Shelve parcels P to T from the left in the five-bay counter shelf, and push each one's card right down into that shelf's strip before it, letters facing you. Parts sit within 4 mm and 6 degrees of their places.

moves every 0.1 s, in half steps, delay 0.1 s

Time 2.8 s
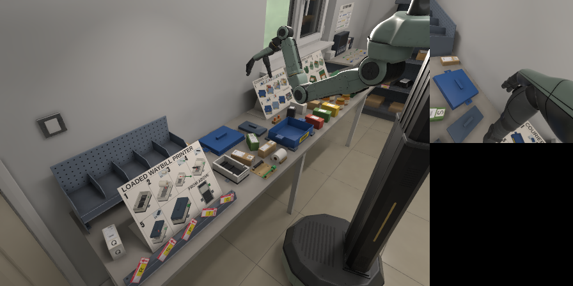C535 R563625609500600500409500540115t519487648i527625649m505626650r484626645e616634553

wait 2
Ri501500500m501500500r500488501
Ri502500500m502500500r500451492
Ri503500500m502500500r502431465
Rm502500500r503443438
Rr504475447
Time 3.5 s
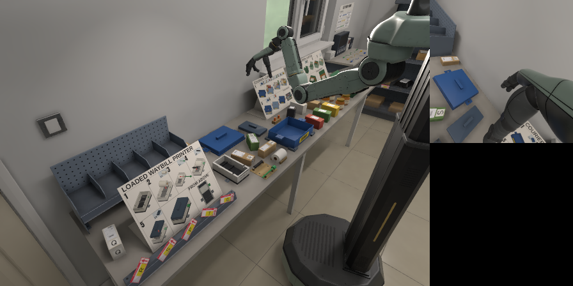C535 R563625609500600500409500540115t519487647i530625649m508626650r487549596e616634553

hold
Rr500500492
Ri500499500
R506508494503504502500t500504501i500494501m500496500
R514524483508510507500t500507501i500491501m500493500
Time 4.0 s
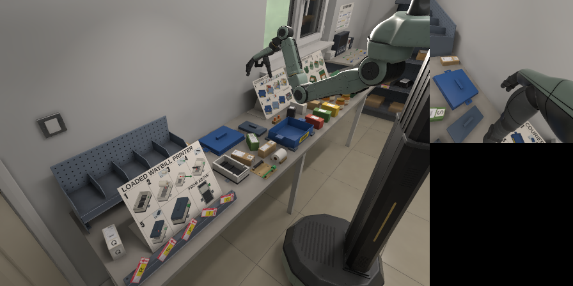C535 R563626609499600502409498542113t520489648i530620650m508623650r487548580e617635552

R524540470510516510500t500509501i500489500m500490500
R531550460514520512500t500510500i500490500m500490500
R536556456516522513500t500510500i500490500m500489500
R536560456514524512500t500510500i500490500m500489500
R535560458512524511500t500510500i500490500m500489500
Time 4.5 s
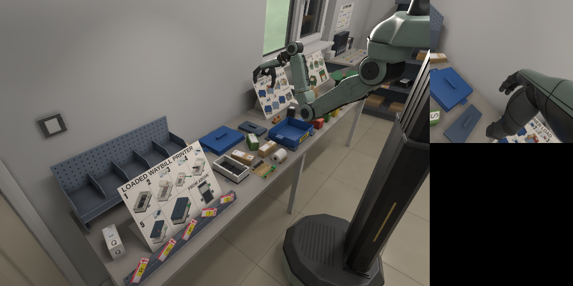C535 R572640598488598517421480559080t520505649i530603650m508606650r487548580e626658533

R535560458509524512500t500511500i500490500m500490500
R537562454508524511500t500511500i500490500m500490500
R537564454504524509500t500510500i500489500m500490500
R540568453502526508500t500510500i500489500m500489500
R542574450499530506500t500509500i500489500m500489500
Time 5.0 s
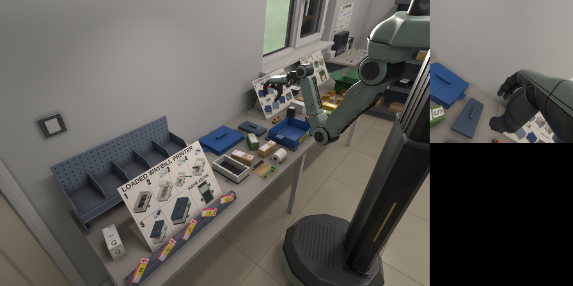C535 R583658586484595525441470575046t520522649i530586650m508589650r487548580e639675504

R545578445493532505500t500509500i500489500m500489500
R549586441487534502500t500510500i500489500m500489500
R553592438485538498500t500510500i500494500m500489500
R551590441482538495500t500511500i500495500m500495500
R547584444482534492500t500504500m500495500
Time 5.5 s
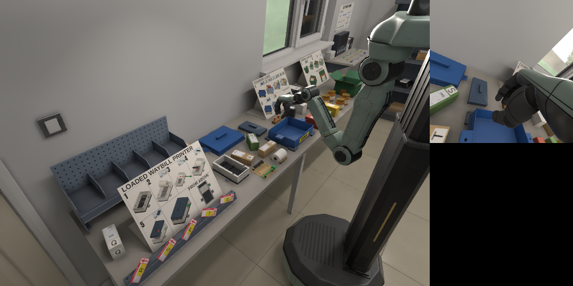C535 R595680571490598519467479592019t520536649i530574650m508574650r487548580e653680475

R540572453482530492500t500504500
R532560463484524491500t500502499i500498499m500498499
R523544472489518491500t500507498i500496499m500497499r500500498
R516530479491512495500t500502500i501500500m501500500r499500500
R509516489495508497500m500501500r500500501
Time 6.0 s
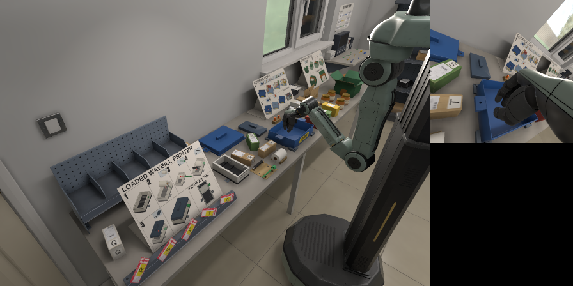C535 R604695561499600507487493599010t520542648i531570650m508571650r486548579e660679466

Ri500502500r500500501
hold
hold
hold
R500492500e501492498
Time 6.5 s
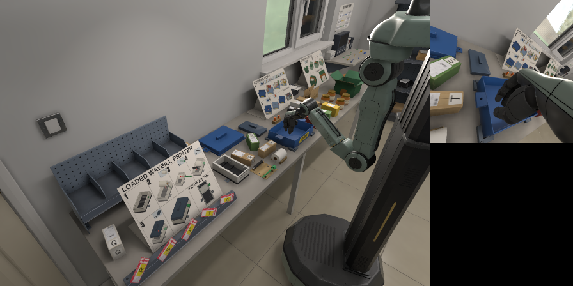C535 R604695561499600507488493599012t520541649i531571650m508572649r487548580e660679467

R500476500e501476498
R500460500e500462500
R500452500e499458502
R500448500e498458503
R500452500e499458502
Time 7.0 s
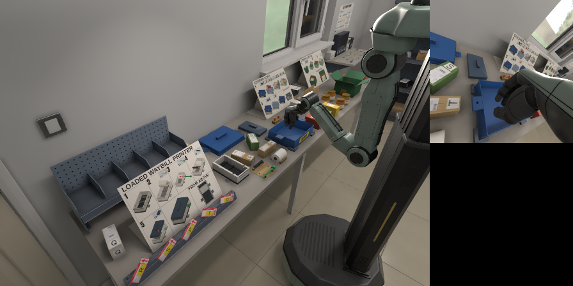C535 R604683561499600507488493599012t520541649i531571650m508572649r487548580e660670467

R500460500e501458498
R500472500e506458494
hold
hold
hold
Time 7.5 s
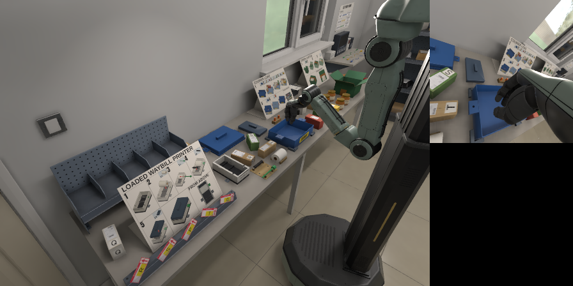C535 R604678561500600507488493599012t520541649i531571650m508572649r487548580e660662467

hold
hold
hold
B500500502
B501500506
B502500510
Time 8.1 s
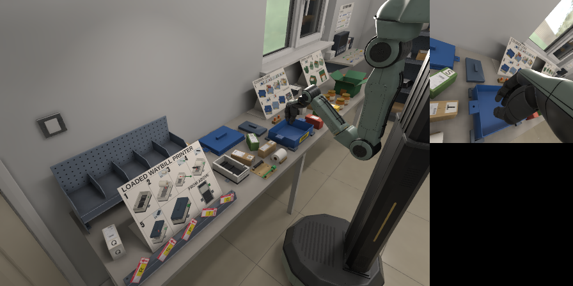C535 R603678560499600507487493599012t520541649i531571650m508572649r487548580e660662467

B502500514
B502500519
B503500523
B504500526
R498500499 B505500530
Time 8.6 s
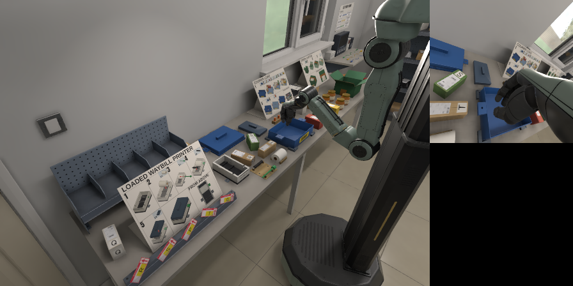C535 R596678555499600507480493598012t520541649i531571650m508572649r487548580e659662466

B505500534
B505500537
B506500541
B507500544
R498500499500498500500 B507500548
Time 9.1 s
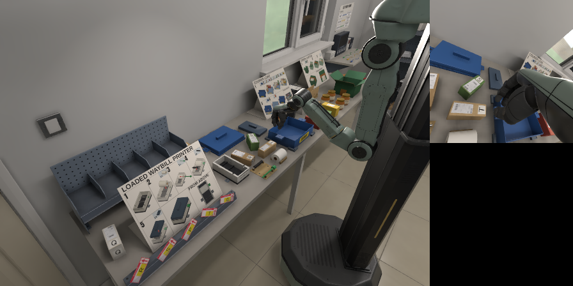C535 R580678544498600507466493594012t520541649i531571650m508572649r487548580e656662466

B507500551
B508500553
B508500555
B509500559
B509501561
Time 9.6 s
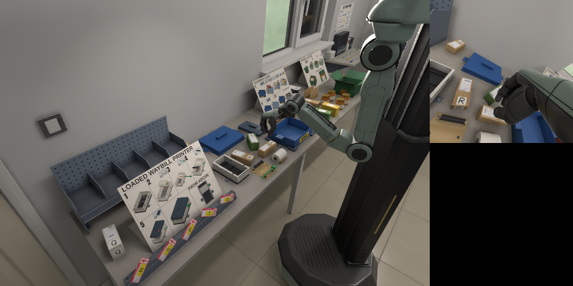C535 R562678525497600506446493584012t520541649i531571650m508572649r487548580e652662464

B509501563
B509501564
B510501565
B510501567
B510501569
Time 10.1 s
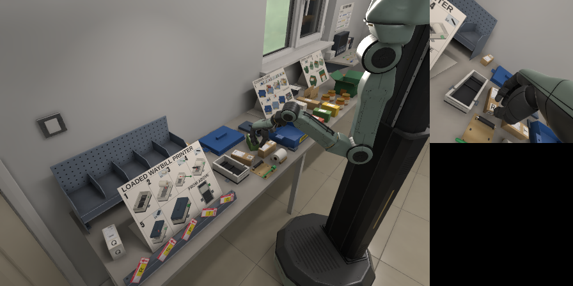C535 R546678497495600505427493568012t520541649i531571650m508572649r487548580e649662461

B510501570
B511501569
B511501570
B510501570
B510501570
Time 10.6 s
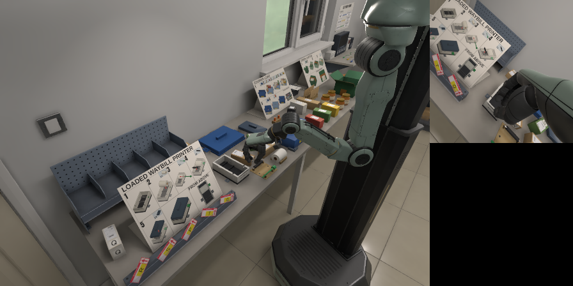C535 R537678464494600504411493546012t520541649i531571650m508572649r487548580e646662456

B510501570
B510501570
B510501569
B510501568
B510501566
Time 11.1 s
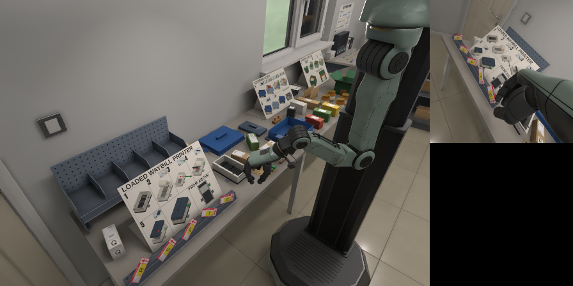C535 R538678427493600502402493518012t520541649i531571650m508572649r487548580e645662452

B510501565
B509501563
B509501562
B509501559
B508501557
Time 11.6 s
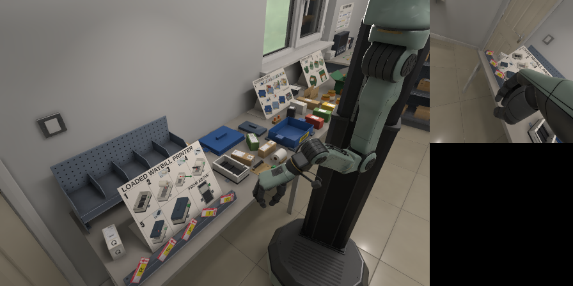C535 R547678398493600500400493494012t520541649i531571650m508572649r487548580e644662447

B507501554
B507501552
B507501549
B507501546
B506501542
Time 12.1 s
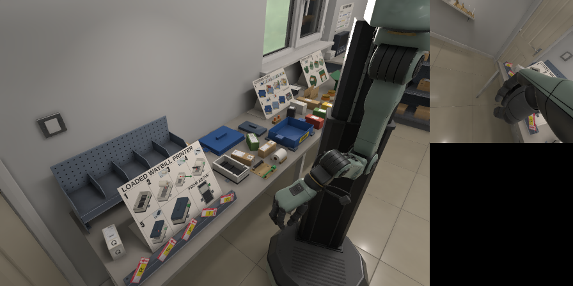C535 R558678376493600499403493475012t520541649i531571650m508572649r487548580e645662444

B506501538
B505501535
R499498502 B504500532
B504500529
B504500525
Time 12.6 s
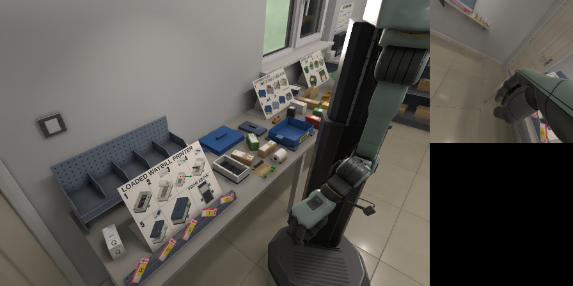C535 R567678365493600498407493464012t520541649i531571650m508572649r487548580e646662441

B503500521
B502500517
R499500502 B501500513
B501500508
B501500504
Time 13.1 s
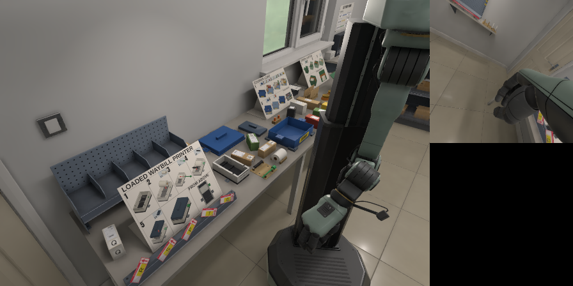C535 R572678360494600497409493459012t520541649i531571650m508572649r487548580e646662440

B502500500
B505500494
B510500487
R499500497500502500500 B515500480
R499502497 B520500473
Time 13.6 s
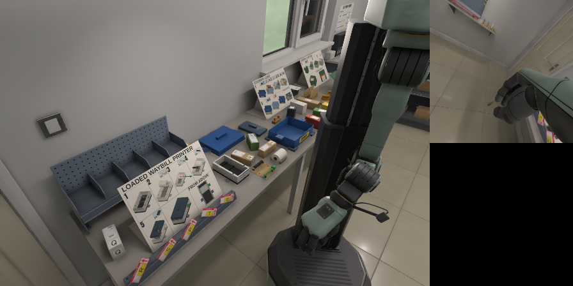C535 R569678358493600497408493462012t520541649i531571650m508572649r487548580e645662436

B525500467
B529499461
R498500499 B534499455
B538498451
R498500499 B542498446
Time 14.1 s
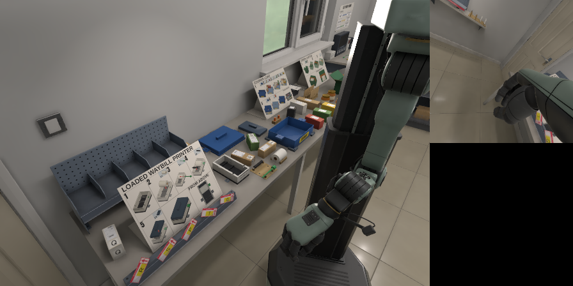C535 R553678353493600498403493476012t520541649i531571650m508572649r487548580e640662419

B545497443
B548497440
B550497438
B552496435
B554496433
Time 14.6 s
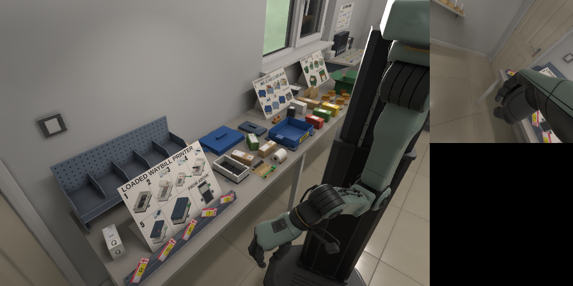C535 R527678349493600500400493499012t520541649i531571650m508572649r487548580e627662394

B556496434
B557496432
B557496431
B557496433
B556496434
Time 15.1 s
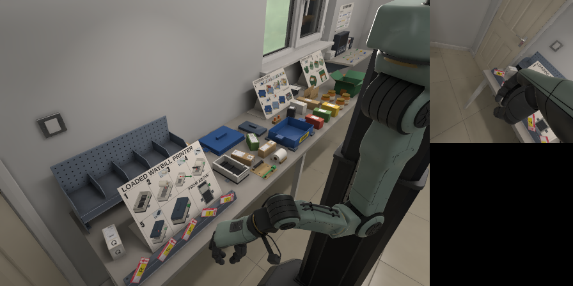C535 R497678353493600502403493525012t520541649i531571650m508572649r487548580e605662370

R499500502 B555496435
B554496436
B552496439
B549496442
B547497446
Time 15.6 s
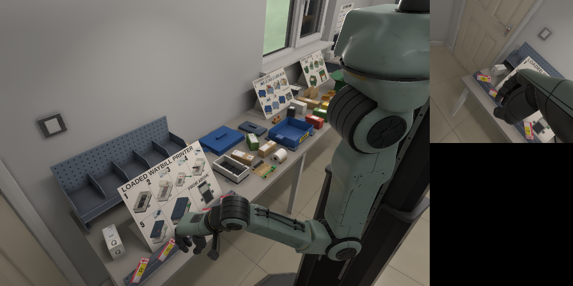C535 R470678363494600504413493548012t520541649i531571650m508572649r487548580e579662353

B544497451
B540497453
B536498458
B532498464
B528498468
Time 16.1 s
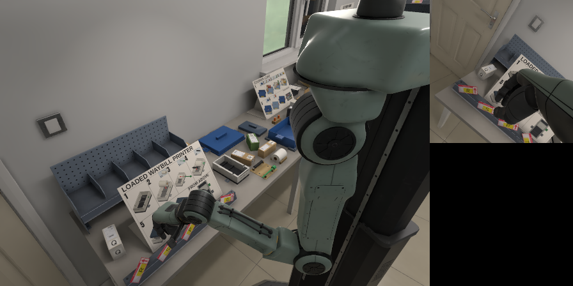C535 R452678374495600505423493563012t520541649i531571650m508572649r487548580e558662345

B523498473
R501500498 B518499480
B513499486
B508499491
B504499495
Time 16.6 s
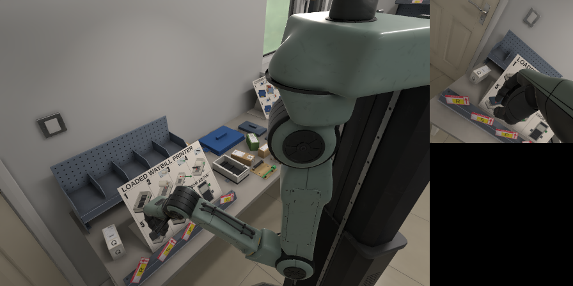C535 R445678379495600505427493568012t520541649i531571650m508572649r487548580e548662343

hold
hold
R507510513503500495500 B500500500
R515520527506498490500
R524530539508498486500
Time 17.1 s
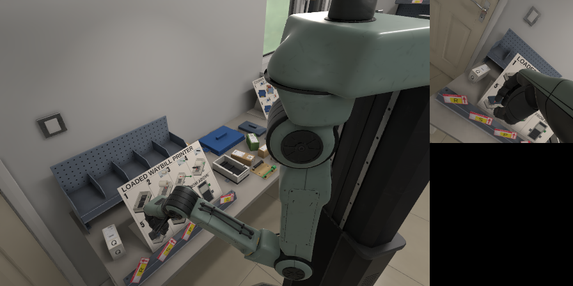C535 R448681383500600508426495568012t520541649i531571650m508572649r487548580e548662342

R530538549511498481500
R533546560510496469500
R533550564511496460500
R528544557508498457500
R522536547507500456500
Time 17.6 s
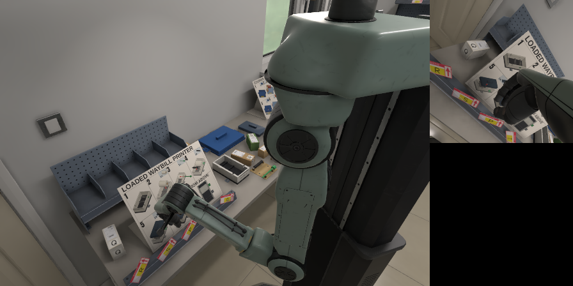C535 R458693399532593516426514566012t520541649i531571650m508572649r487548580e541662343

R518530538506500460500
R514524528506500469500
R512518520504500477500
R508512514502500485500
R503504506502500492500
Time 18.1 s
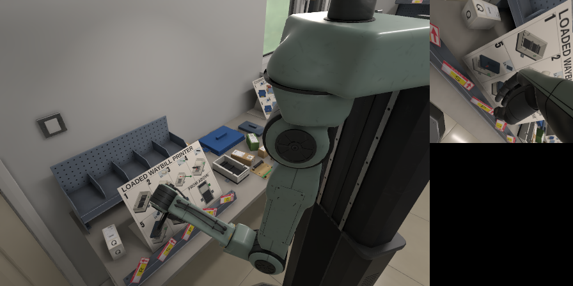C535 R462698406553582518432529567012t520541649i531571650m508572649r487548580e531662347

hold
R500500500
hold
R500502500
R500514496
R502528492500498500500
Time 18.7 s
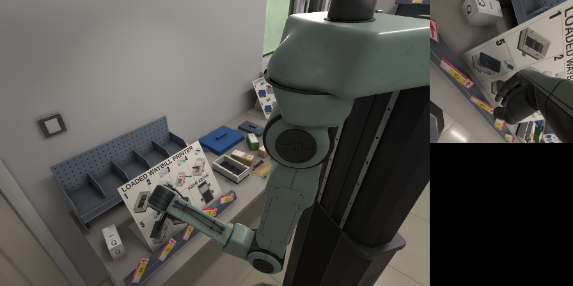C535 R462699406554582519432529567012t520541649i531571650m508572649r487548580e531662347

R507534495
R513532501
R516526504499500502500
R514522503t500502500i500499500m500499500
R508512502t500505500i500496500m500496500
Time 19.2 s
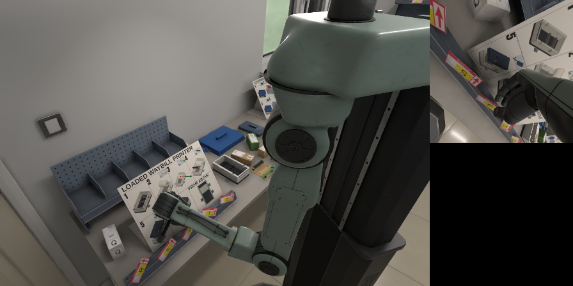C535 R465707406554582519431529566012t520541649i531571650m508572649r487548580e536663345

R502504501t500505500
Rt500505500i500496500m500496500
Rt500505500i500496500m500496500
Rt499505500i500496500m500496500
Rt499500500i500495500m500496500
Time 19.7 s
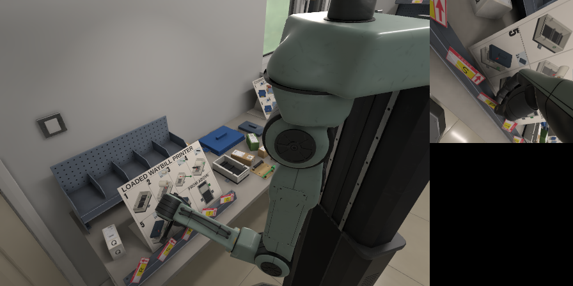C535 R465708406553582519431529566000t520547649i531566650m508566650r487548580e536663345

Rt500505498i499498499m500499499r500500499
Rt501515494i498495497m500495497r500500497
Rt503524490i498491495m499492495r500500496
Rt503525490i498489496m499491495
R499496502i498489496r500500497
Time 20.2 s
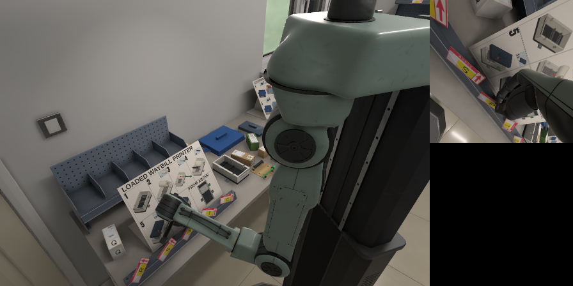C535 R466708406553582519431529566000t520550648i531564649m508564649r487549576e536663345

R502484513t503523490r500500497
R506470522m499490495r500500497
R504460525t502523490r500501497
R498452524r500501497
R484440516500500504500
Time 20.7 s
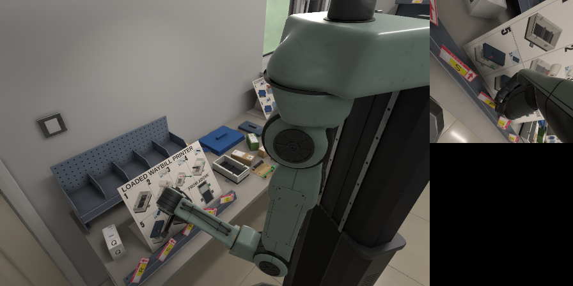C535 R466701410553583519431529566000t520550648i531564650m508564649r487549572e534662346

R467428507499500511500i497489495r500501497
R447414500501500519500
R436406496500498525500
R428400494499498527500r500501498
R424398496499498527500
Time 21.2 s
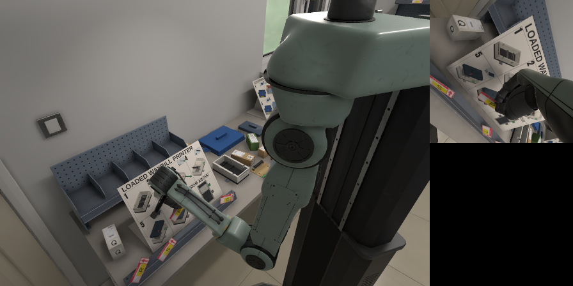C535 R451676411536591519426516565000t520550648i530564649m507564649r487551568e522661352

R420398499498500524500
R418400500496500523500
R414404502497500521500
R410410505495500520500
R404418508495500518500
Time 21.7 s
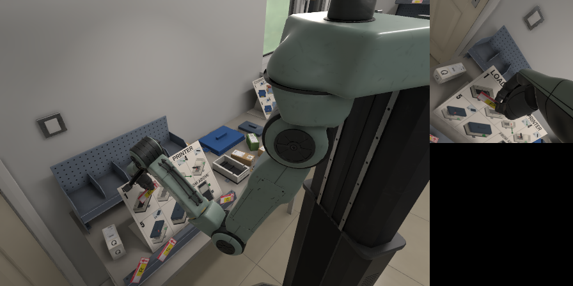C535 R426649411515597517424501565000t520550648i530564649m507564649r486551567e499654361

R397428511494500515500
R387454517493500508500
R380486522493500501500
R392522522493502496500
R410548518494502494500
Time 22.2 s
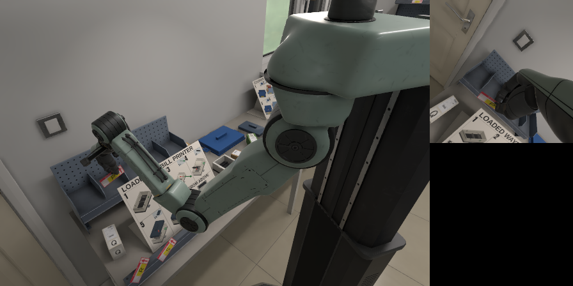C535 R396641415512599510424503565000t520550648i530564649m507564649r486551567e476638369

R424562517495502493500
R437564515496502491500
R445564513496500491500
R448562512496500491500
R453558510495502493500
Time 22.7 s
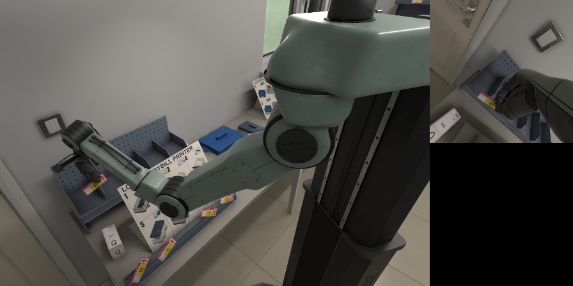C535 R379657419523597504426515566000t520550648i530564649m507564649r486551567e465628372

R460554510497502494500
R463552509497500494500
R466550508498500495500
R472548509497500496500
R475548511
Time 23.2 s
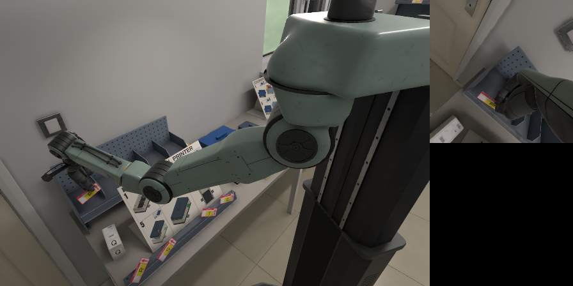C535 R369669421530595500429523566000t520550648i530564649m507564649r486551567e456615375

R482542513500500500500
R487536511
R493522508
hold
hold
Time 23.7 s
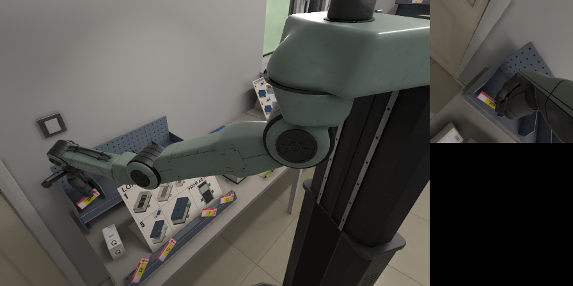C535 R365677424531595500429524566000t520550648i530564649m507564649r486551567e452607377

hold
R503510499498500499500
R504520497
R505522496497502496500
R504520497
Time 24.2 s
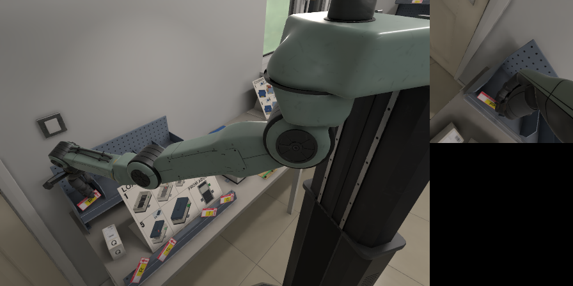C535 R366680423532595499429525566000t520550648i530564649m507564649r486551567e451606377

R499516502
R498516503
R499514502
R500512500499500502500
R504514500495502504500
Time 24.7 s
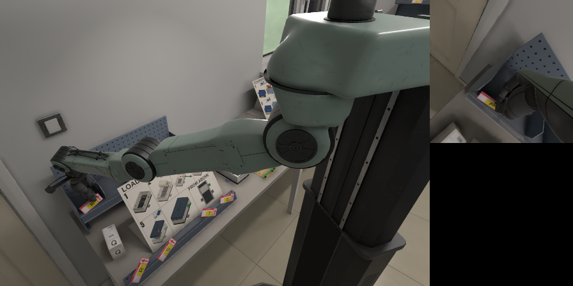C535 R366685423533594497430526566000t519550648i530564649m507564649r486551567e450601378

R507514499492504507500
R507512499491504509500
R507512499493502508500t502517493i498492496m500492496
R505510498495502504500t501506498i499497499m500497499
Rt500499500i500501500m500501500
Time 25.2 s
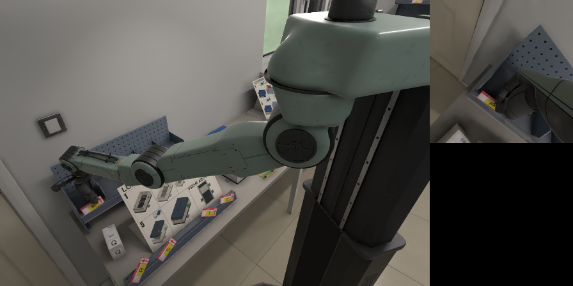C535 R368688423527596491430526567000t519550648i530564649m508564649r486551567e455611379

hold
Ri500501500
Rt500500499i500501500m500501500
Rt500498500i500503500m500503500
Rt500493500i500505500m500506500r500499504
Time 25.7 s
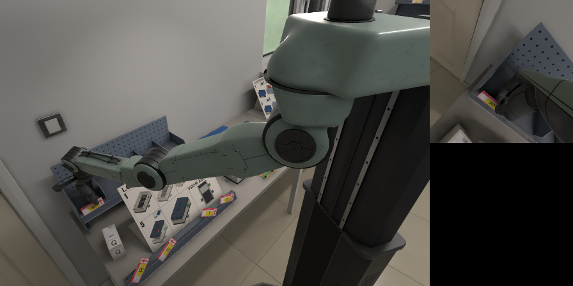C535 R368688423527596490430526567000t519547648i530567649m508567649r486551567e455611379

Rt500493500i501505500r500498506
Rr500499506
R500498500i500501501r500499506
R497488501
R495478502r500500505
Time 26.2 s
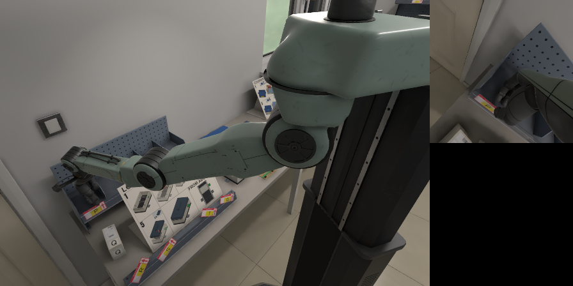C535 R367687423527596490430526567012t519541648i530572650m508572649r487549576e455610379

R495470497501500503500t500500501r500500506
R500470491501502507500r500499504
R505478487501502507500r500499501
R506486485500502504500r500500499
R503494490
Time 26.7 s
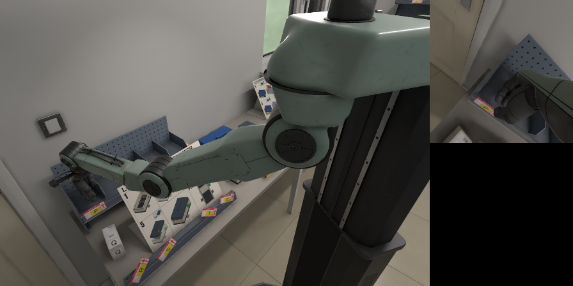C535 R367680421522597491430522568012t519540649i530571650m508572649r487548580e459618377

hold
hold
hold
R503510495496502503500
R503522490494502506500
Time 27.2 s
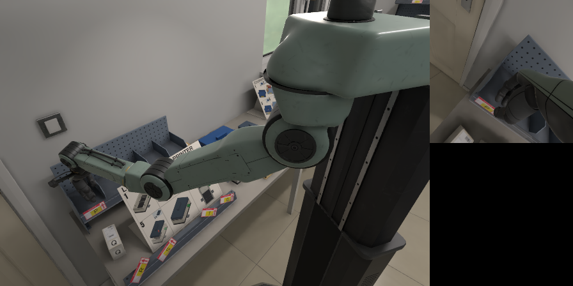C535 R367681420521597489430523568012t519540649i530571650m508572649r487549580e459618377

R504528489493502508500
R503526490493502508500
R507526492495502504500
R505520496
R504512497
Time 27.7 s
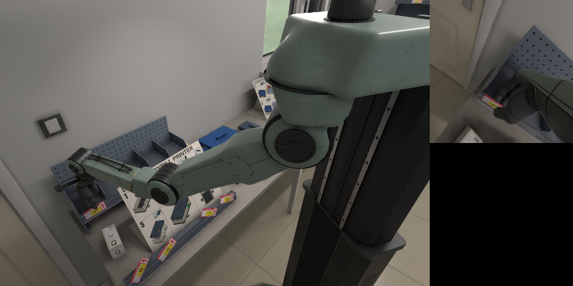C535 R368688418516597484430522568012t519540649i530571650m508572649r487549580e463623376

hold
hold
R501484498i501500500
R503462499
R512440502500500504500
R525430505501500507500
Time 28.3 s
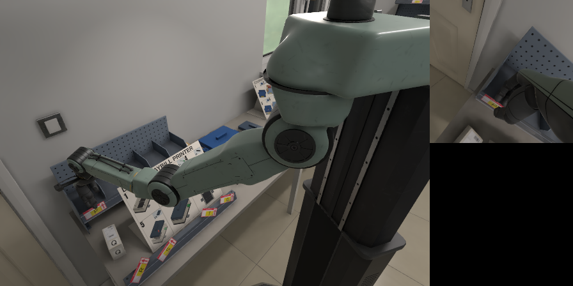C535 R369683417515598485430522568012t519540649i531572650m508572649r487549580e465626376

R537430507502500508500
R544436511504500509500
R546440512504500509500
R553436516505500512500
R564432520507502513500
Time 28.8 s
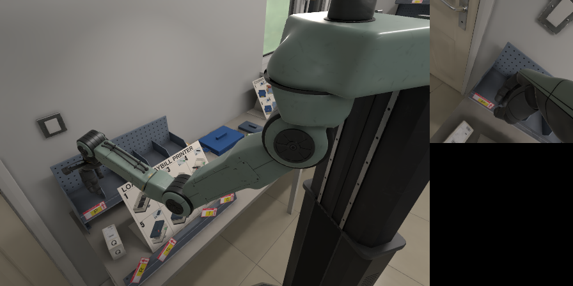C535 R381663421504599489428510569012t519541649i531572650m508572649r487549580e475636375

R574432523507502513500
R585434525507500513500
R596440524508500511500
R611454523509502508500
R622468520509502505500
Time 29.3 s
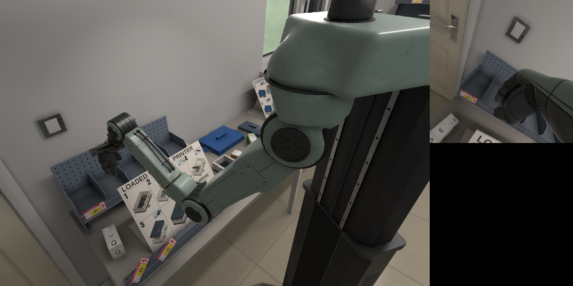C535 R405646427491600498429495570012t519541649i531572650m508572649r487549580e491646375

R626484516506500501500
R626500516505500498500
R625518517504500497500
R623534518501502494500
R618546522499502490500
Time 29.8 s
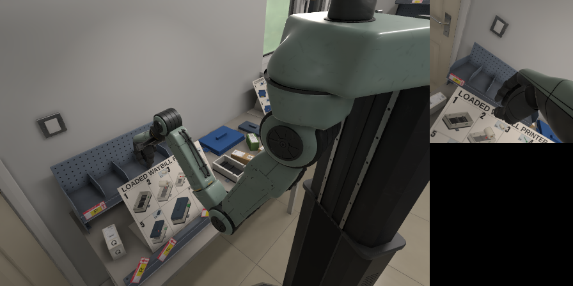C535 R436646431489599503429490570012t519541649i531572650m508572649r487549580e512656371

R612556526495500488500
R606564527493500487500
R605570529492500486500
R602574532487500486500
R597576531484502488500
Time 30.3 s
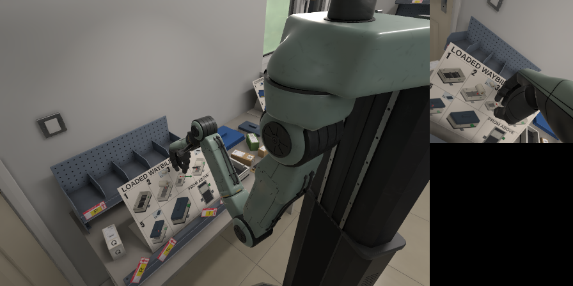C535 R467663438499600497429502570012t519541649i531572650m508572649r487549580e526660365

R596576533480502491500
R593578534480500491500
R586574534479500493500
R578570532481502494500
R567560528485502494500
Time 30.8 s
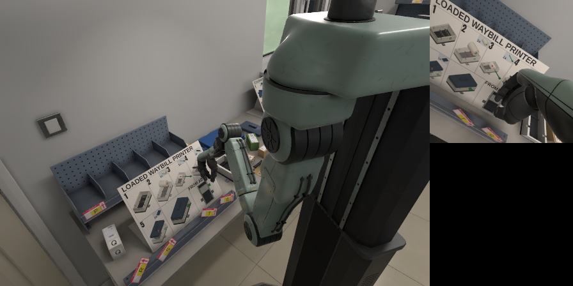C535 R494686448506597475430522568012t519541649i531572650m508572649r487549580e532660368

R552548522487500495500
R537534516491500495500
R525524512495500497500
R512510507
R503502502
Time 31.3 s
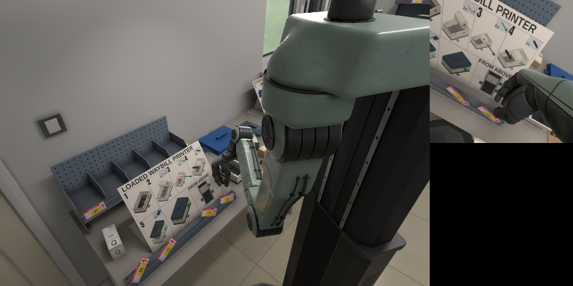C535 R504695451509594467431530566012t519541649i531572650m508572649r487549580e534659372

hold
hold
R500508496495502504500
R500520491487506511500
R500528488482508515500
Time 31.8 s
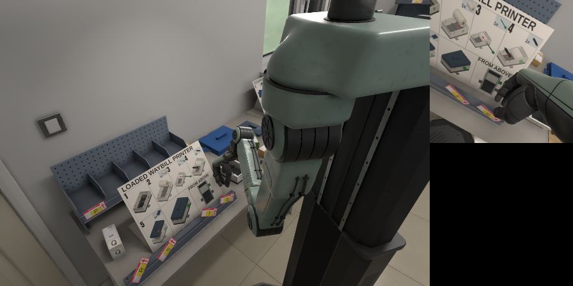C535 R504696451506593465431530566012t519541649i531572650m508572649r487549580e534659372

R501532487480508519500
R500536484484508516500
R498538483490506510500
R498534483
R497526485t500503500i499497500m500499501
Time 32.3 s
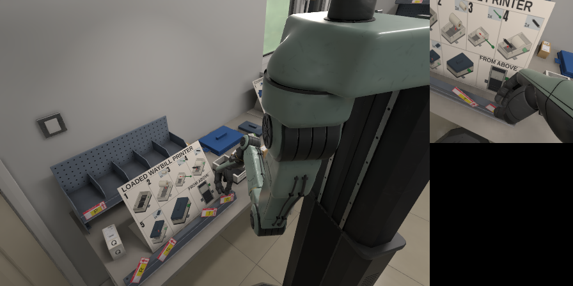C535 R503706446492587452431530566012t519541649i531572650m508572649r487549580e536659371

R499516490t500506500i499494500m500496501
Rt500506500i500494500m500495500
Rt500506500i500493500m500494500
Rt500505500m500494500
Ri500497499
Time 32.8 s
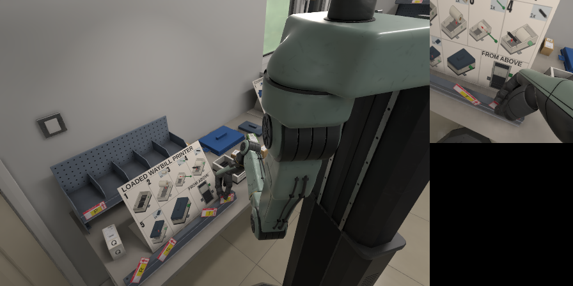C535 R503708444492588452432530566000t519547649i531564651m508565650r487549580e536660369

Rt501509496i499494497m500497497r500500498
Rt502519492i497490496m500494495r500500496
Rt503526488i496487494m499490493
R498496499t503524490m499490495r500500496
R490486494i497486494r500500497
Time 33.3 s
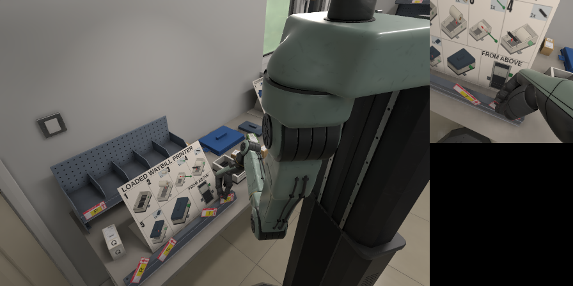C535 R503708444492588452432530567000t519550648i530563650m508564649r487549576e536660369

R479474488r500500497
R471466486r500501497
R470460488
R469448494503500502500r500501497
R465434501509500500500
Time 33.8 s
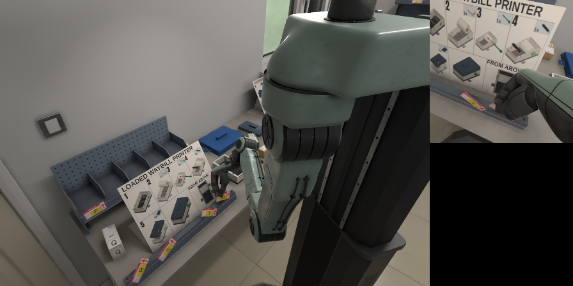C535 R496700442492588453432529567000t519550648i530563650m508564649r487550571e534660368

R448422498516500500500i497487495r500501497
R431412491522500501500
R420406487527500501500
R416402487529500502500
R415402489527502501500
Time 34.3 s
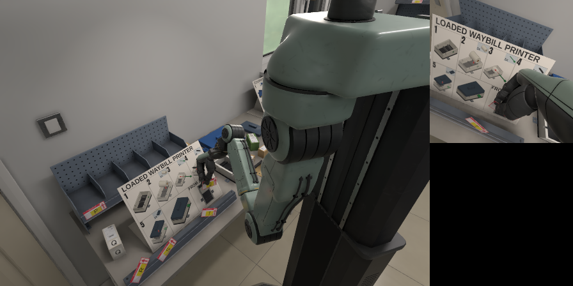C535 R479676441492596472432515571000t519550648i530563650m508564649r487551568e530660367

R412402490525502500500
R408406492523500504500
R407410494519500506500
R404414495515500506500
R399420496510498506500
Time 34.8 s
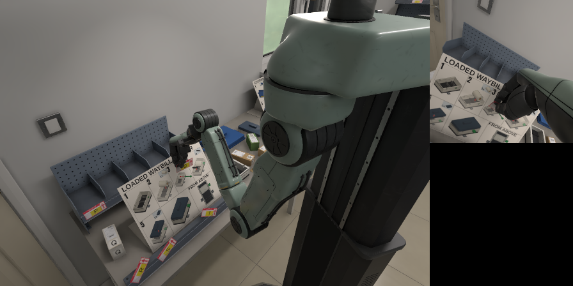C535 R454650439490599494433497574000t519550648i530563650m508564649r487551568e515655375

R390434500t504524490r500501499
R383452501500500504500
R377484502495500504500
R377518502490498501500
R384548502485498498500
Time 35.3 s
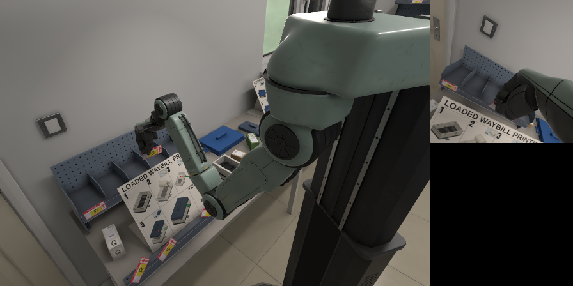C535 R422639440487599494432495573000t519550648i530563650m508564649r487552567e495645384

R396568501481498496500
R410576498482498495500
R421578495485498494500
R431576496488498493500
R438572495489500491500
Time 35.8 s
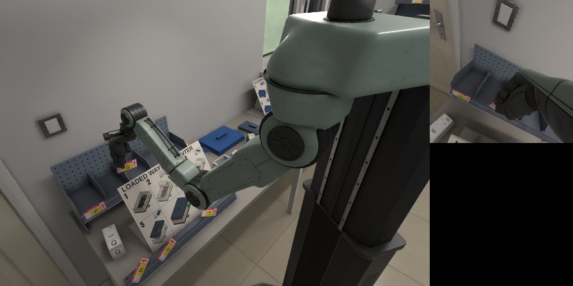C535 R396657438495597478430513571000t519550648i530563650m508564649r487552567e483636386

R442570497489500491500
R449566501491498495500
R459562507495500497500
R475550511
R486538513
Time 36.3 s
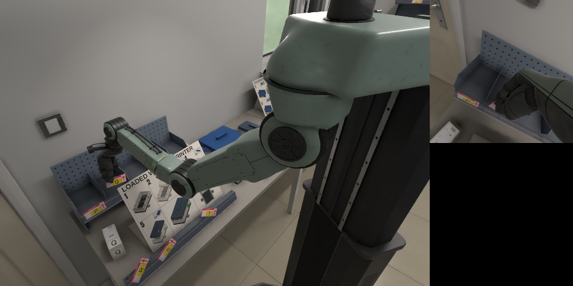C535 R381675438502595469431524568000t519550648i530563650m508564649r487552567e474627389

R495524509
hold
R503502502500500500500
hold
hold
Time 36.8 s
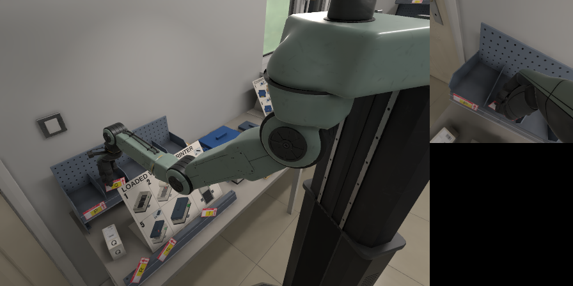C535 R381678439502595469431524569000t519550648i530563650m508564649r487552567e473626390

R504508497499500502500
R505516496
R505516496497502501500m499491496
R504514497
R502516501
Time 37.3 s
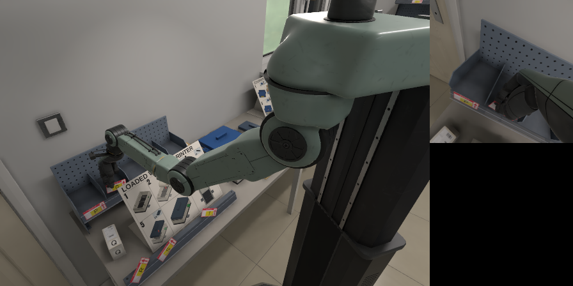C535 R381680439501595468431524569000t519550648i530563650m508564649r487552567e475628389

R498516503
R496512503
R501512498
R501512494504498497500
R501512494508496493500
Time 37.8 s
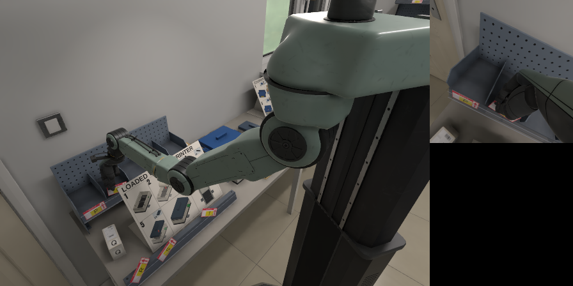C535 R381685439501595468432524569000t519550648i530563650m507564649r487552567e474628389

R499512493512496491500
R498512492512496491500
R499512493509496491500
R500508496507496492500t503518493i498490496m500494497
Rt501506498i499496499m500498499
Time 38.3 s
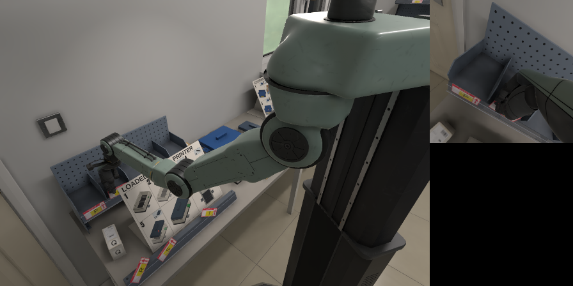C535 R381688437510597477431523568000t519550648i530563650m507564649r487552567e472627386

R500502500501500498500t500499500i500501500m500501500
hold
Ri500501500m500501500
Rt500500499i500501500m500501500
Rt500498500i500503500m500503500
Rt500493500i500508500m500506500r500499504
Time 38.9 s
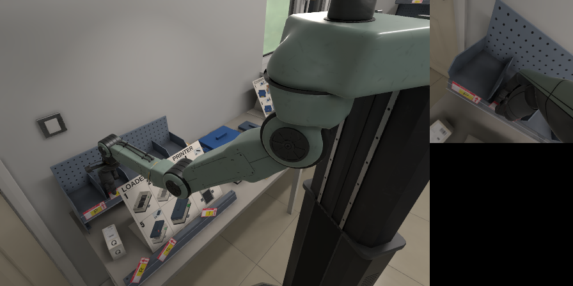C535 R382688437512597478431524568000t519547648i530566651m507566649r487552567e472627386

Rt501493500i500506499r500499506
Rt501496500r500499506
R500496500r500499506
R499484502m501500500r500499506
R501472507r500498505
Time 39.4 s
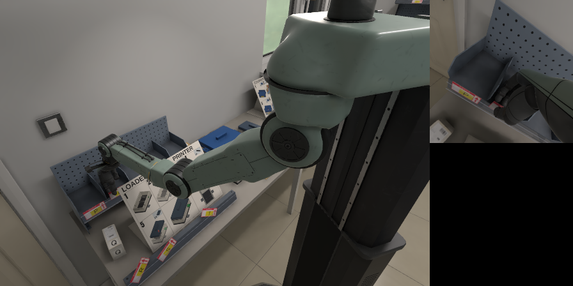C535 R381687437512597478431524568012t519541648i530572650m508572649r487550577e472627386

R516470513503498499500r500499503
R530476517
R532486513504498497500
R527492508
R514496503
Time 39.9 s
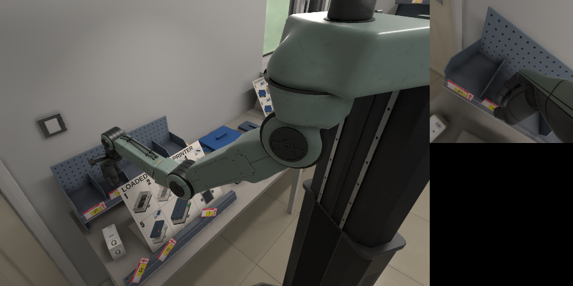C535 R387681441513597481430522568012t520541648i530572650m508572649r487549580e475630387

R503500502
hold
hold
R499510493504498497500
R497518485505498496500
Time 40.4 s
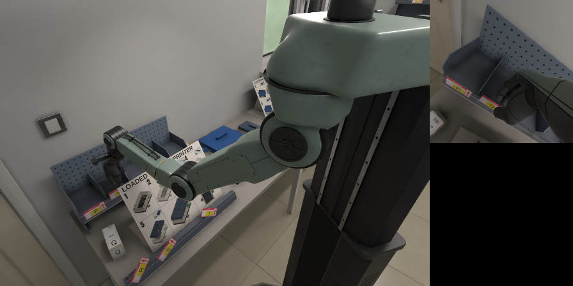C535 R388682441514597482430522568012t520541648i530572650m508572649r487549580e475630386

R499524486505498496500
R502524492
R504524493
R505520496501500498500
R502512497
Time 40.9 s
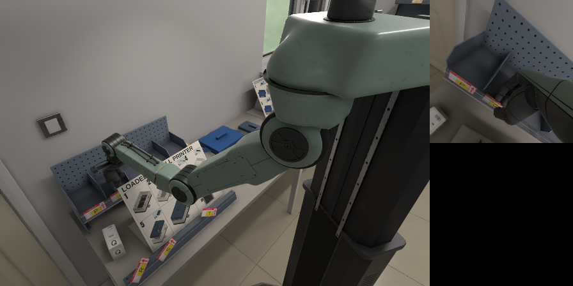C535 R389688439516597484430523568012t520541648i530571649m508572649r487549580e476632384

hold
hold
R501484498i501500501
R500462496
R495440484504498500500
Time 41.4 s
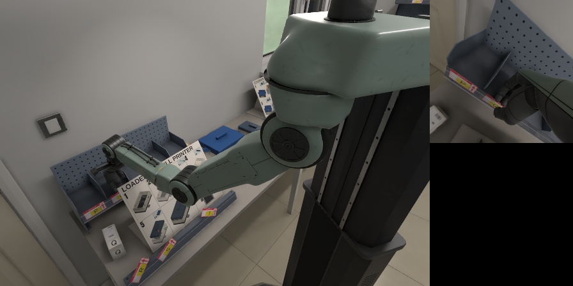C535 R388684438516597484430523568012t520541648i531572650m508572649r487549580e476632384

R493428467509498500500
R488418443514498503500
R484412422519496504500
R486412405519496504500
R493420393519494504500
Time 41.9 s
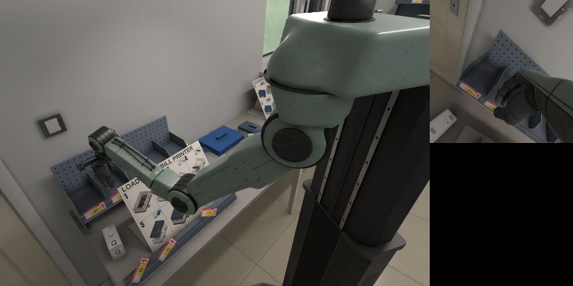C535 R386664425513599497428511568012t520541648i531571650m508572649r487549580e475637373

R506440382518494501500
R521466377513496498500
R536500378508496493500
R546530386507496488500
R551558396505496482500
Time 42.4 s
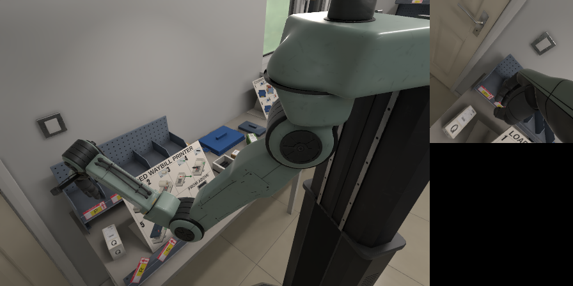C535 R391655393513598512425502566012t520541648i531571650m508572649r487549580e481645355

R553576406506498476500
R553590417508498470500
R549596424510498466500
R544596433512498463500
R539592442512500463500
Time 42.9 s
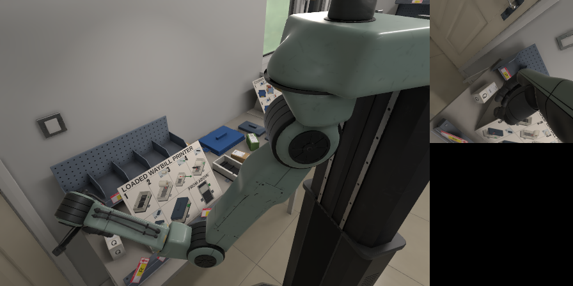C535 R407680368540589522426518565012t520541648i531571650m508572649r487549580e490651343

R534580452509500468500
R528566463507498474500
R522548473505498482500
R515534481502500488500
R508518491
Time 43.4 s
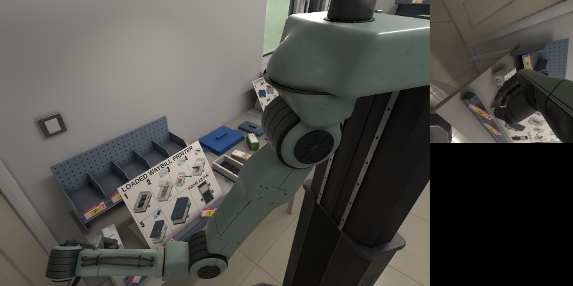C535 R415695360558577528431528566012t520541648i531571650m508572649r487549580e489650338

hold
hold
hold
R510514506
R521530512
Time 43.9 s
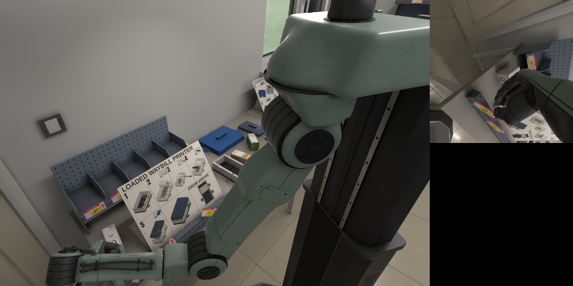C535 R416697359559576527431529566012t520541648i531571650m508572649r487549580e490651338

R528538516
R528536516
R525532512
R520526509t500501500i500497499m500499500
R510514506t500504500i500494499m500496500
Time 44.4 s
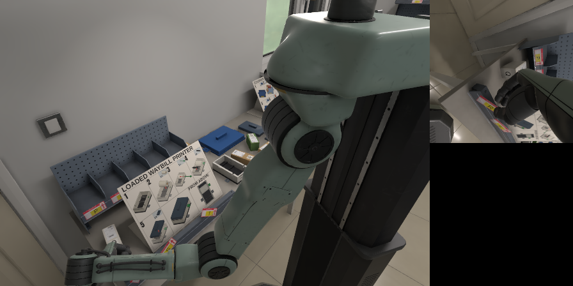C535 R423706363559576527431530566011t520541648i531571650m508571649r487549580e497654340

Ri500494500
Rt500504500m500496500
Rt500504500i499495500m500496500
Rt500504500m500496500
Rt500504500i500499499m500496500
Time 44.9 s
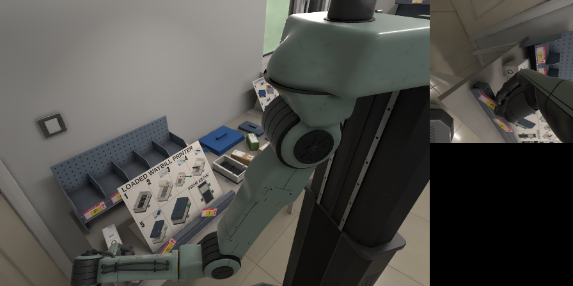C535 R424708363559576527431529566000t520546649i531564650m509565650r487549580e498655340

Rt500504499i499497499m499499500
Rt501513495i498492497m499495497r500500497
Rt502521491i497488496m499491495r500500496
Rt503523490i497487494m499490494
R502498501i497486495m499490495r500500497
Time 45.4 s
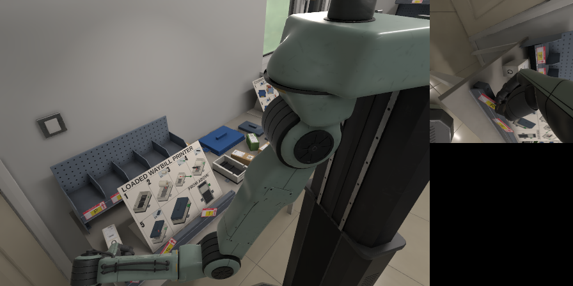C535 R424708363559576527431529567000t520549648i530563650m508563649r487549576e498655340

R502484508r500500497
R503468515r500500497
R501456519r500501497
R499448522500498500500t502523490i496487494r500501497
R495434529499498506500
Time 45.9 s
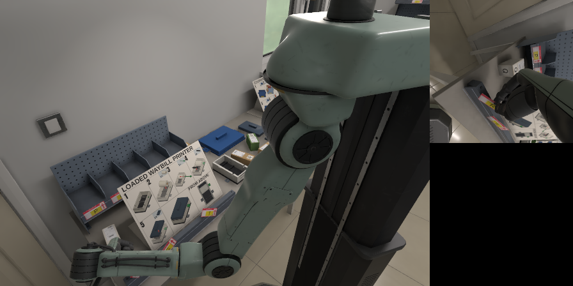C535 R424699367558576528431529566000t520548648i531561650m508563649r487550571e498655342

R493424537496500516500r500501497
R496412553494500524500
R498400565491500529500
R497392571489500533500r500501499
R495392575490500534500
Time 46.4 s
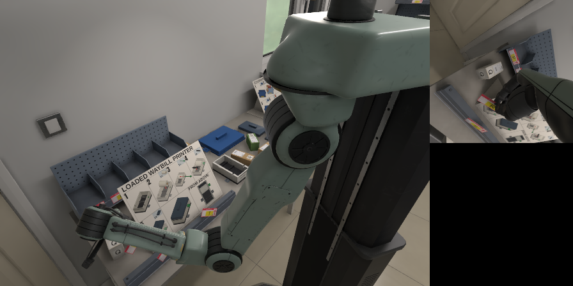C535 R422677380541588522426518564000t519549648i530562650m508563649r487551568e500656348

R493394578491500532500
R491398582492500527500
R486402586494502524500
R483408591497502521500
R481418599498500515500
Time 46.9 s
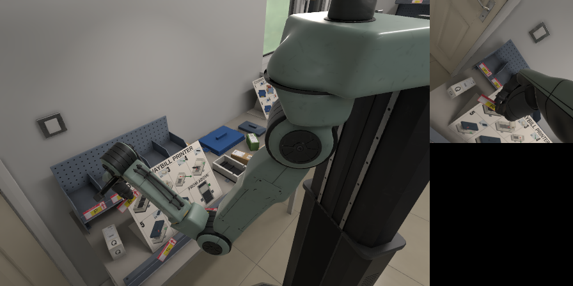C535 R418649402515598515423502564000t519549648i530562650m508563649r487551568e492651361

R480434606499502511500
R475468614500502504500
R473504618499502497500
R476542613497504489500
R479570603496504486500
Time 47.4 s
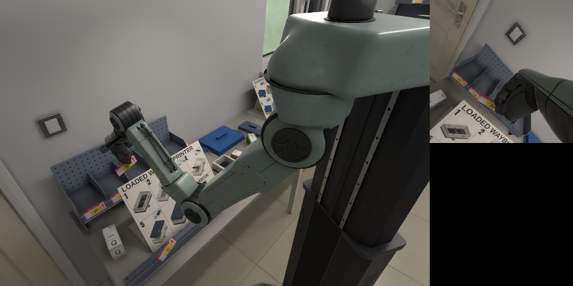C535 R411640433512599512424501565000t519549648i530562650m508563649r487551568e483640379

R484584590494502485500
R488588576493502487500
R490588568492504489500
R493584562492504489500
R491576552494502490500
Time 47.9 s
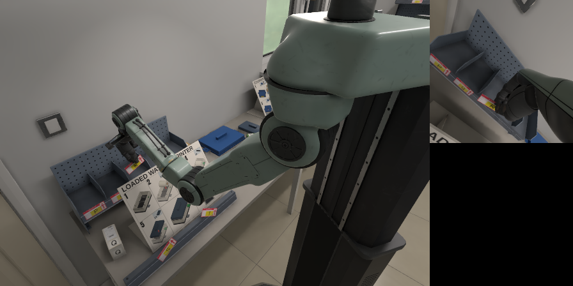C535 R408662455527596503427518566000t519549648i530562650m508563649r487551568e480632390

R488568542497500494500
R486558529498500499500
R487544516
R490528506
hold
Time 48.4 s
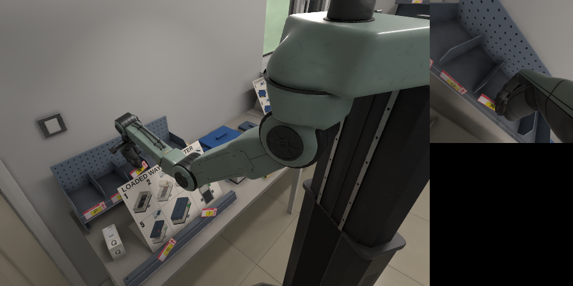C535 R405677465531595499429524566000t519549648i530562650m508563649r487551568e477627394

R498504499
hold
hold
R502508497502502501500
R505516496502504501500
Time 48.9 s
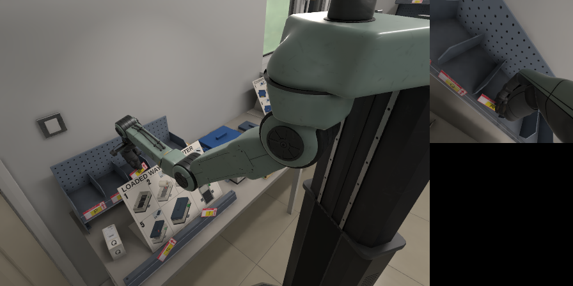C535 R405678465530595500429523567000t519549648i530562650m508563649r487551568e478628394

R506518494502506501500t502523491i498488495
R505516496501504503500
R500514500
R498514503
R499514502
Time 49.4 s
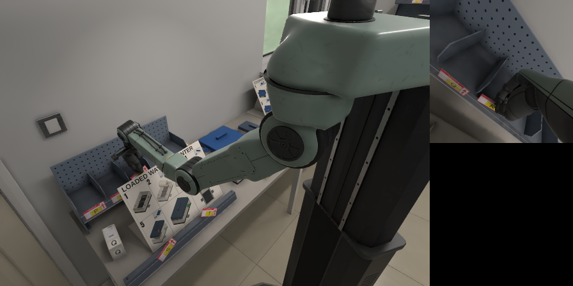C535 R406683464529596500431521569000t519549648i531562650m508563649r487551568e479630393

R501514498500502500500
R505512498496502503500
R506510501493502508500
R508512502490504510500
R509512500489506512500
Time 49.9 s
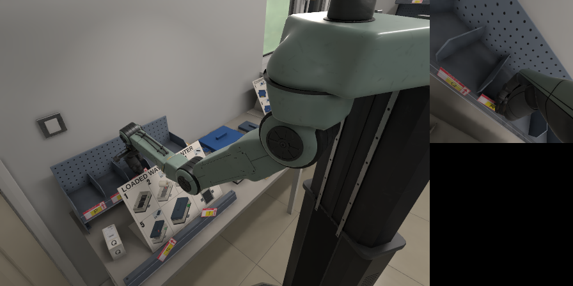C535 R406686464526597496431521569000t519549648i531562650m508563649r487551568e481631394

R509510500490506510500
R506508501492504507500t501517493i498491496m499493496
R503504499t500506498i499497499m500497499
R503500499499500502500t500499500i499500500m501500500
Ri500501500m500501500
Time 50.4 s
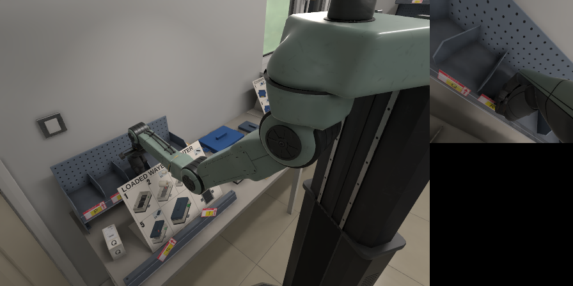C535 R407688464519597488432522570000t519548648i531563650m508563649r487551568e484632395

R500500500
Rt500499500i500501500m500501500
Rt500497500i500503500m500503500
Rt500493500i501510501m500507500r500498503
Rt500495500i500507500m500506500r500499506
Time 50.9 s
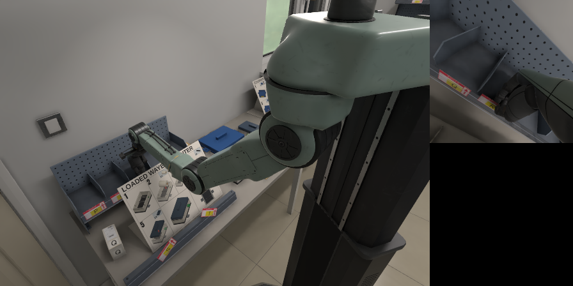C535 R407688464519598488432522570005t519543648i531568651m508568649r487551568e484632395

Rr500496508
R500498500r500499511
R497482501r500500510
R496466503r500501507
R501466494498496499500r500501504
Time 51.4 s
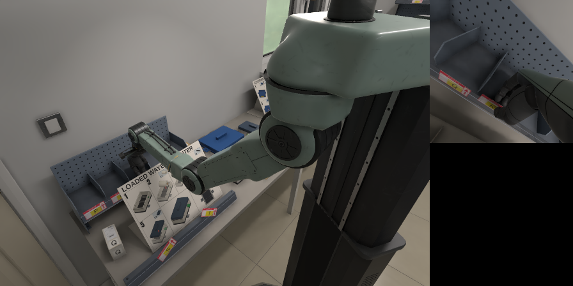C535 R407685464519598488432521570012t519541648i531572650m508572650r487548583e483631395

R509478484498494499500r500500499
R508490486r500500496
hold
hold
hold
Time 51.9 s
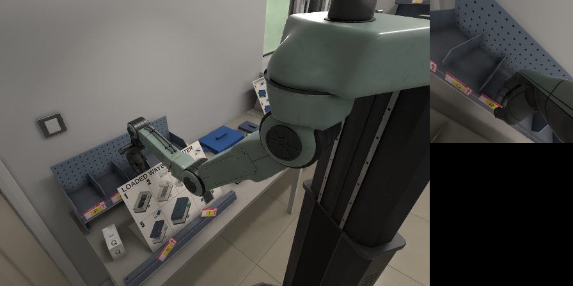C535 R408682462519597488430522568012t519540648i531572650m508572650r487549580e484633394

R497508494497500501500
R494518485496500500500
R498522487497500501500
R504522493498500503500
R506522497495500504500
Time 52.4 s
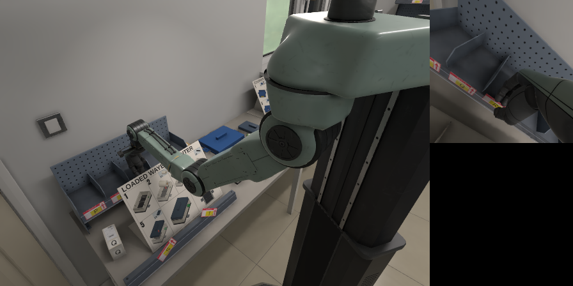C535 R408685460519597486430523568012t519541648i531572650m508572650r487549580e485634393

R505518498496502503500
R504510500499502502500
R503504499
hold
hold
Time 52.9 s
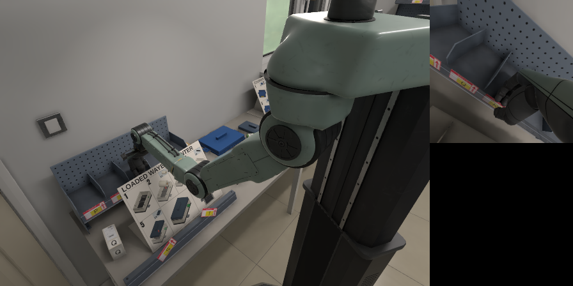C535 R409688459516597484430523568012t519540648i531572650m508572649r487549580e486635393

R501484498
R502462497
R500438491503498502500i500499499
R504422481506498501500
R509410468510498503500
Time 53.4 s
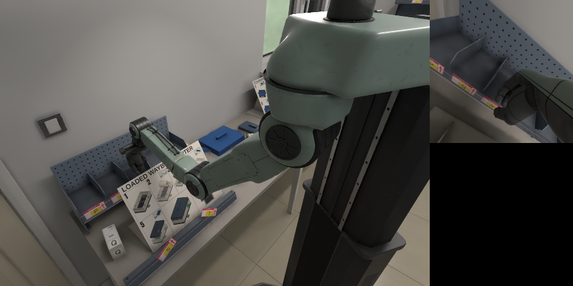C535 R409676457515598487429520568012t519540648i531571650m508572649r487549580e486636392

R512402458511498504500
R517400450513498505500
R521400443513498505500
R529412432511498504500
R538430420510498503500
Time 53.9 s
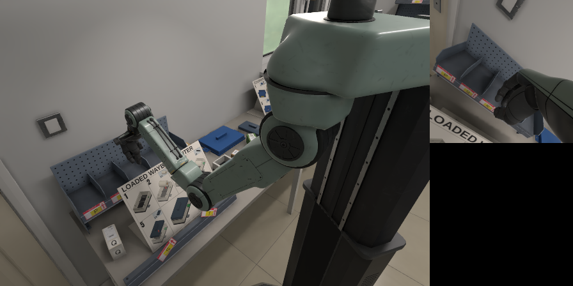C535 R415648441509600501427505568012t519540648i531571650m508572649r487549580e488642383

R546454409508498502500
R555484398505498498500
R560518394503498495500
R555550398500498491500
R547574407498498487500
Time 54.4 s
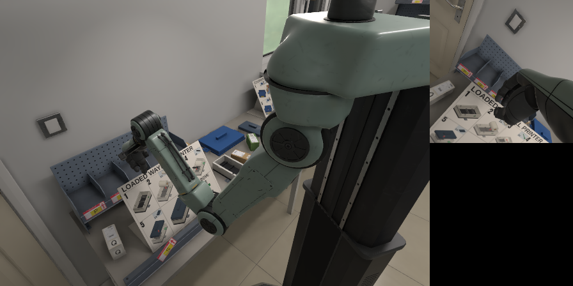C535 R430651414510599507426503567012t519540648i531571650m508572649r487549580e500653366

R540592417498498483500
R533602425498498478500
R527608431499498477500
R522610437500500475500
R518606444500500475500
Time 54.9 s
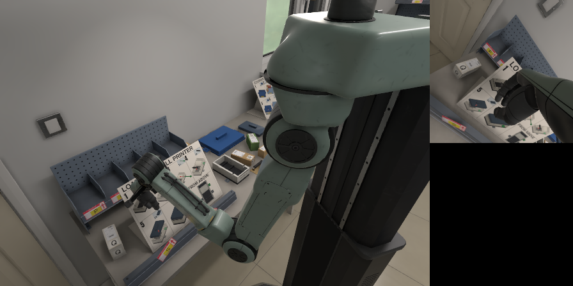C535 R438676396528596507427517567012t519540648i531571650m508572649r487549580e516660352

R516598451499498477500
R511582460499498481500
R508566470499500486500
R506546478499500490500
R503530486501500494500
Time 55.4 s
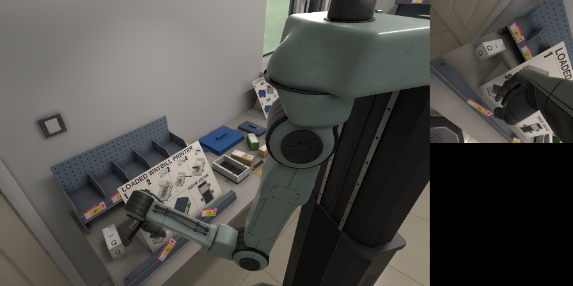C535 R442697386545589507431529566012t519540648i531571650m508572649r487549580e520661348

R501514494
hold
hold
R508512502
R514526503498498499500
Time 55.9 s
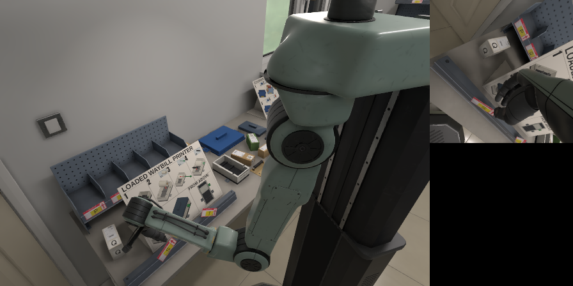C535 R443701386546589508431530566012t519540648i531571650m508572649r487549580e522661348

R517534503
R514532503
R514528503
R512524502t500501500m500499500
R509514500t500504500i500496500m500496500
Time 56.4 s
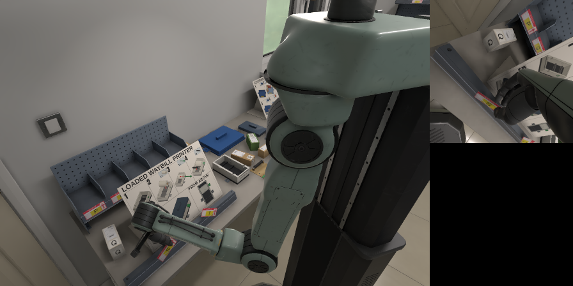C535 R447708386546589507431530566012t519541648i531571650m508571650r487549580e527662347

Rm500496500
R500500500t500504500i500497500m500496500
Rt500504500i500496500m500496500
Rt500504500m500496500
Rt500504500i500496500m500495500
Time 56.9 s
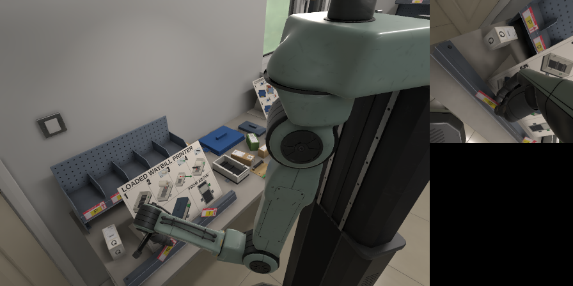C535 R447709387546589507431530566000t519547649i531565650m508565650r487549580e527662347

Rt500501500i499500500m500499500
Rt501508497i499496499m500496498r500500498
Rt502517493i498492497m499492495r500500496
Rt503523490i498489495m499489493
Rm499489494r500500496
Ri497489495m499489494r500500497
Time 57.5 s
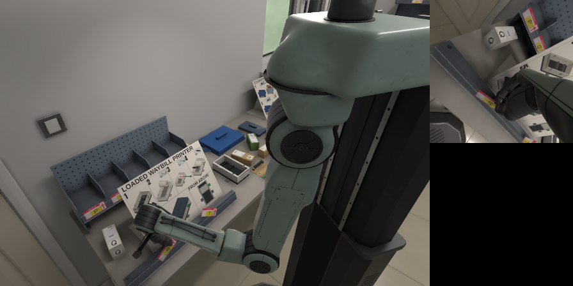C535 R447709387546589507431530566000t520550648i531564649m508564649r487549576e527662347

Rr500500497
Rr500501497
R502498501r500501497
R507486513
R512474523t502521491r500501497
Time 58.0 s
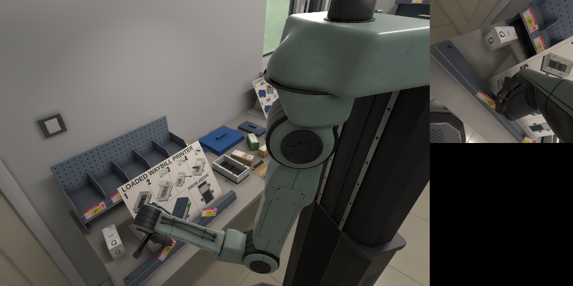C535 R448708388546589507431530566000t520550648i530564649m508564649r487550571e527662347

R514466528
R511462529
R502448529500500504500r500501498
R494432531501500507500
R493414542501500514500
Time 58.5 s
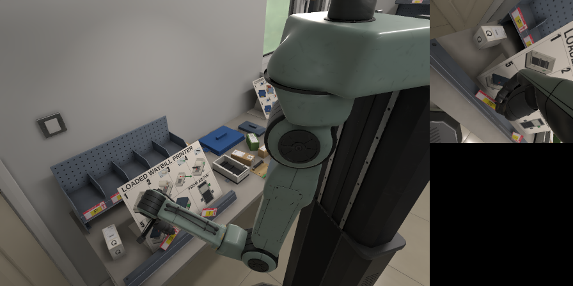C535 R449694396542590507430528566000t519550648i530564649m508564649r487551567e525662349

R495402554502500522500
R495396566501500523500
R492392571500500525500
R489392577501500523500
R486396579502500522500
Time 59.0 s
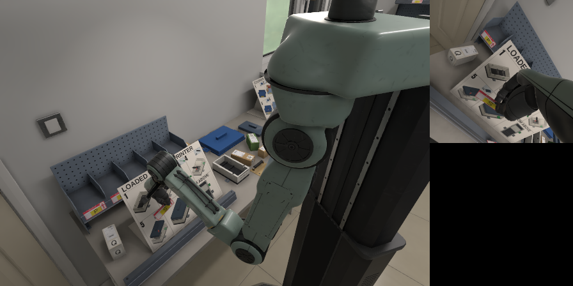C535 R447669411523597507426512566000t519550648i530564649m508564649r487551567e517660358

R481400583501500519500
R481404588500500516500
R478412593502500513500
R473422602504500509500
R468450610
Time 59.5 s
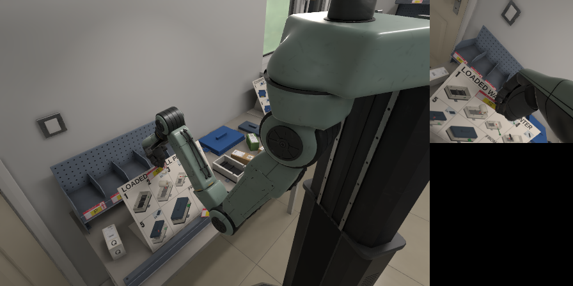C535 R439641439507599509424499565000t519550648i530564649m508564649r487551567e501649380

R467484617499500497500
R468524610499502490500
R472556599501502487500
R478574584499502486500
R484582574497502485500
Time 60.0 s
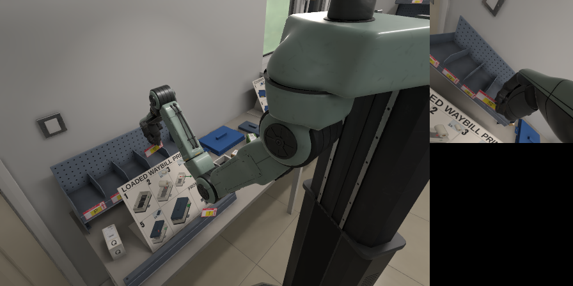C535 R432646466515599506425507566000t519550648i530564649m508564649r487551567e494638395

R486584566496500486500
R488584558496500486500
R490580551496502486500
R489574544498502492500
R485566535498500495500
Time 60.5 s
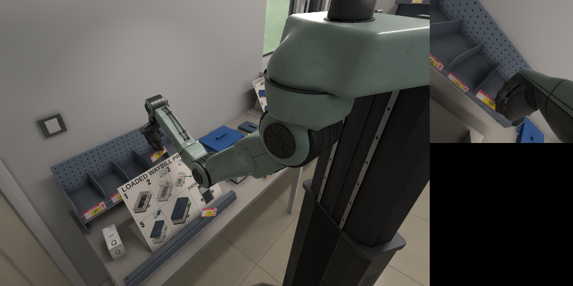C535 R430667483529596500428522566000t519550648i530564649m508564649r487551567e489629403

R486556522
R486540513
R491524504
hold
hold
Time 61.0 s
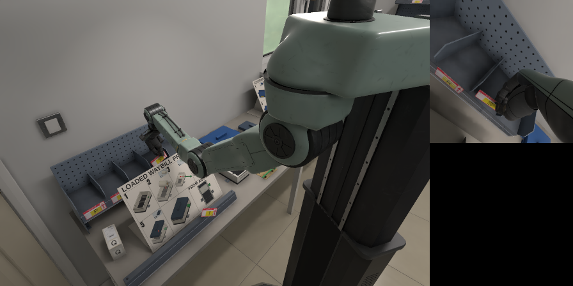C535 R427678488531595499429524566000t519550648i530564649m508564649r487551567e487626406

R501502498
hold
hold
R503508499
R505514496499500497500
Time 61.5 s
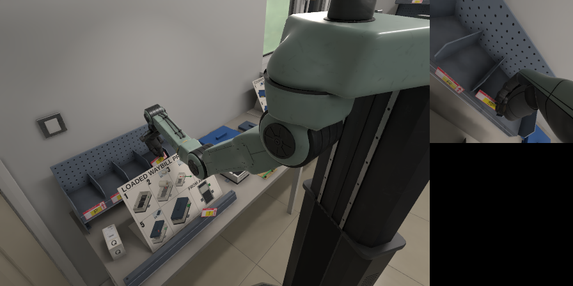C535 R427678488531595499428524566000t519550648i530564649m508564649r487551567e488627405

R507516495t501521492
R504514497499498497500
R502516501
R496514503
R497512501
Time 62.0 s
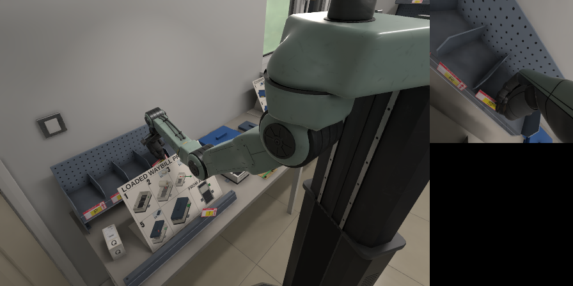C535 R428683487533594499428526565000t519550648i530564649m508564649r487551567e488626405

R502514497
R506520494
R507522495t501516494i499492497m499491496
R505516496499500502500t500505498i500497499m500497499
Rt501500500i500501500m500500499
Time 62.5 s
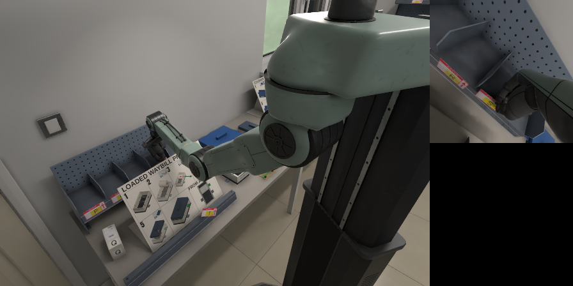C535 R429687486532595499428525565000t519549648i530564649m508564650r487551567e489628404

Rt500499500m500501500
Ri499501500
R501500498t500500499i500501500m500501500
Rt500498500i500503500m500503500
Rt500494500i500505500m500507500r500499504
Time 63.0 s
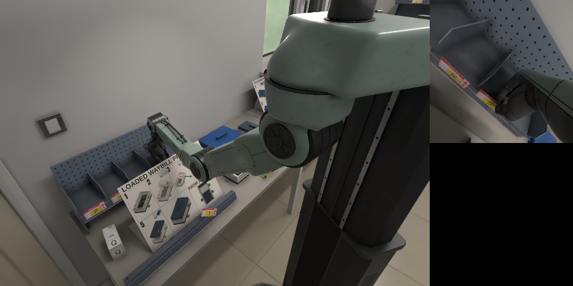C535 R429688486532595499428525565000t519547648i530567649m508566650r487551567e489629404

Rt500494500i500505500m500506500r500498506
Rm500503500r500499506
R500496500t501498500i501501500r500499507
R496486500r500499506
R491474500r500499505
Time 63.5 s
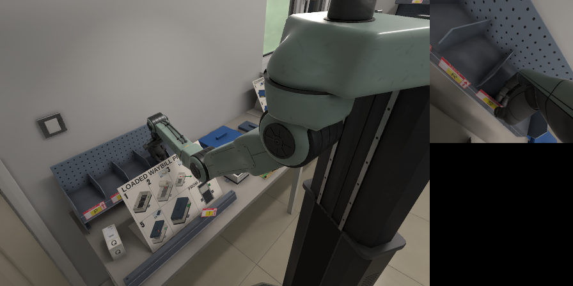C535 R428686486532595499428525565011t519541648i531571649m508572650r487549577e489628404

R495468493498504503500
R499470486495508509500
R503480486495508509500
R504488489496504507500
R503496495498502503500
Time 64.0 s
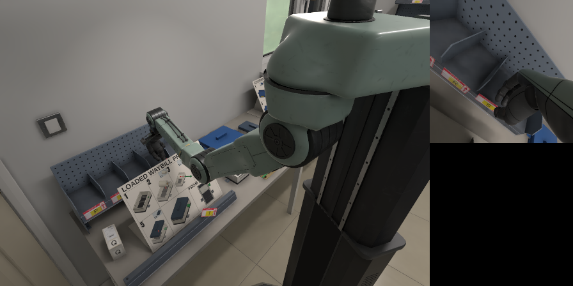C535 R428680483527596495430523568011t520541648i531571649m508572650r487548579e491630403

R501500498t500500501
hold
hold
R496508491496502503500
R491518483495502504500
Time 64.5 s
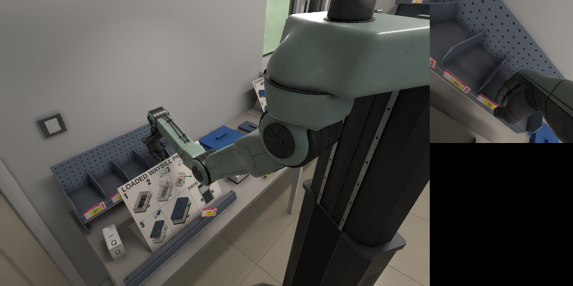C535 R427681482524597492430523568011t520541649i531571649m508572650r487548579e491631403

R494522485495500504500
R500520491495500504500
R506516497495502504500
R509514500494502506500
R508512502494502506500
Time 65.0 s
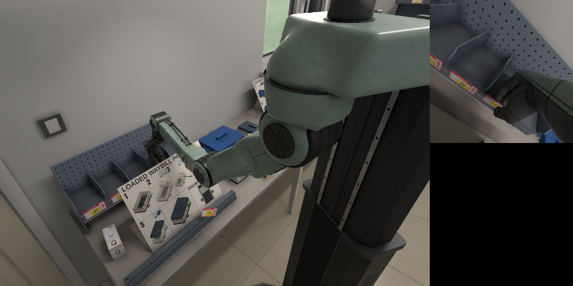C535 R428686480520597488430523568011t520541649i531571649m508572650r487548579e493632402

R506512501494502506500
R504512500495502504500
R507512499495502504500
hold
Ri500501501
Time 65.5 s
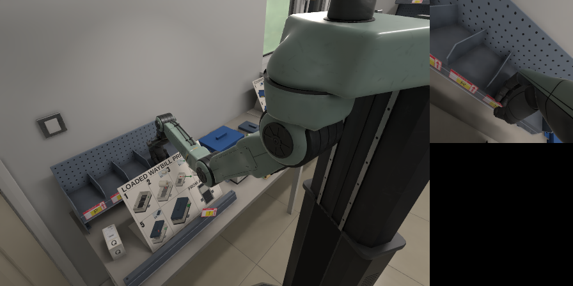C535 R429688480516597484430523568011t520541649i531571649m508572650r487548579e495633403

hold
hold
R503486499
R503466499
R505442498502500501500
R513426493502500505500
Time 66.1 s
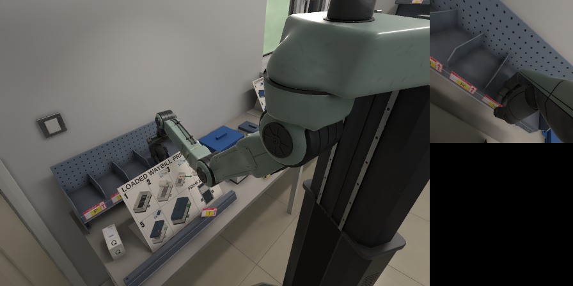C535 R429681480516598485430522568012t520541649i531572650m508572650r487548579e495633403

R521412487504502509500
R529402482505502512500
R538398473504502514500
R545396468504502514500
R557410459502502513500
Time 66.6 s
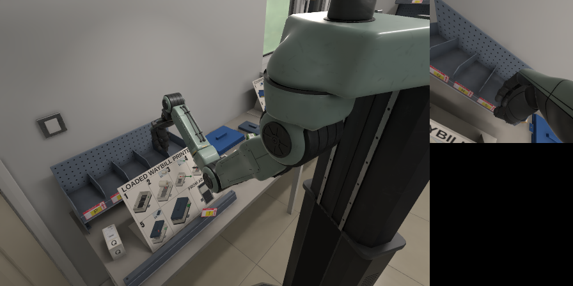C535 R438655474503599490429509570012t520541649i531572650m508572650r487548579e501639400

R569428450502502513500
R580456439500502509500
R590484429496502507500
R593520428490502506500
R587550434485502503500
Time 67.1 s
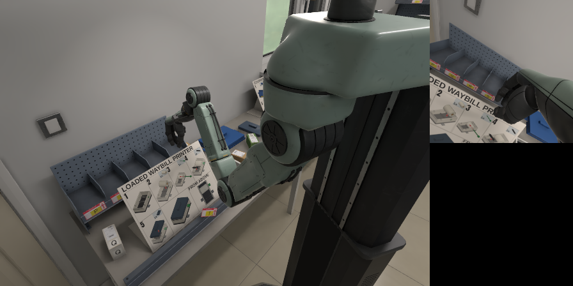C535 R460646457493599490431502572012t520541649i531572650m508572650r487548579e515649390

R579574441482500499500
R569588450479500500500
R563598457477500501500
R557606463475500500500
R551604467475502500500
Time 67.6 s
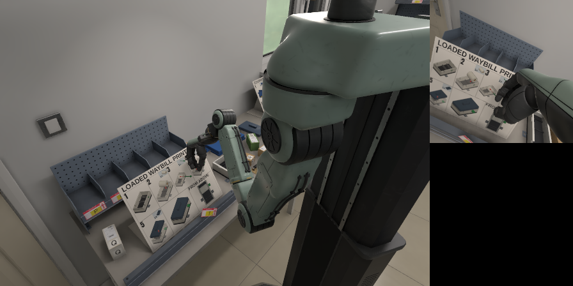C535 R480673442492595469431517571012t520541649i531572650m508572650r487548579e529658372

R543598472475502500500
R536586477478500502500
R529572482481500501500
R523554488487500499500
R517538491491500500500
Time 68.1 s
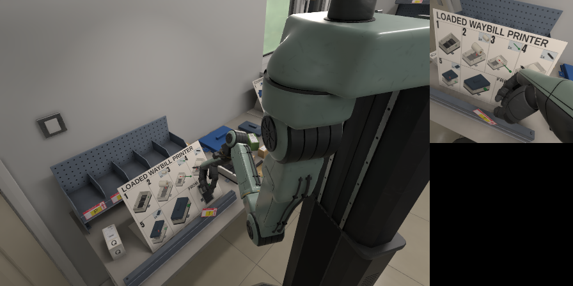C535 R488692436490588453431528567012t520541649i531572650m508572650r487548579e533660365

R510522494
R504510497
hold
hold
R499500497
R498510492495502504500
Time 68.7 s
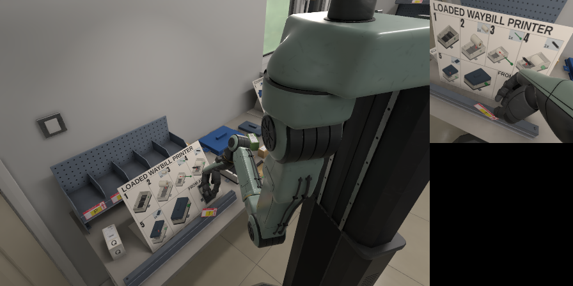C535 R489695436491587452431529566012t520541649i531572650m508572650r487548579e534661364

R494522485490504510500
R491532479486506513500
R490536476485508515500
R491536475489506512500
R490532476494502506500
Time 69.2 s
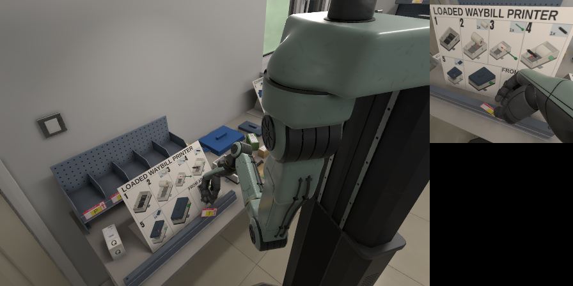C535 R486703430479579443431530566012t520541649i531572650m508572650r487548579e535661360

R491528479
R495522484t500503500i500497500m500499501
R499512490500502500500t500506500i500494500m500496501
Ri500494500m500495500
Rt500506499i500493499m500494499
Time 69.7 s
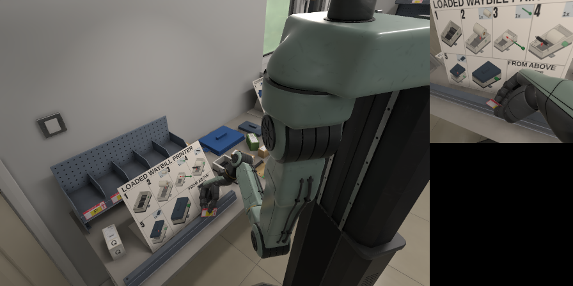C535 R485708426478579442432530567004t520545649i531568650m508569651r487548579e535662356

Rt500505500m500494500
Rt500503499i499497499m500498499
Rt501512496i498494498m499495497r500500498
Rt502521491i497490496m499492495r500500496
R500500500t503523490i497488495m499490494
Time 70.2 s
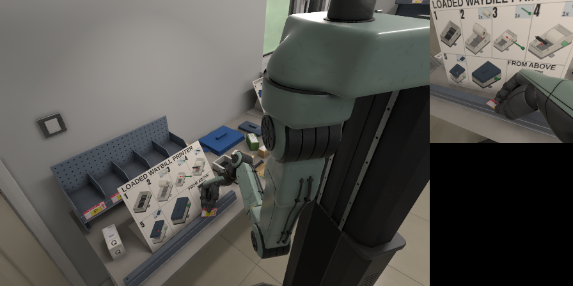C535 R485708426478579442432530567000t520549648i531564650m508565650r487549578e535662356

R497496501t503523490i497487495m499489494r500500496
R489484499r500500497
R481468496r500500497
R479456497r500501497
R477446503
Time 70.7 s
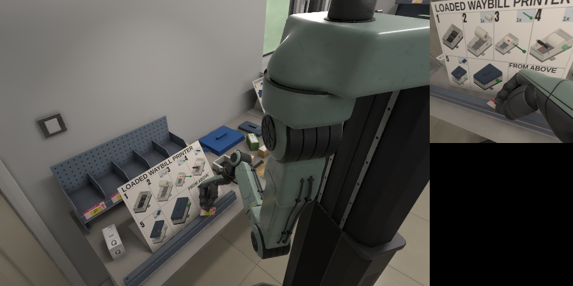C535 R482702425478579443432529567000t519550648i530564650m508564649r487549572e535662357

R480432516507500499500r500501497
R483418530514500499500
R481402542523500497500r500501497
R478390552528500495500
R473384556530500496500
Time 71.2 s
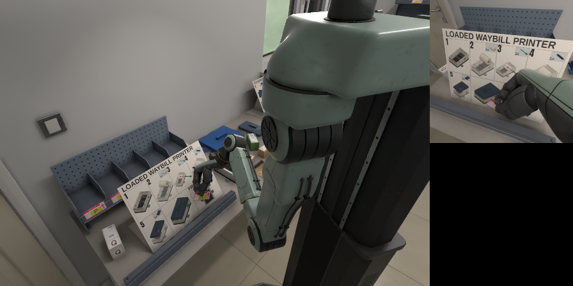C535 R477681433479587454433521571000t519550648i530564650m508564649r487550568e532660366

R470386561528500495500
R466390566526500494500
R463394571524500495500
R460400576522498494500
R454408582520498493500
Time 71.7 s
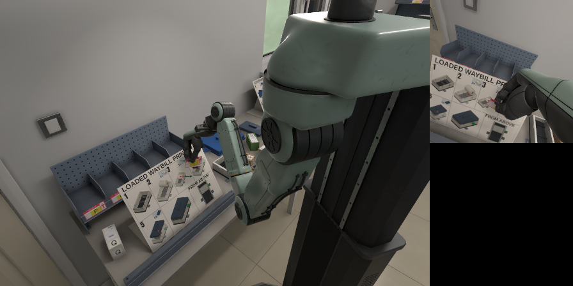C535 R468651453484596478433506574000t519550648i530564650m508564649r487551567e521651389

R448428593516498493500
R443454601510498494500
R451498596503498495500
R457536586497498494500
R465556574494498494500
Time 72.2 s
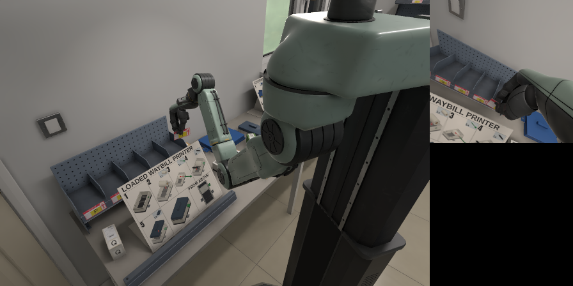C535 R454640479492598485432506573000t519550648i530564650m508564649r487551567e509635409

R473566561493498496500
R481574551491500495500
R484576546491500495500
R486572541493500496500
R489568535493500496500
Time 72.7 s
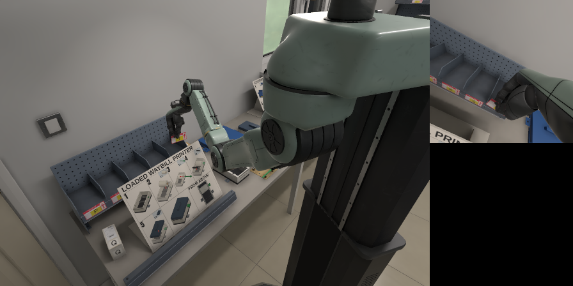C535 R447659495499597474431518570000t519550648i530564650m508564649r487551567e505626417

R489566533495500497500
R488562530497500498500
R487560527497500498500
R488552521
R490542513
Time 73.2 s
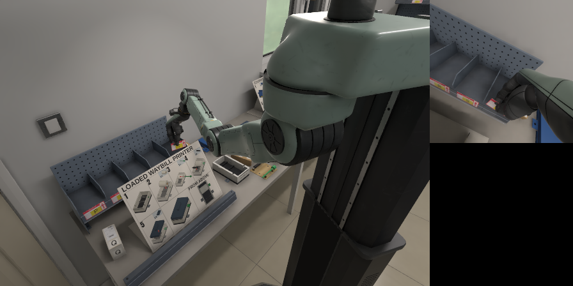C535 R444674502502595468431524568000t519550648i530564650m508564649r487551567e502614425

R494526506502500501500
hold
Rt502522490m499490495r500501500
hold
hold
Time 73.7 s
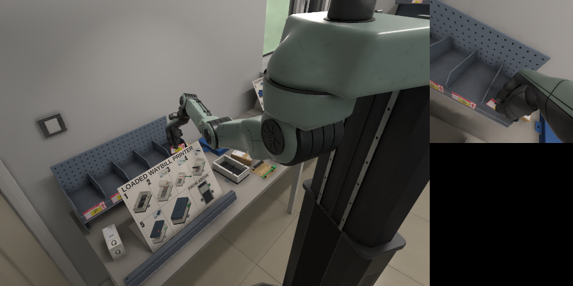C535 R443678504502595469431523568000t519550648i530564650m507564649r487551567e501612425

hold
R502510497499502502500
R503518495497502501500
R505520496497502501500
R503514499497502501500
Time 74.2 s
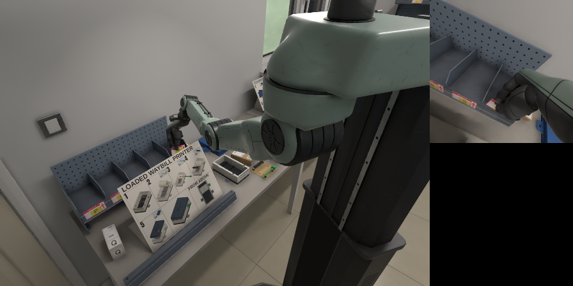C535 R443680503501595468431524569000t519550648i530564650m507564649r487552567e502613425

R500516500
R496514503
R497514501
R501512498
R502510497504500497500
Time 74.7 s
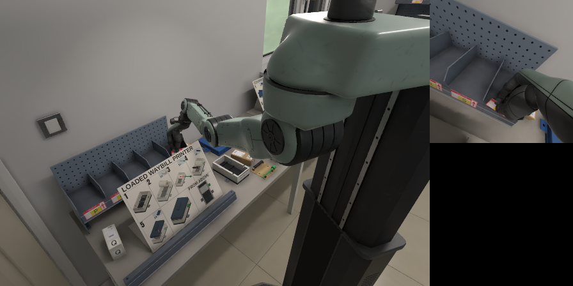C535 R443685503500594467432525569000t519550648i530564650m507564649r487552567e501611426

R500510496508498493500
R498510495510496490500
R498510492511494488500
R499508493510494490500
R501508494508496493500t501517494i499490496m500493497
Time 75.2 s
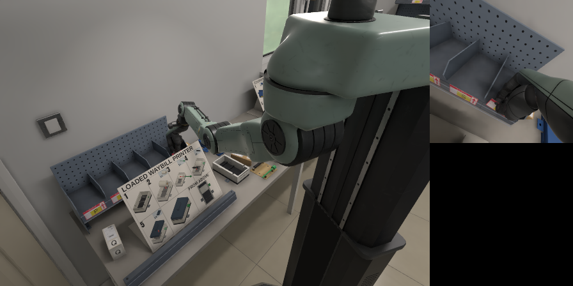C535 R443687502509596475431524569000t519550648i530564650m507564649r487552567e500617421

R501504498t500506498i500497499m500497499
R501504498501500498500t500499500i499500500m500501500
Ri499501500
Ri499501500m500501500
Rt500500499i500501500m500501500
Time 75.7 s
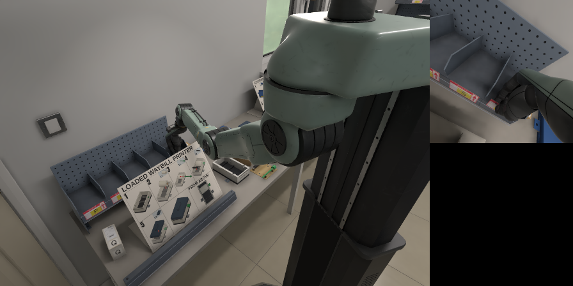C535 R444688501511597478431524569000t519548648i530565650m507565649r487552567e500619420

Rt500498500i500503500m500503500
Rt500494500i500506500m500506500r500499503
Rt500493500r500499506
Rt501496501i501503500r500499506
R500496500m501501501r500499507
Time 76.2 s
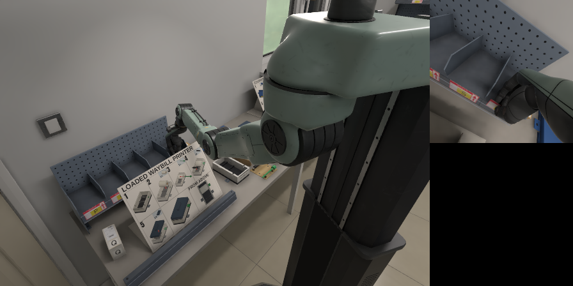C535 R444688501511597478431524569011t519541648i530571650m507572649r487550573e500619420

R499486502r500499506
R499476506r500499505
R509470508503498499500
R520472509504498497500t500499500r500499501
R524482506504498497500
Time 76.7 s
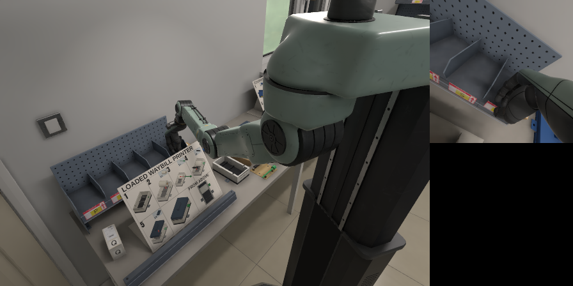C535 R446682503512597479431523568011t520541649i531571650m508572650r487549580e501619420

R522488506503498499500
R512496502503498499500
hold
hold
hold
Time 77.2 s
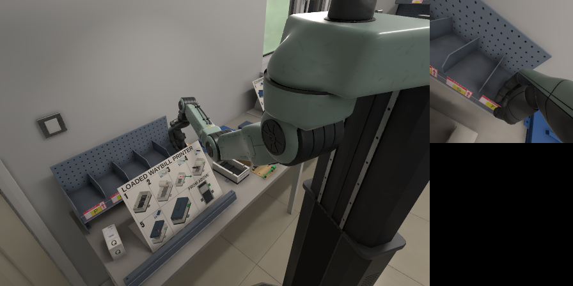C535 R448681504513597482430522568012t519540649i531571650m508572650r487548580e502621420

R498506492502498497500
R496512486504498493500
R498516487
R501518494
R505522496
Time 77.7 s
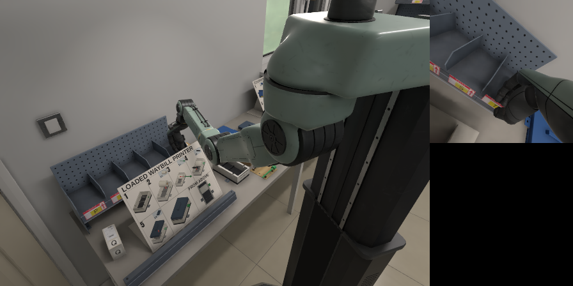C535 R448683502516597483430523568012t519540649i531571650m508572650r487548580e501623417

R505520496
R505516496
R503516495
R502510497
Ri500501500
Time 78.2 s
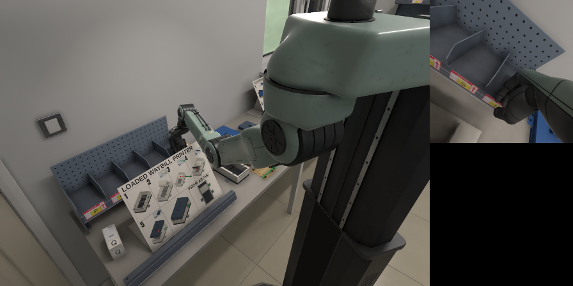C535 R449688501516597484430523568012t519540649i531570650m508572650r487548580e502625416

hold
Ri500502500
R502502497
R502486497501498498500
R501464498
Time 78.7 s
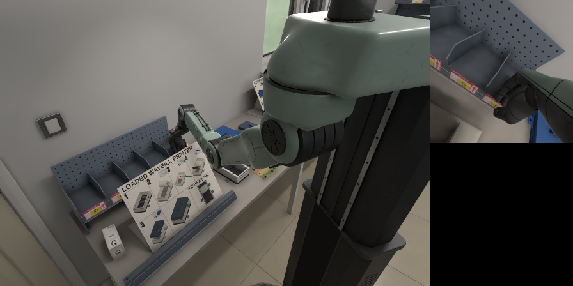C535 R449686501516597484430523567013t519540649i531572650m508572650r487548580e502625416

R501440498503500502500
R501422498508500507500i500499500
R502406497512500511500
R503394495515500515500
R508394491517498519500
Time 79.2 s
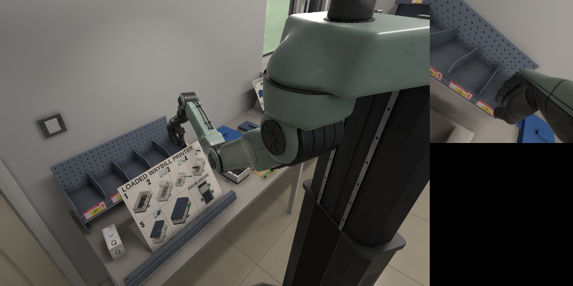C535 R449662500506600496428508569012t519540649i531572650m508572650r487548580e505630412

R511398485517498519500
R519420467516500516500
R528450449516500512500
R534472439515500511500
R538478432515500511500
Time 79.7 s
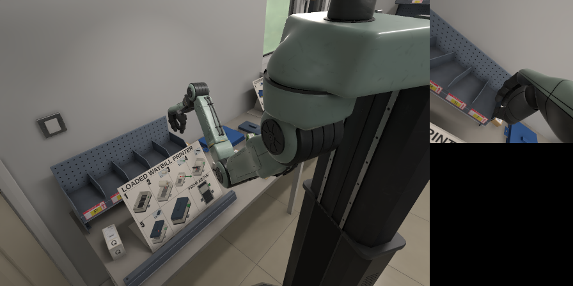C535 R456645489493599513429486568012t519540649i531571650m508572650r487548580e512641402

R548484419512500507500
R555490405509500505500
R559496395
R561502392497498498500
R559508398488498493500
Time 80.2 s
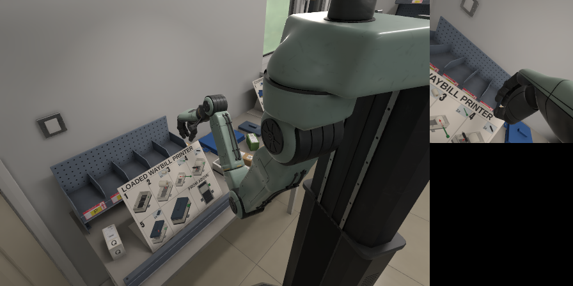C535 R469643465489598519429479567012t519540649i531571650m508572650r487548580e523655382

R555514405483500490500
R547516421481500489500
R536516435481500489500
R527514451484500491500
R519510467490498494500
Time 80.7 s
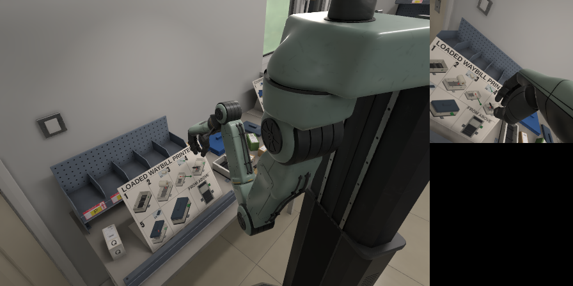C535 R482647443497600505428495569012t519540649i531571650m508572650r487548580e527658373

R512504484492498498500
R505502496
hold
hold
hold
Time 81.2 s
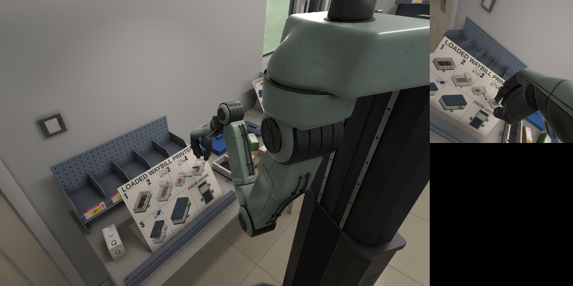C535 R483648442498600502428497569012t519540649i531571650m508572650r487548580e527658373

Rt500496501i501507502m500502500r500500501
Rt499481503i500522504m500515503r500499513
Rt500466502i499539502m499534503r498509541
Rt500456498i498540498m498539501r496549562
Rt501466495i496529495m497535497r497567548
Ri497515496m498521496r499558520
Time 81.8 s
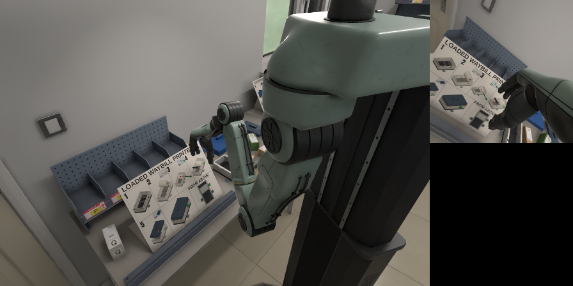C535 R483648442498600502428497569104t519494649i529619651m506615652r483591645e527658373

Rt500493498r501526502
Rt501497499m500504499r501515498
Rt500499500r500510498
hold
B500500498
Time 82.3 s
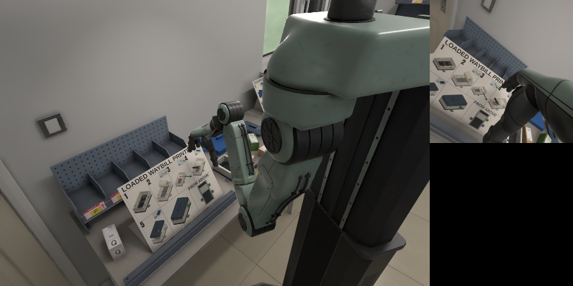C535 R483648442498600502428497569115t520487647i527626649m506626650r484625645e527658373

B498500494
B496500488
B494500482
B493500475
B491500470
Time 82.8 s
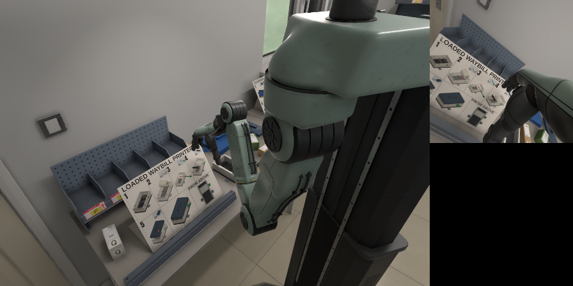C535 R490648446498600502431497573115t520487648i527626649m506626650r484626645e531658375

B489500465
R502500501 B487500459
R502500501500502500500 B486501454
B485501450
B484501447
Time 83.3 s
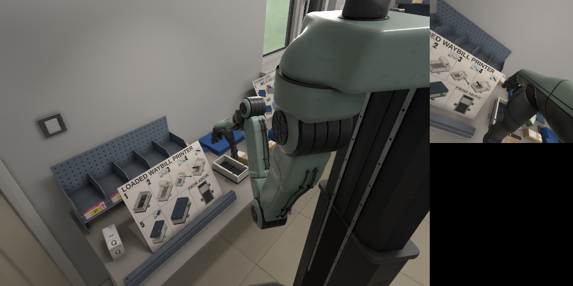C535 R514648458499600503445497583115t520487648i527626649m506626650r484626645e542658380

R501498498 B483501443
R503498499 B481501440
B480501437
B480501435
B480501433
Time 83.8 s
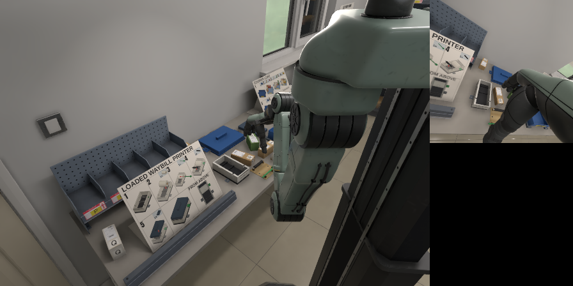C535 R551648466499600503466497594115t520487648i527626649m506626650r484626645e560658385

B479501432
B479502431
B479502431
B479502433
B479502435
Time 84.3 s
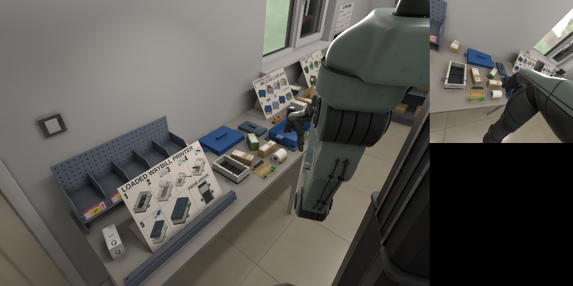C535 R588648466500600503489497599115t520487648i527626649m506626650r484626645e580658384

B480501436
B481501438
B482501439
B482501442
B483501446
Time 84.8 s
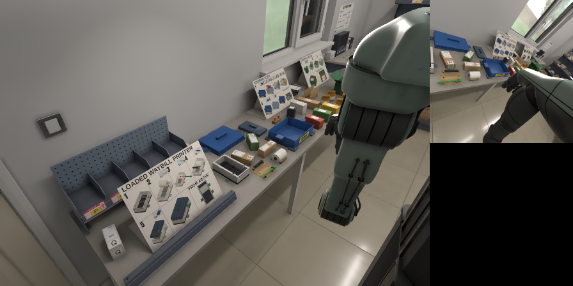C535 R626647457501600503513497599115t520487648i527626649m506626650r484626645e598658379

B485501450
B486501455
B488501460
R497500501 B489501465
B491501470
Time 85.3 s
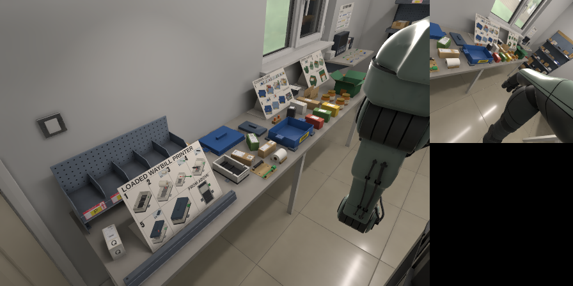C535 R651647444501600503531497595115t520487648i527626649m506626650r484626645e609658373

B493501476
B494501481
B496501487
R497500501 B498501493
B501501496
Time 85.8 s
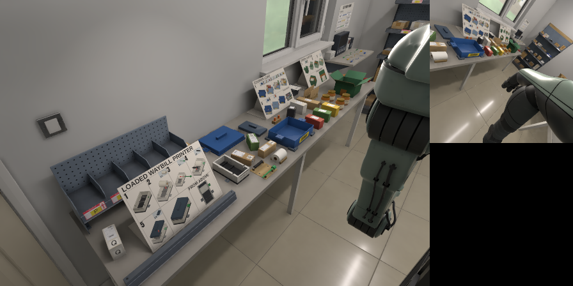C535 R661647437501600503538497593115t520487648i527626649m506626650r484626645e613658370

B507501493
B516500486
B524500476
R500502504 B531500468
B538499462
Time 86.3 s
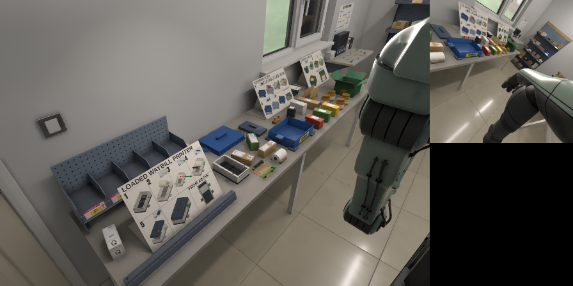C535 R660647441501600503541497591115t520487648i527626649m506626650r484626645e609658378

R500500500 B545498455
B550498451
B554497449
B557497446
R502500501 B560496444
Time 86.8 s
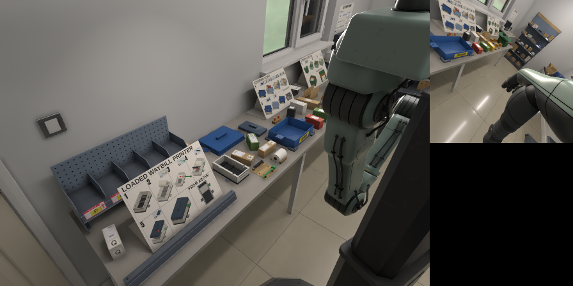C535 R662648452502600502556497583115t520487648i527626649m506626650r484626645e601658399

B562496443
B562496445
B561496446
B559496448
B556497452
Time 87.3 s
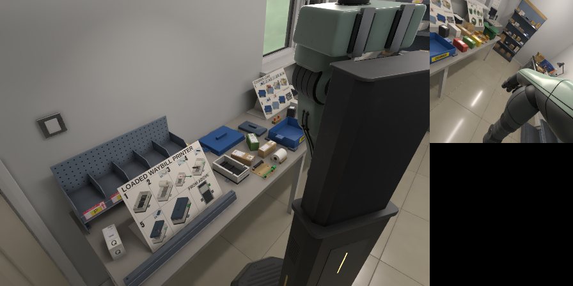C535 R669648467502600502574497567115t520487648i527626649m506626650r484626645e597658427

B552497456
B547497460
B542498465
B535498472
R498500499 B527498478
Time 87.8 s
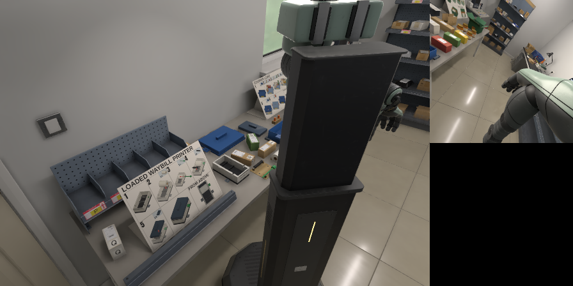C535 R674648476503600501582497557115t520487648i527626649m506626650r484626645e597658447

B519499485
B511499493
hold
hold
hold
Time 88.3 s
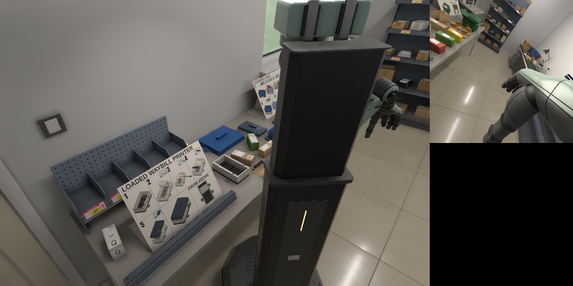C535 R675648479503600501585497553115t520487648i527626649m506626650r484626645e597658452

R500500500
hold
hold
hold
hold
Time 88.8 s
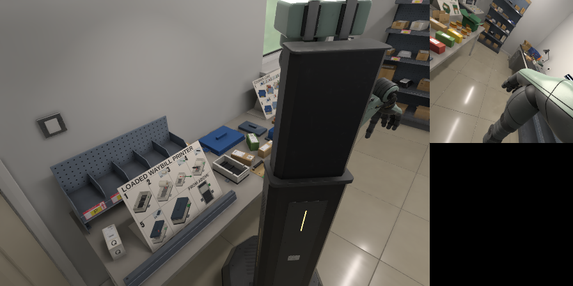C535 R675648479503600501585497553115t520487648i527626649m506626650r484626645e597658452

R500506500e500506500
R500522500e500522500
R500536500e500536500
R500542500e498542499
R500540500e500540500
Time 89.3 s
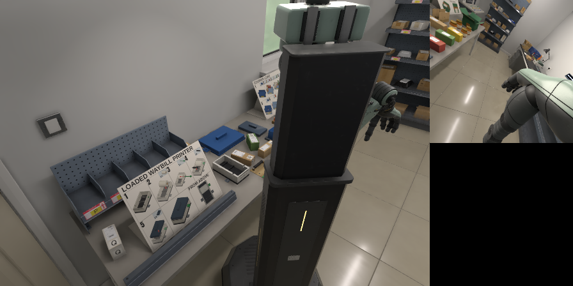C535 R676655479503600501585497553115t520487648i527626649m506626650r484626645e597665452

R500530500e504534500
hold
R500502500
hold
hold
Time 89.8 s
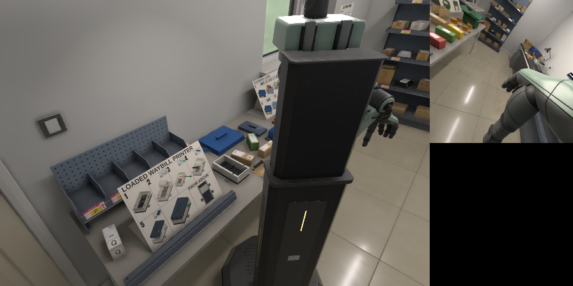C535 R676659479503600501585497553115t520487648i527626649m506626650r484626645e598669452

hold
R490502517500496500500t500508501i500496501m500496500r500496500
R480502539500492500500t500511501i500493501m500493500r500492500
R470504559501488498500t500512501i500491501m500490500r500490500
R462506575501484498500t500511500i500491500m500490500r500490500
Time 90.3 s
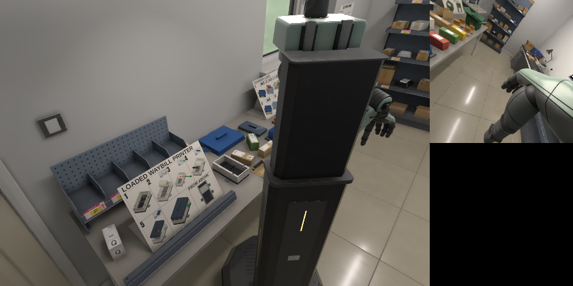C535 R673659484503600501583497556104t520496649i527619650m506620650r484620645e595670454

R453508593501478498500t500510500i500490500m500489500r500490500
R444508604502474497500t499505500i500490500m500489500r500490500
R430510605502470497500t500505500i500490500m500495500r500494500
R416512597504464497500t500504500i500496500m500495500r500494500
R404514586505458496500t500499500i500501500m499500500
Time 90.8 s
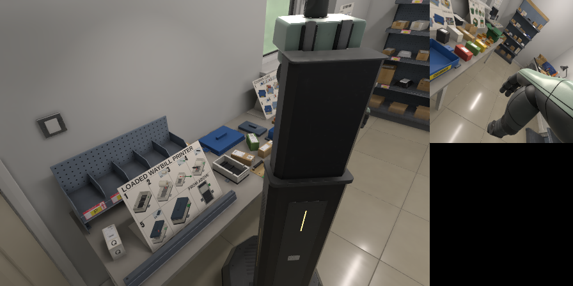C535 R657661511505600502567495574077t520508649i527603650m506606650r484606645e586671459

R394518576505452496500t500506500i500498500m500497500
R387518567504450497500t499500500i500499500m500499500
R383518561504448497500t500503500
R380518554505446498500t501511500i500494500m500495500
R379518549505446498500t500501500i500499500m500499500
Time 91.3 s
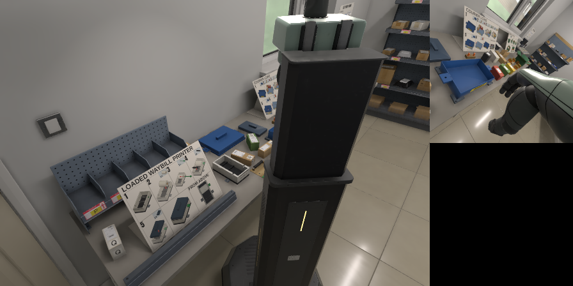C535 R627666530508599507526491596072t519512649i527602650m505603650r484602645e574673455

R376520545504446497500t500496500
R375520540503444499500m500501500
R374520537504444500500
R373520534504444500500
R373518530503444499500
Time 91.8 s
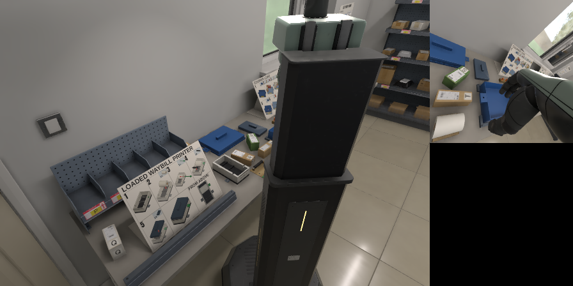C535 R592672542506599513475489596072t519511649i527601650m505602650r484602645e569673450

R374518528502442501500
R372520527502442501500
R373520525502442501500
R372520520500442500500
R370518519500442500500
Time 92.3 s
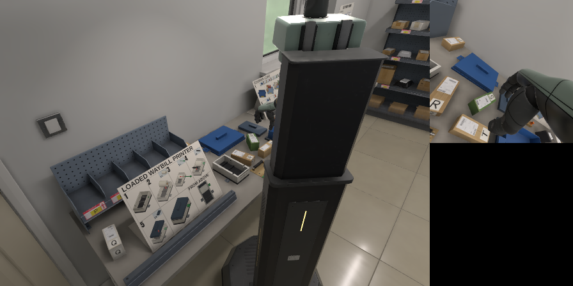C535 R557677549501599515428491569072t519511649i527601650m505602650r484602645e569673457

R370520519501444498500
R371520517501442498500
R372518516500442500500
R369518516500442500500
R369518514498442499500
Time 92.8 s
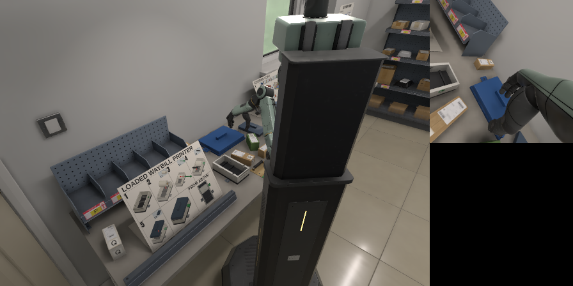C535 R521683554497599513403495522072t520511649i527601650m505602650r484602645e564670474

R370518512498444499500
R372518511498444499500
R375518510499444497500
R384516506499448497500
R391514503498452499500
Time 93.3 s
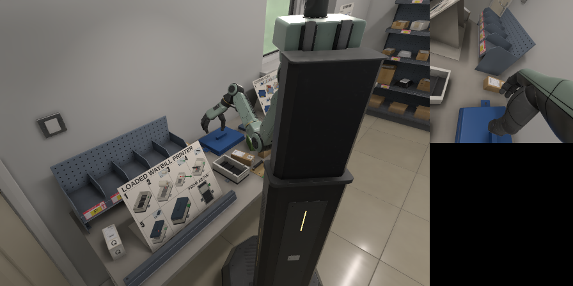C535 R483689557496600509406500465072t520511649i527601650m505602650r484602645e547660494

R403512501498458499500
R416510499498464499500
R436506496497472501500
R454504497499480502500
R475502500500488500500
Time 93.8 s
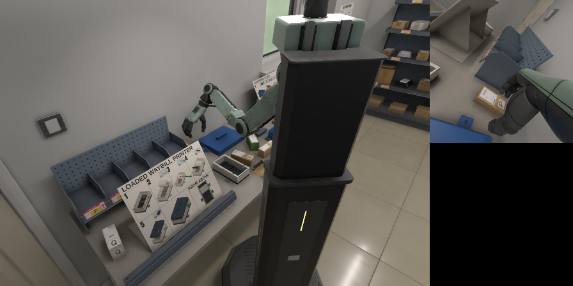C535 R463691556496600505421500439072t520511649i527601650m505602650r484602645e532649505

hold
hold
R485502498
R466506499501500503500
R449510497
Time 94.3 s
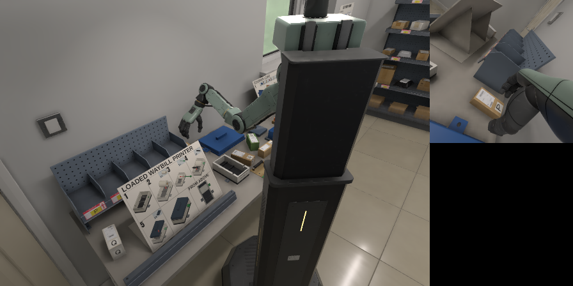C535 R458692556495600505423500436072t520510649i527601650m505602650r484602645e529646506

R441518495
R454534497
R473548499
R490552501
R496548503
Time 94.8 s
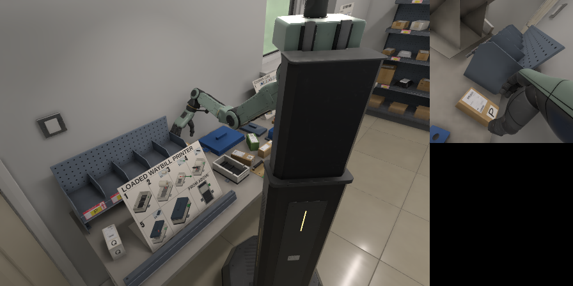C535 R447702555496600505423500436072t520510649i527601650m505602650r484602645e523641508

R499546502
R499544502
R499538502502502501500
R499528502
R500516500
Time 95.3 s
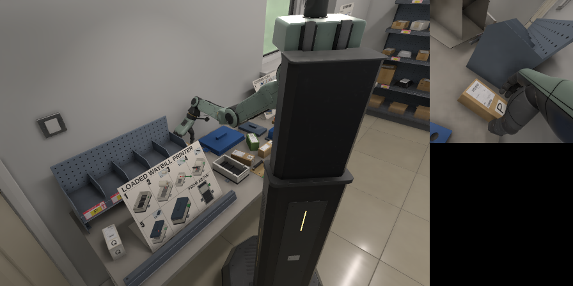C535 R447713555495600505423500436072t520510649i527601650m505602650r484602645e522640509

hold
hold
Rt500501500i500499500m500498500r500498500
Rt500505500i500496500m500495500r500495500
Rt500508500i500492500m500492500r500492500
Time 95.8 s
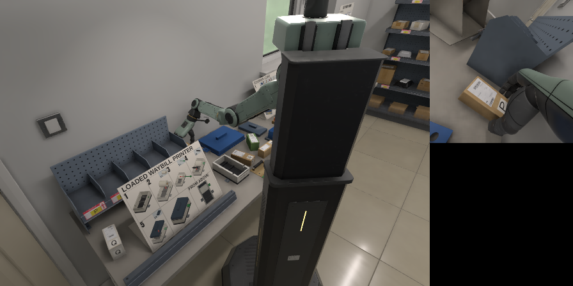C535 R447714555495600506423500436066t520513649i527599650m505598650r484599645e522640509

Rt500510500i500490500m500490500r500490500
Rt500510500i500489500m500489500r500489500
Rt500509500i500495500m500495500r500495500
Rt500503499m500500499r500496500
Rt501514497i500493498m500497498
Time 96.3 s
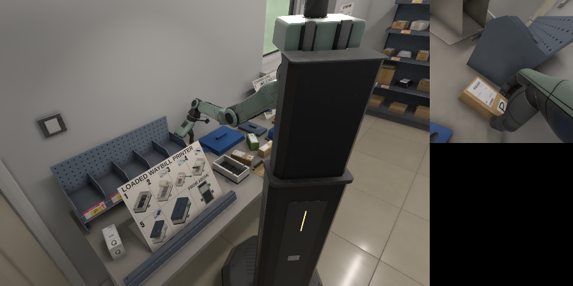C535 R447714555495600506423500436053t520519649i527591650m505591650r484587645e522640509

Rt501524495i500487497m500494498
Rt502526495i500485497m500492499
Rt502527494i500483497m500490498r500499500
Rr500498500
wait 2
R500480500
R500458500
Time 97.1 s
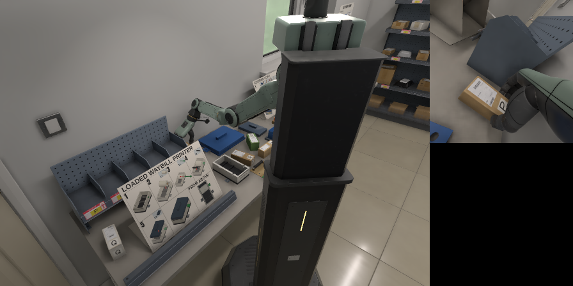C535 R447711556495600506423500436050t520522648i527591650m505591650r484584645e522640509

R500438500
R503424499
R505414498497502501500
R512408500497506501500
R524402498495512502500
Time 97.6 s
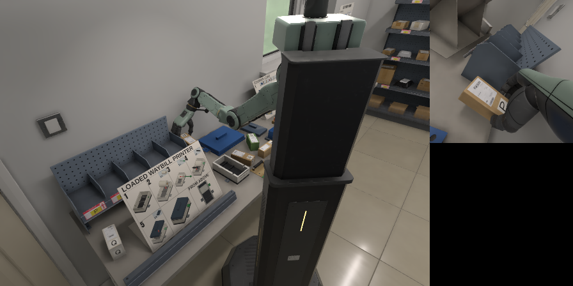C535 R448692555494600506422499438050t520522648i527591650m505591650r484584645e524643507

R535396494490520501500
R537396487487526502500
R535394478486528504500
R524402461488528505500
R509412443490528506500
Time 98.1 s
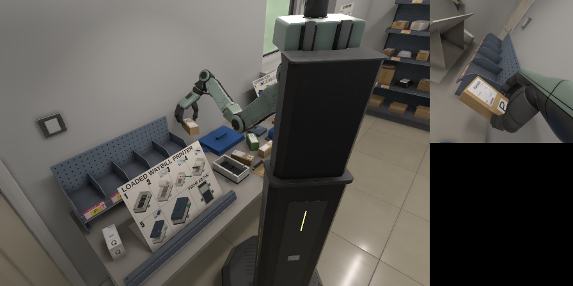C535 R457663550490599499410491458050t520522648i527591650m505591650r484584645e531648505

R496424422489530503500
R483434403491530504500
R475444390493528505500
R470454385494526503500
R469462384494526503500
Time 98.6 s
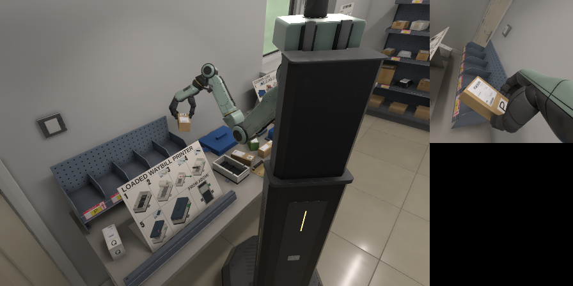C535 R451645520485599496402484488050t520522648i527591650m505591650r484584645e530656491

R468468381494524503500
R468472381495524502500
R469474384496524503500
R469478387495522504500
R472482390495518504500
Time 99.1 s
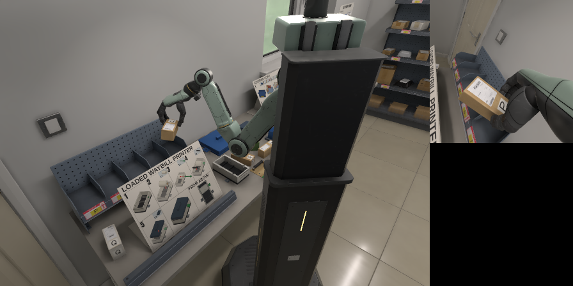C535 R443638490481598496402482510050t520522648i527591650m505591650r484584645e524660473

R473484393498518503500
R474486394498518503500
R475488397498518503500
R477488398499518502500
R477490398499518502500
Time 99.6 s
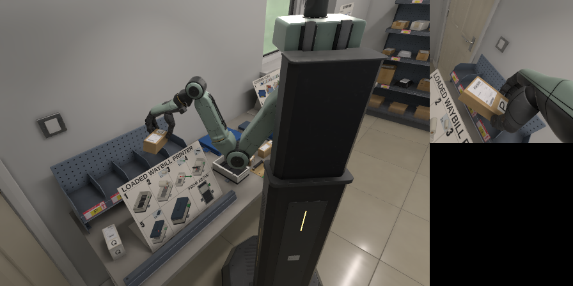C535 R436634462478598499406479528050t520522648i527591650m505591650r484584645e519661454

R479490406501518503500
R481492419501514503500
R486492435499510502500
R490496456499508502500
R494496474
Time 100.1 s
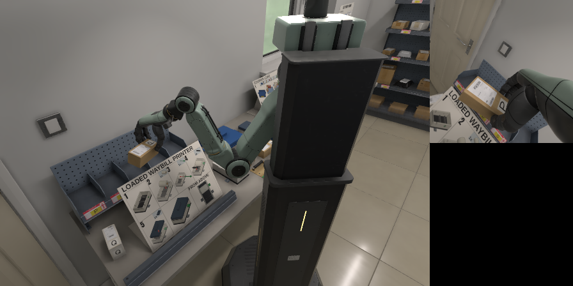C535 R431633441476597502411477540050t520522648i527591650m505591650r484584645e516658440

R499498490499502502500
R501498498
hold
hold
B499500500
B497500498
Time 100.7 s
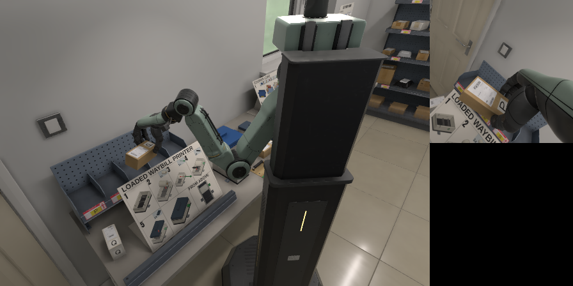C535 R431632440476597502412477541050t520522648i527591650m505591650r484584645e516658439

B494500494
B490500489
B486500484
B483501479
R500500500 B480501475
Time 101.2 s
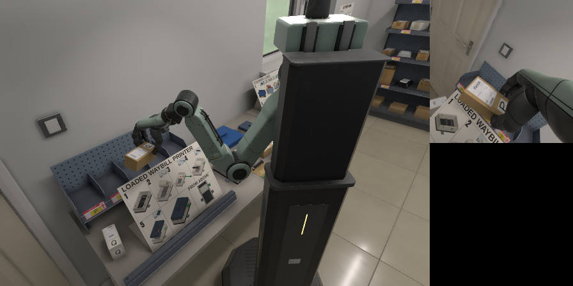C535 R431632437476597502412477542050t520522648i527591650m505591650r484584645e516658434

B476501472
B472501468
R501498498 B469502463
B467502460
B464503460
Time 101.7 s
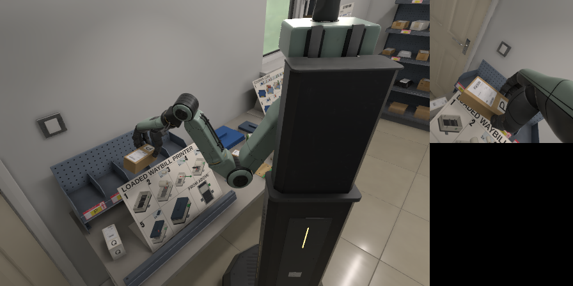C535 R432633434476597504416477549050t520522648i527591650m505591650r484584645e517658423

B460503459
B457503459
B455504458
B452504456
B450504457
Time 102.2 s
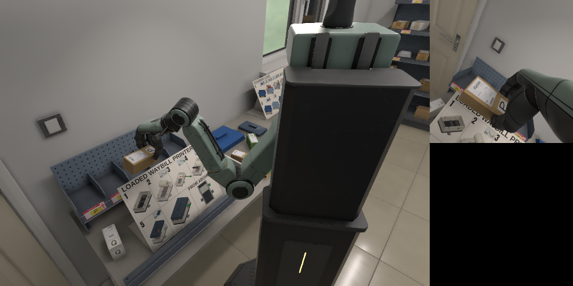C535 R434632431477597508424477561050t520522648i527591650m505591650r484584645e516658407

B448504457
B445504456
B443504455
B441504454
B439504454
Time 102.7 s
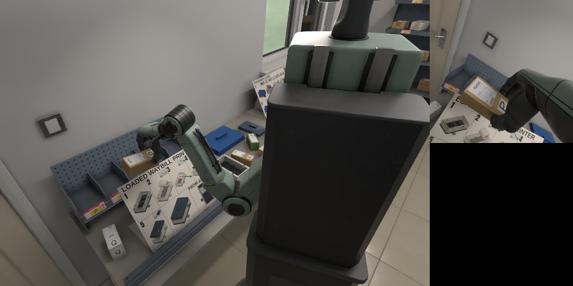C535 R436632425479597512436477574050t520522648i527591650m505591650r484584645e512658386

B438504453
B438504451
B436505450
B435505450
B434504450
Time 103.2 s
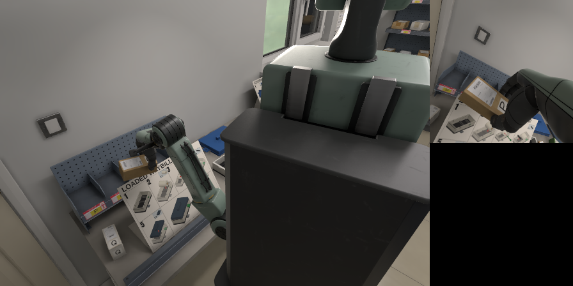C535 R436632417481597516452477585050t520522648i527591650m505591650r484584645e502658364

B434504450
B433504448
B433504448
B433504448
B433504449
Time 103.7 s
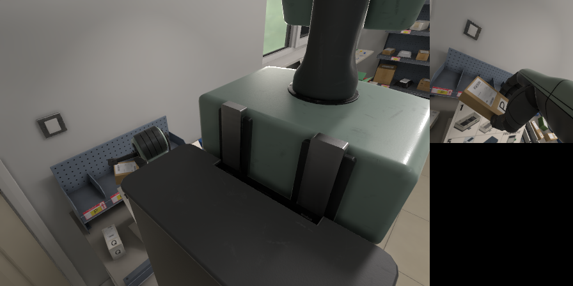C535 R433632408486597520473477594050t520522648i527591650m505591650r484584645e487658342

B434504449
B434504449
B434504451
B435503452
B437503453
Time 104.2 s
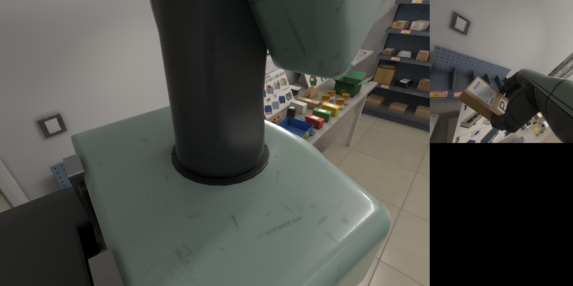C535 R429632400490597522494477597050t520522648i527591650m505591650r484584645e468658325

B438503453
B439503454
B440502455
B442502456
B444502456
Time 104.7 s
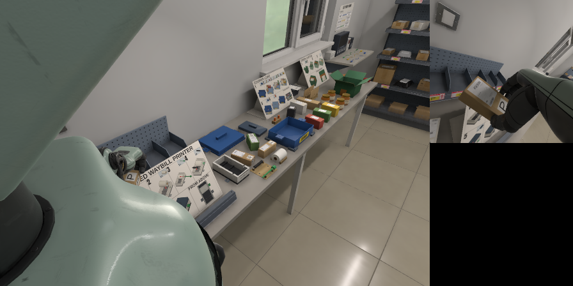C535 R423632394495597524512477597050t520522648i527591650m505591650r484584645e448658313

B446502458
B448502460
Rt501525495i499482497m501489498 B450501461
B453501464
B455501464
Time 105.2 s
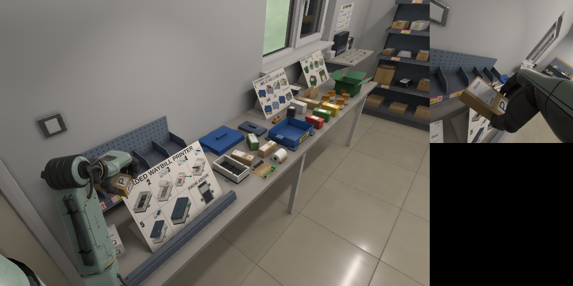C535 R418632390499597524528477593050t520521649i527590650m506591650r484584645e429658306

B458501466
B460501468
B463501470
B466501473
B470500476
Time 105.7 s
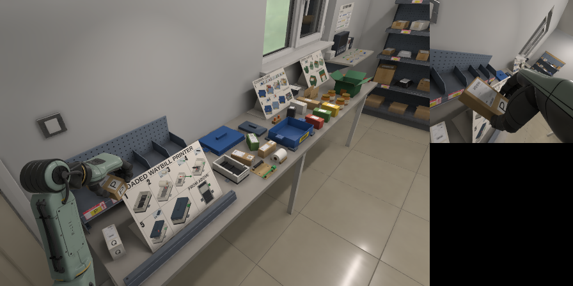C535 R413632388502597524539477589050t519521649i527590650m506590650r484584645e414658303

B473500478
B476500479
B479500481
R498498499 B482500485
B486500487
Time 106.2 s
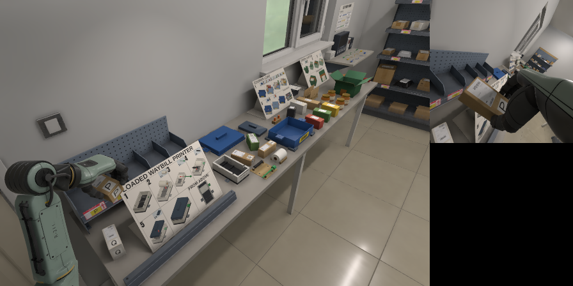C535 R411632387503597524545477586050t519521649i527590650m506590650r484584645e405658302

R500500500t502527494i500483496m500490497 B489500490
B493500492
B496500495
hold
hold
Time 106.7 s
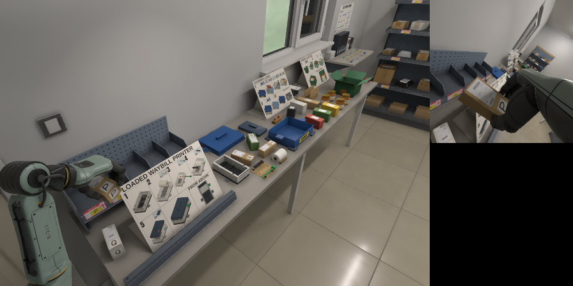C535 R409633386504597524547477585050t520521649i527590650m506590650r484584645e402658301

hold
R485504510497504501500 B500500500
R469508522494506499500
R454514534491510500500
R443520541488512500500
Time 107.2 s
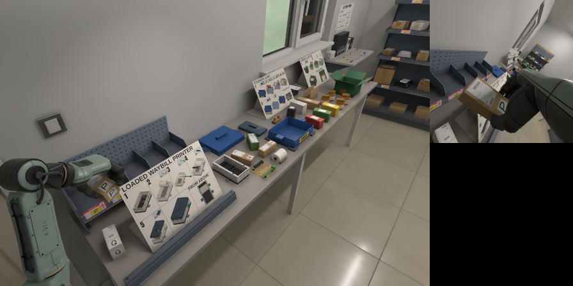C535 R404635391505598520551481584050t520521649i527590650m506590650r484584645e398656305

R433530550484514500500
R425542557484516500500
R425550557484516500500
R429556554486516501500
R433560550487514502500
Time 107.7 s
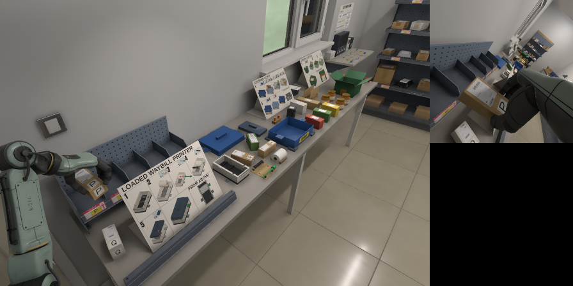C535 R386645403507600504562493578050t520521649i527590650m506590650r484584645e386646314

R440562546489514503500
R453562535492510502500
R471560523496504503500
R485550510
R495538504
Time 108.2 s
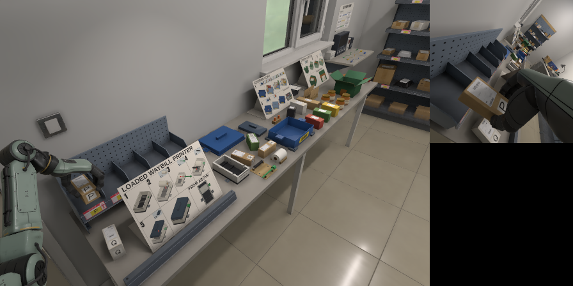C535 R373662413506600494569500572050t520521649i527590650m506590650r484584645e381641318

R499522502502500501500
hold
R500500500
hold
hold
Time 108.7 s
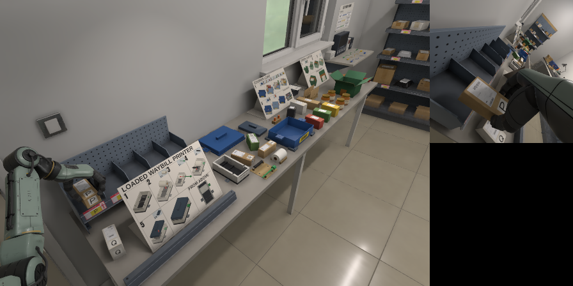C535 R373666413505600495569500572050t520521649i527590650m506590650r484584645e381642317

R495508504500502500500
R488522514498502499500
R481534522497502498500
R476540526496504495500
R478538522
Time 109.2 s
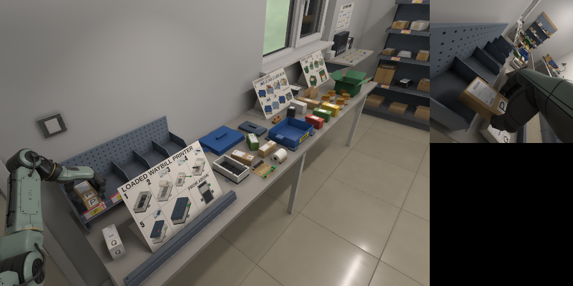C535 R369675418508599491571501570050t520521649i527590650m506590650r484584645e379637320

R481532517
R487526511500500500500
R492522507t503524495i499485497m500491497
R495514504t501511499i500493499m500496499
R498506499t499500500i501500500m500500501
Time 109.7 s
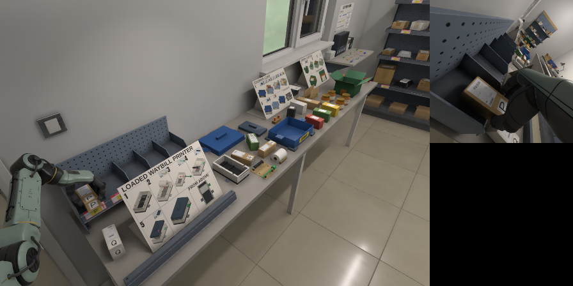C535 R366681420508599491571501570050t520520649i527590650m505590649r484584645e377634323

Rt499500500i500501500m500501500r500501500
Rt499500500i500501500m500501500
Ri500501500r500502500
Rt500499500i500502500m500502500r500503500
Rt500495500i500505500m500506500r500507500
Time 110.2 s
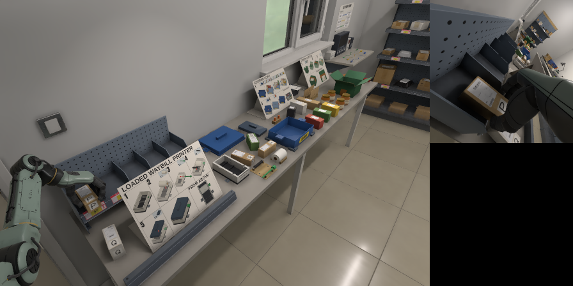C535 R366681420508599491571501570055t519518649i527593650m505593650r484587645e377634322

Rr500510500
Rt500498500m500502500r500508500
Rr500505500
hold
R500500500t500501500
hold
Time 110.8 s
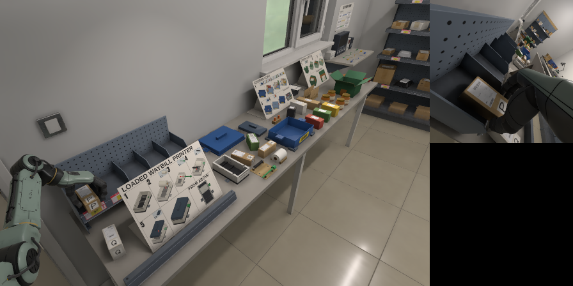C535 R366681420508599491571501570062t519515649i527597650m505597650r484597645e377634322

hold
R514496487
R529492473
R536492465502502501500
R533494466503502502500
R522500478504502505500
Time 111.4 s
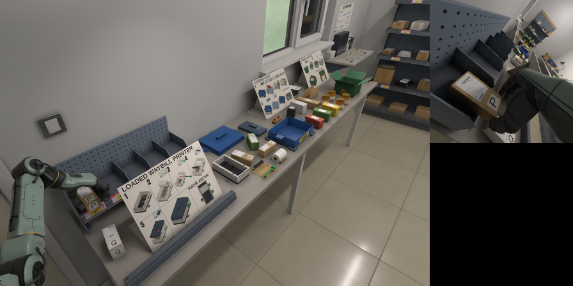C535 R373679414507600493572500570062t519515649i527597650m505597650r484597645e381643316

R509504491508502507500
R504504497509502508500
R502504497509504509500t500502500i500498500m500498500r500498500
R502504497509504509500t500505500i500495500m500495500r500495500
R502504497509502508500t500508500i500492500m500492500r500492500
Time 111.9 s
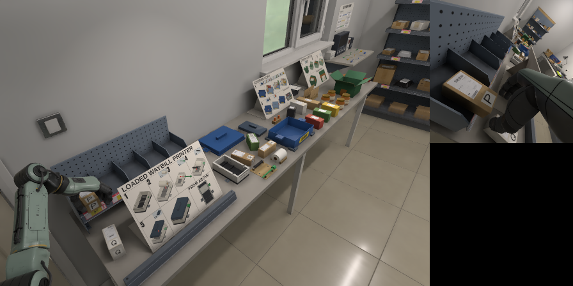C535 R374680413499600501574500568058t520517649i527595650m505594650r484595645e385648311

R502504497509502508500t500510500i500490500m500490500r500490500
R502504497509502508500t500511500i500489500m500489500r500489500
R503506495509504508500t500511500m500493500r500490500
R504504497511504509500t500504500i500495500m500495500r500495500
R504506497510502510500t500504500i500496500m500496500r500497500
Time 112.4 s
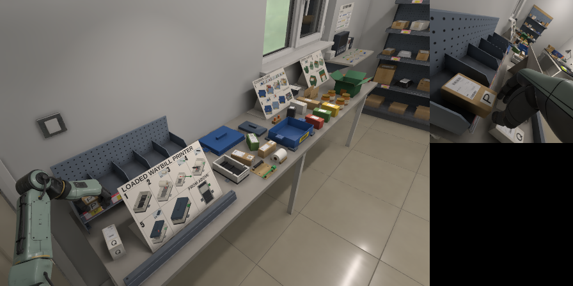C535 R374682412491599511575499566030t520532649i527581650m505581650r484580645e387653306

R502506497509502509500t500503499m500498500
R503504495509504508500t501510498i500494499m500497499
R503504495511504509500t500502500i500498500m500499500
R502504497511502509500t499498500i500501500
R502506497509502508500
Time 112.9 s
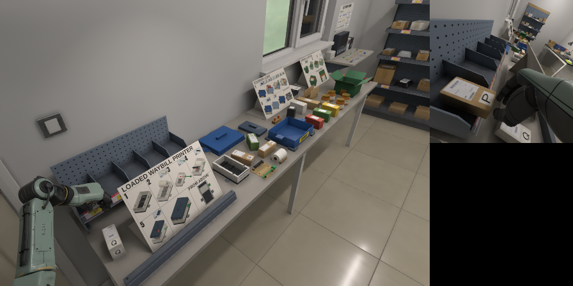C535 R375683411483596521577500564021t520536648i527576650m505578650r484579645e390658300

R504506497509502508500
R502506497509504509500
R502504497510504510500
R502506497511502509500
R500504500509502508500
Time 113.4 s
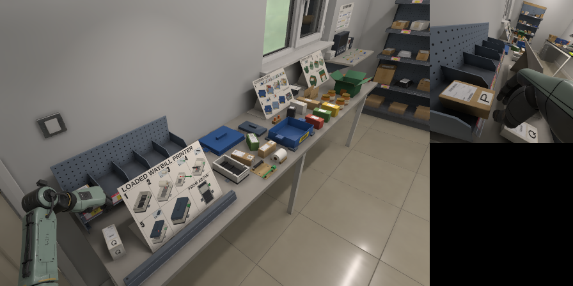C535 R375684411476592530579500562025t519534648i527578650m505578650r484579645e393661295

R496504503506502506500
R492502507
R486502513502500501500
R478498522
R472498526
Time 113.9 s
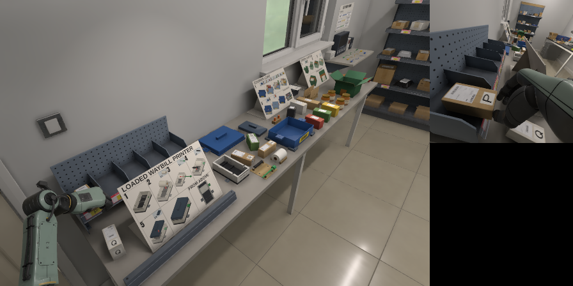C535 R372685414474591533579500561025t519534648i527578650m505578650r484579645e392660296

R472500526
R476500523
R486500513
hold
hold
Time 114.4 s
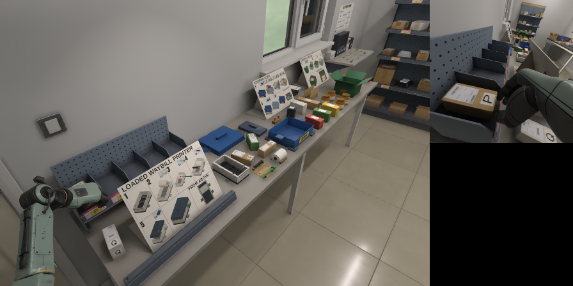C535 R367685419474591533579500561025t519534648i527578650m505578650r484579645e389657300

R509490491
R515478485
R511456488
R505440491t500498501i500502500m500502500r500502500
R507452474500502496500t500494501i500506500m500506500r500505500
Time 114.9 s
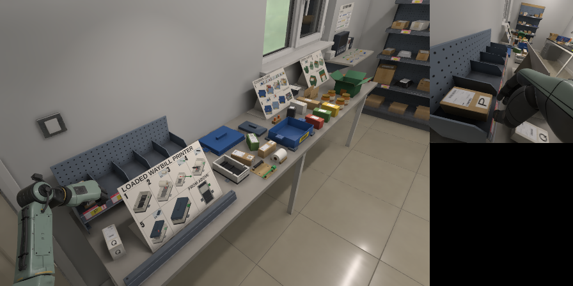C535 R369676416474590534579500561025t519534648i527579650m505578650r484579645e390657300

R515484449501504494500t501491500i500509500m500509500r500509500
R529520427499506493500t501490500i500510500m500510500r500510500
R545544415498506492500t500489500i500510500m500511500r500511500
R559554423496504495500t500489500i500510500m500511500r500510500
R565548440494502499500t500491500i500508500m500508500r500508500
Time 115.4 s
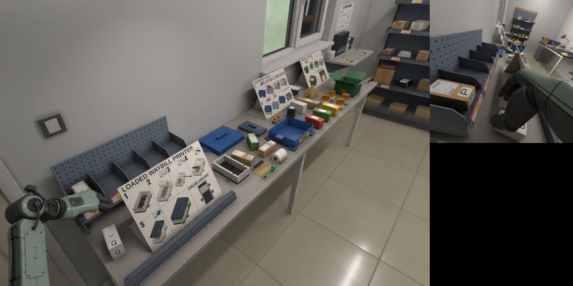C535 R379681398481592534582496558056t519518649i527594650m505594650r484595645e395666284

R563540457491502500500
R556530469491502500500t500498500
R541522480493502501500
R528514486
R516506493
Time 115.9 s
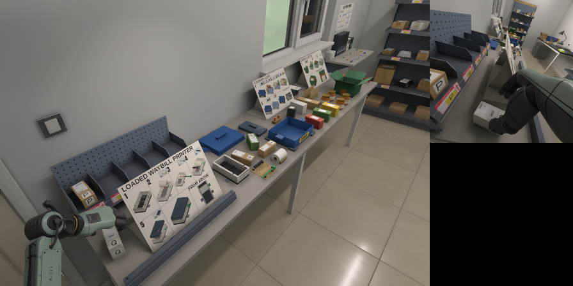C535 R393689390480594529582500557066t519513649i527598650m505598650r484599645e401669276

R505502496498500499500
R500502500
hold
R500502500
R498516503
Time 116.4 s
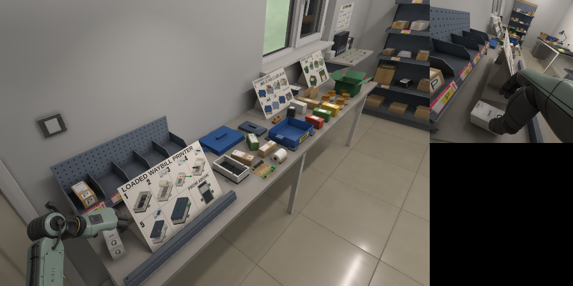C535 R393689390481594528582500557066t519513649i527598650m505598650r484599645e401669276

R495534509500502500500
R494546510
R493550512
R494550510
R495548509
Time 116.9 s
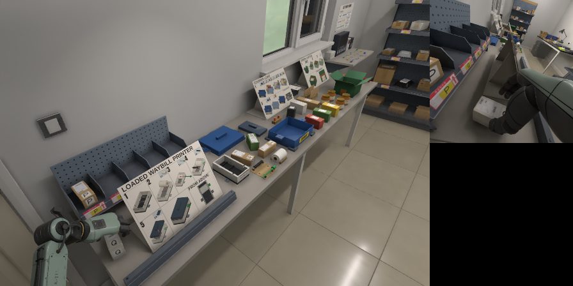C535 R392701392481594528583500556066t519513649i527598650m505598650r484599645e401670275

R494542506
R495532504
R498516503
R499504502
hold
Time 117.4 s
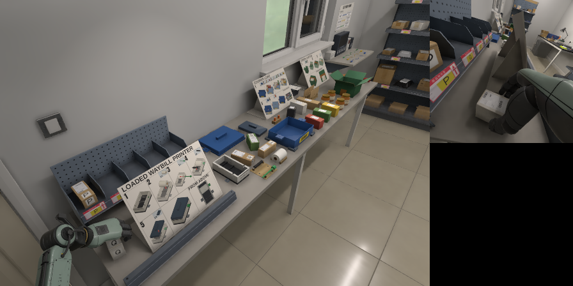C535 R391708394481594528583500556066t519513649i527598650m505598650r484599645e401670275

Rt500502500i500498500m500498500r500498500
Rt500506500i500495500m500495500r500495500
Rt500509500i500492500m500491500r500492500
Rt500511500i500490500m500490500r500490500
Rt500511500i500489500m500489500r500489500
Rt500499500i500495500m500499500r500495500
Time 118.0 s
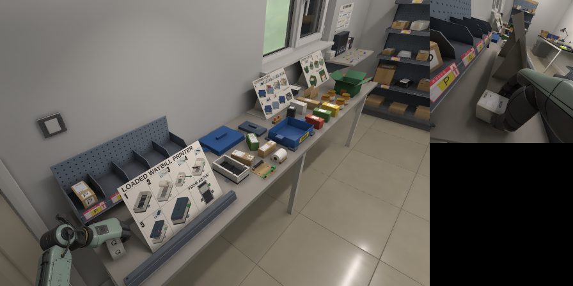C535 R391708394481594528583500556046t519522649i527588650m505588651r484588646e401670275

Rt500508498i500496499m500498499r500499500
Rt501520496i500492498m500496498r500498499
Rt502529493i500488497m500493498r500497499
Rt502527494i500487497m500493498
Rt501528493i500484496m500490497
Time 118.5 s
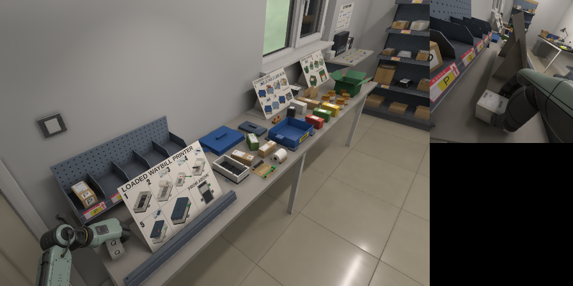C535 R391708394481594528583500556044t520524649i527587650m505587650r483587645e401670275

hold
hold
R500478500
R500456500
R500432500
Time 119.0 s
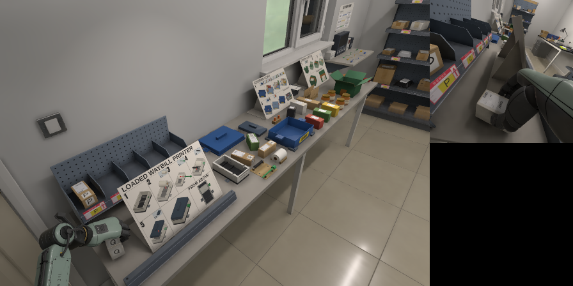C535 R391702394481594528583500556044t520524649i527587650m505587650r483587645e401669276

R498416499
R493406501
R481400501501498498500
R463394505502496497500
R448386512502494497500
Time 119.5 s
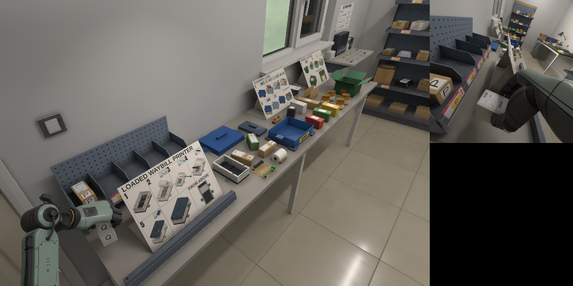C535 R386678394482594529582498557044t520524649i527587650m505587650r483587645e397666284

R447384530501490498500
R457388552499488497500
R475404582500490500500
R492424605499490502500
R507450619498488503500
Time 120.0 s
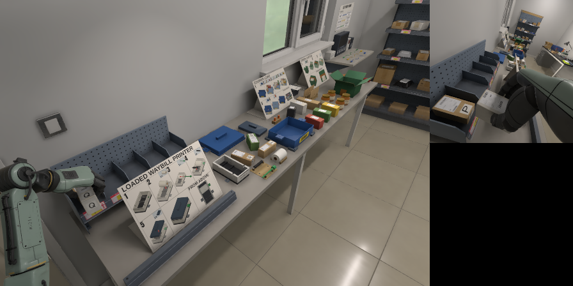C535 R377651411480594527577497564044t520524649i527587650m505587650r483587645e389652308

R516472623501488503500
R519494614501490503500t500528493m501491498
R518510604501492503500
R514528586501494503500
R509546562502496501500
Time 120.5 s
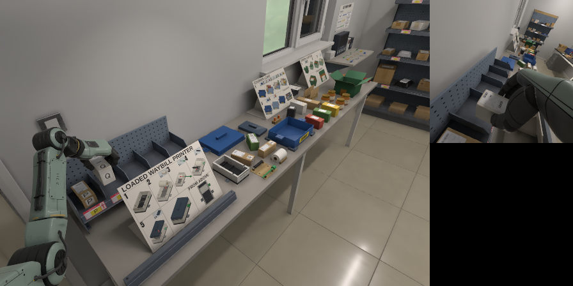C535 R381652443476594523570501571044t520524649i527587650m506587650r483587645e392635327

R502552538502498501500
R498546515
R498530503
R498514499
hold
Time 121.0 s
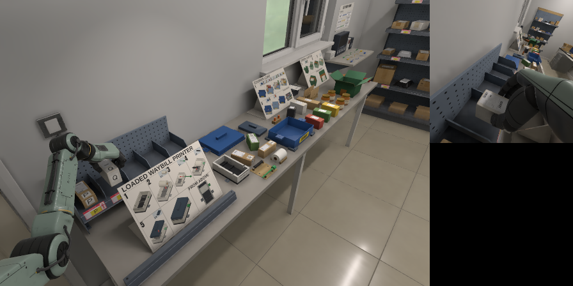C535 R381661446475594523570501572044t520524649i527587650m506587650r483587645e393634328

hold
R492514507503498499500
R485530515
R479540521501498498500
R477540524501498498500
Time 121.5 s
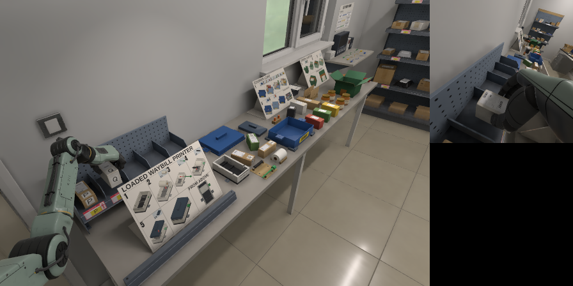C535 R377668450476594523568499573044t520524649i527587650m506587650r483587645e391633328

R479538521
R483532514
R488526509
R494520506t499521496i499489498m500493498
R499512502t500507499i500496499m500498499r500499500
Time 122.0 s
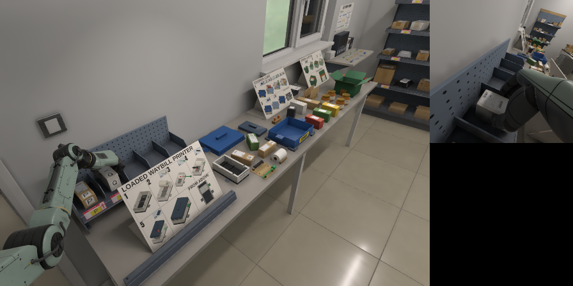C535 R374675453476594524568499573044t520523649i527587650m506587650r483587645e389628331

Rt500499500i500501500m500501500r500501500
R498500499
Ri500501500m500501500r500501500
Rt500499500m500501500r500501500
Rt500498500i500503500m500503500r500503500
Rt500495500i500505500m500506500r500506500
Rt500497500m500504500
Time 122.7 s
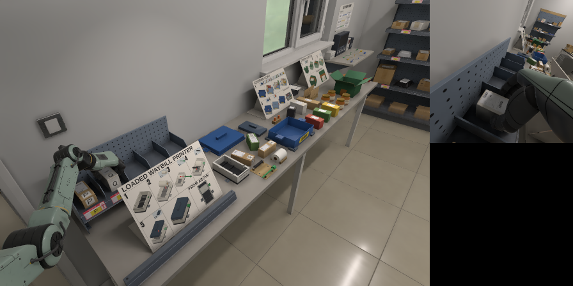C535 R374676453476594524568499573055t520518649i527593650m505593650r483593645e389628331

Rt500499500i500502500
hold
hold
R509484491
R518466485
R519452483
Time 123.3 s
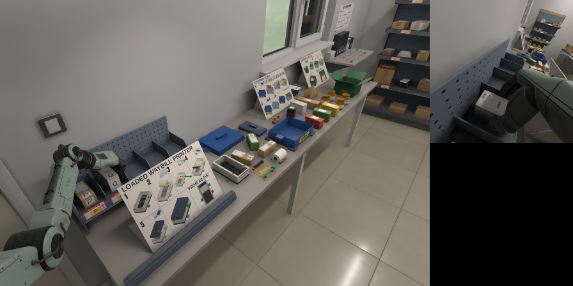C535 R376671451476594524568499573056t520518649i527594650m505594650r483594645e390631329

R520440481t500499500i500501500m500501500r501502500
R526432471502500497500t500496500i500505500m500505500r501505500
R532428459503504495500t500492500i500508500m500508500r500508500
R537436445506508494500i500507500m500507500r500507500
R545446436507508492500t500495500
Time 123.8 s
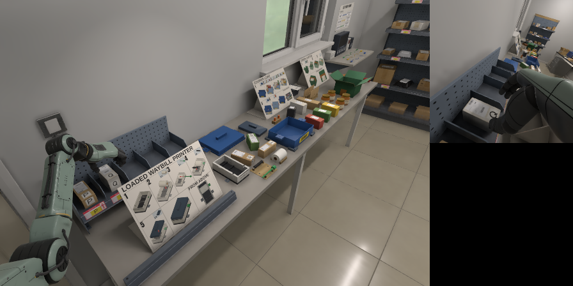C535 R383654442480594528571494571070t520512649i527601650m505601650r484602645e393638324

R552456428507510492500
R559458419507512492500
R567462409505512491500
R573476403502512492500
R579492400501512494500
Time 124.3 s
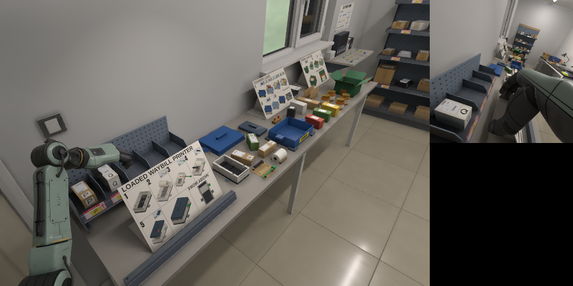C535 R403644417491593537577484561074t520509649i527602650m505602650r484603645e398652311

R581512401497512496500
R581528403495514497500
R580540410493512501500
R581548412492510502500
R583554413491510504500
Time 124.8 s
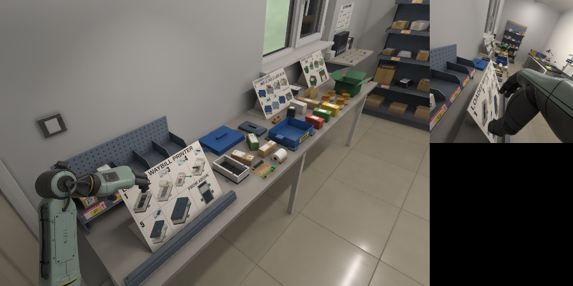C535 R423652393494594535583485554074t520509649i527602650m505602650r484603645e406664292

R579556416490510506500
R576556421489510508500
R570552429491510509500
R558544441493508508500
R545536452494506506500
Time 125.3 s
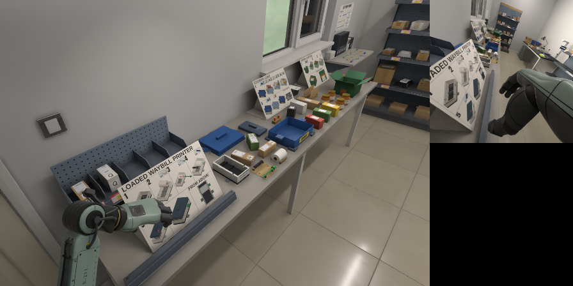C535 R443666373489595528588496547074t520509649i527602650m505602650r484603645e413670274

R533526466494504503500
R523518476496502503500
R511508488
hold
R500500500
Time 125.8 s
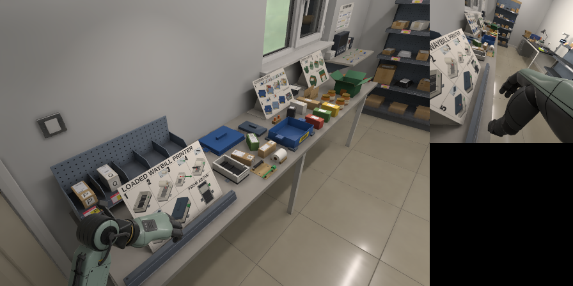C535 R448670367488596526589499546074t520509649i527602650m505602650r484603645e414671269

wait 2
R500492500e501492503
R500478500e501478503
R500466500e499464502
R500456500e501458503
R500450500e502456508
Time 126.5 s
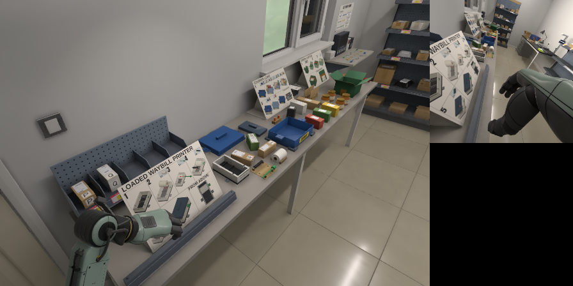C535 R448663367488596526589499546074t520509649i527602650m505602650r484603645e414665270

R500454500e502458505
R500456500e501460503
R500462500e500460500
R500462500e500460500
R501460498e499460502
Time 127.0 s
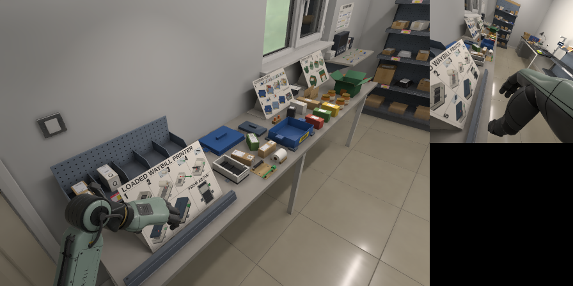C535 R448652367488596526589499546074t520509649i527602650m505602650r484603645e414653271

R500460500e499460502
R500460500e500460500
R500462500e500460500
R500462500e500460500
R500466500e499460497
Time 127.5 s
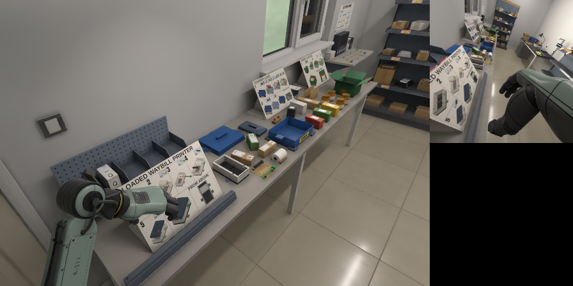C535 R448640367488596526589499546074t520509649i527602650m505602650r484603645e414642271

R500474500e498462492
R499486497e498478492
R499496497
R500500500
hold
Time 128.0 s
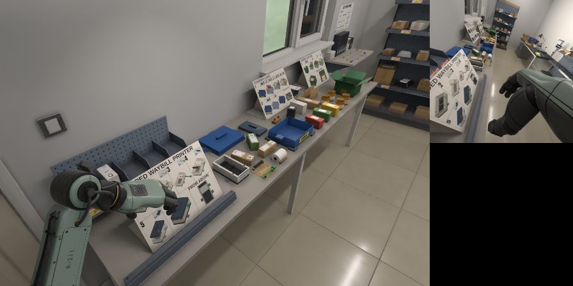C535 R448637367488596526589499546074t520509649i527602650m505602650r484603645e414638269

hold
hold
B506500500
B518500500
B530500500
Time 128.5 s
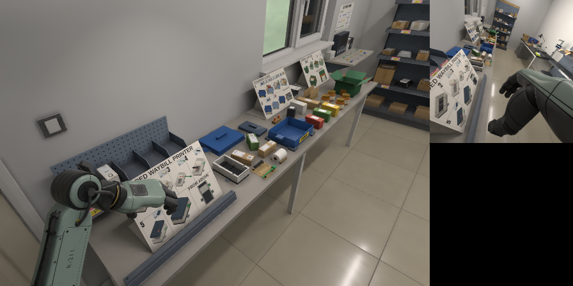C535 R449636367488596526589499546074t520509649i527602650m505602650r484603645e417638269

B536500500
B534500499
B524500499
B510500500
B504500504
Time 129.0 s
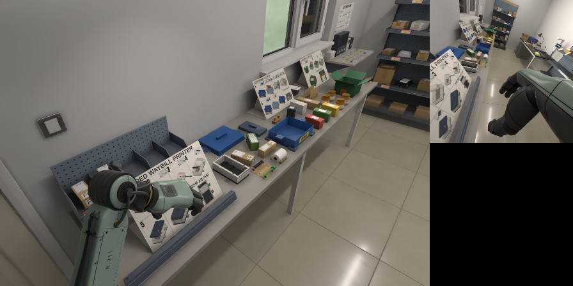C535 R467637366487596526589500546074t520509649i527602650m505602650r484603645e432638269

B506500509
B512500515
B517500520
B522500525
R500500500 B526501530
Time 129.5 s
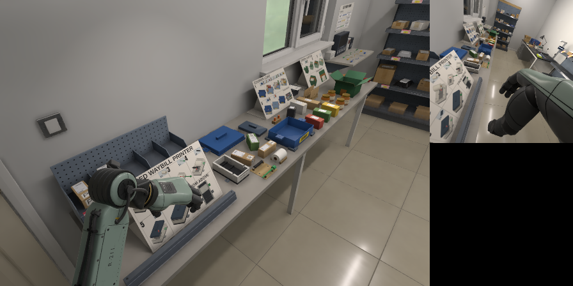C535 R466637369486596525586499551074t520509649i527602650m505602650r484603645e438638270

B530501536
B533501539
R502500501 B537502544
B541502548
B545502550
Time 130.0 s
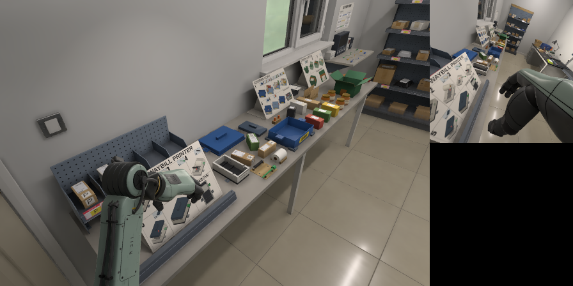C535 R464636377483596523578499563074t520509649i527602650m505602650r484603645e453637276

B548502554
B550503559
B552503562
B555503563
B557503564
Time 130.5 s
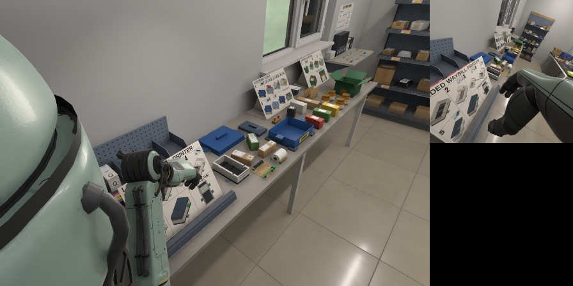C535 R462636390478596518560499580074t520509649i527602650m505602650r484603645e474637288

B557504567
B558504569
B559504567
R497500501 B560504567
B560504568
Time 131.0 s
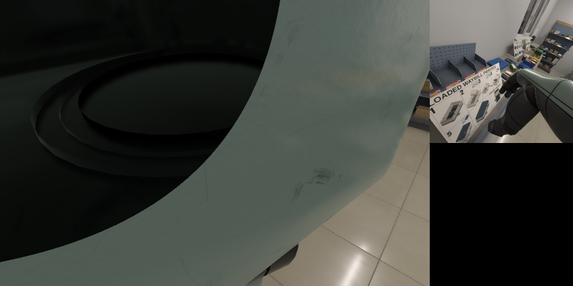C535 R455636403474596512537499593074t520509649i527602650m505602650r484603645e493637307

B559504568
B557504566
B556504565
B555504563
B553504560
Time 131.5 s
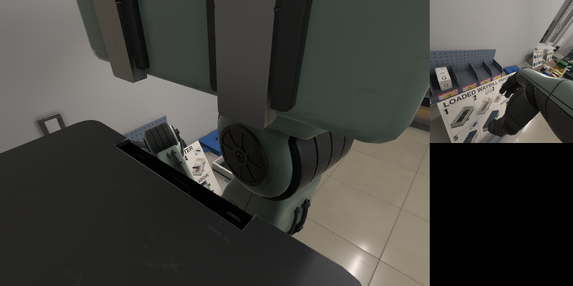C535 R446636412472596505514499599074t520509649i527602650m505602650r484603645e507637330

B551503557
B548503554
B545503552
B542503548
B539502543
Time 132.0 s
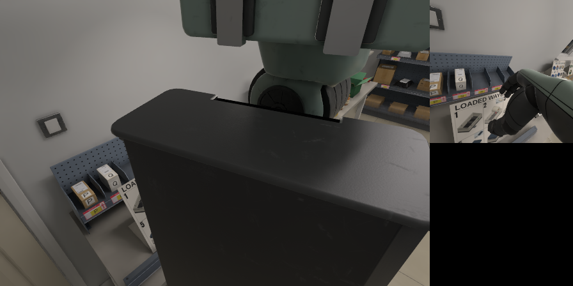C535 R436636419471596498491499600074t520509649i527602650m505602650r484603645e514637351

R500500500 B535502538
B531502534
B526502529
B522501523
R499500497 B518501518
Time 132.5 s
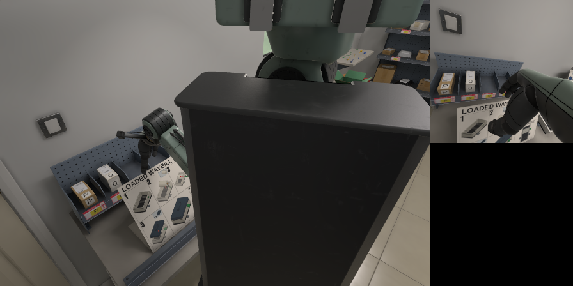C535 R430637422472596495478499598074t520509649i527602650m505602650r484603645e515637365

R503500499 B513501514
B508501509
B504501505
hold
hold
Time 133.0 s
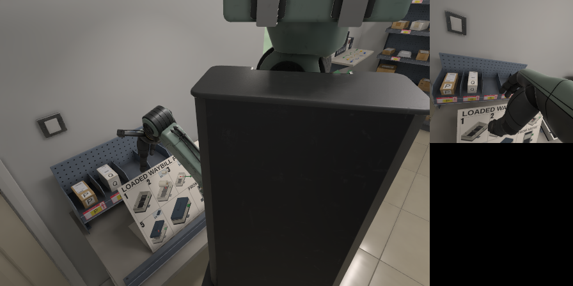C535 R429637424472596494475499597074t520509649i527602650m505602650r484603645e516638369

hold
hold
hold
hold
hold
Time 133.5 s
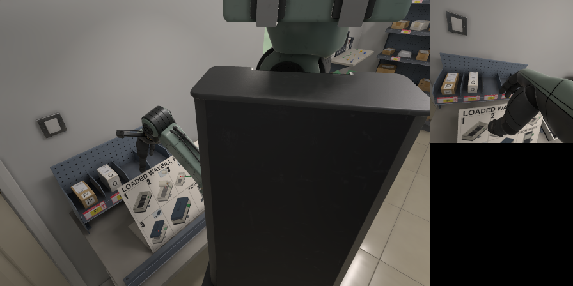C535 R428637423472596494475499597074t520509649i527602650m505602650r484603645e516638369

R515502511502504501500 B500500500
R532506525506508501500
R547508538511510501500
R560510548512514502500
R574516560515518502500
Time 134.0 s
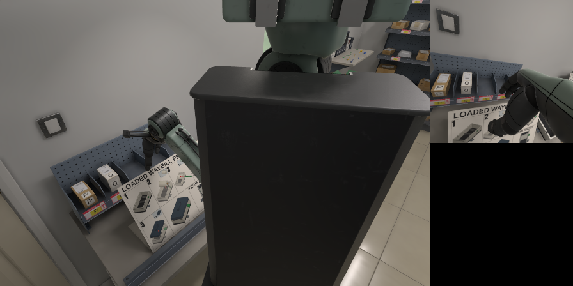C535 R436638430471596501481493598074t520509649i527602650m505602650r484603645e523639366

R583522569516520500500
R590528573518522501500
R592532577518522501500
R592534577517522498500
R592536577515522497500
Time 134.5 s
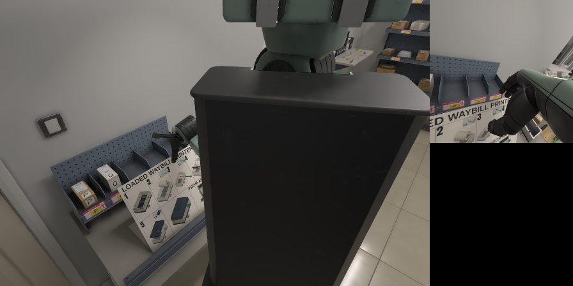C535 R460645451472594520500479598074t520509649i527602650m505602650r484603645e537640358

R590540576514522496500
R590542578512522495500
R590544578509522496500
R590546578505522496500
R590548578502522497500
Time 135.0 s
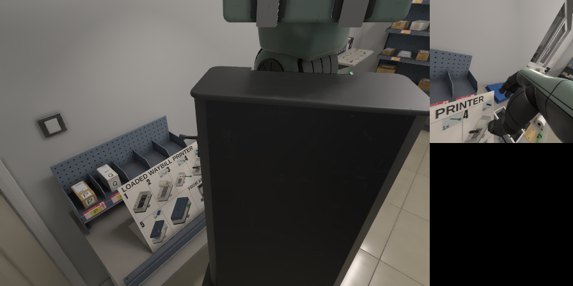C535 R488658474481592533519471594074t520509649i527602650m505602650r484603645e538640355

R587550578499520497500
R587552578497520498500
R587554578494518499500
R586556576491518500500
R585556577488518500500
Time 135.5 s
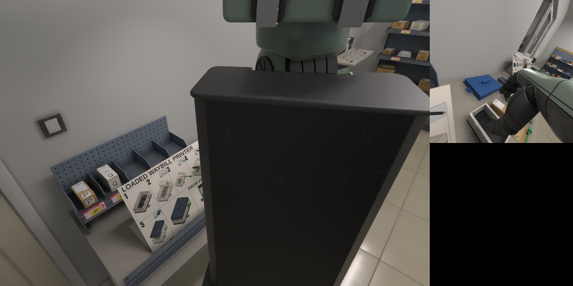C535 R512672496486594530535476591074t520509649i527602650m505602650r484603645e533640367

R587558578486518501500
R585558577483518502500
R579558572482516504500
R573554566482514504500
R560546557485512503500
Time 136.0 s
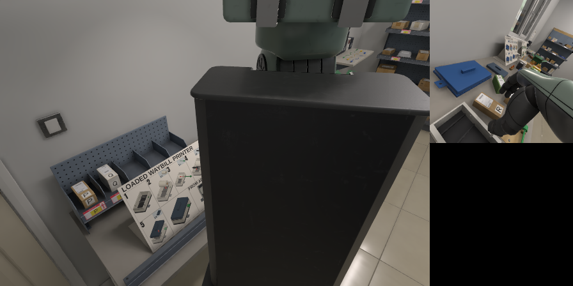C535 R534689515486598516549492587074t520509649i527602650m505602650r484603645e534635391

R548538545487510502500
R534528533490508501500
R524518523496506500500
R512508511498502499500
hold
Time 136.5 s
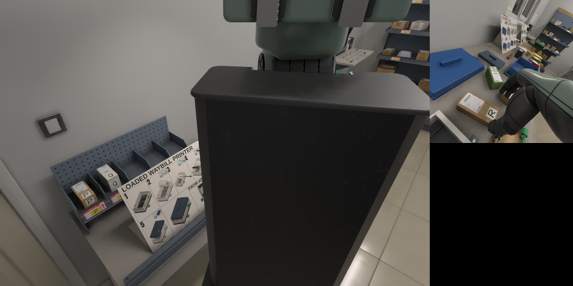C535 R543696523485598509554500584074t520509649i527602650m505602650r484603645e536629404

hold
R500500500
R499504502
R498518503500502500500
R498536503
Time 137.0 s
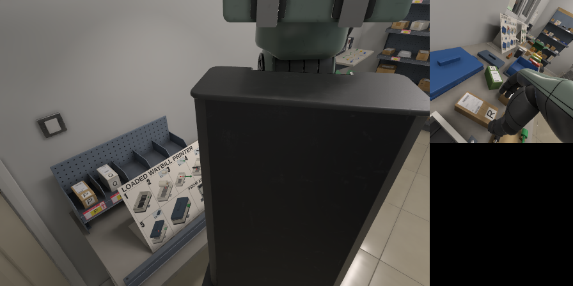C535 R543698523486599509554500584074t520509649i527602650m505602650r484603645e536629405

R497548505
R495552504
R496552503
R496548503
R496542503
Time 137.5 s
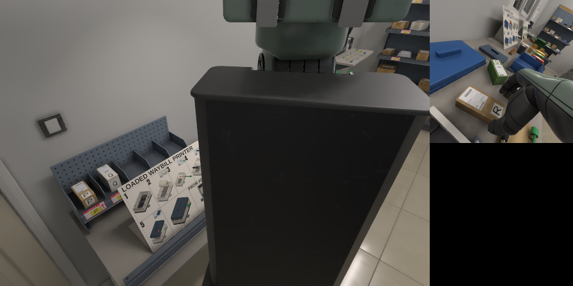C535 R542712524486599509554500584074t520509649i527602650m505602650r484603645e536626410

R496532503
R498518499
hold
R500500500
Rt500502500i500498500m500498500r500498500
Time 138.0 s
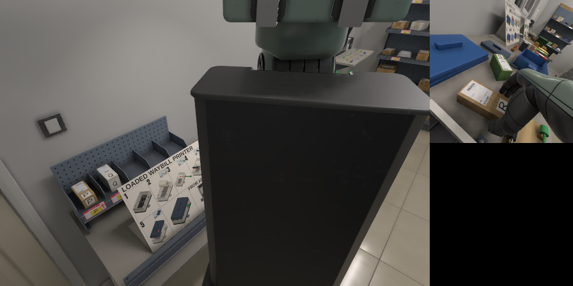C535 R541716524486599509554500584074t520509649i527602650m505602650r484603645e536624413

Rt500506500i500494500m500495500r500495500
Rt500509500i500491500m500491500r500492500
Rt500511500i500490500m500490500r500490500
Rt500510500i500490500m500489500r500489500
Rt500498500i500499500m500495500r500495500
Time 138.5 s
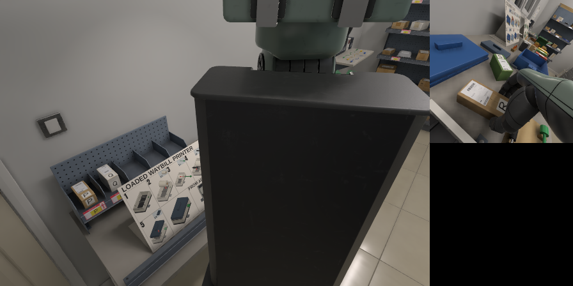C535 R541716524486599509554500584055t520518649i527592650m505593650r484593645e536624413

Rt500507499i500496500m500498499r500496500
Rt501520497i500492499m500497498
Rt502529495i500487498m500494498
Rt502526495i499486497
Rt502527494i499482496m500489497r500498500
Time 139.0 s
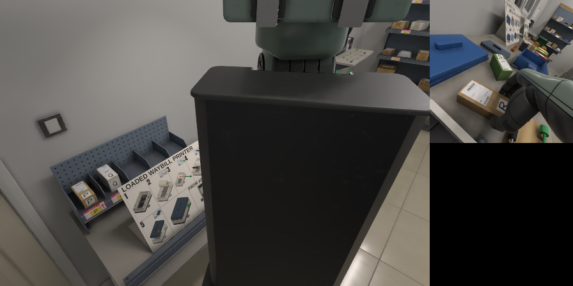C535 R541716524486599509554500584052t520520649i528592650m505592650r484587645e536624413

Rr500497500
Ri500482497
R500496500
R500480500
R500460500
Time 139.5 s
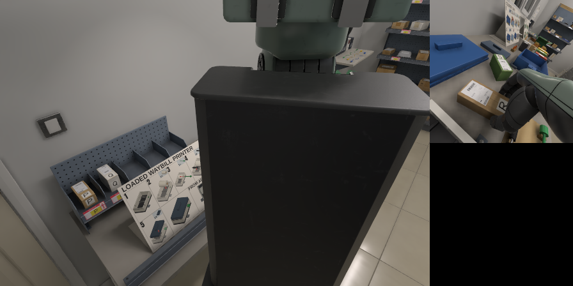C535 R541713525486599509554500584052t520520649i527591650m505592650r484585645e536625412

R500438500
R498424499
R492414498500502500500
R482412492
R456412485
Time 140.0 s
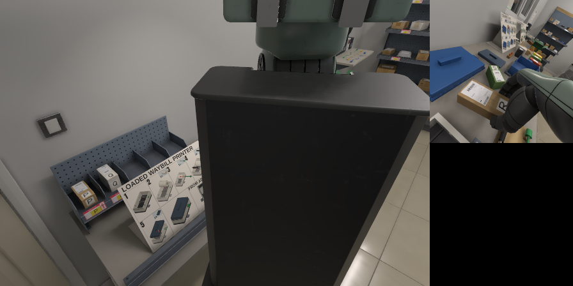C535 R540694524486599510555499583052t520520649i527591650m505592650r484585645e535629404

R434414475499502502500
R419412468499504502500
R416412467498504499500
R413410467
R413414467497502501500
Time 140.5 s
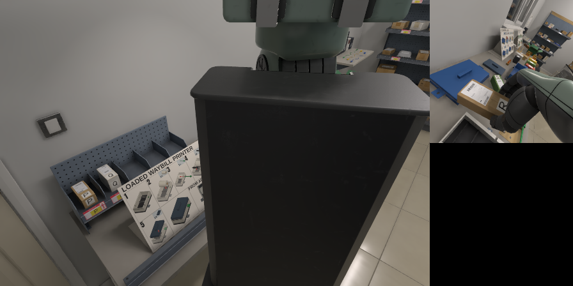C535 R519669515487599511558499582052t520520649i527591650m505592650r484585645e528632399

R412414465497504501500
R410414464497504501500
R407418462497504501500
R403424460497504501500
R401432456499504502500
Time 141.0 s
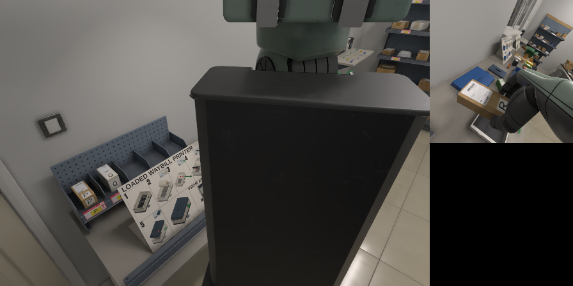C535 R491645503487599511562500579052t520520649i527591650m505592650r484585645e517629401

R396440453499504502500
R392460447
R388478442499502502500
R387494439499504502500
R388506438499504502500
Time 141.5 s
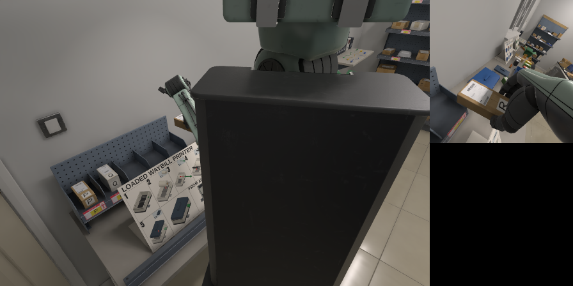C535 R461638488486598512565500576052t520520649i527591650m505592650r484585645e503626399

R389516436499504502500
R394524436501504503500
R394528436501504503500
R395534437
R397542438500502500500
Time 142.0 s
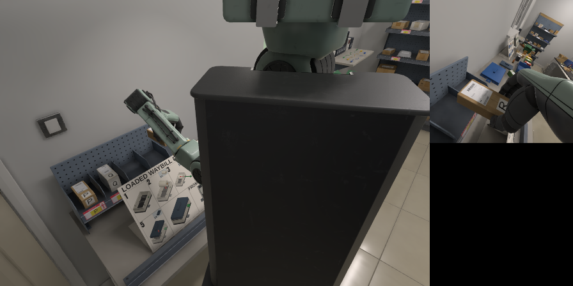C535 R434645472486598513567500574052t520520649i527591650m505592650r484585645e489623392

R402548441500504500500
R411554446498504499500
R423560453
R446562470497502501500
R468560487
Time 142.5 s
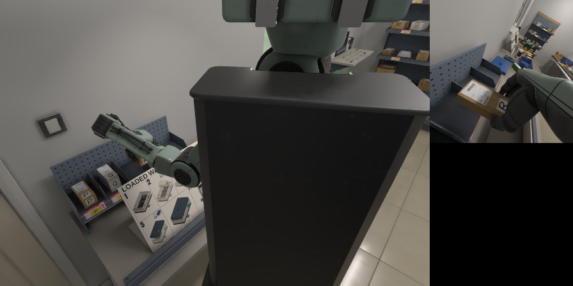C535 R412661458489599513570499572052t520520649i527591650m505592650r484585645e477616388

R485548498
R495534502
R499516502
R502504501
hold
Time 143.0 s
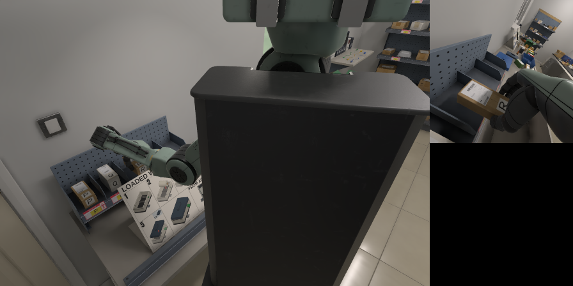C535 R410669458488599512570500572052t520520649i527591650m505592650r484585645e476615388

hold
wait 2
R499514502
R497530505
R494540506502500501500
R493540508
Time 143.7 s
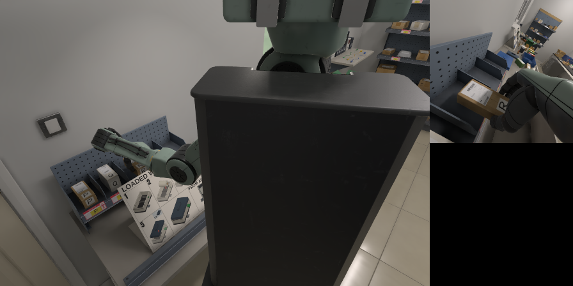C535 R409673459488598512570500572052t520520649i527591650m505592650r484585645e475615389

R492536509
R490530510
R492524507
R495520504t500521497i500487498m501492499
Rt500507499i500495499m500497499
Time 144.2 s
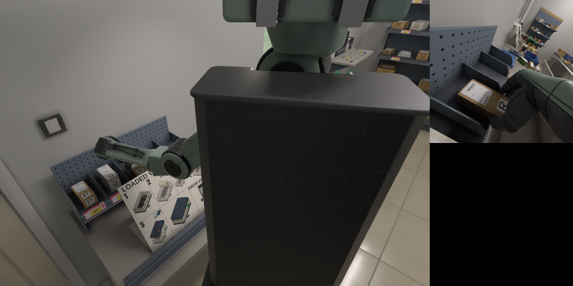C535 R407683461488598513570500572052t520520649i527591650m505592650r484585645e471610391

Rt500499500i500501500m499500500
R503500499m500501500r500501500
Ri500501500m500501500r500502500
Rt501500500i500501500m500501500
R500500500t500498500i500503500m500503500r500504500
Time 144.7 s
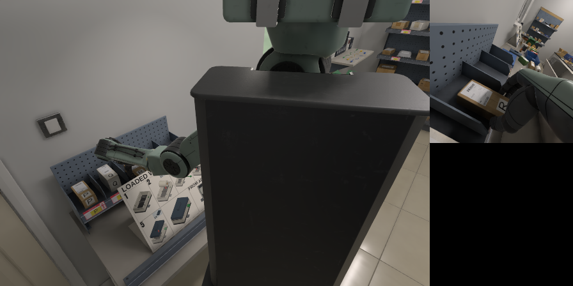C535 R407683462487598513570500572057t520518649i527594650m505594650r484586645e471611391

Rt500495500i500505500m500505500r500507500
Rt500496500i500504500m500504500r500510500
Rt500498500i500502500m500501500r500509500
hold
Rt500501500r500502500
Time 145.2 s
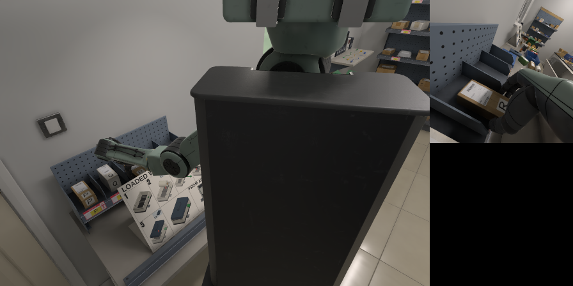C535 R407683462487598513570500572065t519514649i527598650m505598650r484598646e471610391

hold
hold
R514496487495498497500
R526492473489500491500
R534492468489500487500
R530494471489500487500
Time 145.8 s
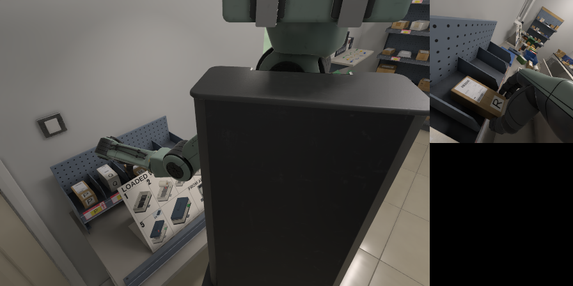C535 R412682457493599507569500572064t519515649i527598650m505597650r484598646e474614390

R521498479491502491500
R509500491494504494500
R504502497496504495500
R501500498t500502500i500498500m500498500r500498500
R501500498497502498500t500505500i500495500m500495500r500495500
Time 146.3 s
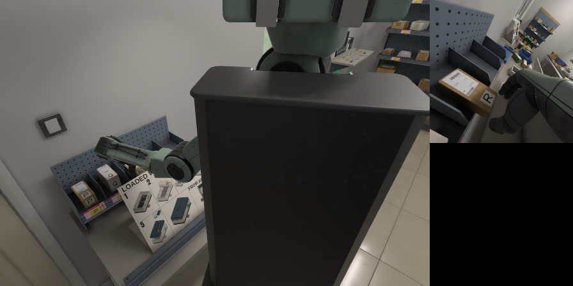C535 R415682454498600502571500570063t519515649i527598650m505597650r484598646e473613390

R501500498497504498500t500509500i500492500m500491500r500492500
R500502500498504499500t500511500i500490500m500490500r500490500
R500502500498504499500t500511500i500489500m500489500r500489500
R501502498t500510500i500493500m500495500r500493500
R501500498499502497500t500503500i500495500m500495500r500495500
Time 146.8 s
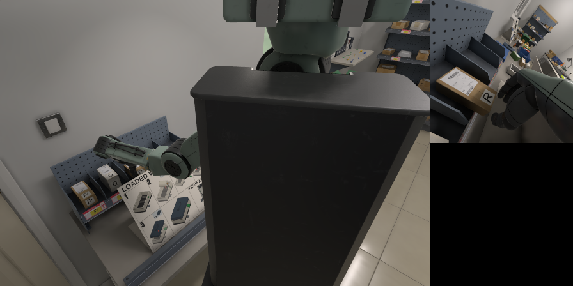C535 R415683453500600500574500568033t520531649i527583650m505583650r484583646e472611391

R503500499497504496500t500503500i500496500m500496500r500496500
R500500500497504498500t500503499i500497499m500498499
R501502498498504499500t501511498i500493499m500497499
R501502498498504499500t500499500i500499500m501500500
R500502500t500503499i500498500m500498500
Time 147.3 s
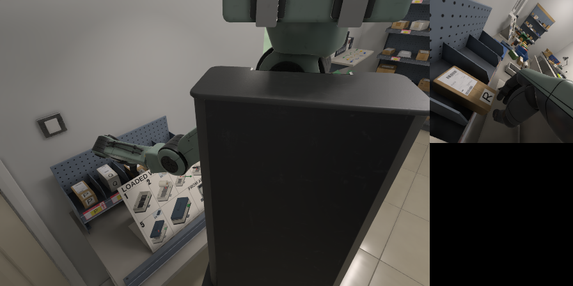C535 R415683453501600498576500565021t520537648i527576649m505579649r484580646e469608392

R499502502500502500500t499496501i500502501m500500501
R499500502502502501500i500502500
R499500502503502502500m500501500
R499500502503502502500
R497500501503500502500
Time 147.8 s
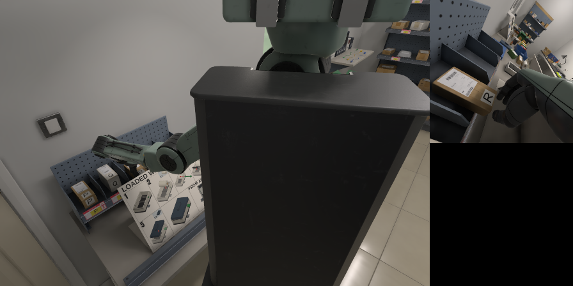C535 R415683453500600500577500564026t519533649i527579650m505579650r484580646e469608393

R496500503503500504500
R496502503504502505500
R493502508509502508500
R490502510513502510500
R487502511515502511500
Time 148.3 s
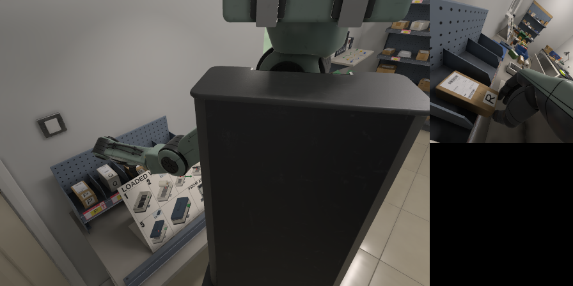C535 R413684455495600507578500563027t519533649i527579650m505579650r484580646e470610391

R487502511514502512500
R487504511514502512500
R486504513515502511500
R487502511515500511500
R488502509512500511500
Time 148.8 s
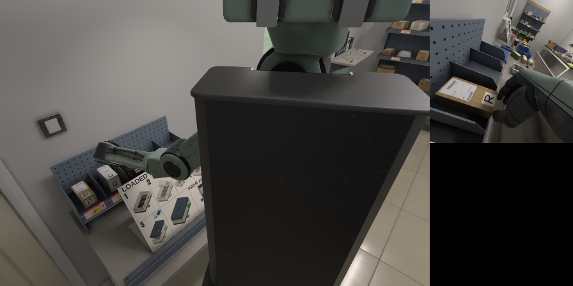C535 R409684459485597520579500562027t519533649i527579650m505579650r484580646e472612389

hold
R499500502
hold
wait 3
R508494493496502495500
R514486487491502491500
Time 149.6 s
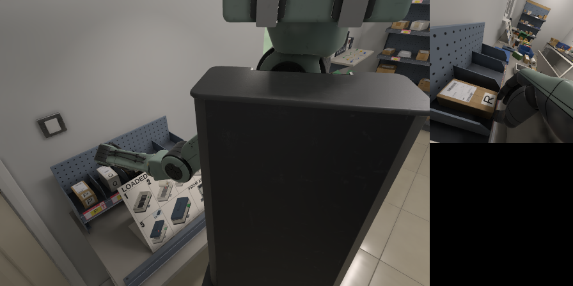C535 R408684459483596521579500561027t519533649i527579650m505579650r484580646e472613389

R509462491492500493500
R506440497t500498500i500502500m500502500r500502500
R507428499501492498500t500494500i500505500m500505500r500505500
R510424499503484499500t500491500i500508500m500508500r500509500
R516430495504478500500t500490500i500510500m500510500r500510500
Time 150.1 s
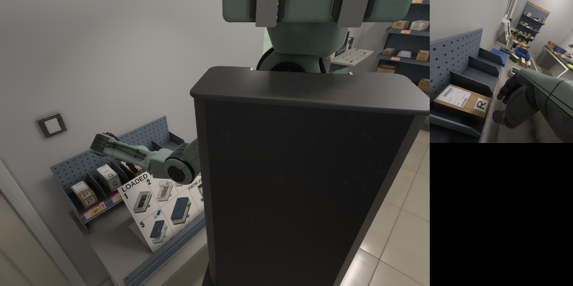C535 R411670458486597518577499564034t519530649i527583650m505583650r484583646e477617387

R524440495507472499500t500489500i500511500m500511500r500511500
R526446494509468500500t500489500i500511500m500511500r500510500
R530448492510466499500t501490500i500509500m500509500r500509500
R536446488513464498500
R543446485513462498500
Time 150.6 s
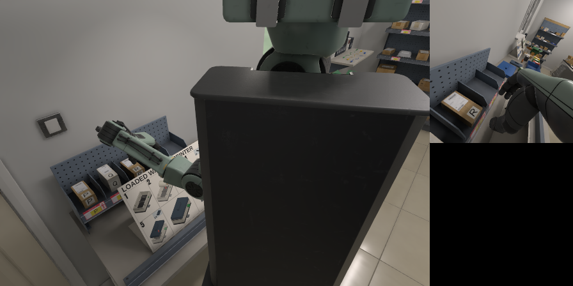C535 R417654456480596520555494583066t519513649i527599650m505599650r484599646e491628380

R551450478512458495500t500499500m500501500
R560456471513456493500
R568466465514454492500
R576478458516450488500
R580492455514452487500
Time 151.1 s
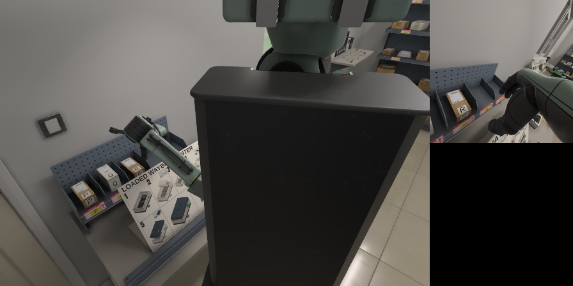C535 R433642449477595523516481597070t520511649i527600650m505600650r484601646e515637370

R578502454513456489500
R571506459511460492500
R561508465510466494500
R545508473506476497500
R532506479505482498500
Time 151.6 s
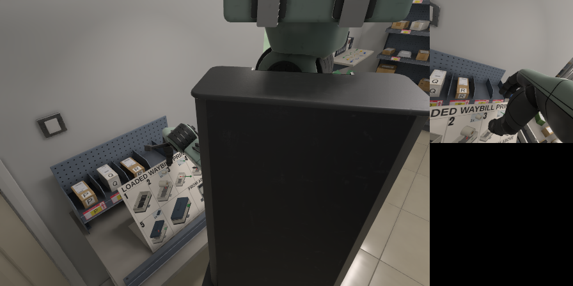C535 R452642438476594525478470593070t520511649i527600650m505600650r484601646e542640355

R520504488503490499500
hold
hold
hold
hold
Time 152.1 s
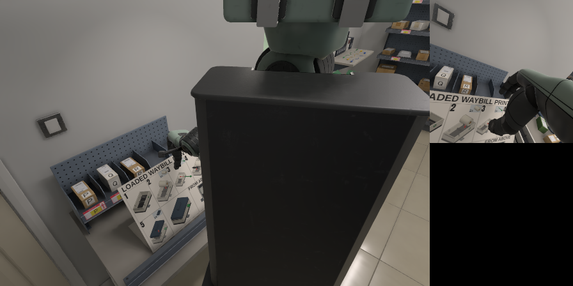C535 R455643436475594525472469591070t520511649i527600650m505600650r484601646e545639352

hold
B504500497
B512500494
B520500490
B526500486
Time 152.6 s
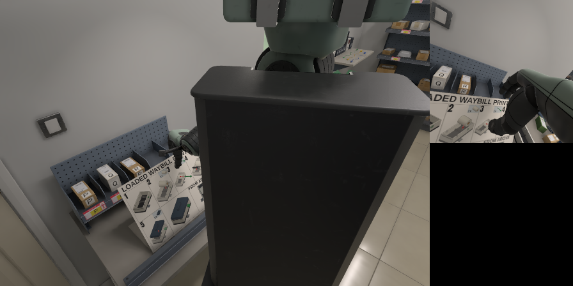C535 R458643441475594525474468591070t520511649i527600650m505600650r484601646e547639357

B533499481
B540499478
B545499477
B550499474
B554499471
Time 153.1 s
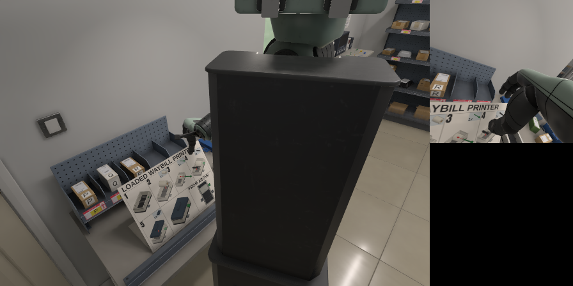C535 R471643465477594527481469593070t520511649i527600650m505600650r484601646e555639377

B558498469
B560498467
B562498468
B563498468
B563498467
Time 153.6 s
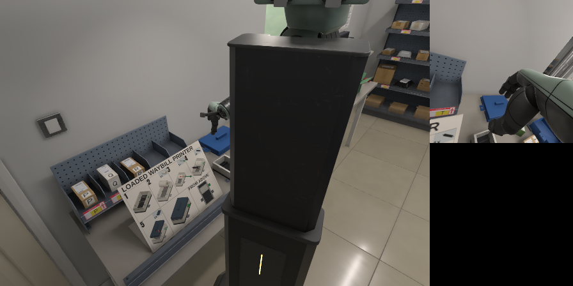C535 R498643503481594529492469595070t520511649i527600650m505600650r484601646e570639405

R502500501 B561498468
B558498469
B555498471
B552499474
B547499477
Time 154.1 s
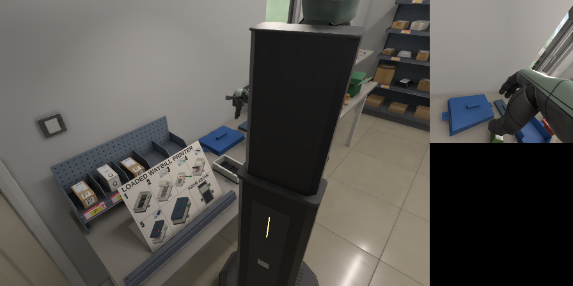C535 R531643539484594531504469595070t520511649i527600650m505600650r484601646e587639430

B542499477
B536499480
B529499485
R497498496 B522499490
B514500494
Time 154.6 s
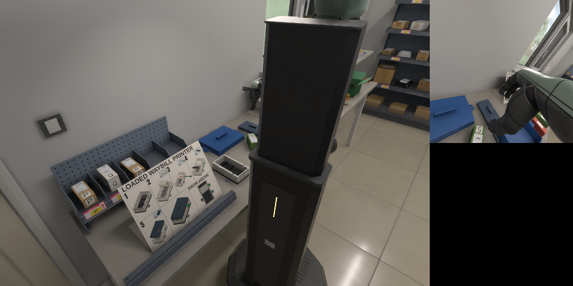C535 R550643556486594532511469594070t520511649i527600650m505600650r484601646e598639443

B507500497
hold
hold
hold
R500500500
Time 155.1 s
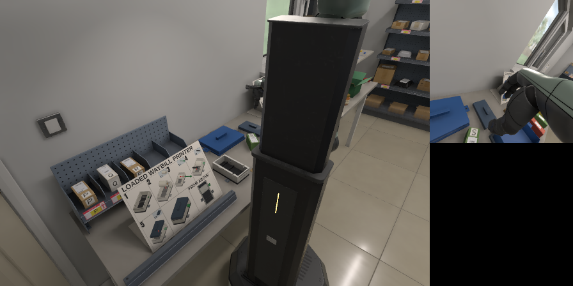C535 R551643557487594533511469594070t520511649i527600650m505600650r484601646e600639445

hold
hold
hold
R501508503500492500500
R502518505501480498500
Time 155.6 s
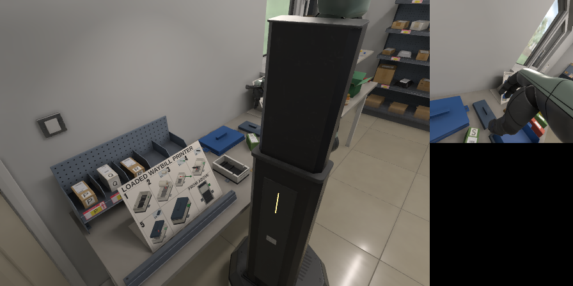C535 R551643558487594533511469594070t520511649i527600650m505600650r484601646e600639444

R502528508501470498500
R503534511502464497500
R504538514506462494500
R502540513509460491500
R502540513510460490500
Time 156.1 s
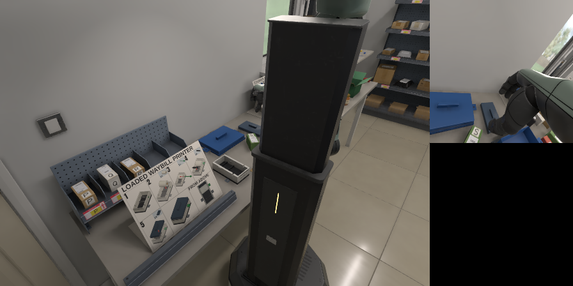C535 R551653561481594530475466591070t520511649i527600650m505600650r484601646e598638440

R502538513511462488500
R502538513512462486500
R502540513512460484500
R501542514512458484500
R502544517509456484500
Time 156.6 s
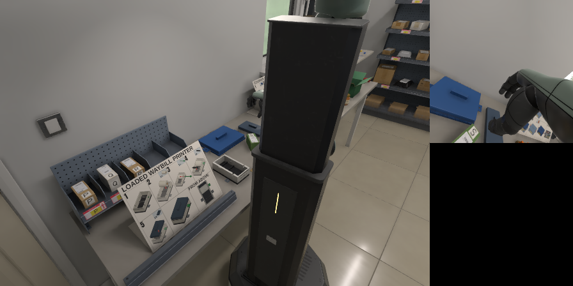C535 R552663564482593533442463573070t520511649i527600650m505600650r484601646e594639444

R502548517504452481500
R501552519497448480500
R502552522490446481500
R503548523483448481500
R502544522476450482500
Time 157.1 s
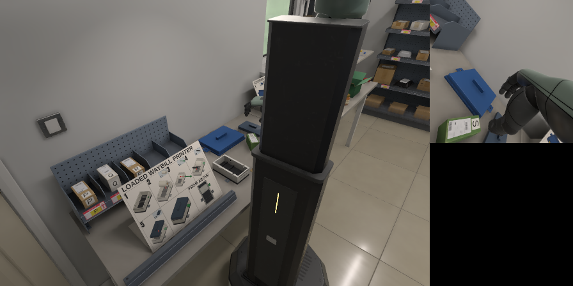C535 R552677569484596523410476537070t520511649i527600650m505600650r484601646e593639467

R500542521472452484500
R498536520472458484500
R499532518472464484500
R499526513476468486500
R499522511479474488500
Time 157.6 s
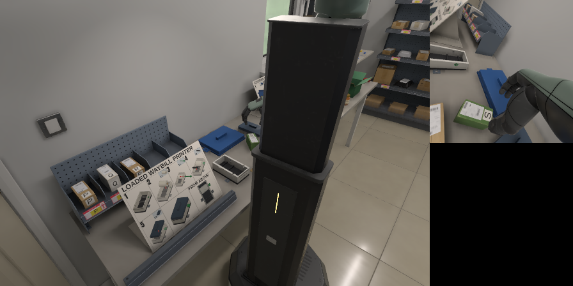C535 R553689573496600492400496497070t520511649i527600650m505600650r484601646e590631498

R500516509484480491500
R499510506490486494500
R499504502
hold
R501500498500500500500
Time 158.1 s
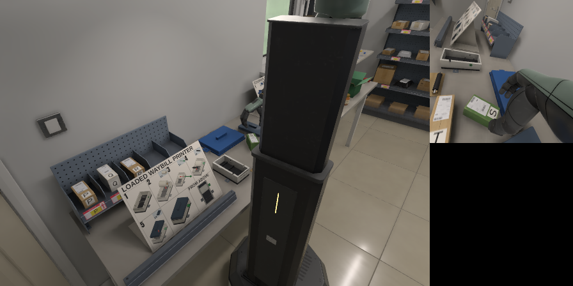C535 R553691574502598483401500487070t520511649i527600650m505600650r484601646e588625508

hold
hold
R496518503
R491538504
R490548501500498500500
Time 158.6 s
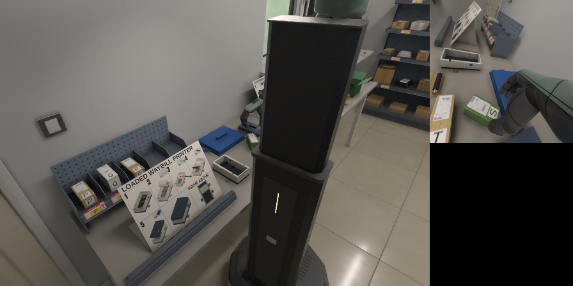C535 R552694574502598483401500486070t520511649i527600650m505600650r484601646e588624509

R492550498
R496550495
R500548496
R502542497
R500534496
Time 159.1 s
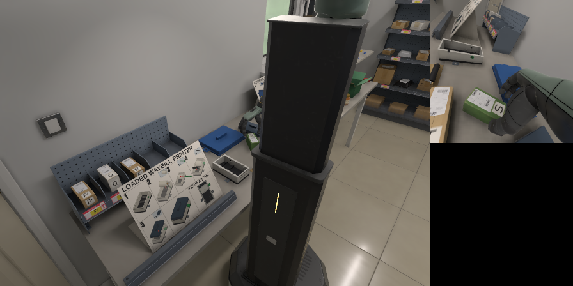C535 R551708573503598482401500485070t520511649i527600650m505600650r484601646e587621514

R501516498
R500504500
hold
Rt500502500i500498500m500498500r500498500
Rt500505500i500494500m500495500r500495500
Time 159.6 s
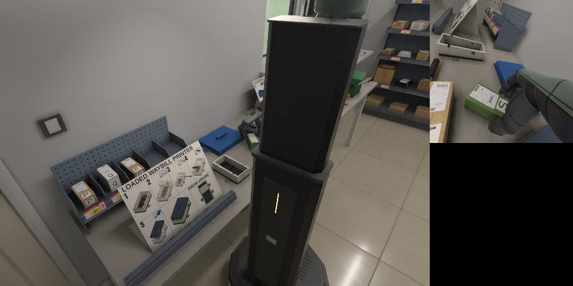C535 R551711573503598483401500486069t520512649i527600650m505600650r484600646e587621514

Rt500509500i500491500m500492500r500492500
Rt500510500i500490500m500490500r500490500
Rt500511500i500490500m500489500r500489500
Rt500504500i500501500m500495500r500495500
Rt500504499i500498499m500500499r500497500
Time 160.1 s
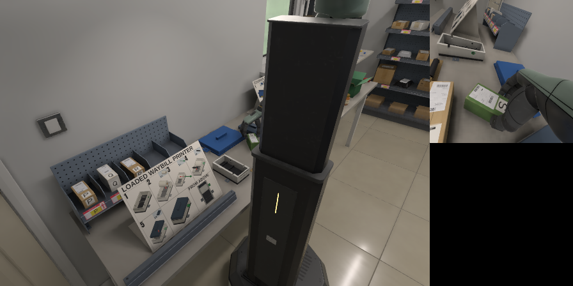C535 R551711573503598483401500486051t520520649i527591650m505590650r484587646e587621514

Rt501515497i500493498m500498498
Rt502524495i499486498m500494498
Rt502525495i499485498m500492499
Rt502526494i499483497m500490498r500499500
Rr500498500
Ri500483497
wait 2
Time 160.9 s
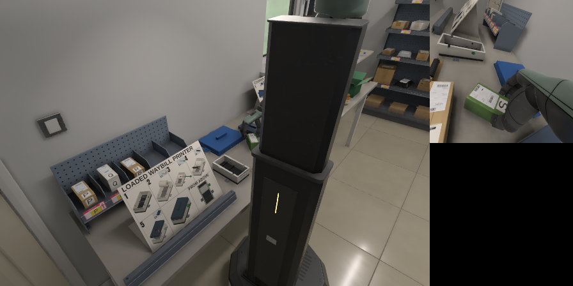C535 R551711573502598483401500486048t520523648i527590650m505590650r484584646e587621514

R500480500
R500456500
R500434500
R499418497
R492412498498510499500
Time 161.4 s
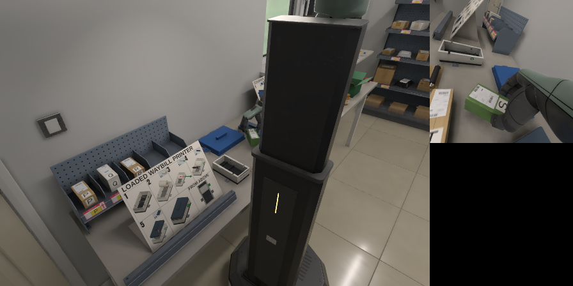C535 R551698573502599484401500486048t520523648i527590650m505590650r484584646e588625508

R484414496498520499500
R471426491498534499500
R458436488499550502500
R452440487499556502500
R453440485499558502500
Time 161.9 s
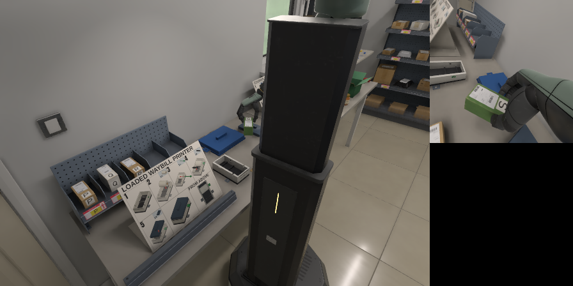C535 R540676570496599484404500528048t520523648i527590650m505590650r484584646e587632494

R453442485499558502500
R452444487499558502500
R452442487500558500500
R453440485500558500500
R453440485499558502500
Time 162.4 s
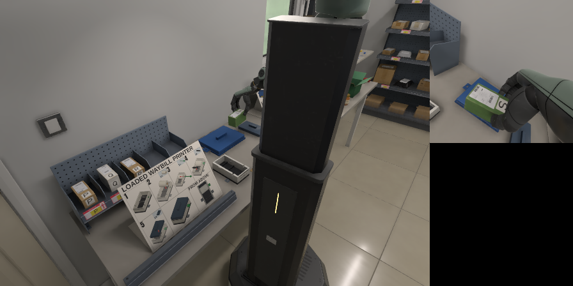C535 R529662567489599488429500571048t520523648i527590650m505590650r484584646e585637480

R451440486499558502500
R451442486500558500500
R451442486500558500500
R451440486500558500500
R451440486500556500500
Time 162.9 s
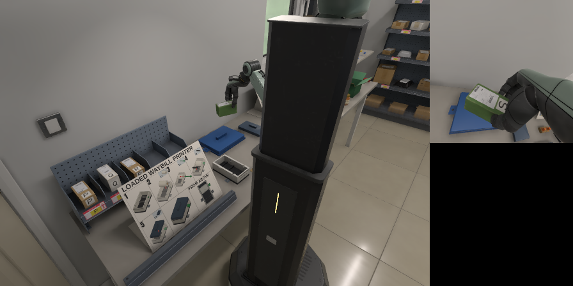C535 R515645564484599497479500598048t520523648i527590650m505590650r484584646e577636478

R452444487500554500500
R457448487500552500500
R463454488498544499500
R468462491498536499500
R476472494498526499500
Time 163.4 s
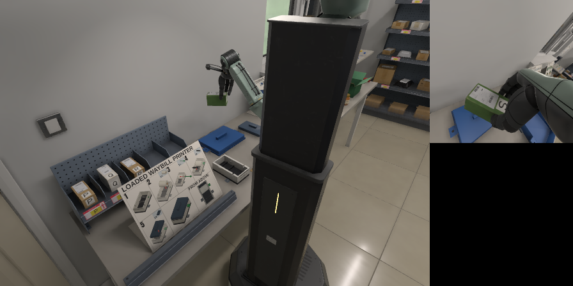C535 R504632561483598505524499597048t520523648i527590650m505590650r484584646e561630483

R484480496500518500500
R492488498500510500500
hold
hold
hold
hold
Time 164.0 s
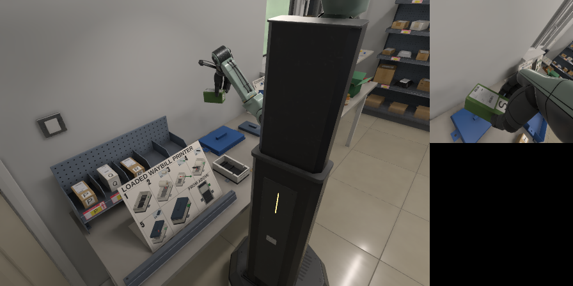C535 R501629560484599506532499595048t520523648i527590650m505590650r484584646e556628485

B496500501
B488500502
B479500502
B470500503
Rt501525495m501490498 B462500505
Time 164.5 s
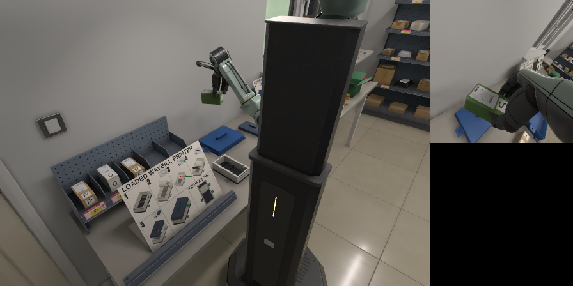C535 R494629551484599506531500595048t520523648i527590650m505590650r484584646e551628478

B455500506
B449500506
B445500507
B442500508
B440499508
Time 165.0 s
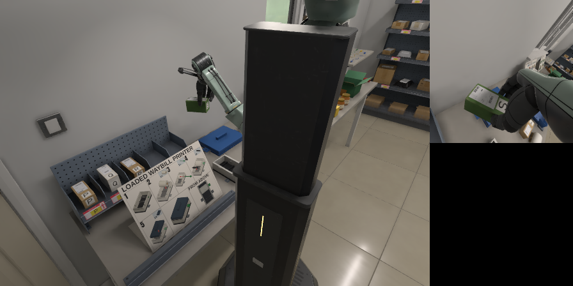C535 R475629529484599505529500596048t519522649i527589650m505590650r484584646e532628455

B439499507
B441500506
B444500505
B448500507
R503500502499500502500 B453500506
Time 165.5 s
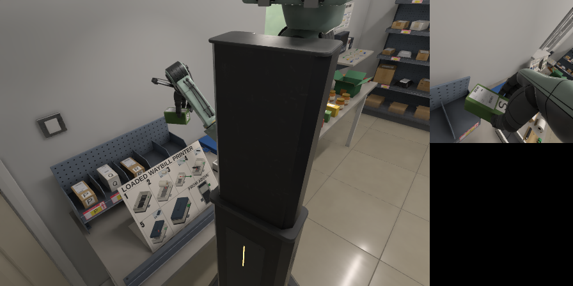C535 R453629501484599505527499596048t519522649i527589650m505590650r484584646e512628429

B460500505
B467500505
B476500503
B485500502
hold
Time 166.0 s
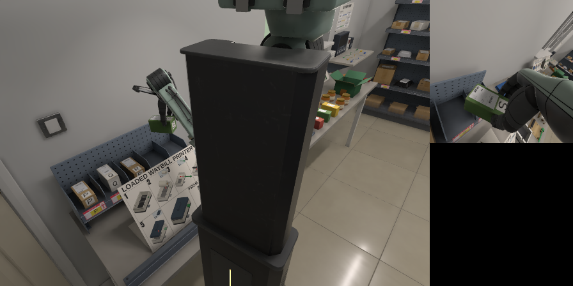C535 R442629486484599505526500597048t519522649i527589650m505590650r484584646e503628415

hold
hold
Rt503526494
hold
hold
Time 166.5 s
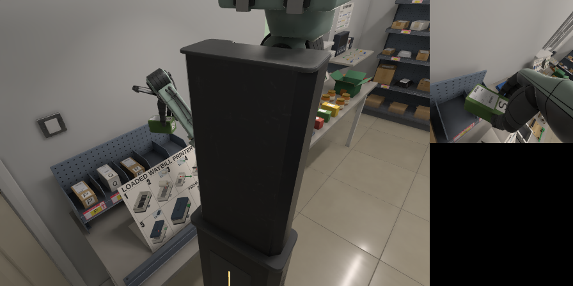C535 R442629486483598504525500597048t520522649i527589650m505590650r484584646e503628415

hold
hold
R495512497500506500500
R489524491500514500500
R483538486500522500500
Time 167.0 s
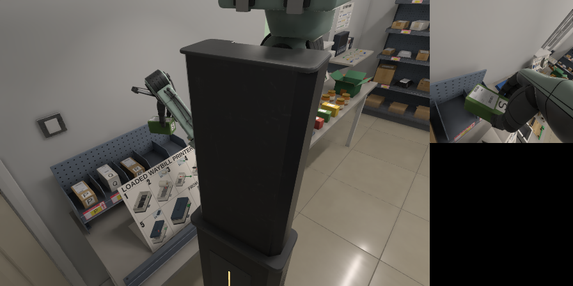C535 R441632486484599505530500595048t520522649i527589650m505590650r484584646e502629414

R478548483500528500500
R472560480500536500500
R469566478500540500500
R468570480500540500500
R471568482500536500500
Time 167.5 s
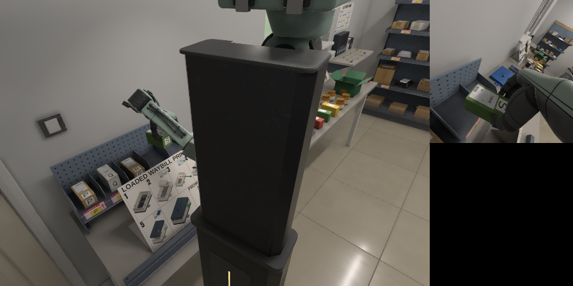C535 R434649481487599510561500580048t520522649i527589650m505590650r484584646e497627411

R479564488500524500500
R488554498501510503500
R495542502499504502500
R499528502
R499512502
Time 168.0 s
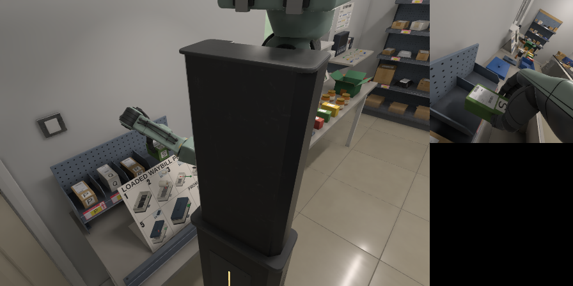C535 R430663480488599512570500572048t520522649i527589650m505590650r484584646e494626411

hold
hold
R501498498
hold
hold
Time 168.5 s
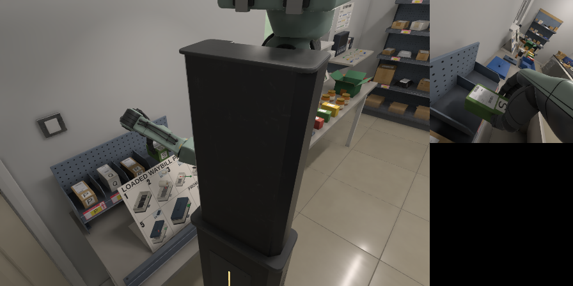C535 R430664480488599512570500572048t520522649i527589650m505590650r484584646e494626411

R492512507502500501500
R485528515503498502500
R480538519503498504500
R479540521504500505500
R480536519
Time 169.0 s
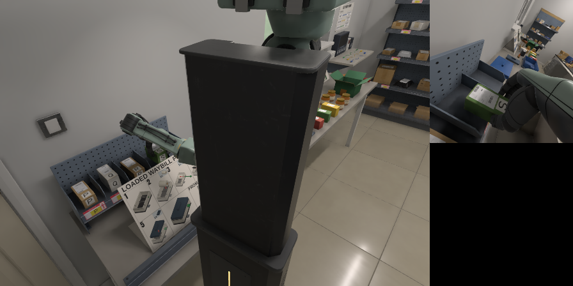C535 R426672484486598514569500572048t520522649i527589650m505590650r484584646e492624412

R485530515
R490524510
R494520506t501520496i500487497m500493498
R498512503t500507499i500496499m500498499
Rt500499500i500501500m500501500
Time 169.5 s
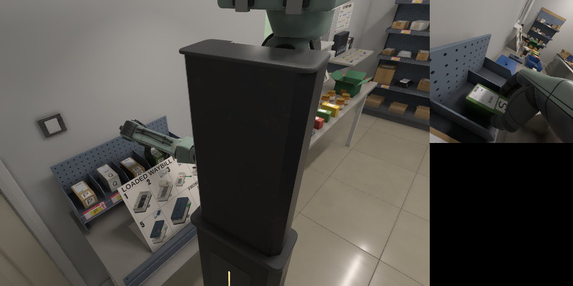C535 R423678486486598514569500572049t520522649i528589650m505590650r484584646e490622414

Rr500501500
Ri500501500m500501500r500502500
Rt501500500i500501500m500501500r500502500
Rt500498500i500503500m500503500r500504500
Rt500495500i500505500m500505500r500507500
Ri500504500m500504500r500510500
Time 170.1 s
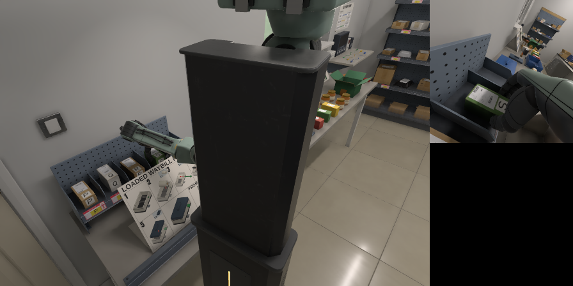C535 R423678486485598514569500572057t520518649i528594650m505594650r484589646e490622414

Rt500498500m500501500
hold
Rt500501500
hold
hold
R514496487
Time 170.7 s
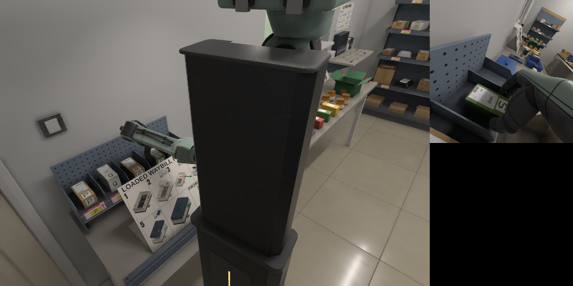C535 R423678486485598514569500572060t520516649i528596650m505596650r484596646e490622414

R526494473
R532494467
R531494469
R523500479498502499500
R511506488497504498500
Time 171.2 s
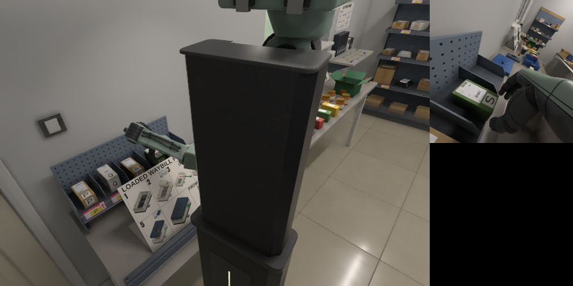C535 R431677479485598514570500572060t520516649i528596650m505596650r484596646e498628409

R502506497497506496500
R500506500499506497500t500502500i500498500m500498500r500498500
R500506500498504499500t500505500i500495500m500495500r500495500
R502508497497504498500t500509500i500492500m500492500r500491500
R501506498498506499500t500511500i500490500m500490500r500490500
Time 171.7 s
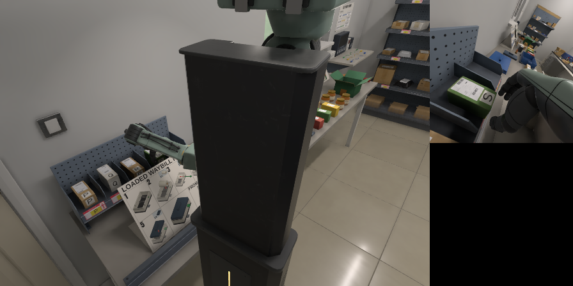C535 R431679478488598513573500568047t520523649i528589650m505589650r484589646e496627410

R500506500498506499500t500511500i500489500m500489500r500489500
R500506500497504498500t500510500i500489500m500493500r500494500
R500506500498504499500t500503500i500495500m500495500r500494500
R501506498499504497500t500503500i500497500m500496500
R501506498499504497500t500502499i500497499m500498499
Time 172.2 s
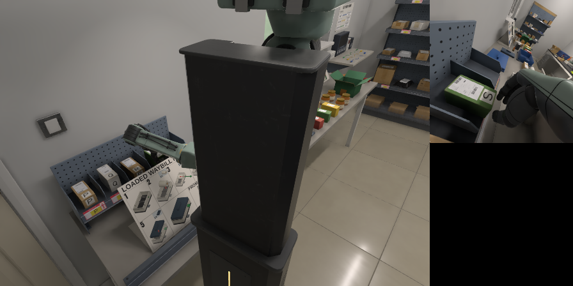C535 R431681478490599512576500565025t520533649i528578650m505578650r484578646e494625411

R501506498498504499500t500510498i499493499m500497499
R500508500498504499500t500501500i499500500m500499500
R500506500498504499500t500503500i500499500m500499500
R500506500497504498500t500497501i500503501m500501501
R498506499498504499500
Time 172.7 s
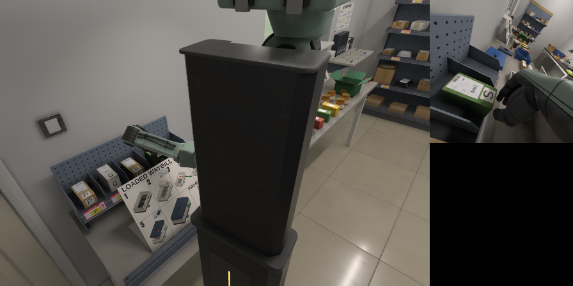C535 R431683478492599510579500562019t520538648i527575650m505577650r484578646e492624412

R498506499502504501500
R499504502
R499500502503502502500
R496500503504502505500
R496502503504500505500
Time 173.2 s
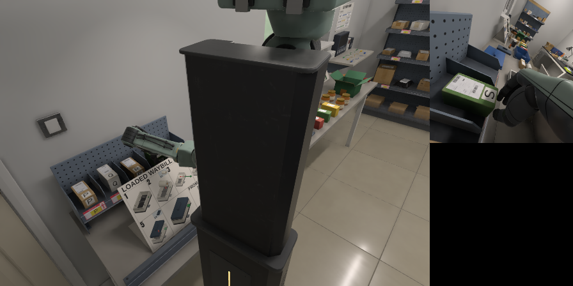C535 R430684478490599513580500560022t520536649i527577650m505577650r484578646e491624412

R494502506507500504500
R492500507509500508500
R488502509513500510500
R486502513515498511500
R486502513513498510500
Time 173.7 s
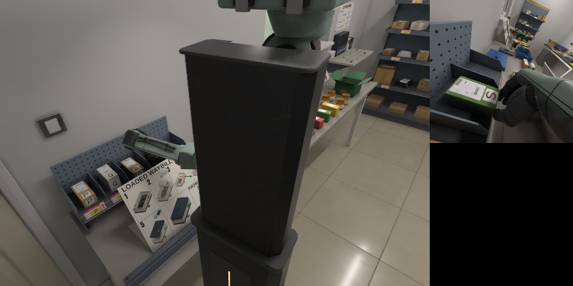C535 R427684482482596523580500561022t520536649i527577650m505577650r484578646e493625410

R490502510511500509500
hold
hold
hold
R507492492495500497500
R511482488490502494500
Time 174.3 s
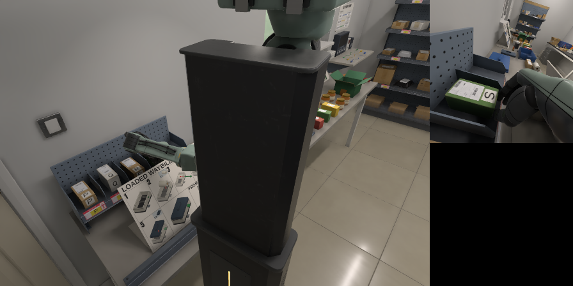C535 R427684482481595526580500560022t520536649i527577650m505577650r484578646e494626410

R511456492491502495500
R509430500497498498500t500499500i500501500m500501500
R528428520500490500500t500495500i500505500m500504500r500504500
R552436543501482503500t500492500i500508500m500507500r500507500
R575446563504474505500t500490500i500510500m500510500r500510500
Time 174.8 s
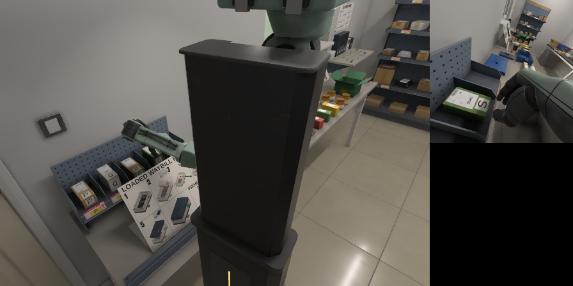C535 R433668485480596521576502566031t520531649i527581650m505581650r484582646e499628410

R591456574506468506500t500489500i500510500m500511500r500511500
R601462577505464503500t500489500i500511500m500511500r500511500
R603464578507462499500t500491500i500509500m500508500r500508500
R603470574511462497500
R605478566510464494500
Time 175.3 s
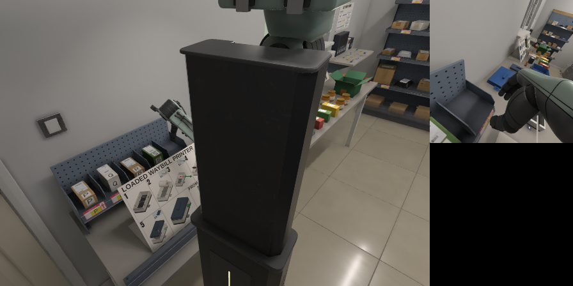C535 R457658504472594517552500585059t519517649i527596650m505596650r484596646e520635409

R605494550507462495500
R602514530506460494500
R602528514503462495500
R597544495499462497500
R588558478497462501500
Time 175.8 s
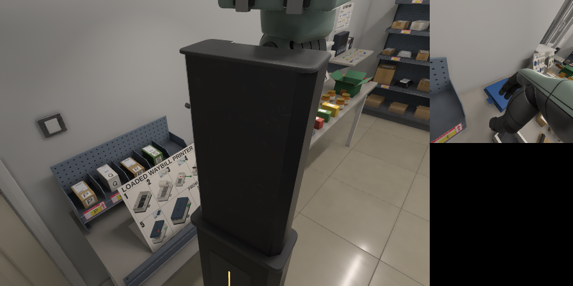C535 R487662512471595508513495599061t519516649i527597650m505596650r484597646e535639402

R575558473496468503500
R560550474495474502500
R542538478495482502500
R527526485495488502500
R514514492
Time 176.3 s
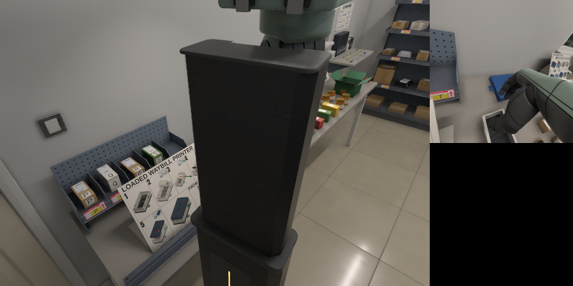C535 R502674505468595497490500599061t519516649i527597650m505596650r484597646e540640394

R505504498500498500500
hold
hold
hold
B507500499
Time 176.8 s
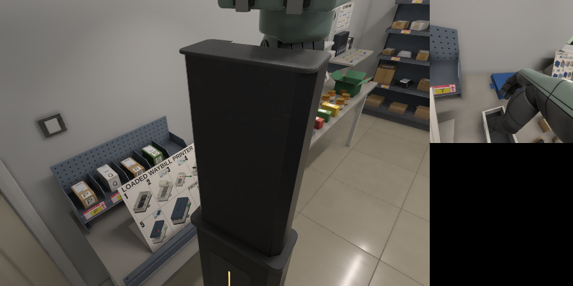C535 R503674505468595497489500599061t519516649i527597650m505596650r484597646e540640394

B518500498
R503502504 B531500496
B541500495
B549500494
B552500493
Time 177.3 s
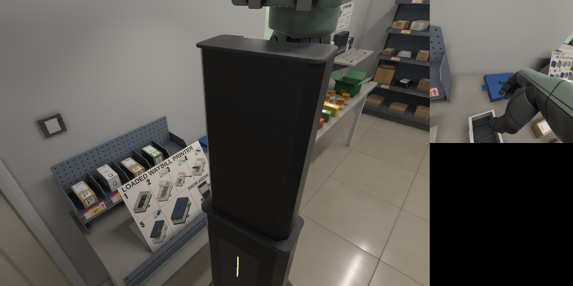C535 R517675523468595497490500600061t519516649i527597650m505596650r484597646e551640409

B552499492
B549499493
B543500496
B533500498
B521500497
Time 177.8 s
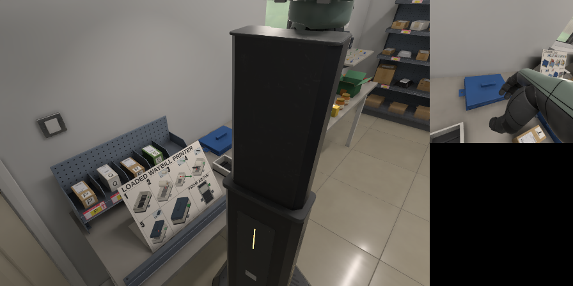C535 R533675541467595498492500600061t519516649i527597650m505596650r484597646e566640428

B509500498
hold
hold
hold
hold
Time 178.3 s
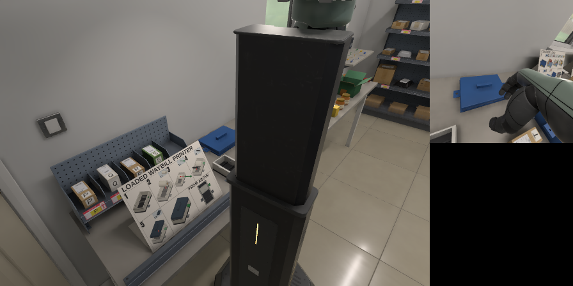C535 R534674542468595498493499600061t519516649i527597650m505596650r484597646e567640430

hold
hold
hold
hold
hold
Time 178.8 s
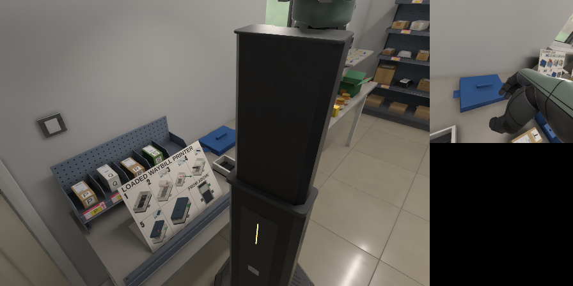C535 R534674542468595498493499600061t519516649i527597650m505596650r484597646e567640430

R518508505505494498500
R538516510510486494500
R558524514517478491500
R572530519519472490500
R581534523514468492500
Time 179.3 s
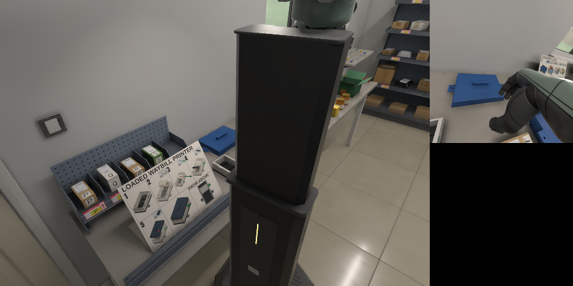C535 R546680546473596504476489597061t520516649i527597650m505596650r484597646e568640430

R585534525509466491500
R582534525504466493500
R575534526493466496500
R572530527487468499500
R567526524486470501500
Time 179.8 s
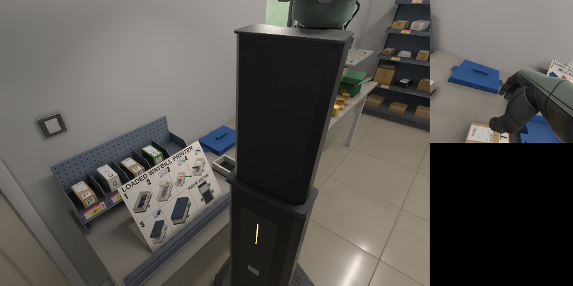C535 R568689552476597495446491584061t520516649i527597650m505596650r484597646e576636450

R557522521485474503500
R548518517482480504500
R539514513485484503500
R529510509490486501500
R515506506493492501500
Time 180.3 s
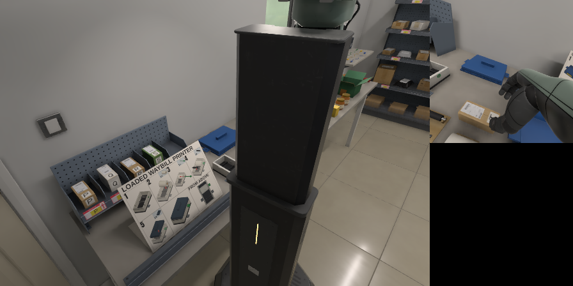C535 R581694556475594477431499572061t520516649i527597650m505596650r484597646e587626472

R505502503
hold
hold
R497516498
R492536498501500498500
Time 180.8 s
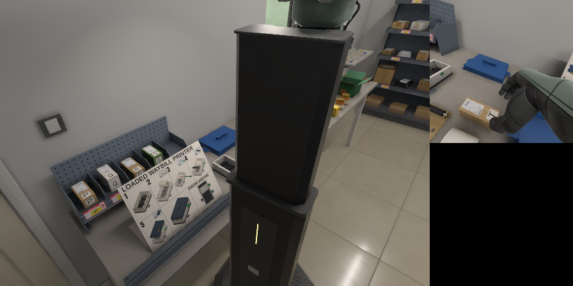C535 R581696556475594476430500572061t520516649i527597650m505596650r484597646e588625474

R492546498
R493548496
R492548493503502499500
R492548493
R493542492
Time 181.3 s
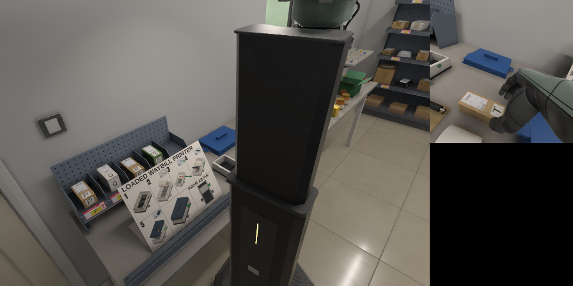C535 R578709555476594477431500572061t520516649i527597650m505596650r484597646e588624476

R496530495
R497516498
hold
R500500500
Rt500503500i500498500m500498500r500498500
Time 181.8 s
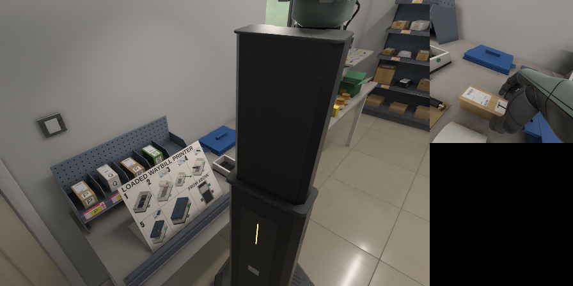C535 R578713554476594477431500572061t520516649i527597650m505596650r484597646e588623477

Rt500507500i500495500m500494500r500495500
Rt500510500i500491500m500491500r500491500
Rt500511500i500490500m500490500r500490500
Rt500510500i500489500m500494500r500489500
Rt500497500m500499500r500494500
Rt500504499i500496499m500497499r500496500
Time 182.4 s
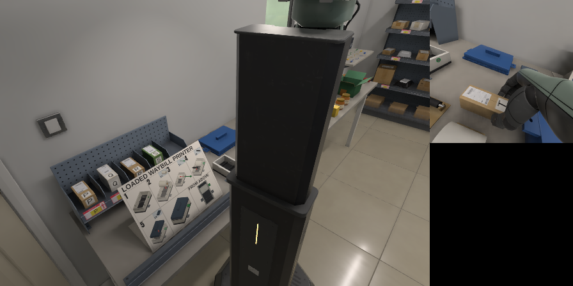C535 R578713554476594477431500572043t519524649i527586651m505587651r484582646e588623477

Rt501516496i500492497m500494498
Rt502528493i500488496m500492497
Rt502528493i500486496
Rt502527493i500484496m500490497r500499500
hold
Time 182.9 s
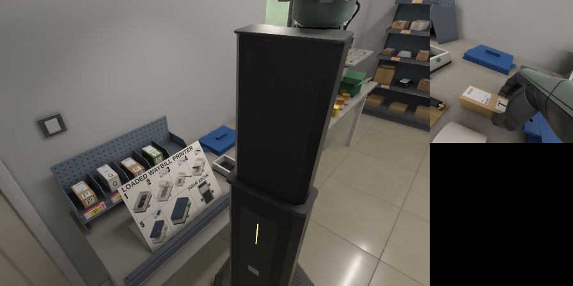C535 R578713554476594477431500572040t520526648i527585650m505586650r484580646e588623477

hold
R499480502
R496458503
R494438503
R492424502
R484418500499502502500
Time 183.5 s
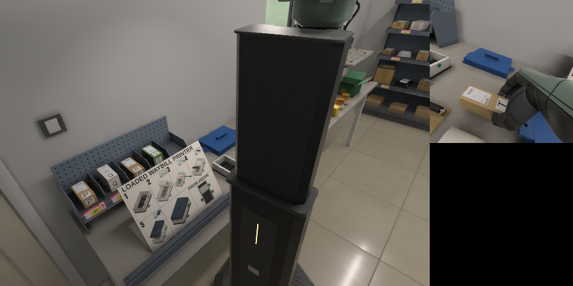C535 R577703555476595478431500572040t520526648i527585650m505586650r484580646e586627471

R473420494497506501500
R454436484497514501500
R438454475499520502500
R428464469499524502500
R418460466499526502500
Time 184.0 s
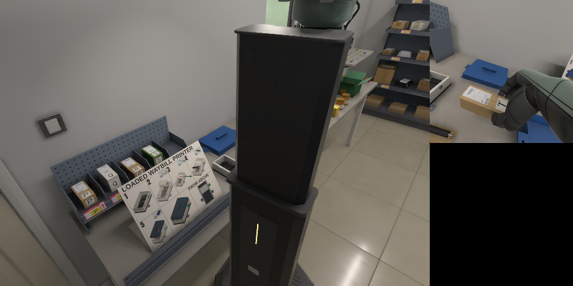C535 R563684550473595481442500582040t520526648i527585650m505586650r484580646e577634456

R411458462499528502500
R404456458499532502500
R396454456501534503500
R395454455501534503500
R403456457501532503500
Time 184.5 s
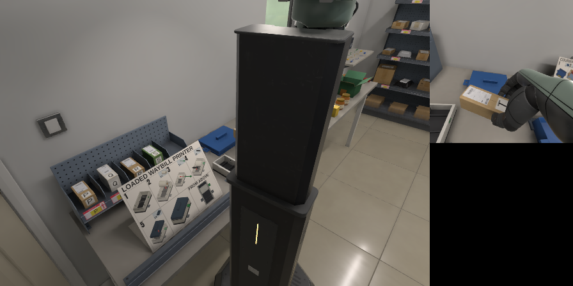C535 R536672539469595491470500595040t520526648i527585650m505586650r484580646e568639434

R410460461500530504500
R415464464500528504500
R418466466501526503500
R420468467501524503500
R422468468500524504500
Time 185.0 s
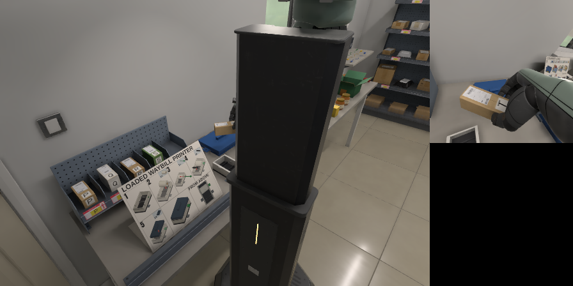C535 R512661530466594501497498600040t520526648i527585650m505586650r484580646e568640425

R423470466500526504500
R422470468500526504500
R422472468498524503500
R421474465499524502500
R418478463499526502500
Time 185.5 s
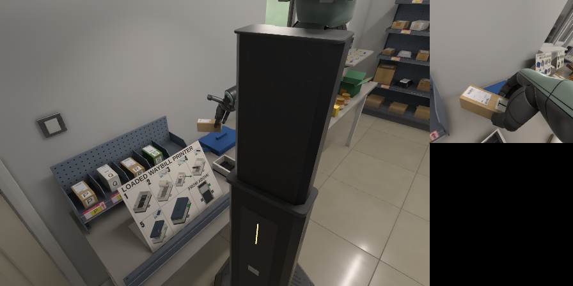C535 R493654522465593509519498598040t520526648i527585650m505586650r484580646e563640429

R414482461498528503500
R408486460498530503500
R399494455499534502500
R393504449497536501500
R398518452497536498500
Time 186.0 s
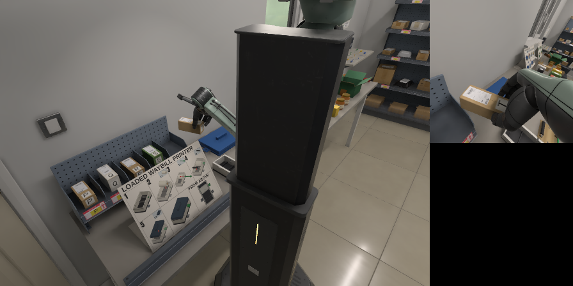C535 R464651509468593520551499586040t520526648i527585650m505586650r484580646e542636436

R412528457495534497500
R431540468497528498500
R455552482497520498500
R476552494497510498500
R490542501
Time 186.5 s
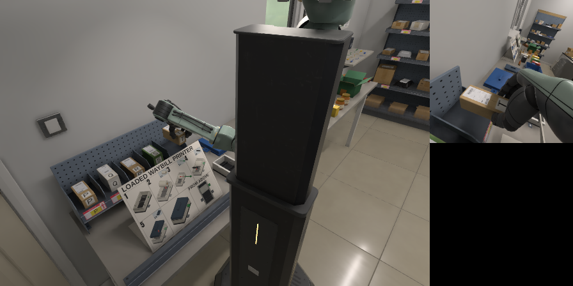C535 R448663502477594525570498571040t520526648i527585650m505586650r484580646e523629438

R498528503
R502512501
hold
hold
hold
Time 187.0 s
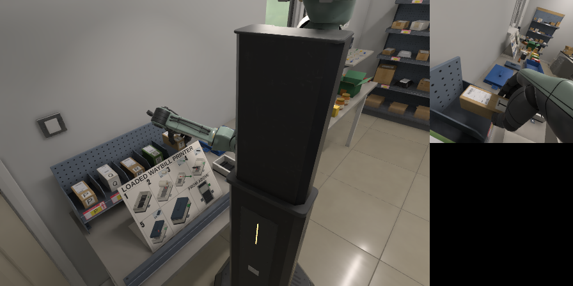C535 R448667502476594524570499572040t520526648i527585650m505586650r484580646e524629438

R494512506499502502500
R489528512499504502500
R487536516499504502500
R484538516497504501500
R484534516
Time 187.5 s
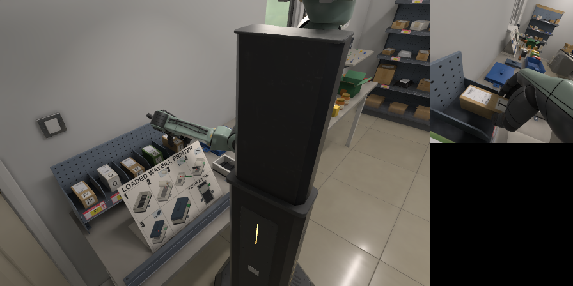C535 R444676506477594523572501569040t520526648i527585650m505586650r484580646e520627440

R488530514500502500500
R492524509
R495520504t501520495i499488497m501492498
R497510501t500507499i500496499m500497499
Rt500499500i501500500m500501500
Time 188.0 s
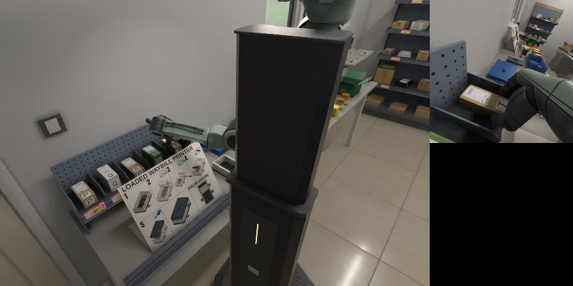C535 R442681508477594524573500569042t519525648i527586650m505587650r484580646e517625442

Ri500501500r500501500
Ri500501500m500501500r500502500
Rt500500499i500501500m500501500r500502500
Rt500498500i500503500m500503500r500504500
Rt500495500i500505500m500504500r500506500
Rt500496501i500503500m500503500r500508500
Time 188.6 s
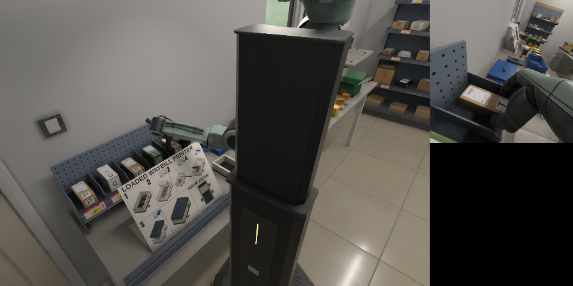C535 R442681508477594524573500569049t519522648i527590650m505591650r484585646e517625442

Rt500498500m500501500r500508500
hold
Rt500501500
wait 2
R514496487497500498500
R528494474494500494500
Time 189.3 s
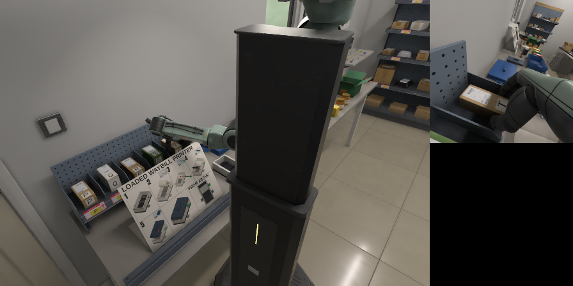C535 R443681506477595523573501569052t519521649i527591650m505592650r484593646e518625441

R534492468494500494500
R530494471494502494500
R520498481494504494500
R507504492496504495500
R501504498496504495500
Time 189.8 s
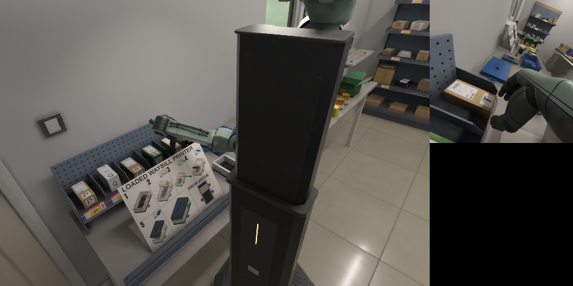C535 R450680500482597519574501567052t519521649i527591650m505592650r484593646e522628439

R500504500496506495500t500502500i500498500m500498500r500497500
R500504500497506496500t500506500i500495500m500494500r500494500
R501504498497506498500t500509500i500492500m500491500r500491500
R501504498497504498500t500510500i500490500m500490500r500490499
R500504500497504498500t500511500i500489500m500489500r500490499
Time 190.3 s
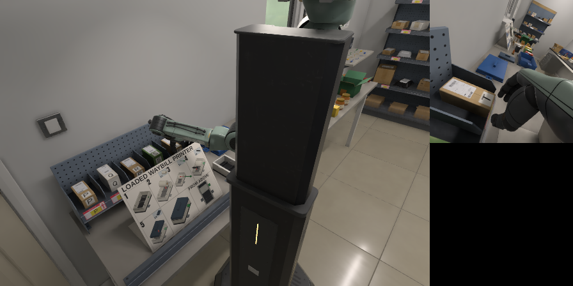C535 R450681500486598516577501564038t519528649i527585650m505584650r484585646e519626440

R500506500497506498500t500510500m500494500r500494500
R500506500497506496500t500503500i500495500m500494500r500496500
R501504498497504496500t500503500i500496500r500496500
R501504498497504498500t500505499i500496499m500497499
R500504500495506497500t500501500i500499500r500499500
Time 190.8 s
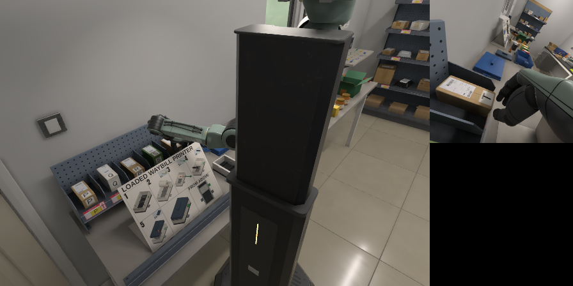C535 R450683499489598514580500560015t520539649i527573650m505574650r484574645e516624442

R500504500497506498500t500501500r500499500
R498504499498504499500t500499500
R498504499498504499500
R497502501502502501500
R498502503503500502500
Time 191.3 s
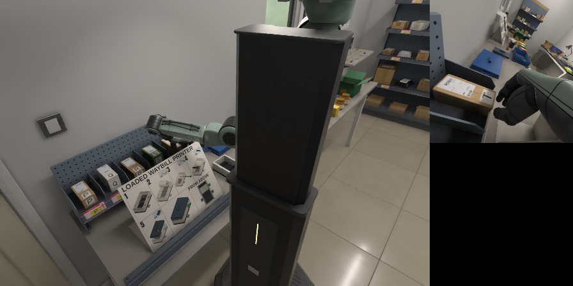C535 R450684500491599513583500556015t519539648i527573650m505573649r484573645e513622443

R498502503505500503500
R496500503507500504500
R494502503508500507500
R493502505511500509500
R493502508513500510500
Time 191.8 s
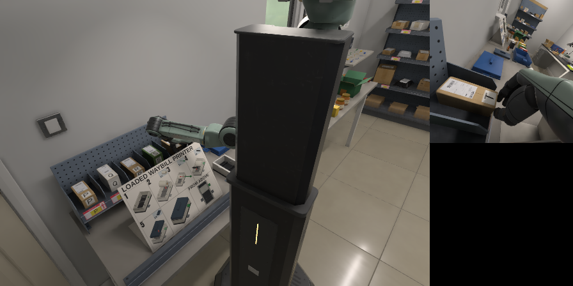C535 R448684501486597520583501556015t519539648i527573650m505573649r484573645e515623442

R493502508511500509500
R495500504507500504500
hold
hold
hold
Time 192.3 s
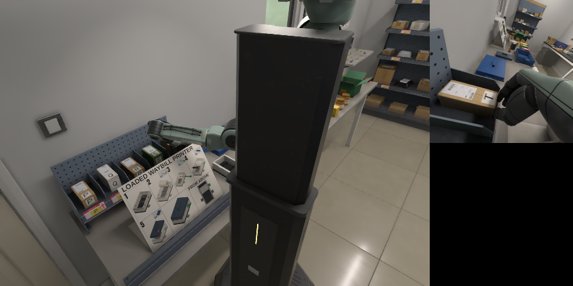C535 R447684502483595525583500556015t519539648i527573650m505573649r484573645e516624441

R505500496493500496500
R508498493489500491500
R510484494487500490500
R507468495489500491500
R505444498
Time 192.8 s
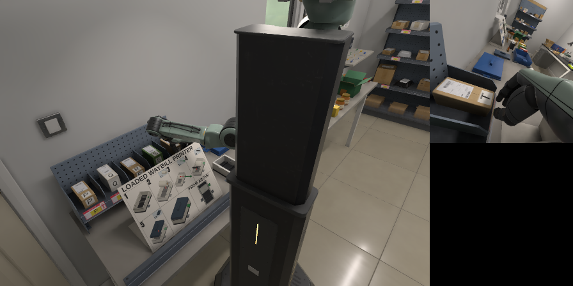C535 R449679500489598516583500556015t519539648i527573650m505573649r484573645e514623442

R508428502500498500500t500498501i500502500m500503501r500503500
R519430504503492506500t500494501i500505500m500506501r500506500
R530440508508486511500t500491500i500509500m500509500r500509500
R538446510512484511500t500490500i500510500m500510500r500510500
R546446503513484510500t500489500i500511500m500511500r500511500
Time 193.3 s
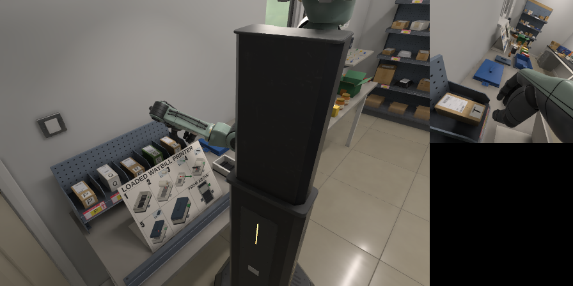C535 R455663502480596520577503564033t519530649i527582650m505582650r484583645e524628440

R552446497511482509500t500489500i500511500m500511500r500511500
R556446495511480509500t500489500i500511500m500511500r500511500
R564446488513478505500t500489500i500510500m500510500r500510500
R577448477513476501500t500489500i500510500m500510500r500510500
R586456465512474500500t500490500i500509500m500509500r500509500
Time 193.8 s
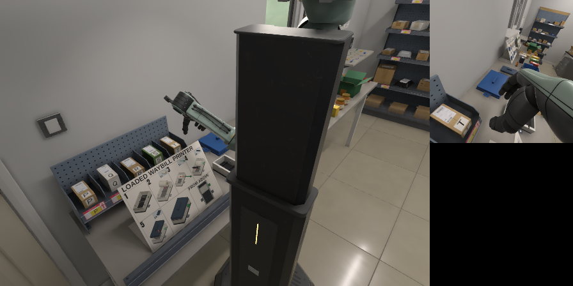C535 R471648499470592525562499578067t519513649i527599650m505600650r484600645e544637433

R590474458511474497500r500506500
R587490455511478492500
R574504459508482493500
R557510468505484496500
R541512475505488496500
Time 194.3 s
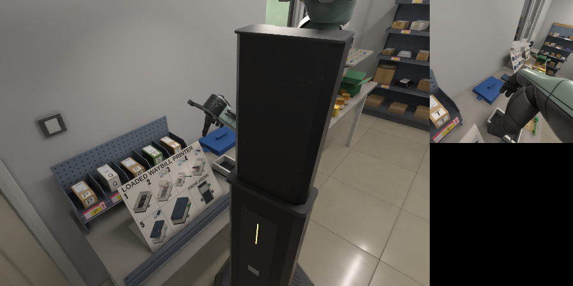C535 R492645488469591526545490589079t519507649i527605650m505605650r484606645e571640423

R527508485504494497500
R513504493
hold
hold
hold
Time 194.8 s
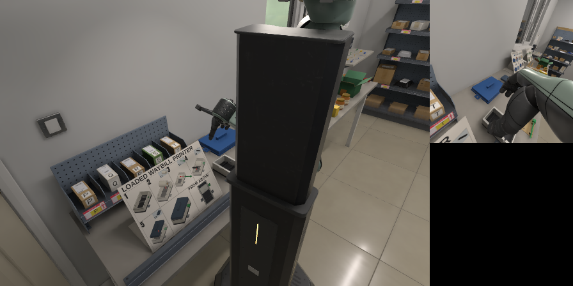C535 R496646486469591527543488590079t519507649i527605650m505605650r484606645e577639422

hold
hold
hold
hold
hold
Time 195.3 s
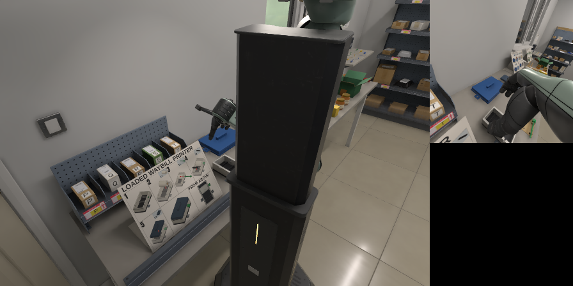C535 R496646486469591526543489590079t519507649i527605650m505605650r484606645e577639422

hold
hold
hold
hold
hold
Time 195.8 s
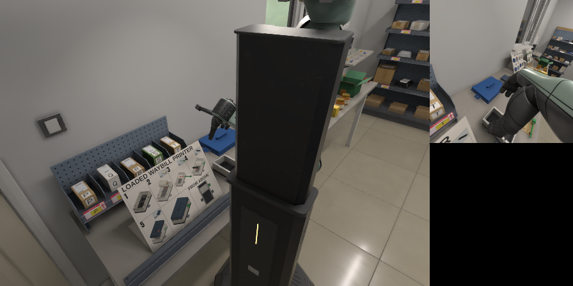C535 R496646486469591526543489590079t519507649i527605650m505605650r484606645e577639422

done
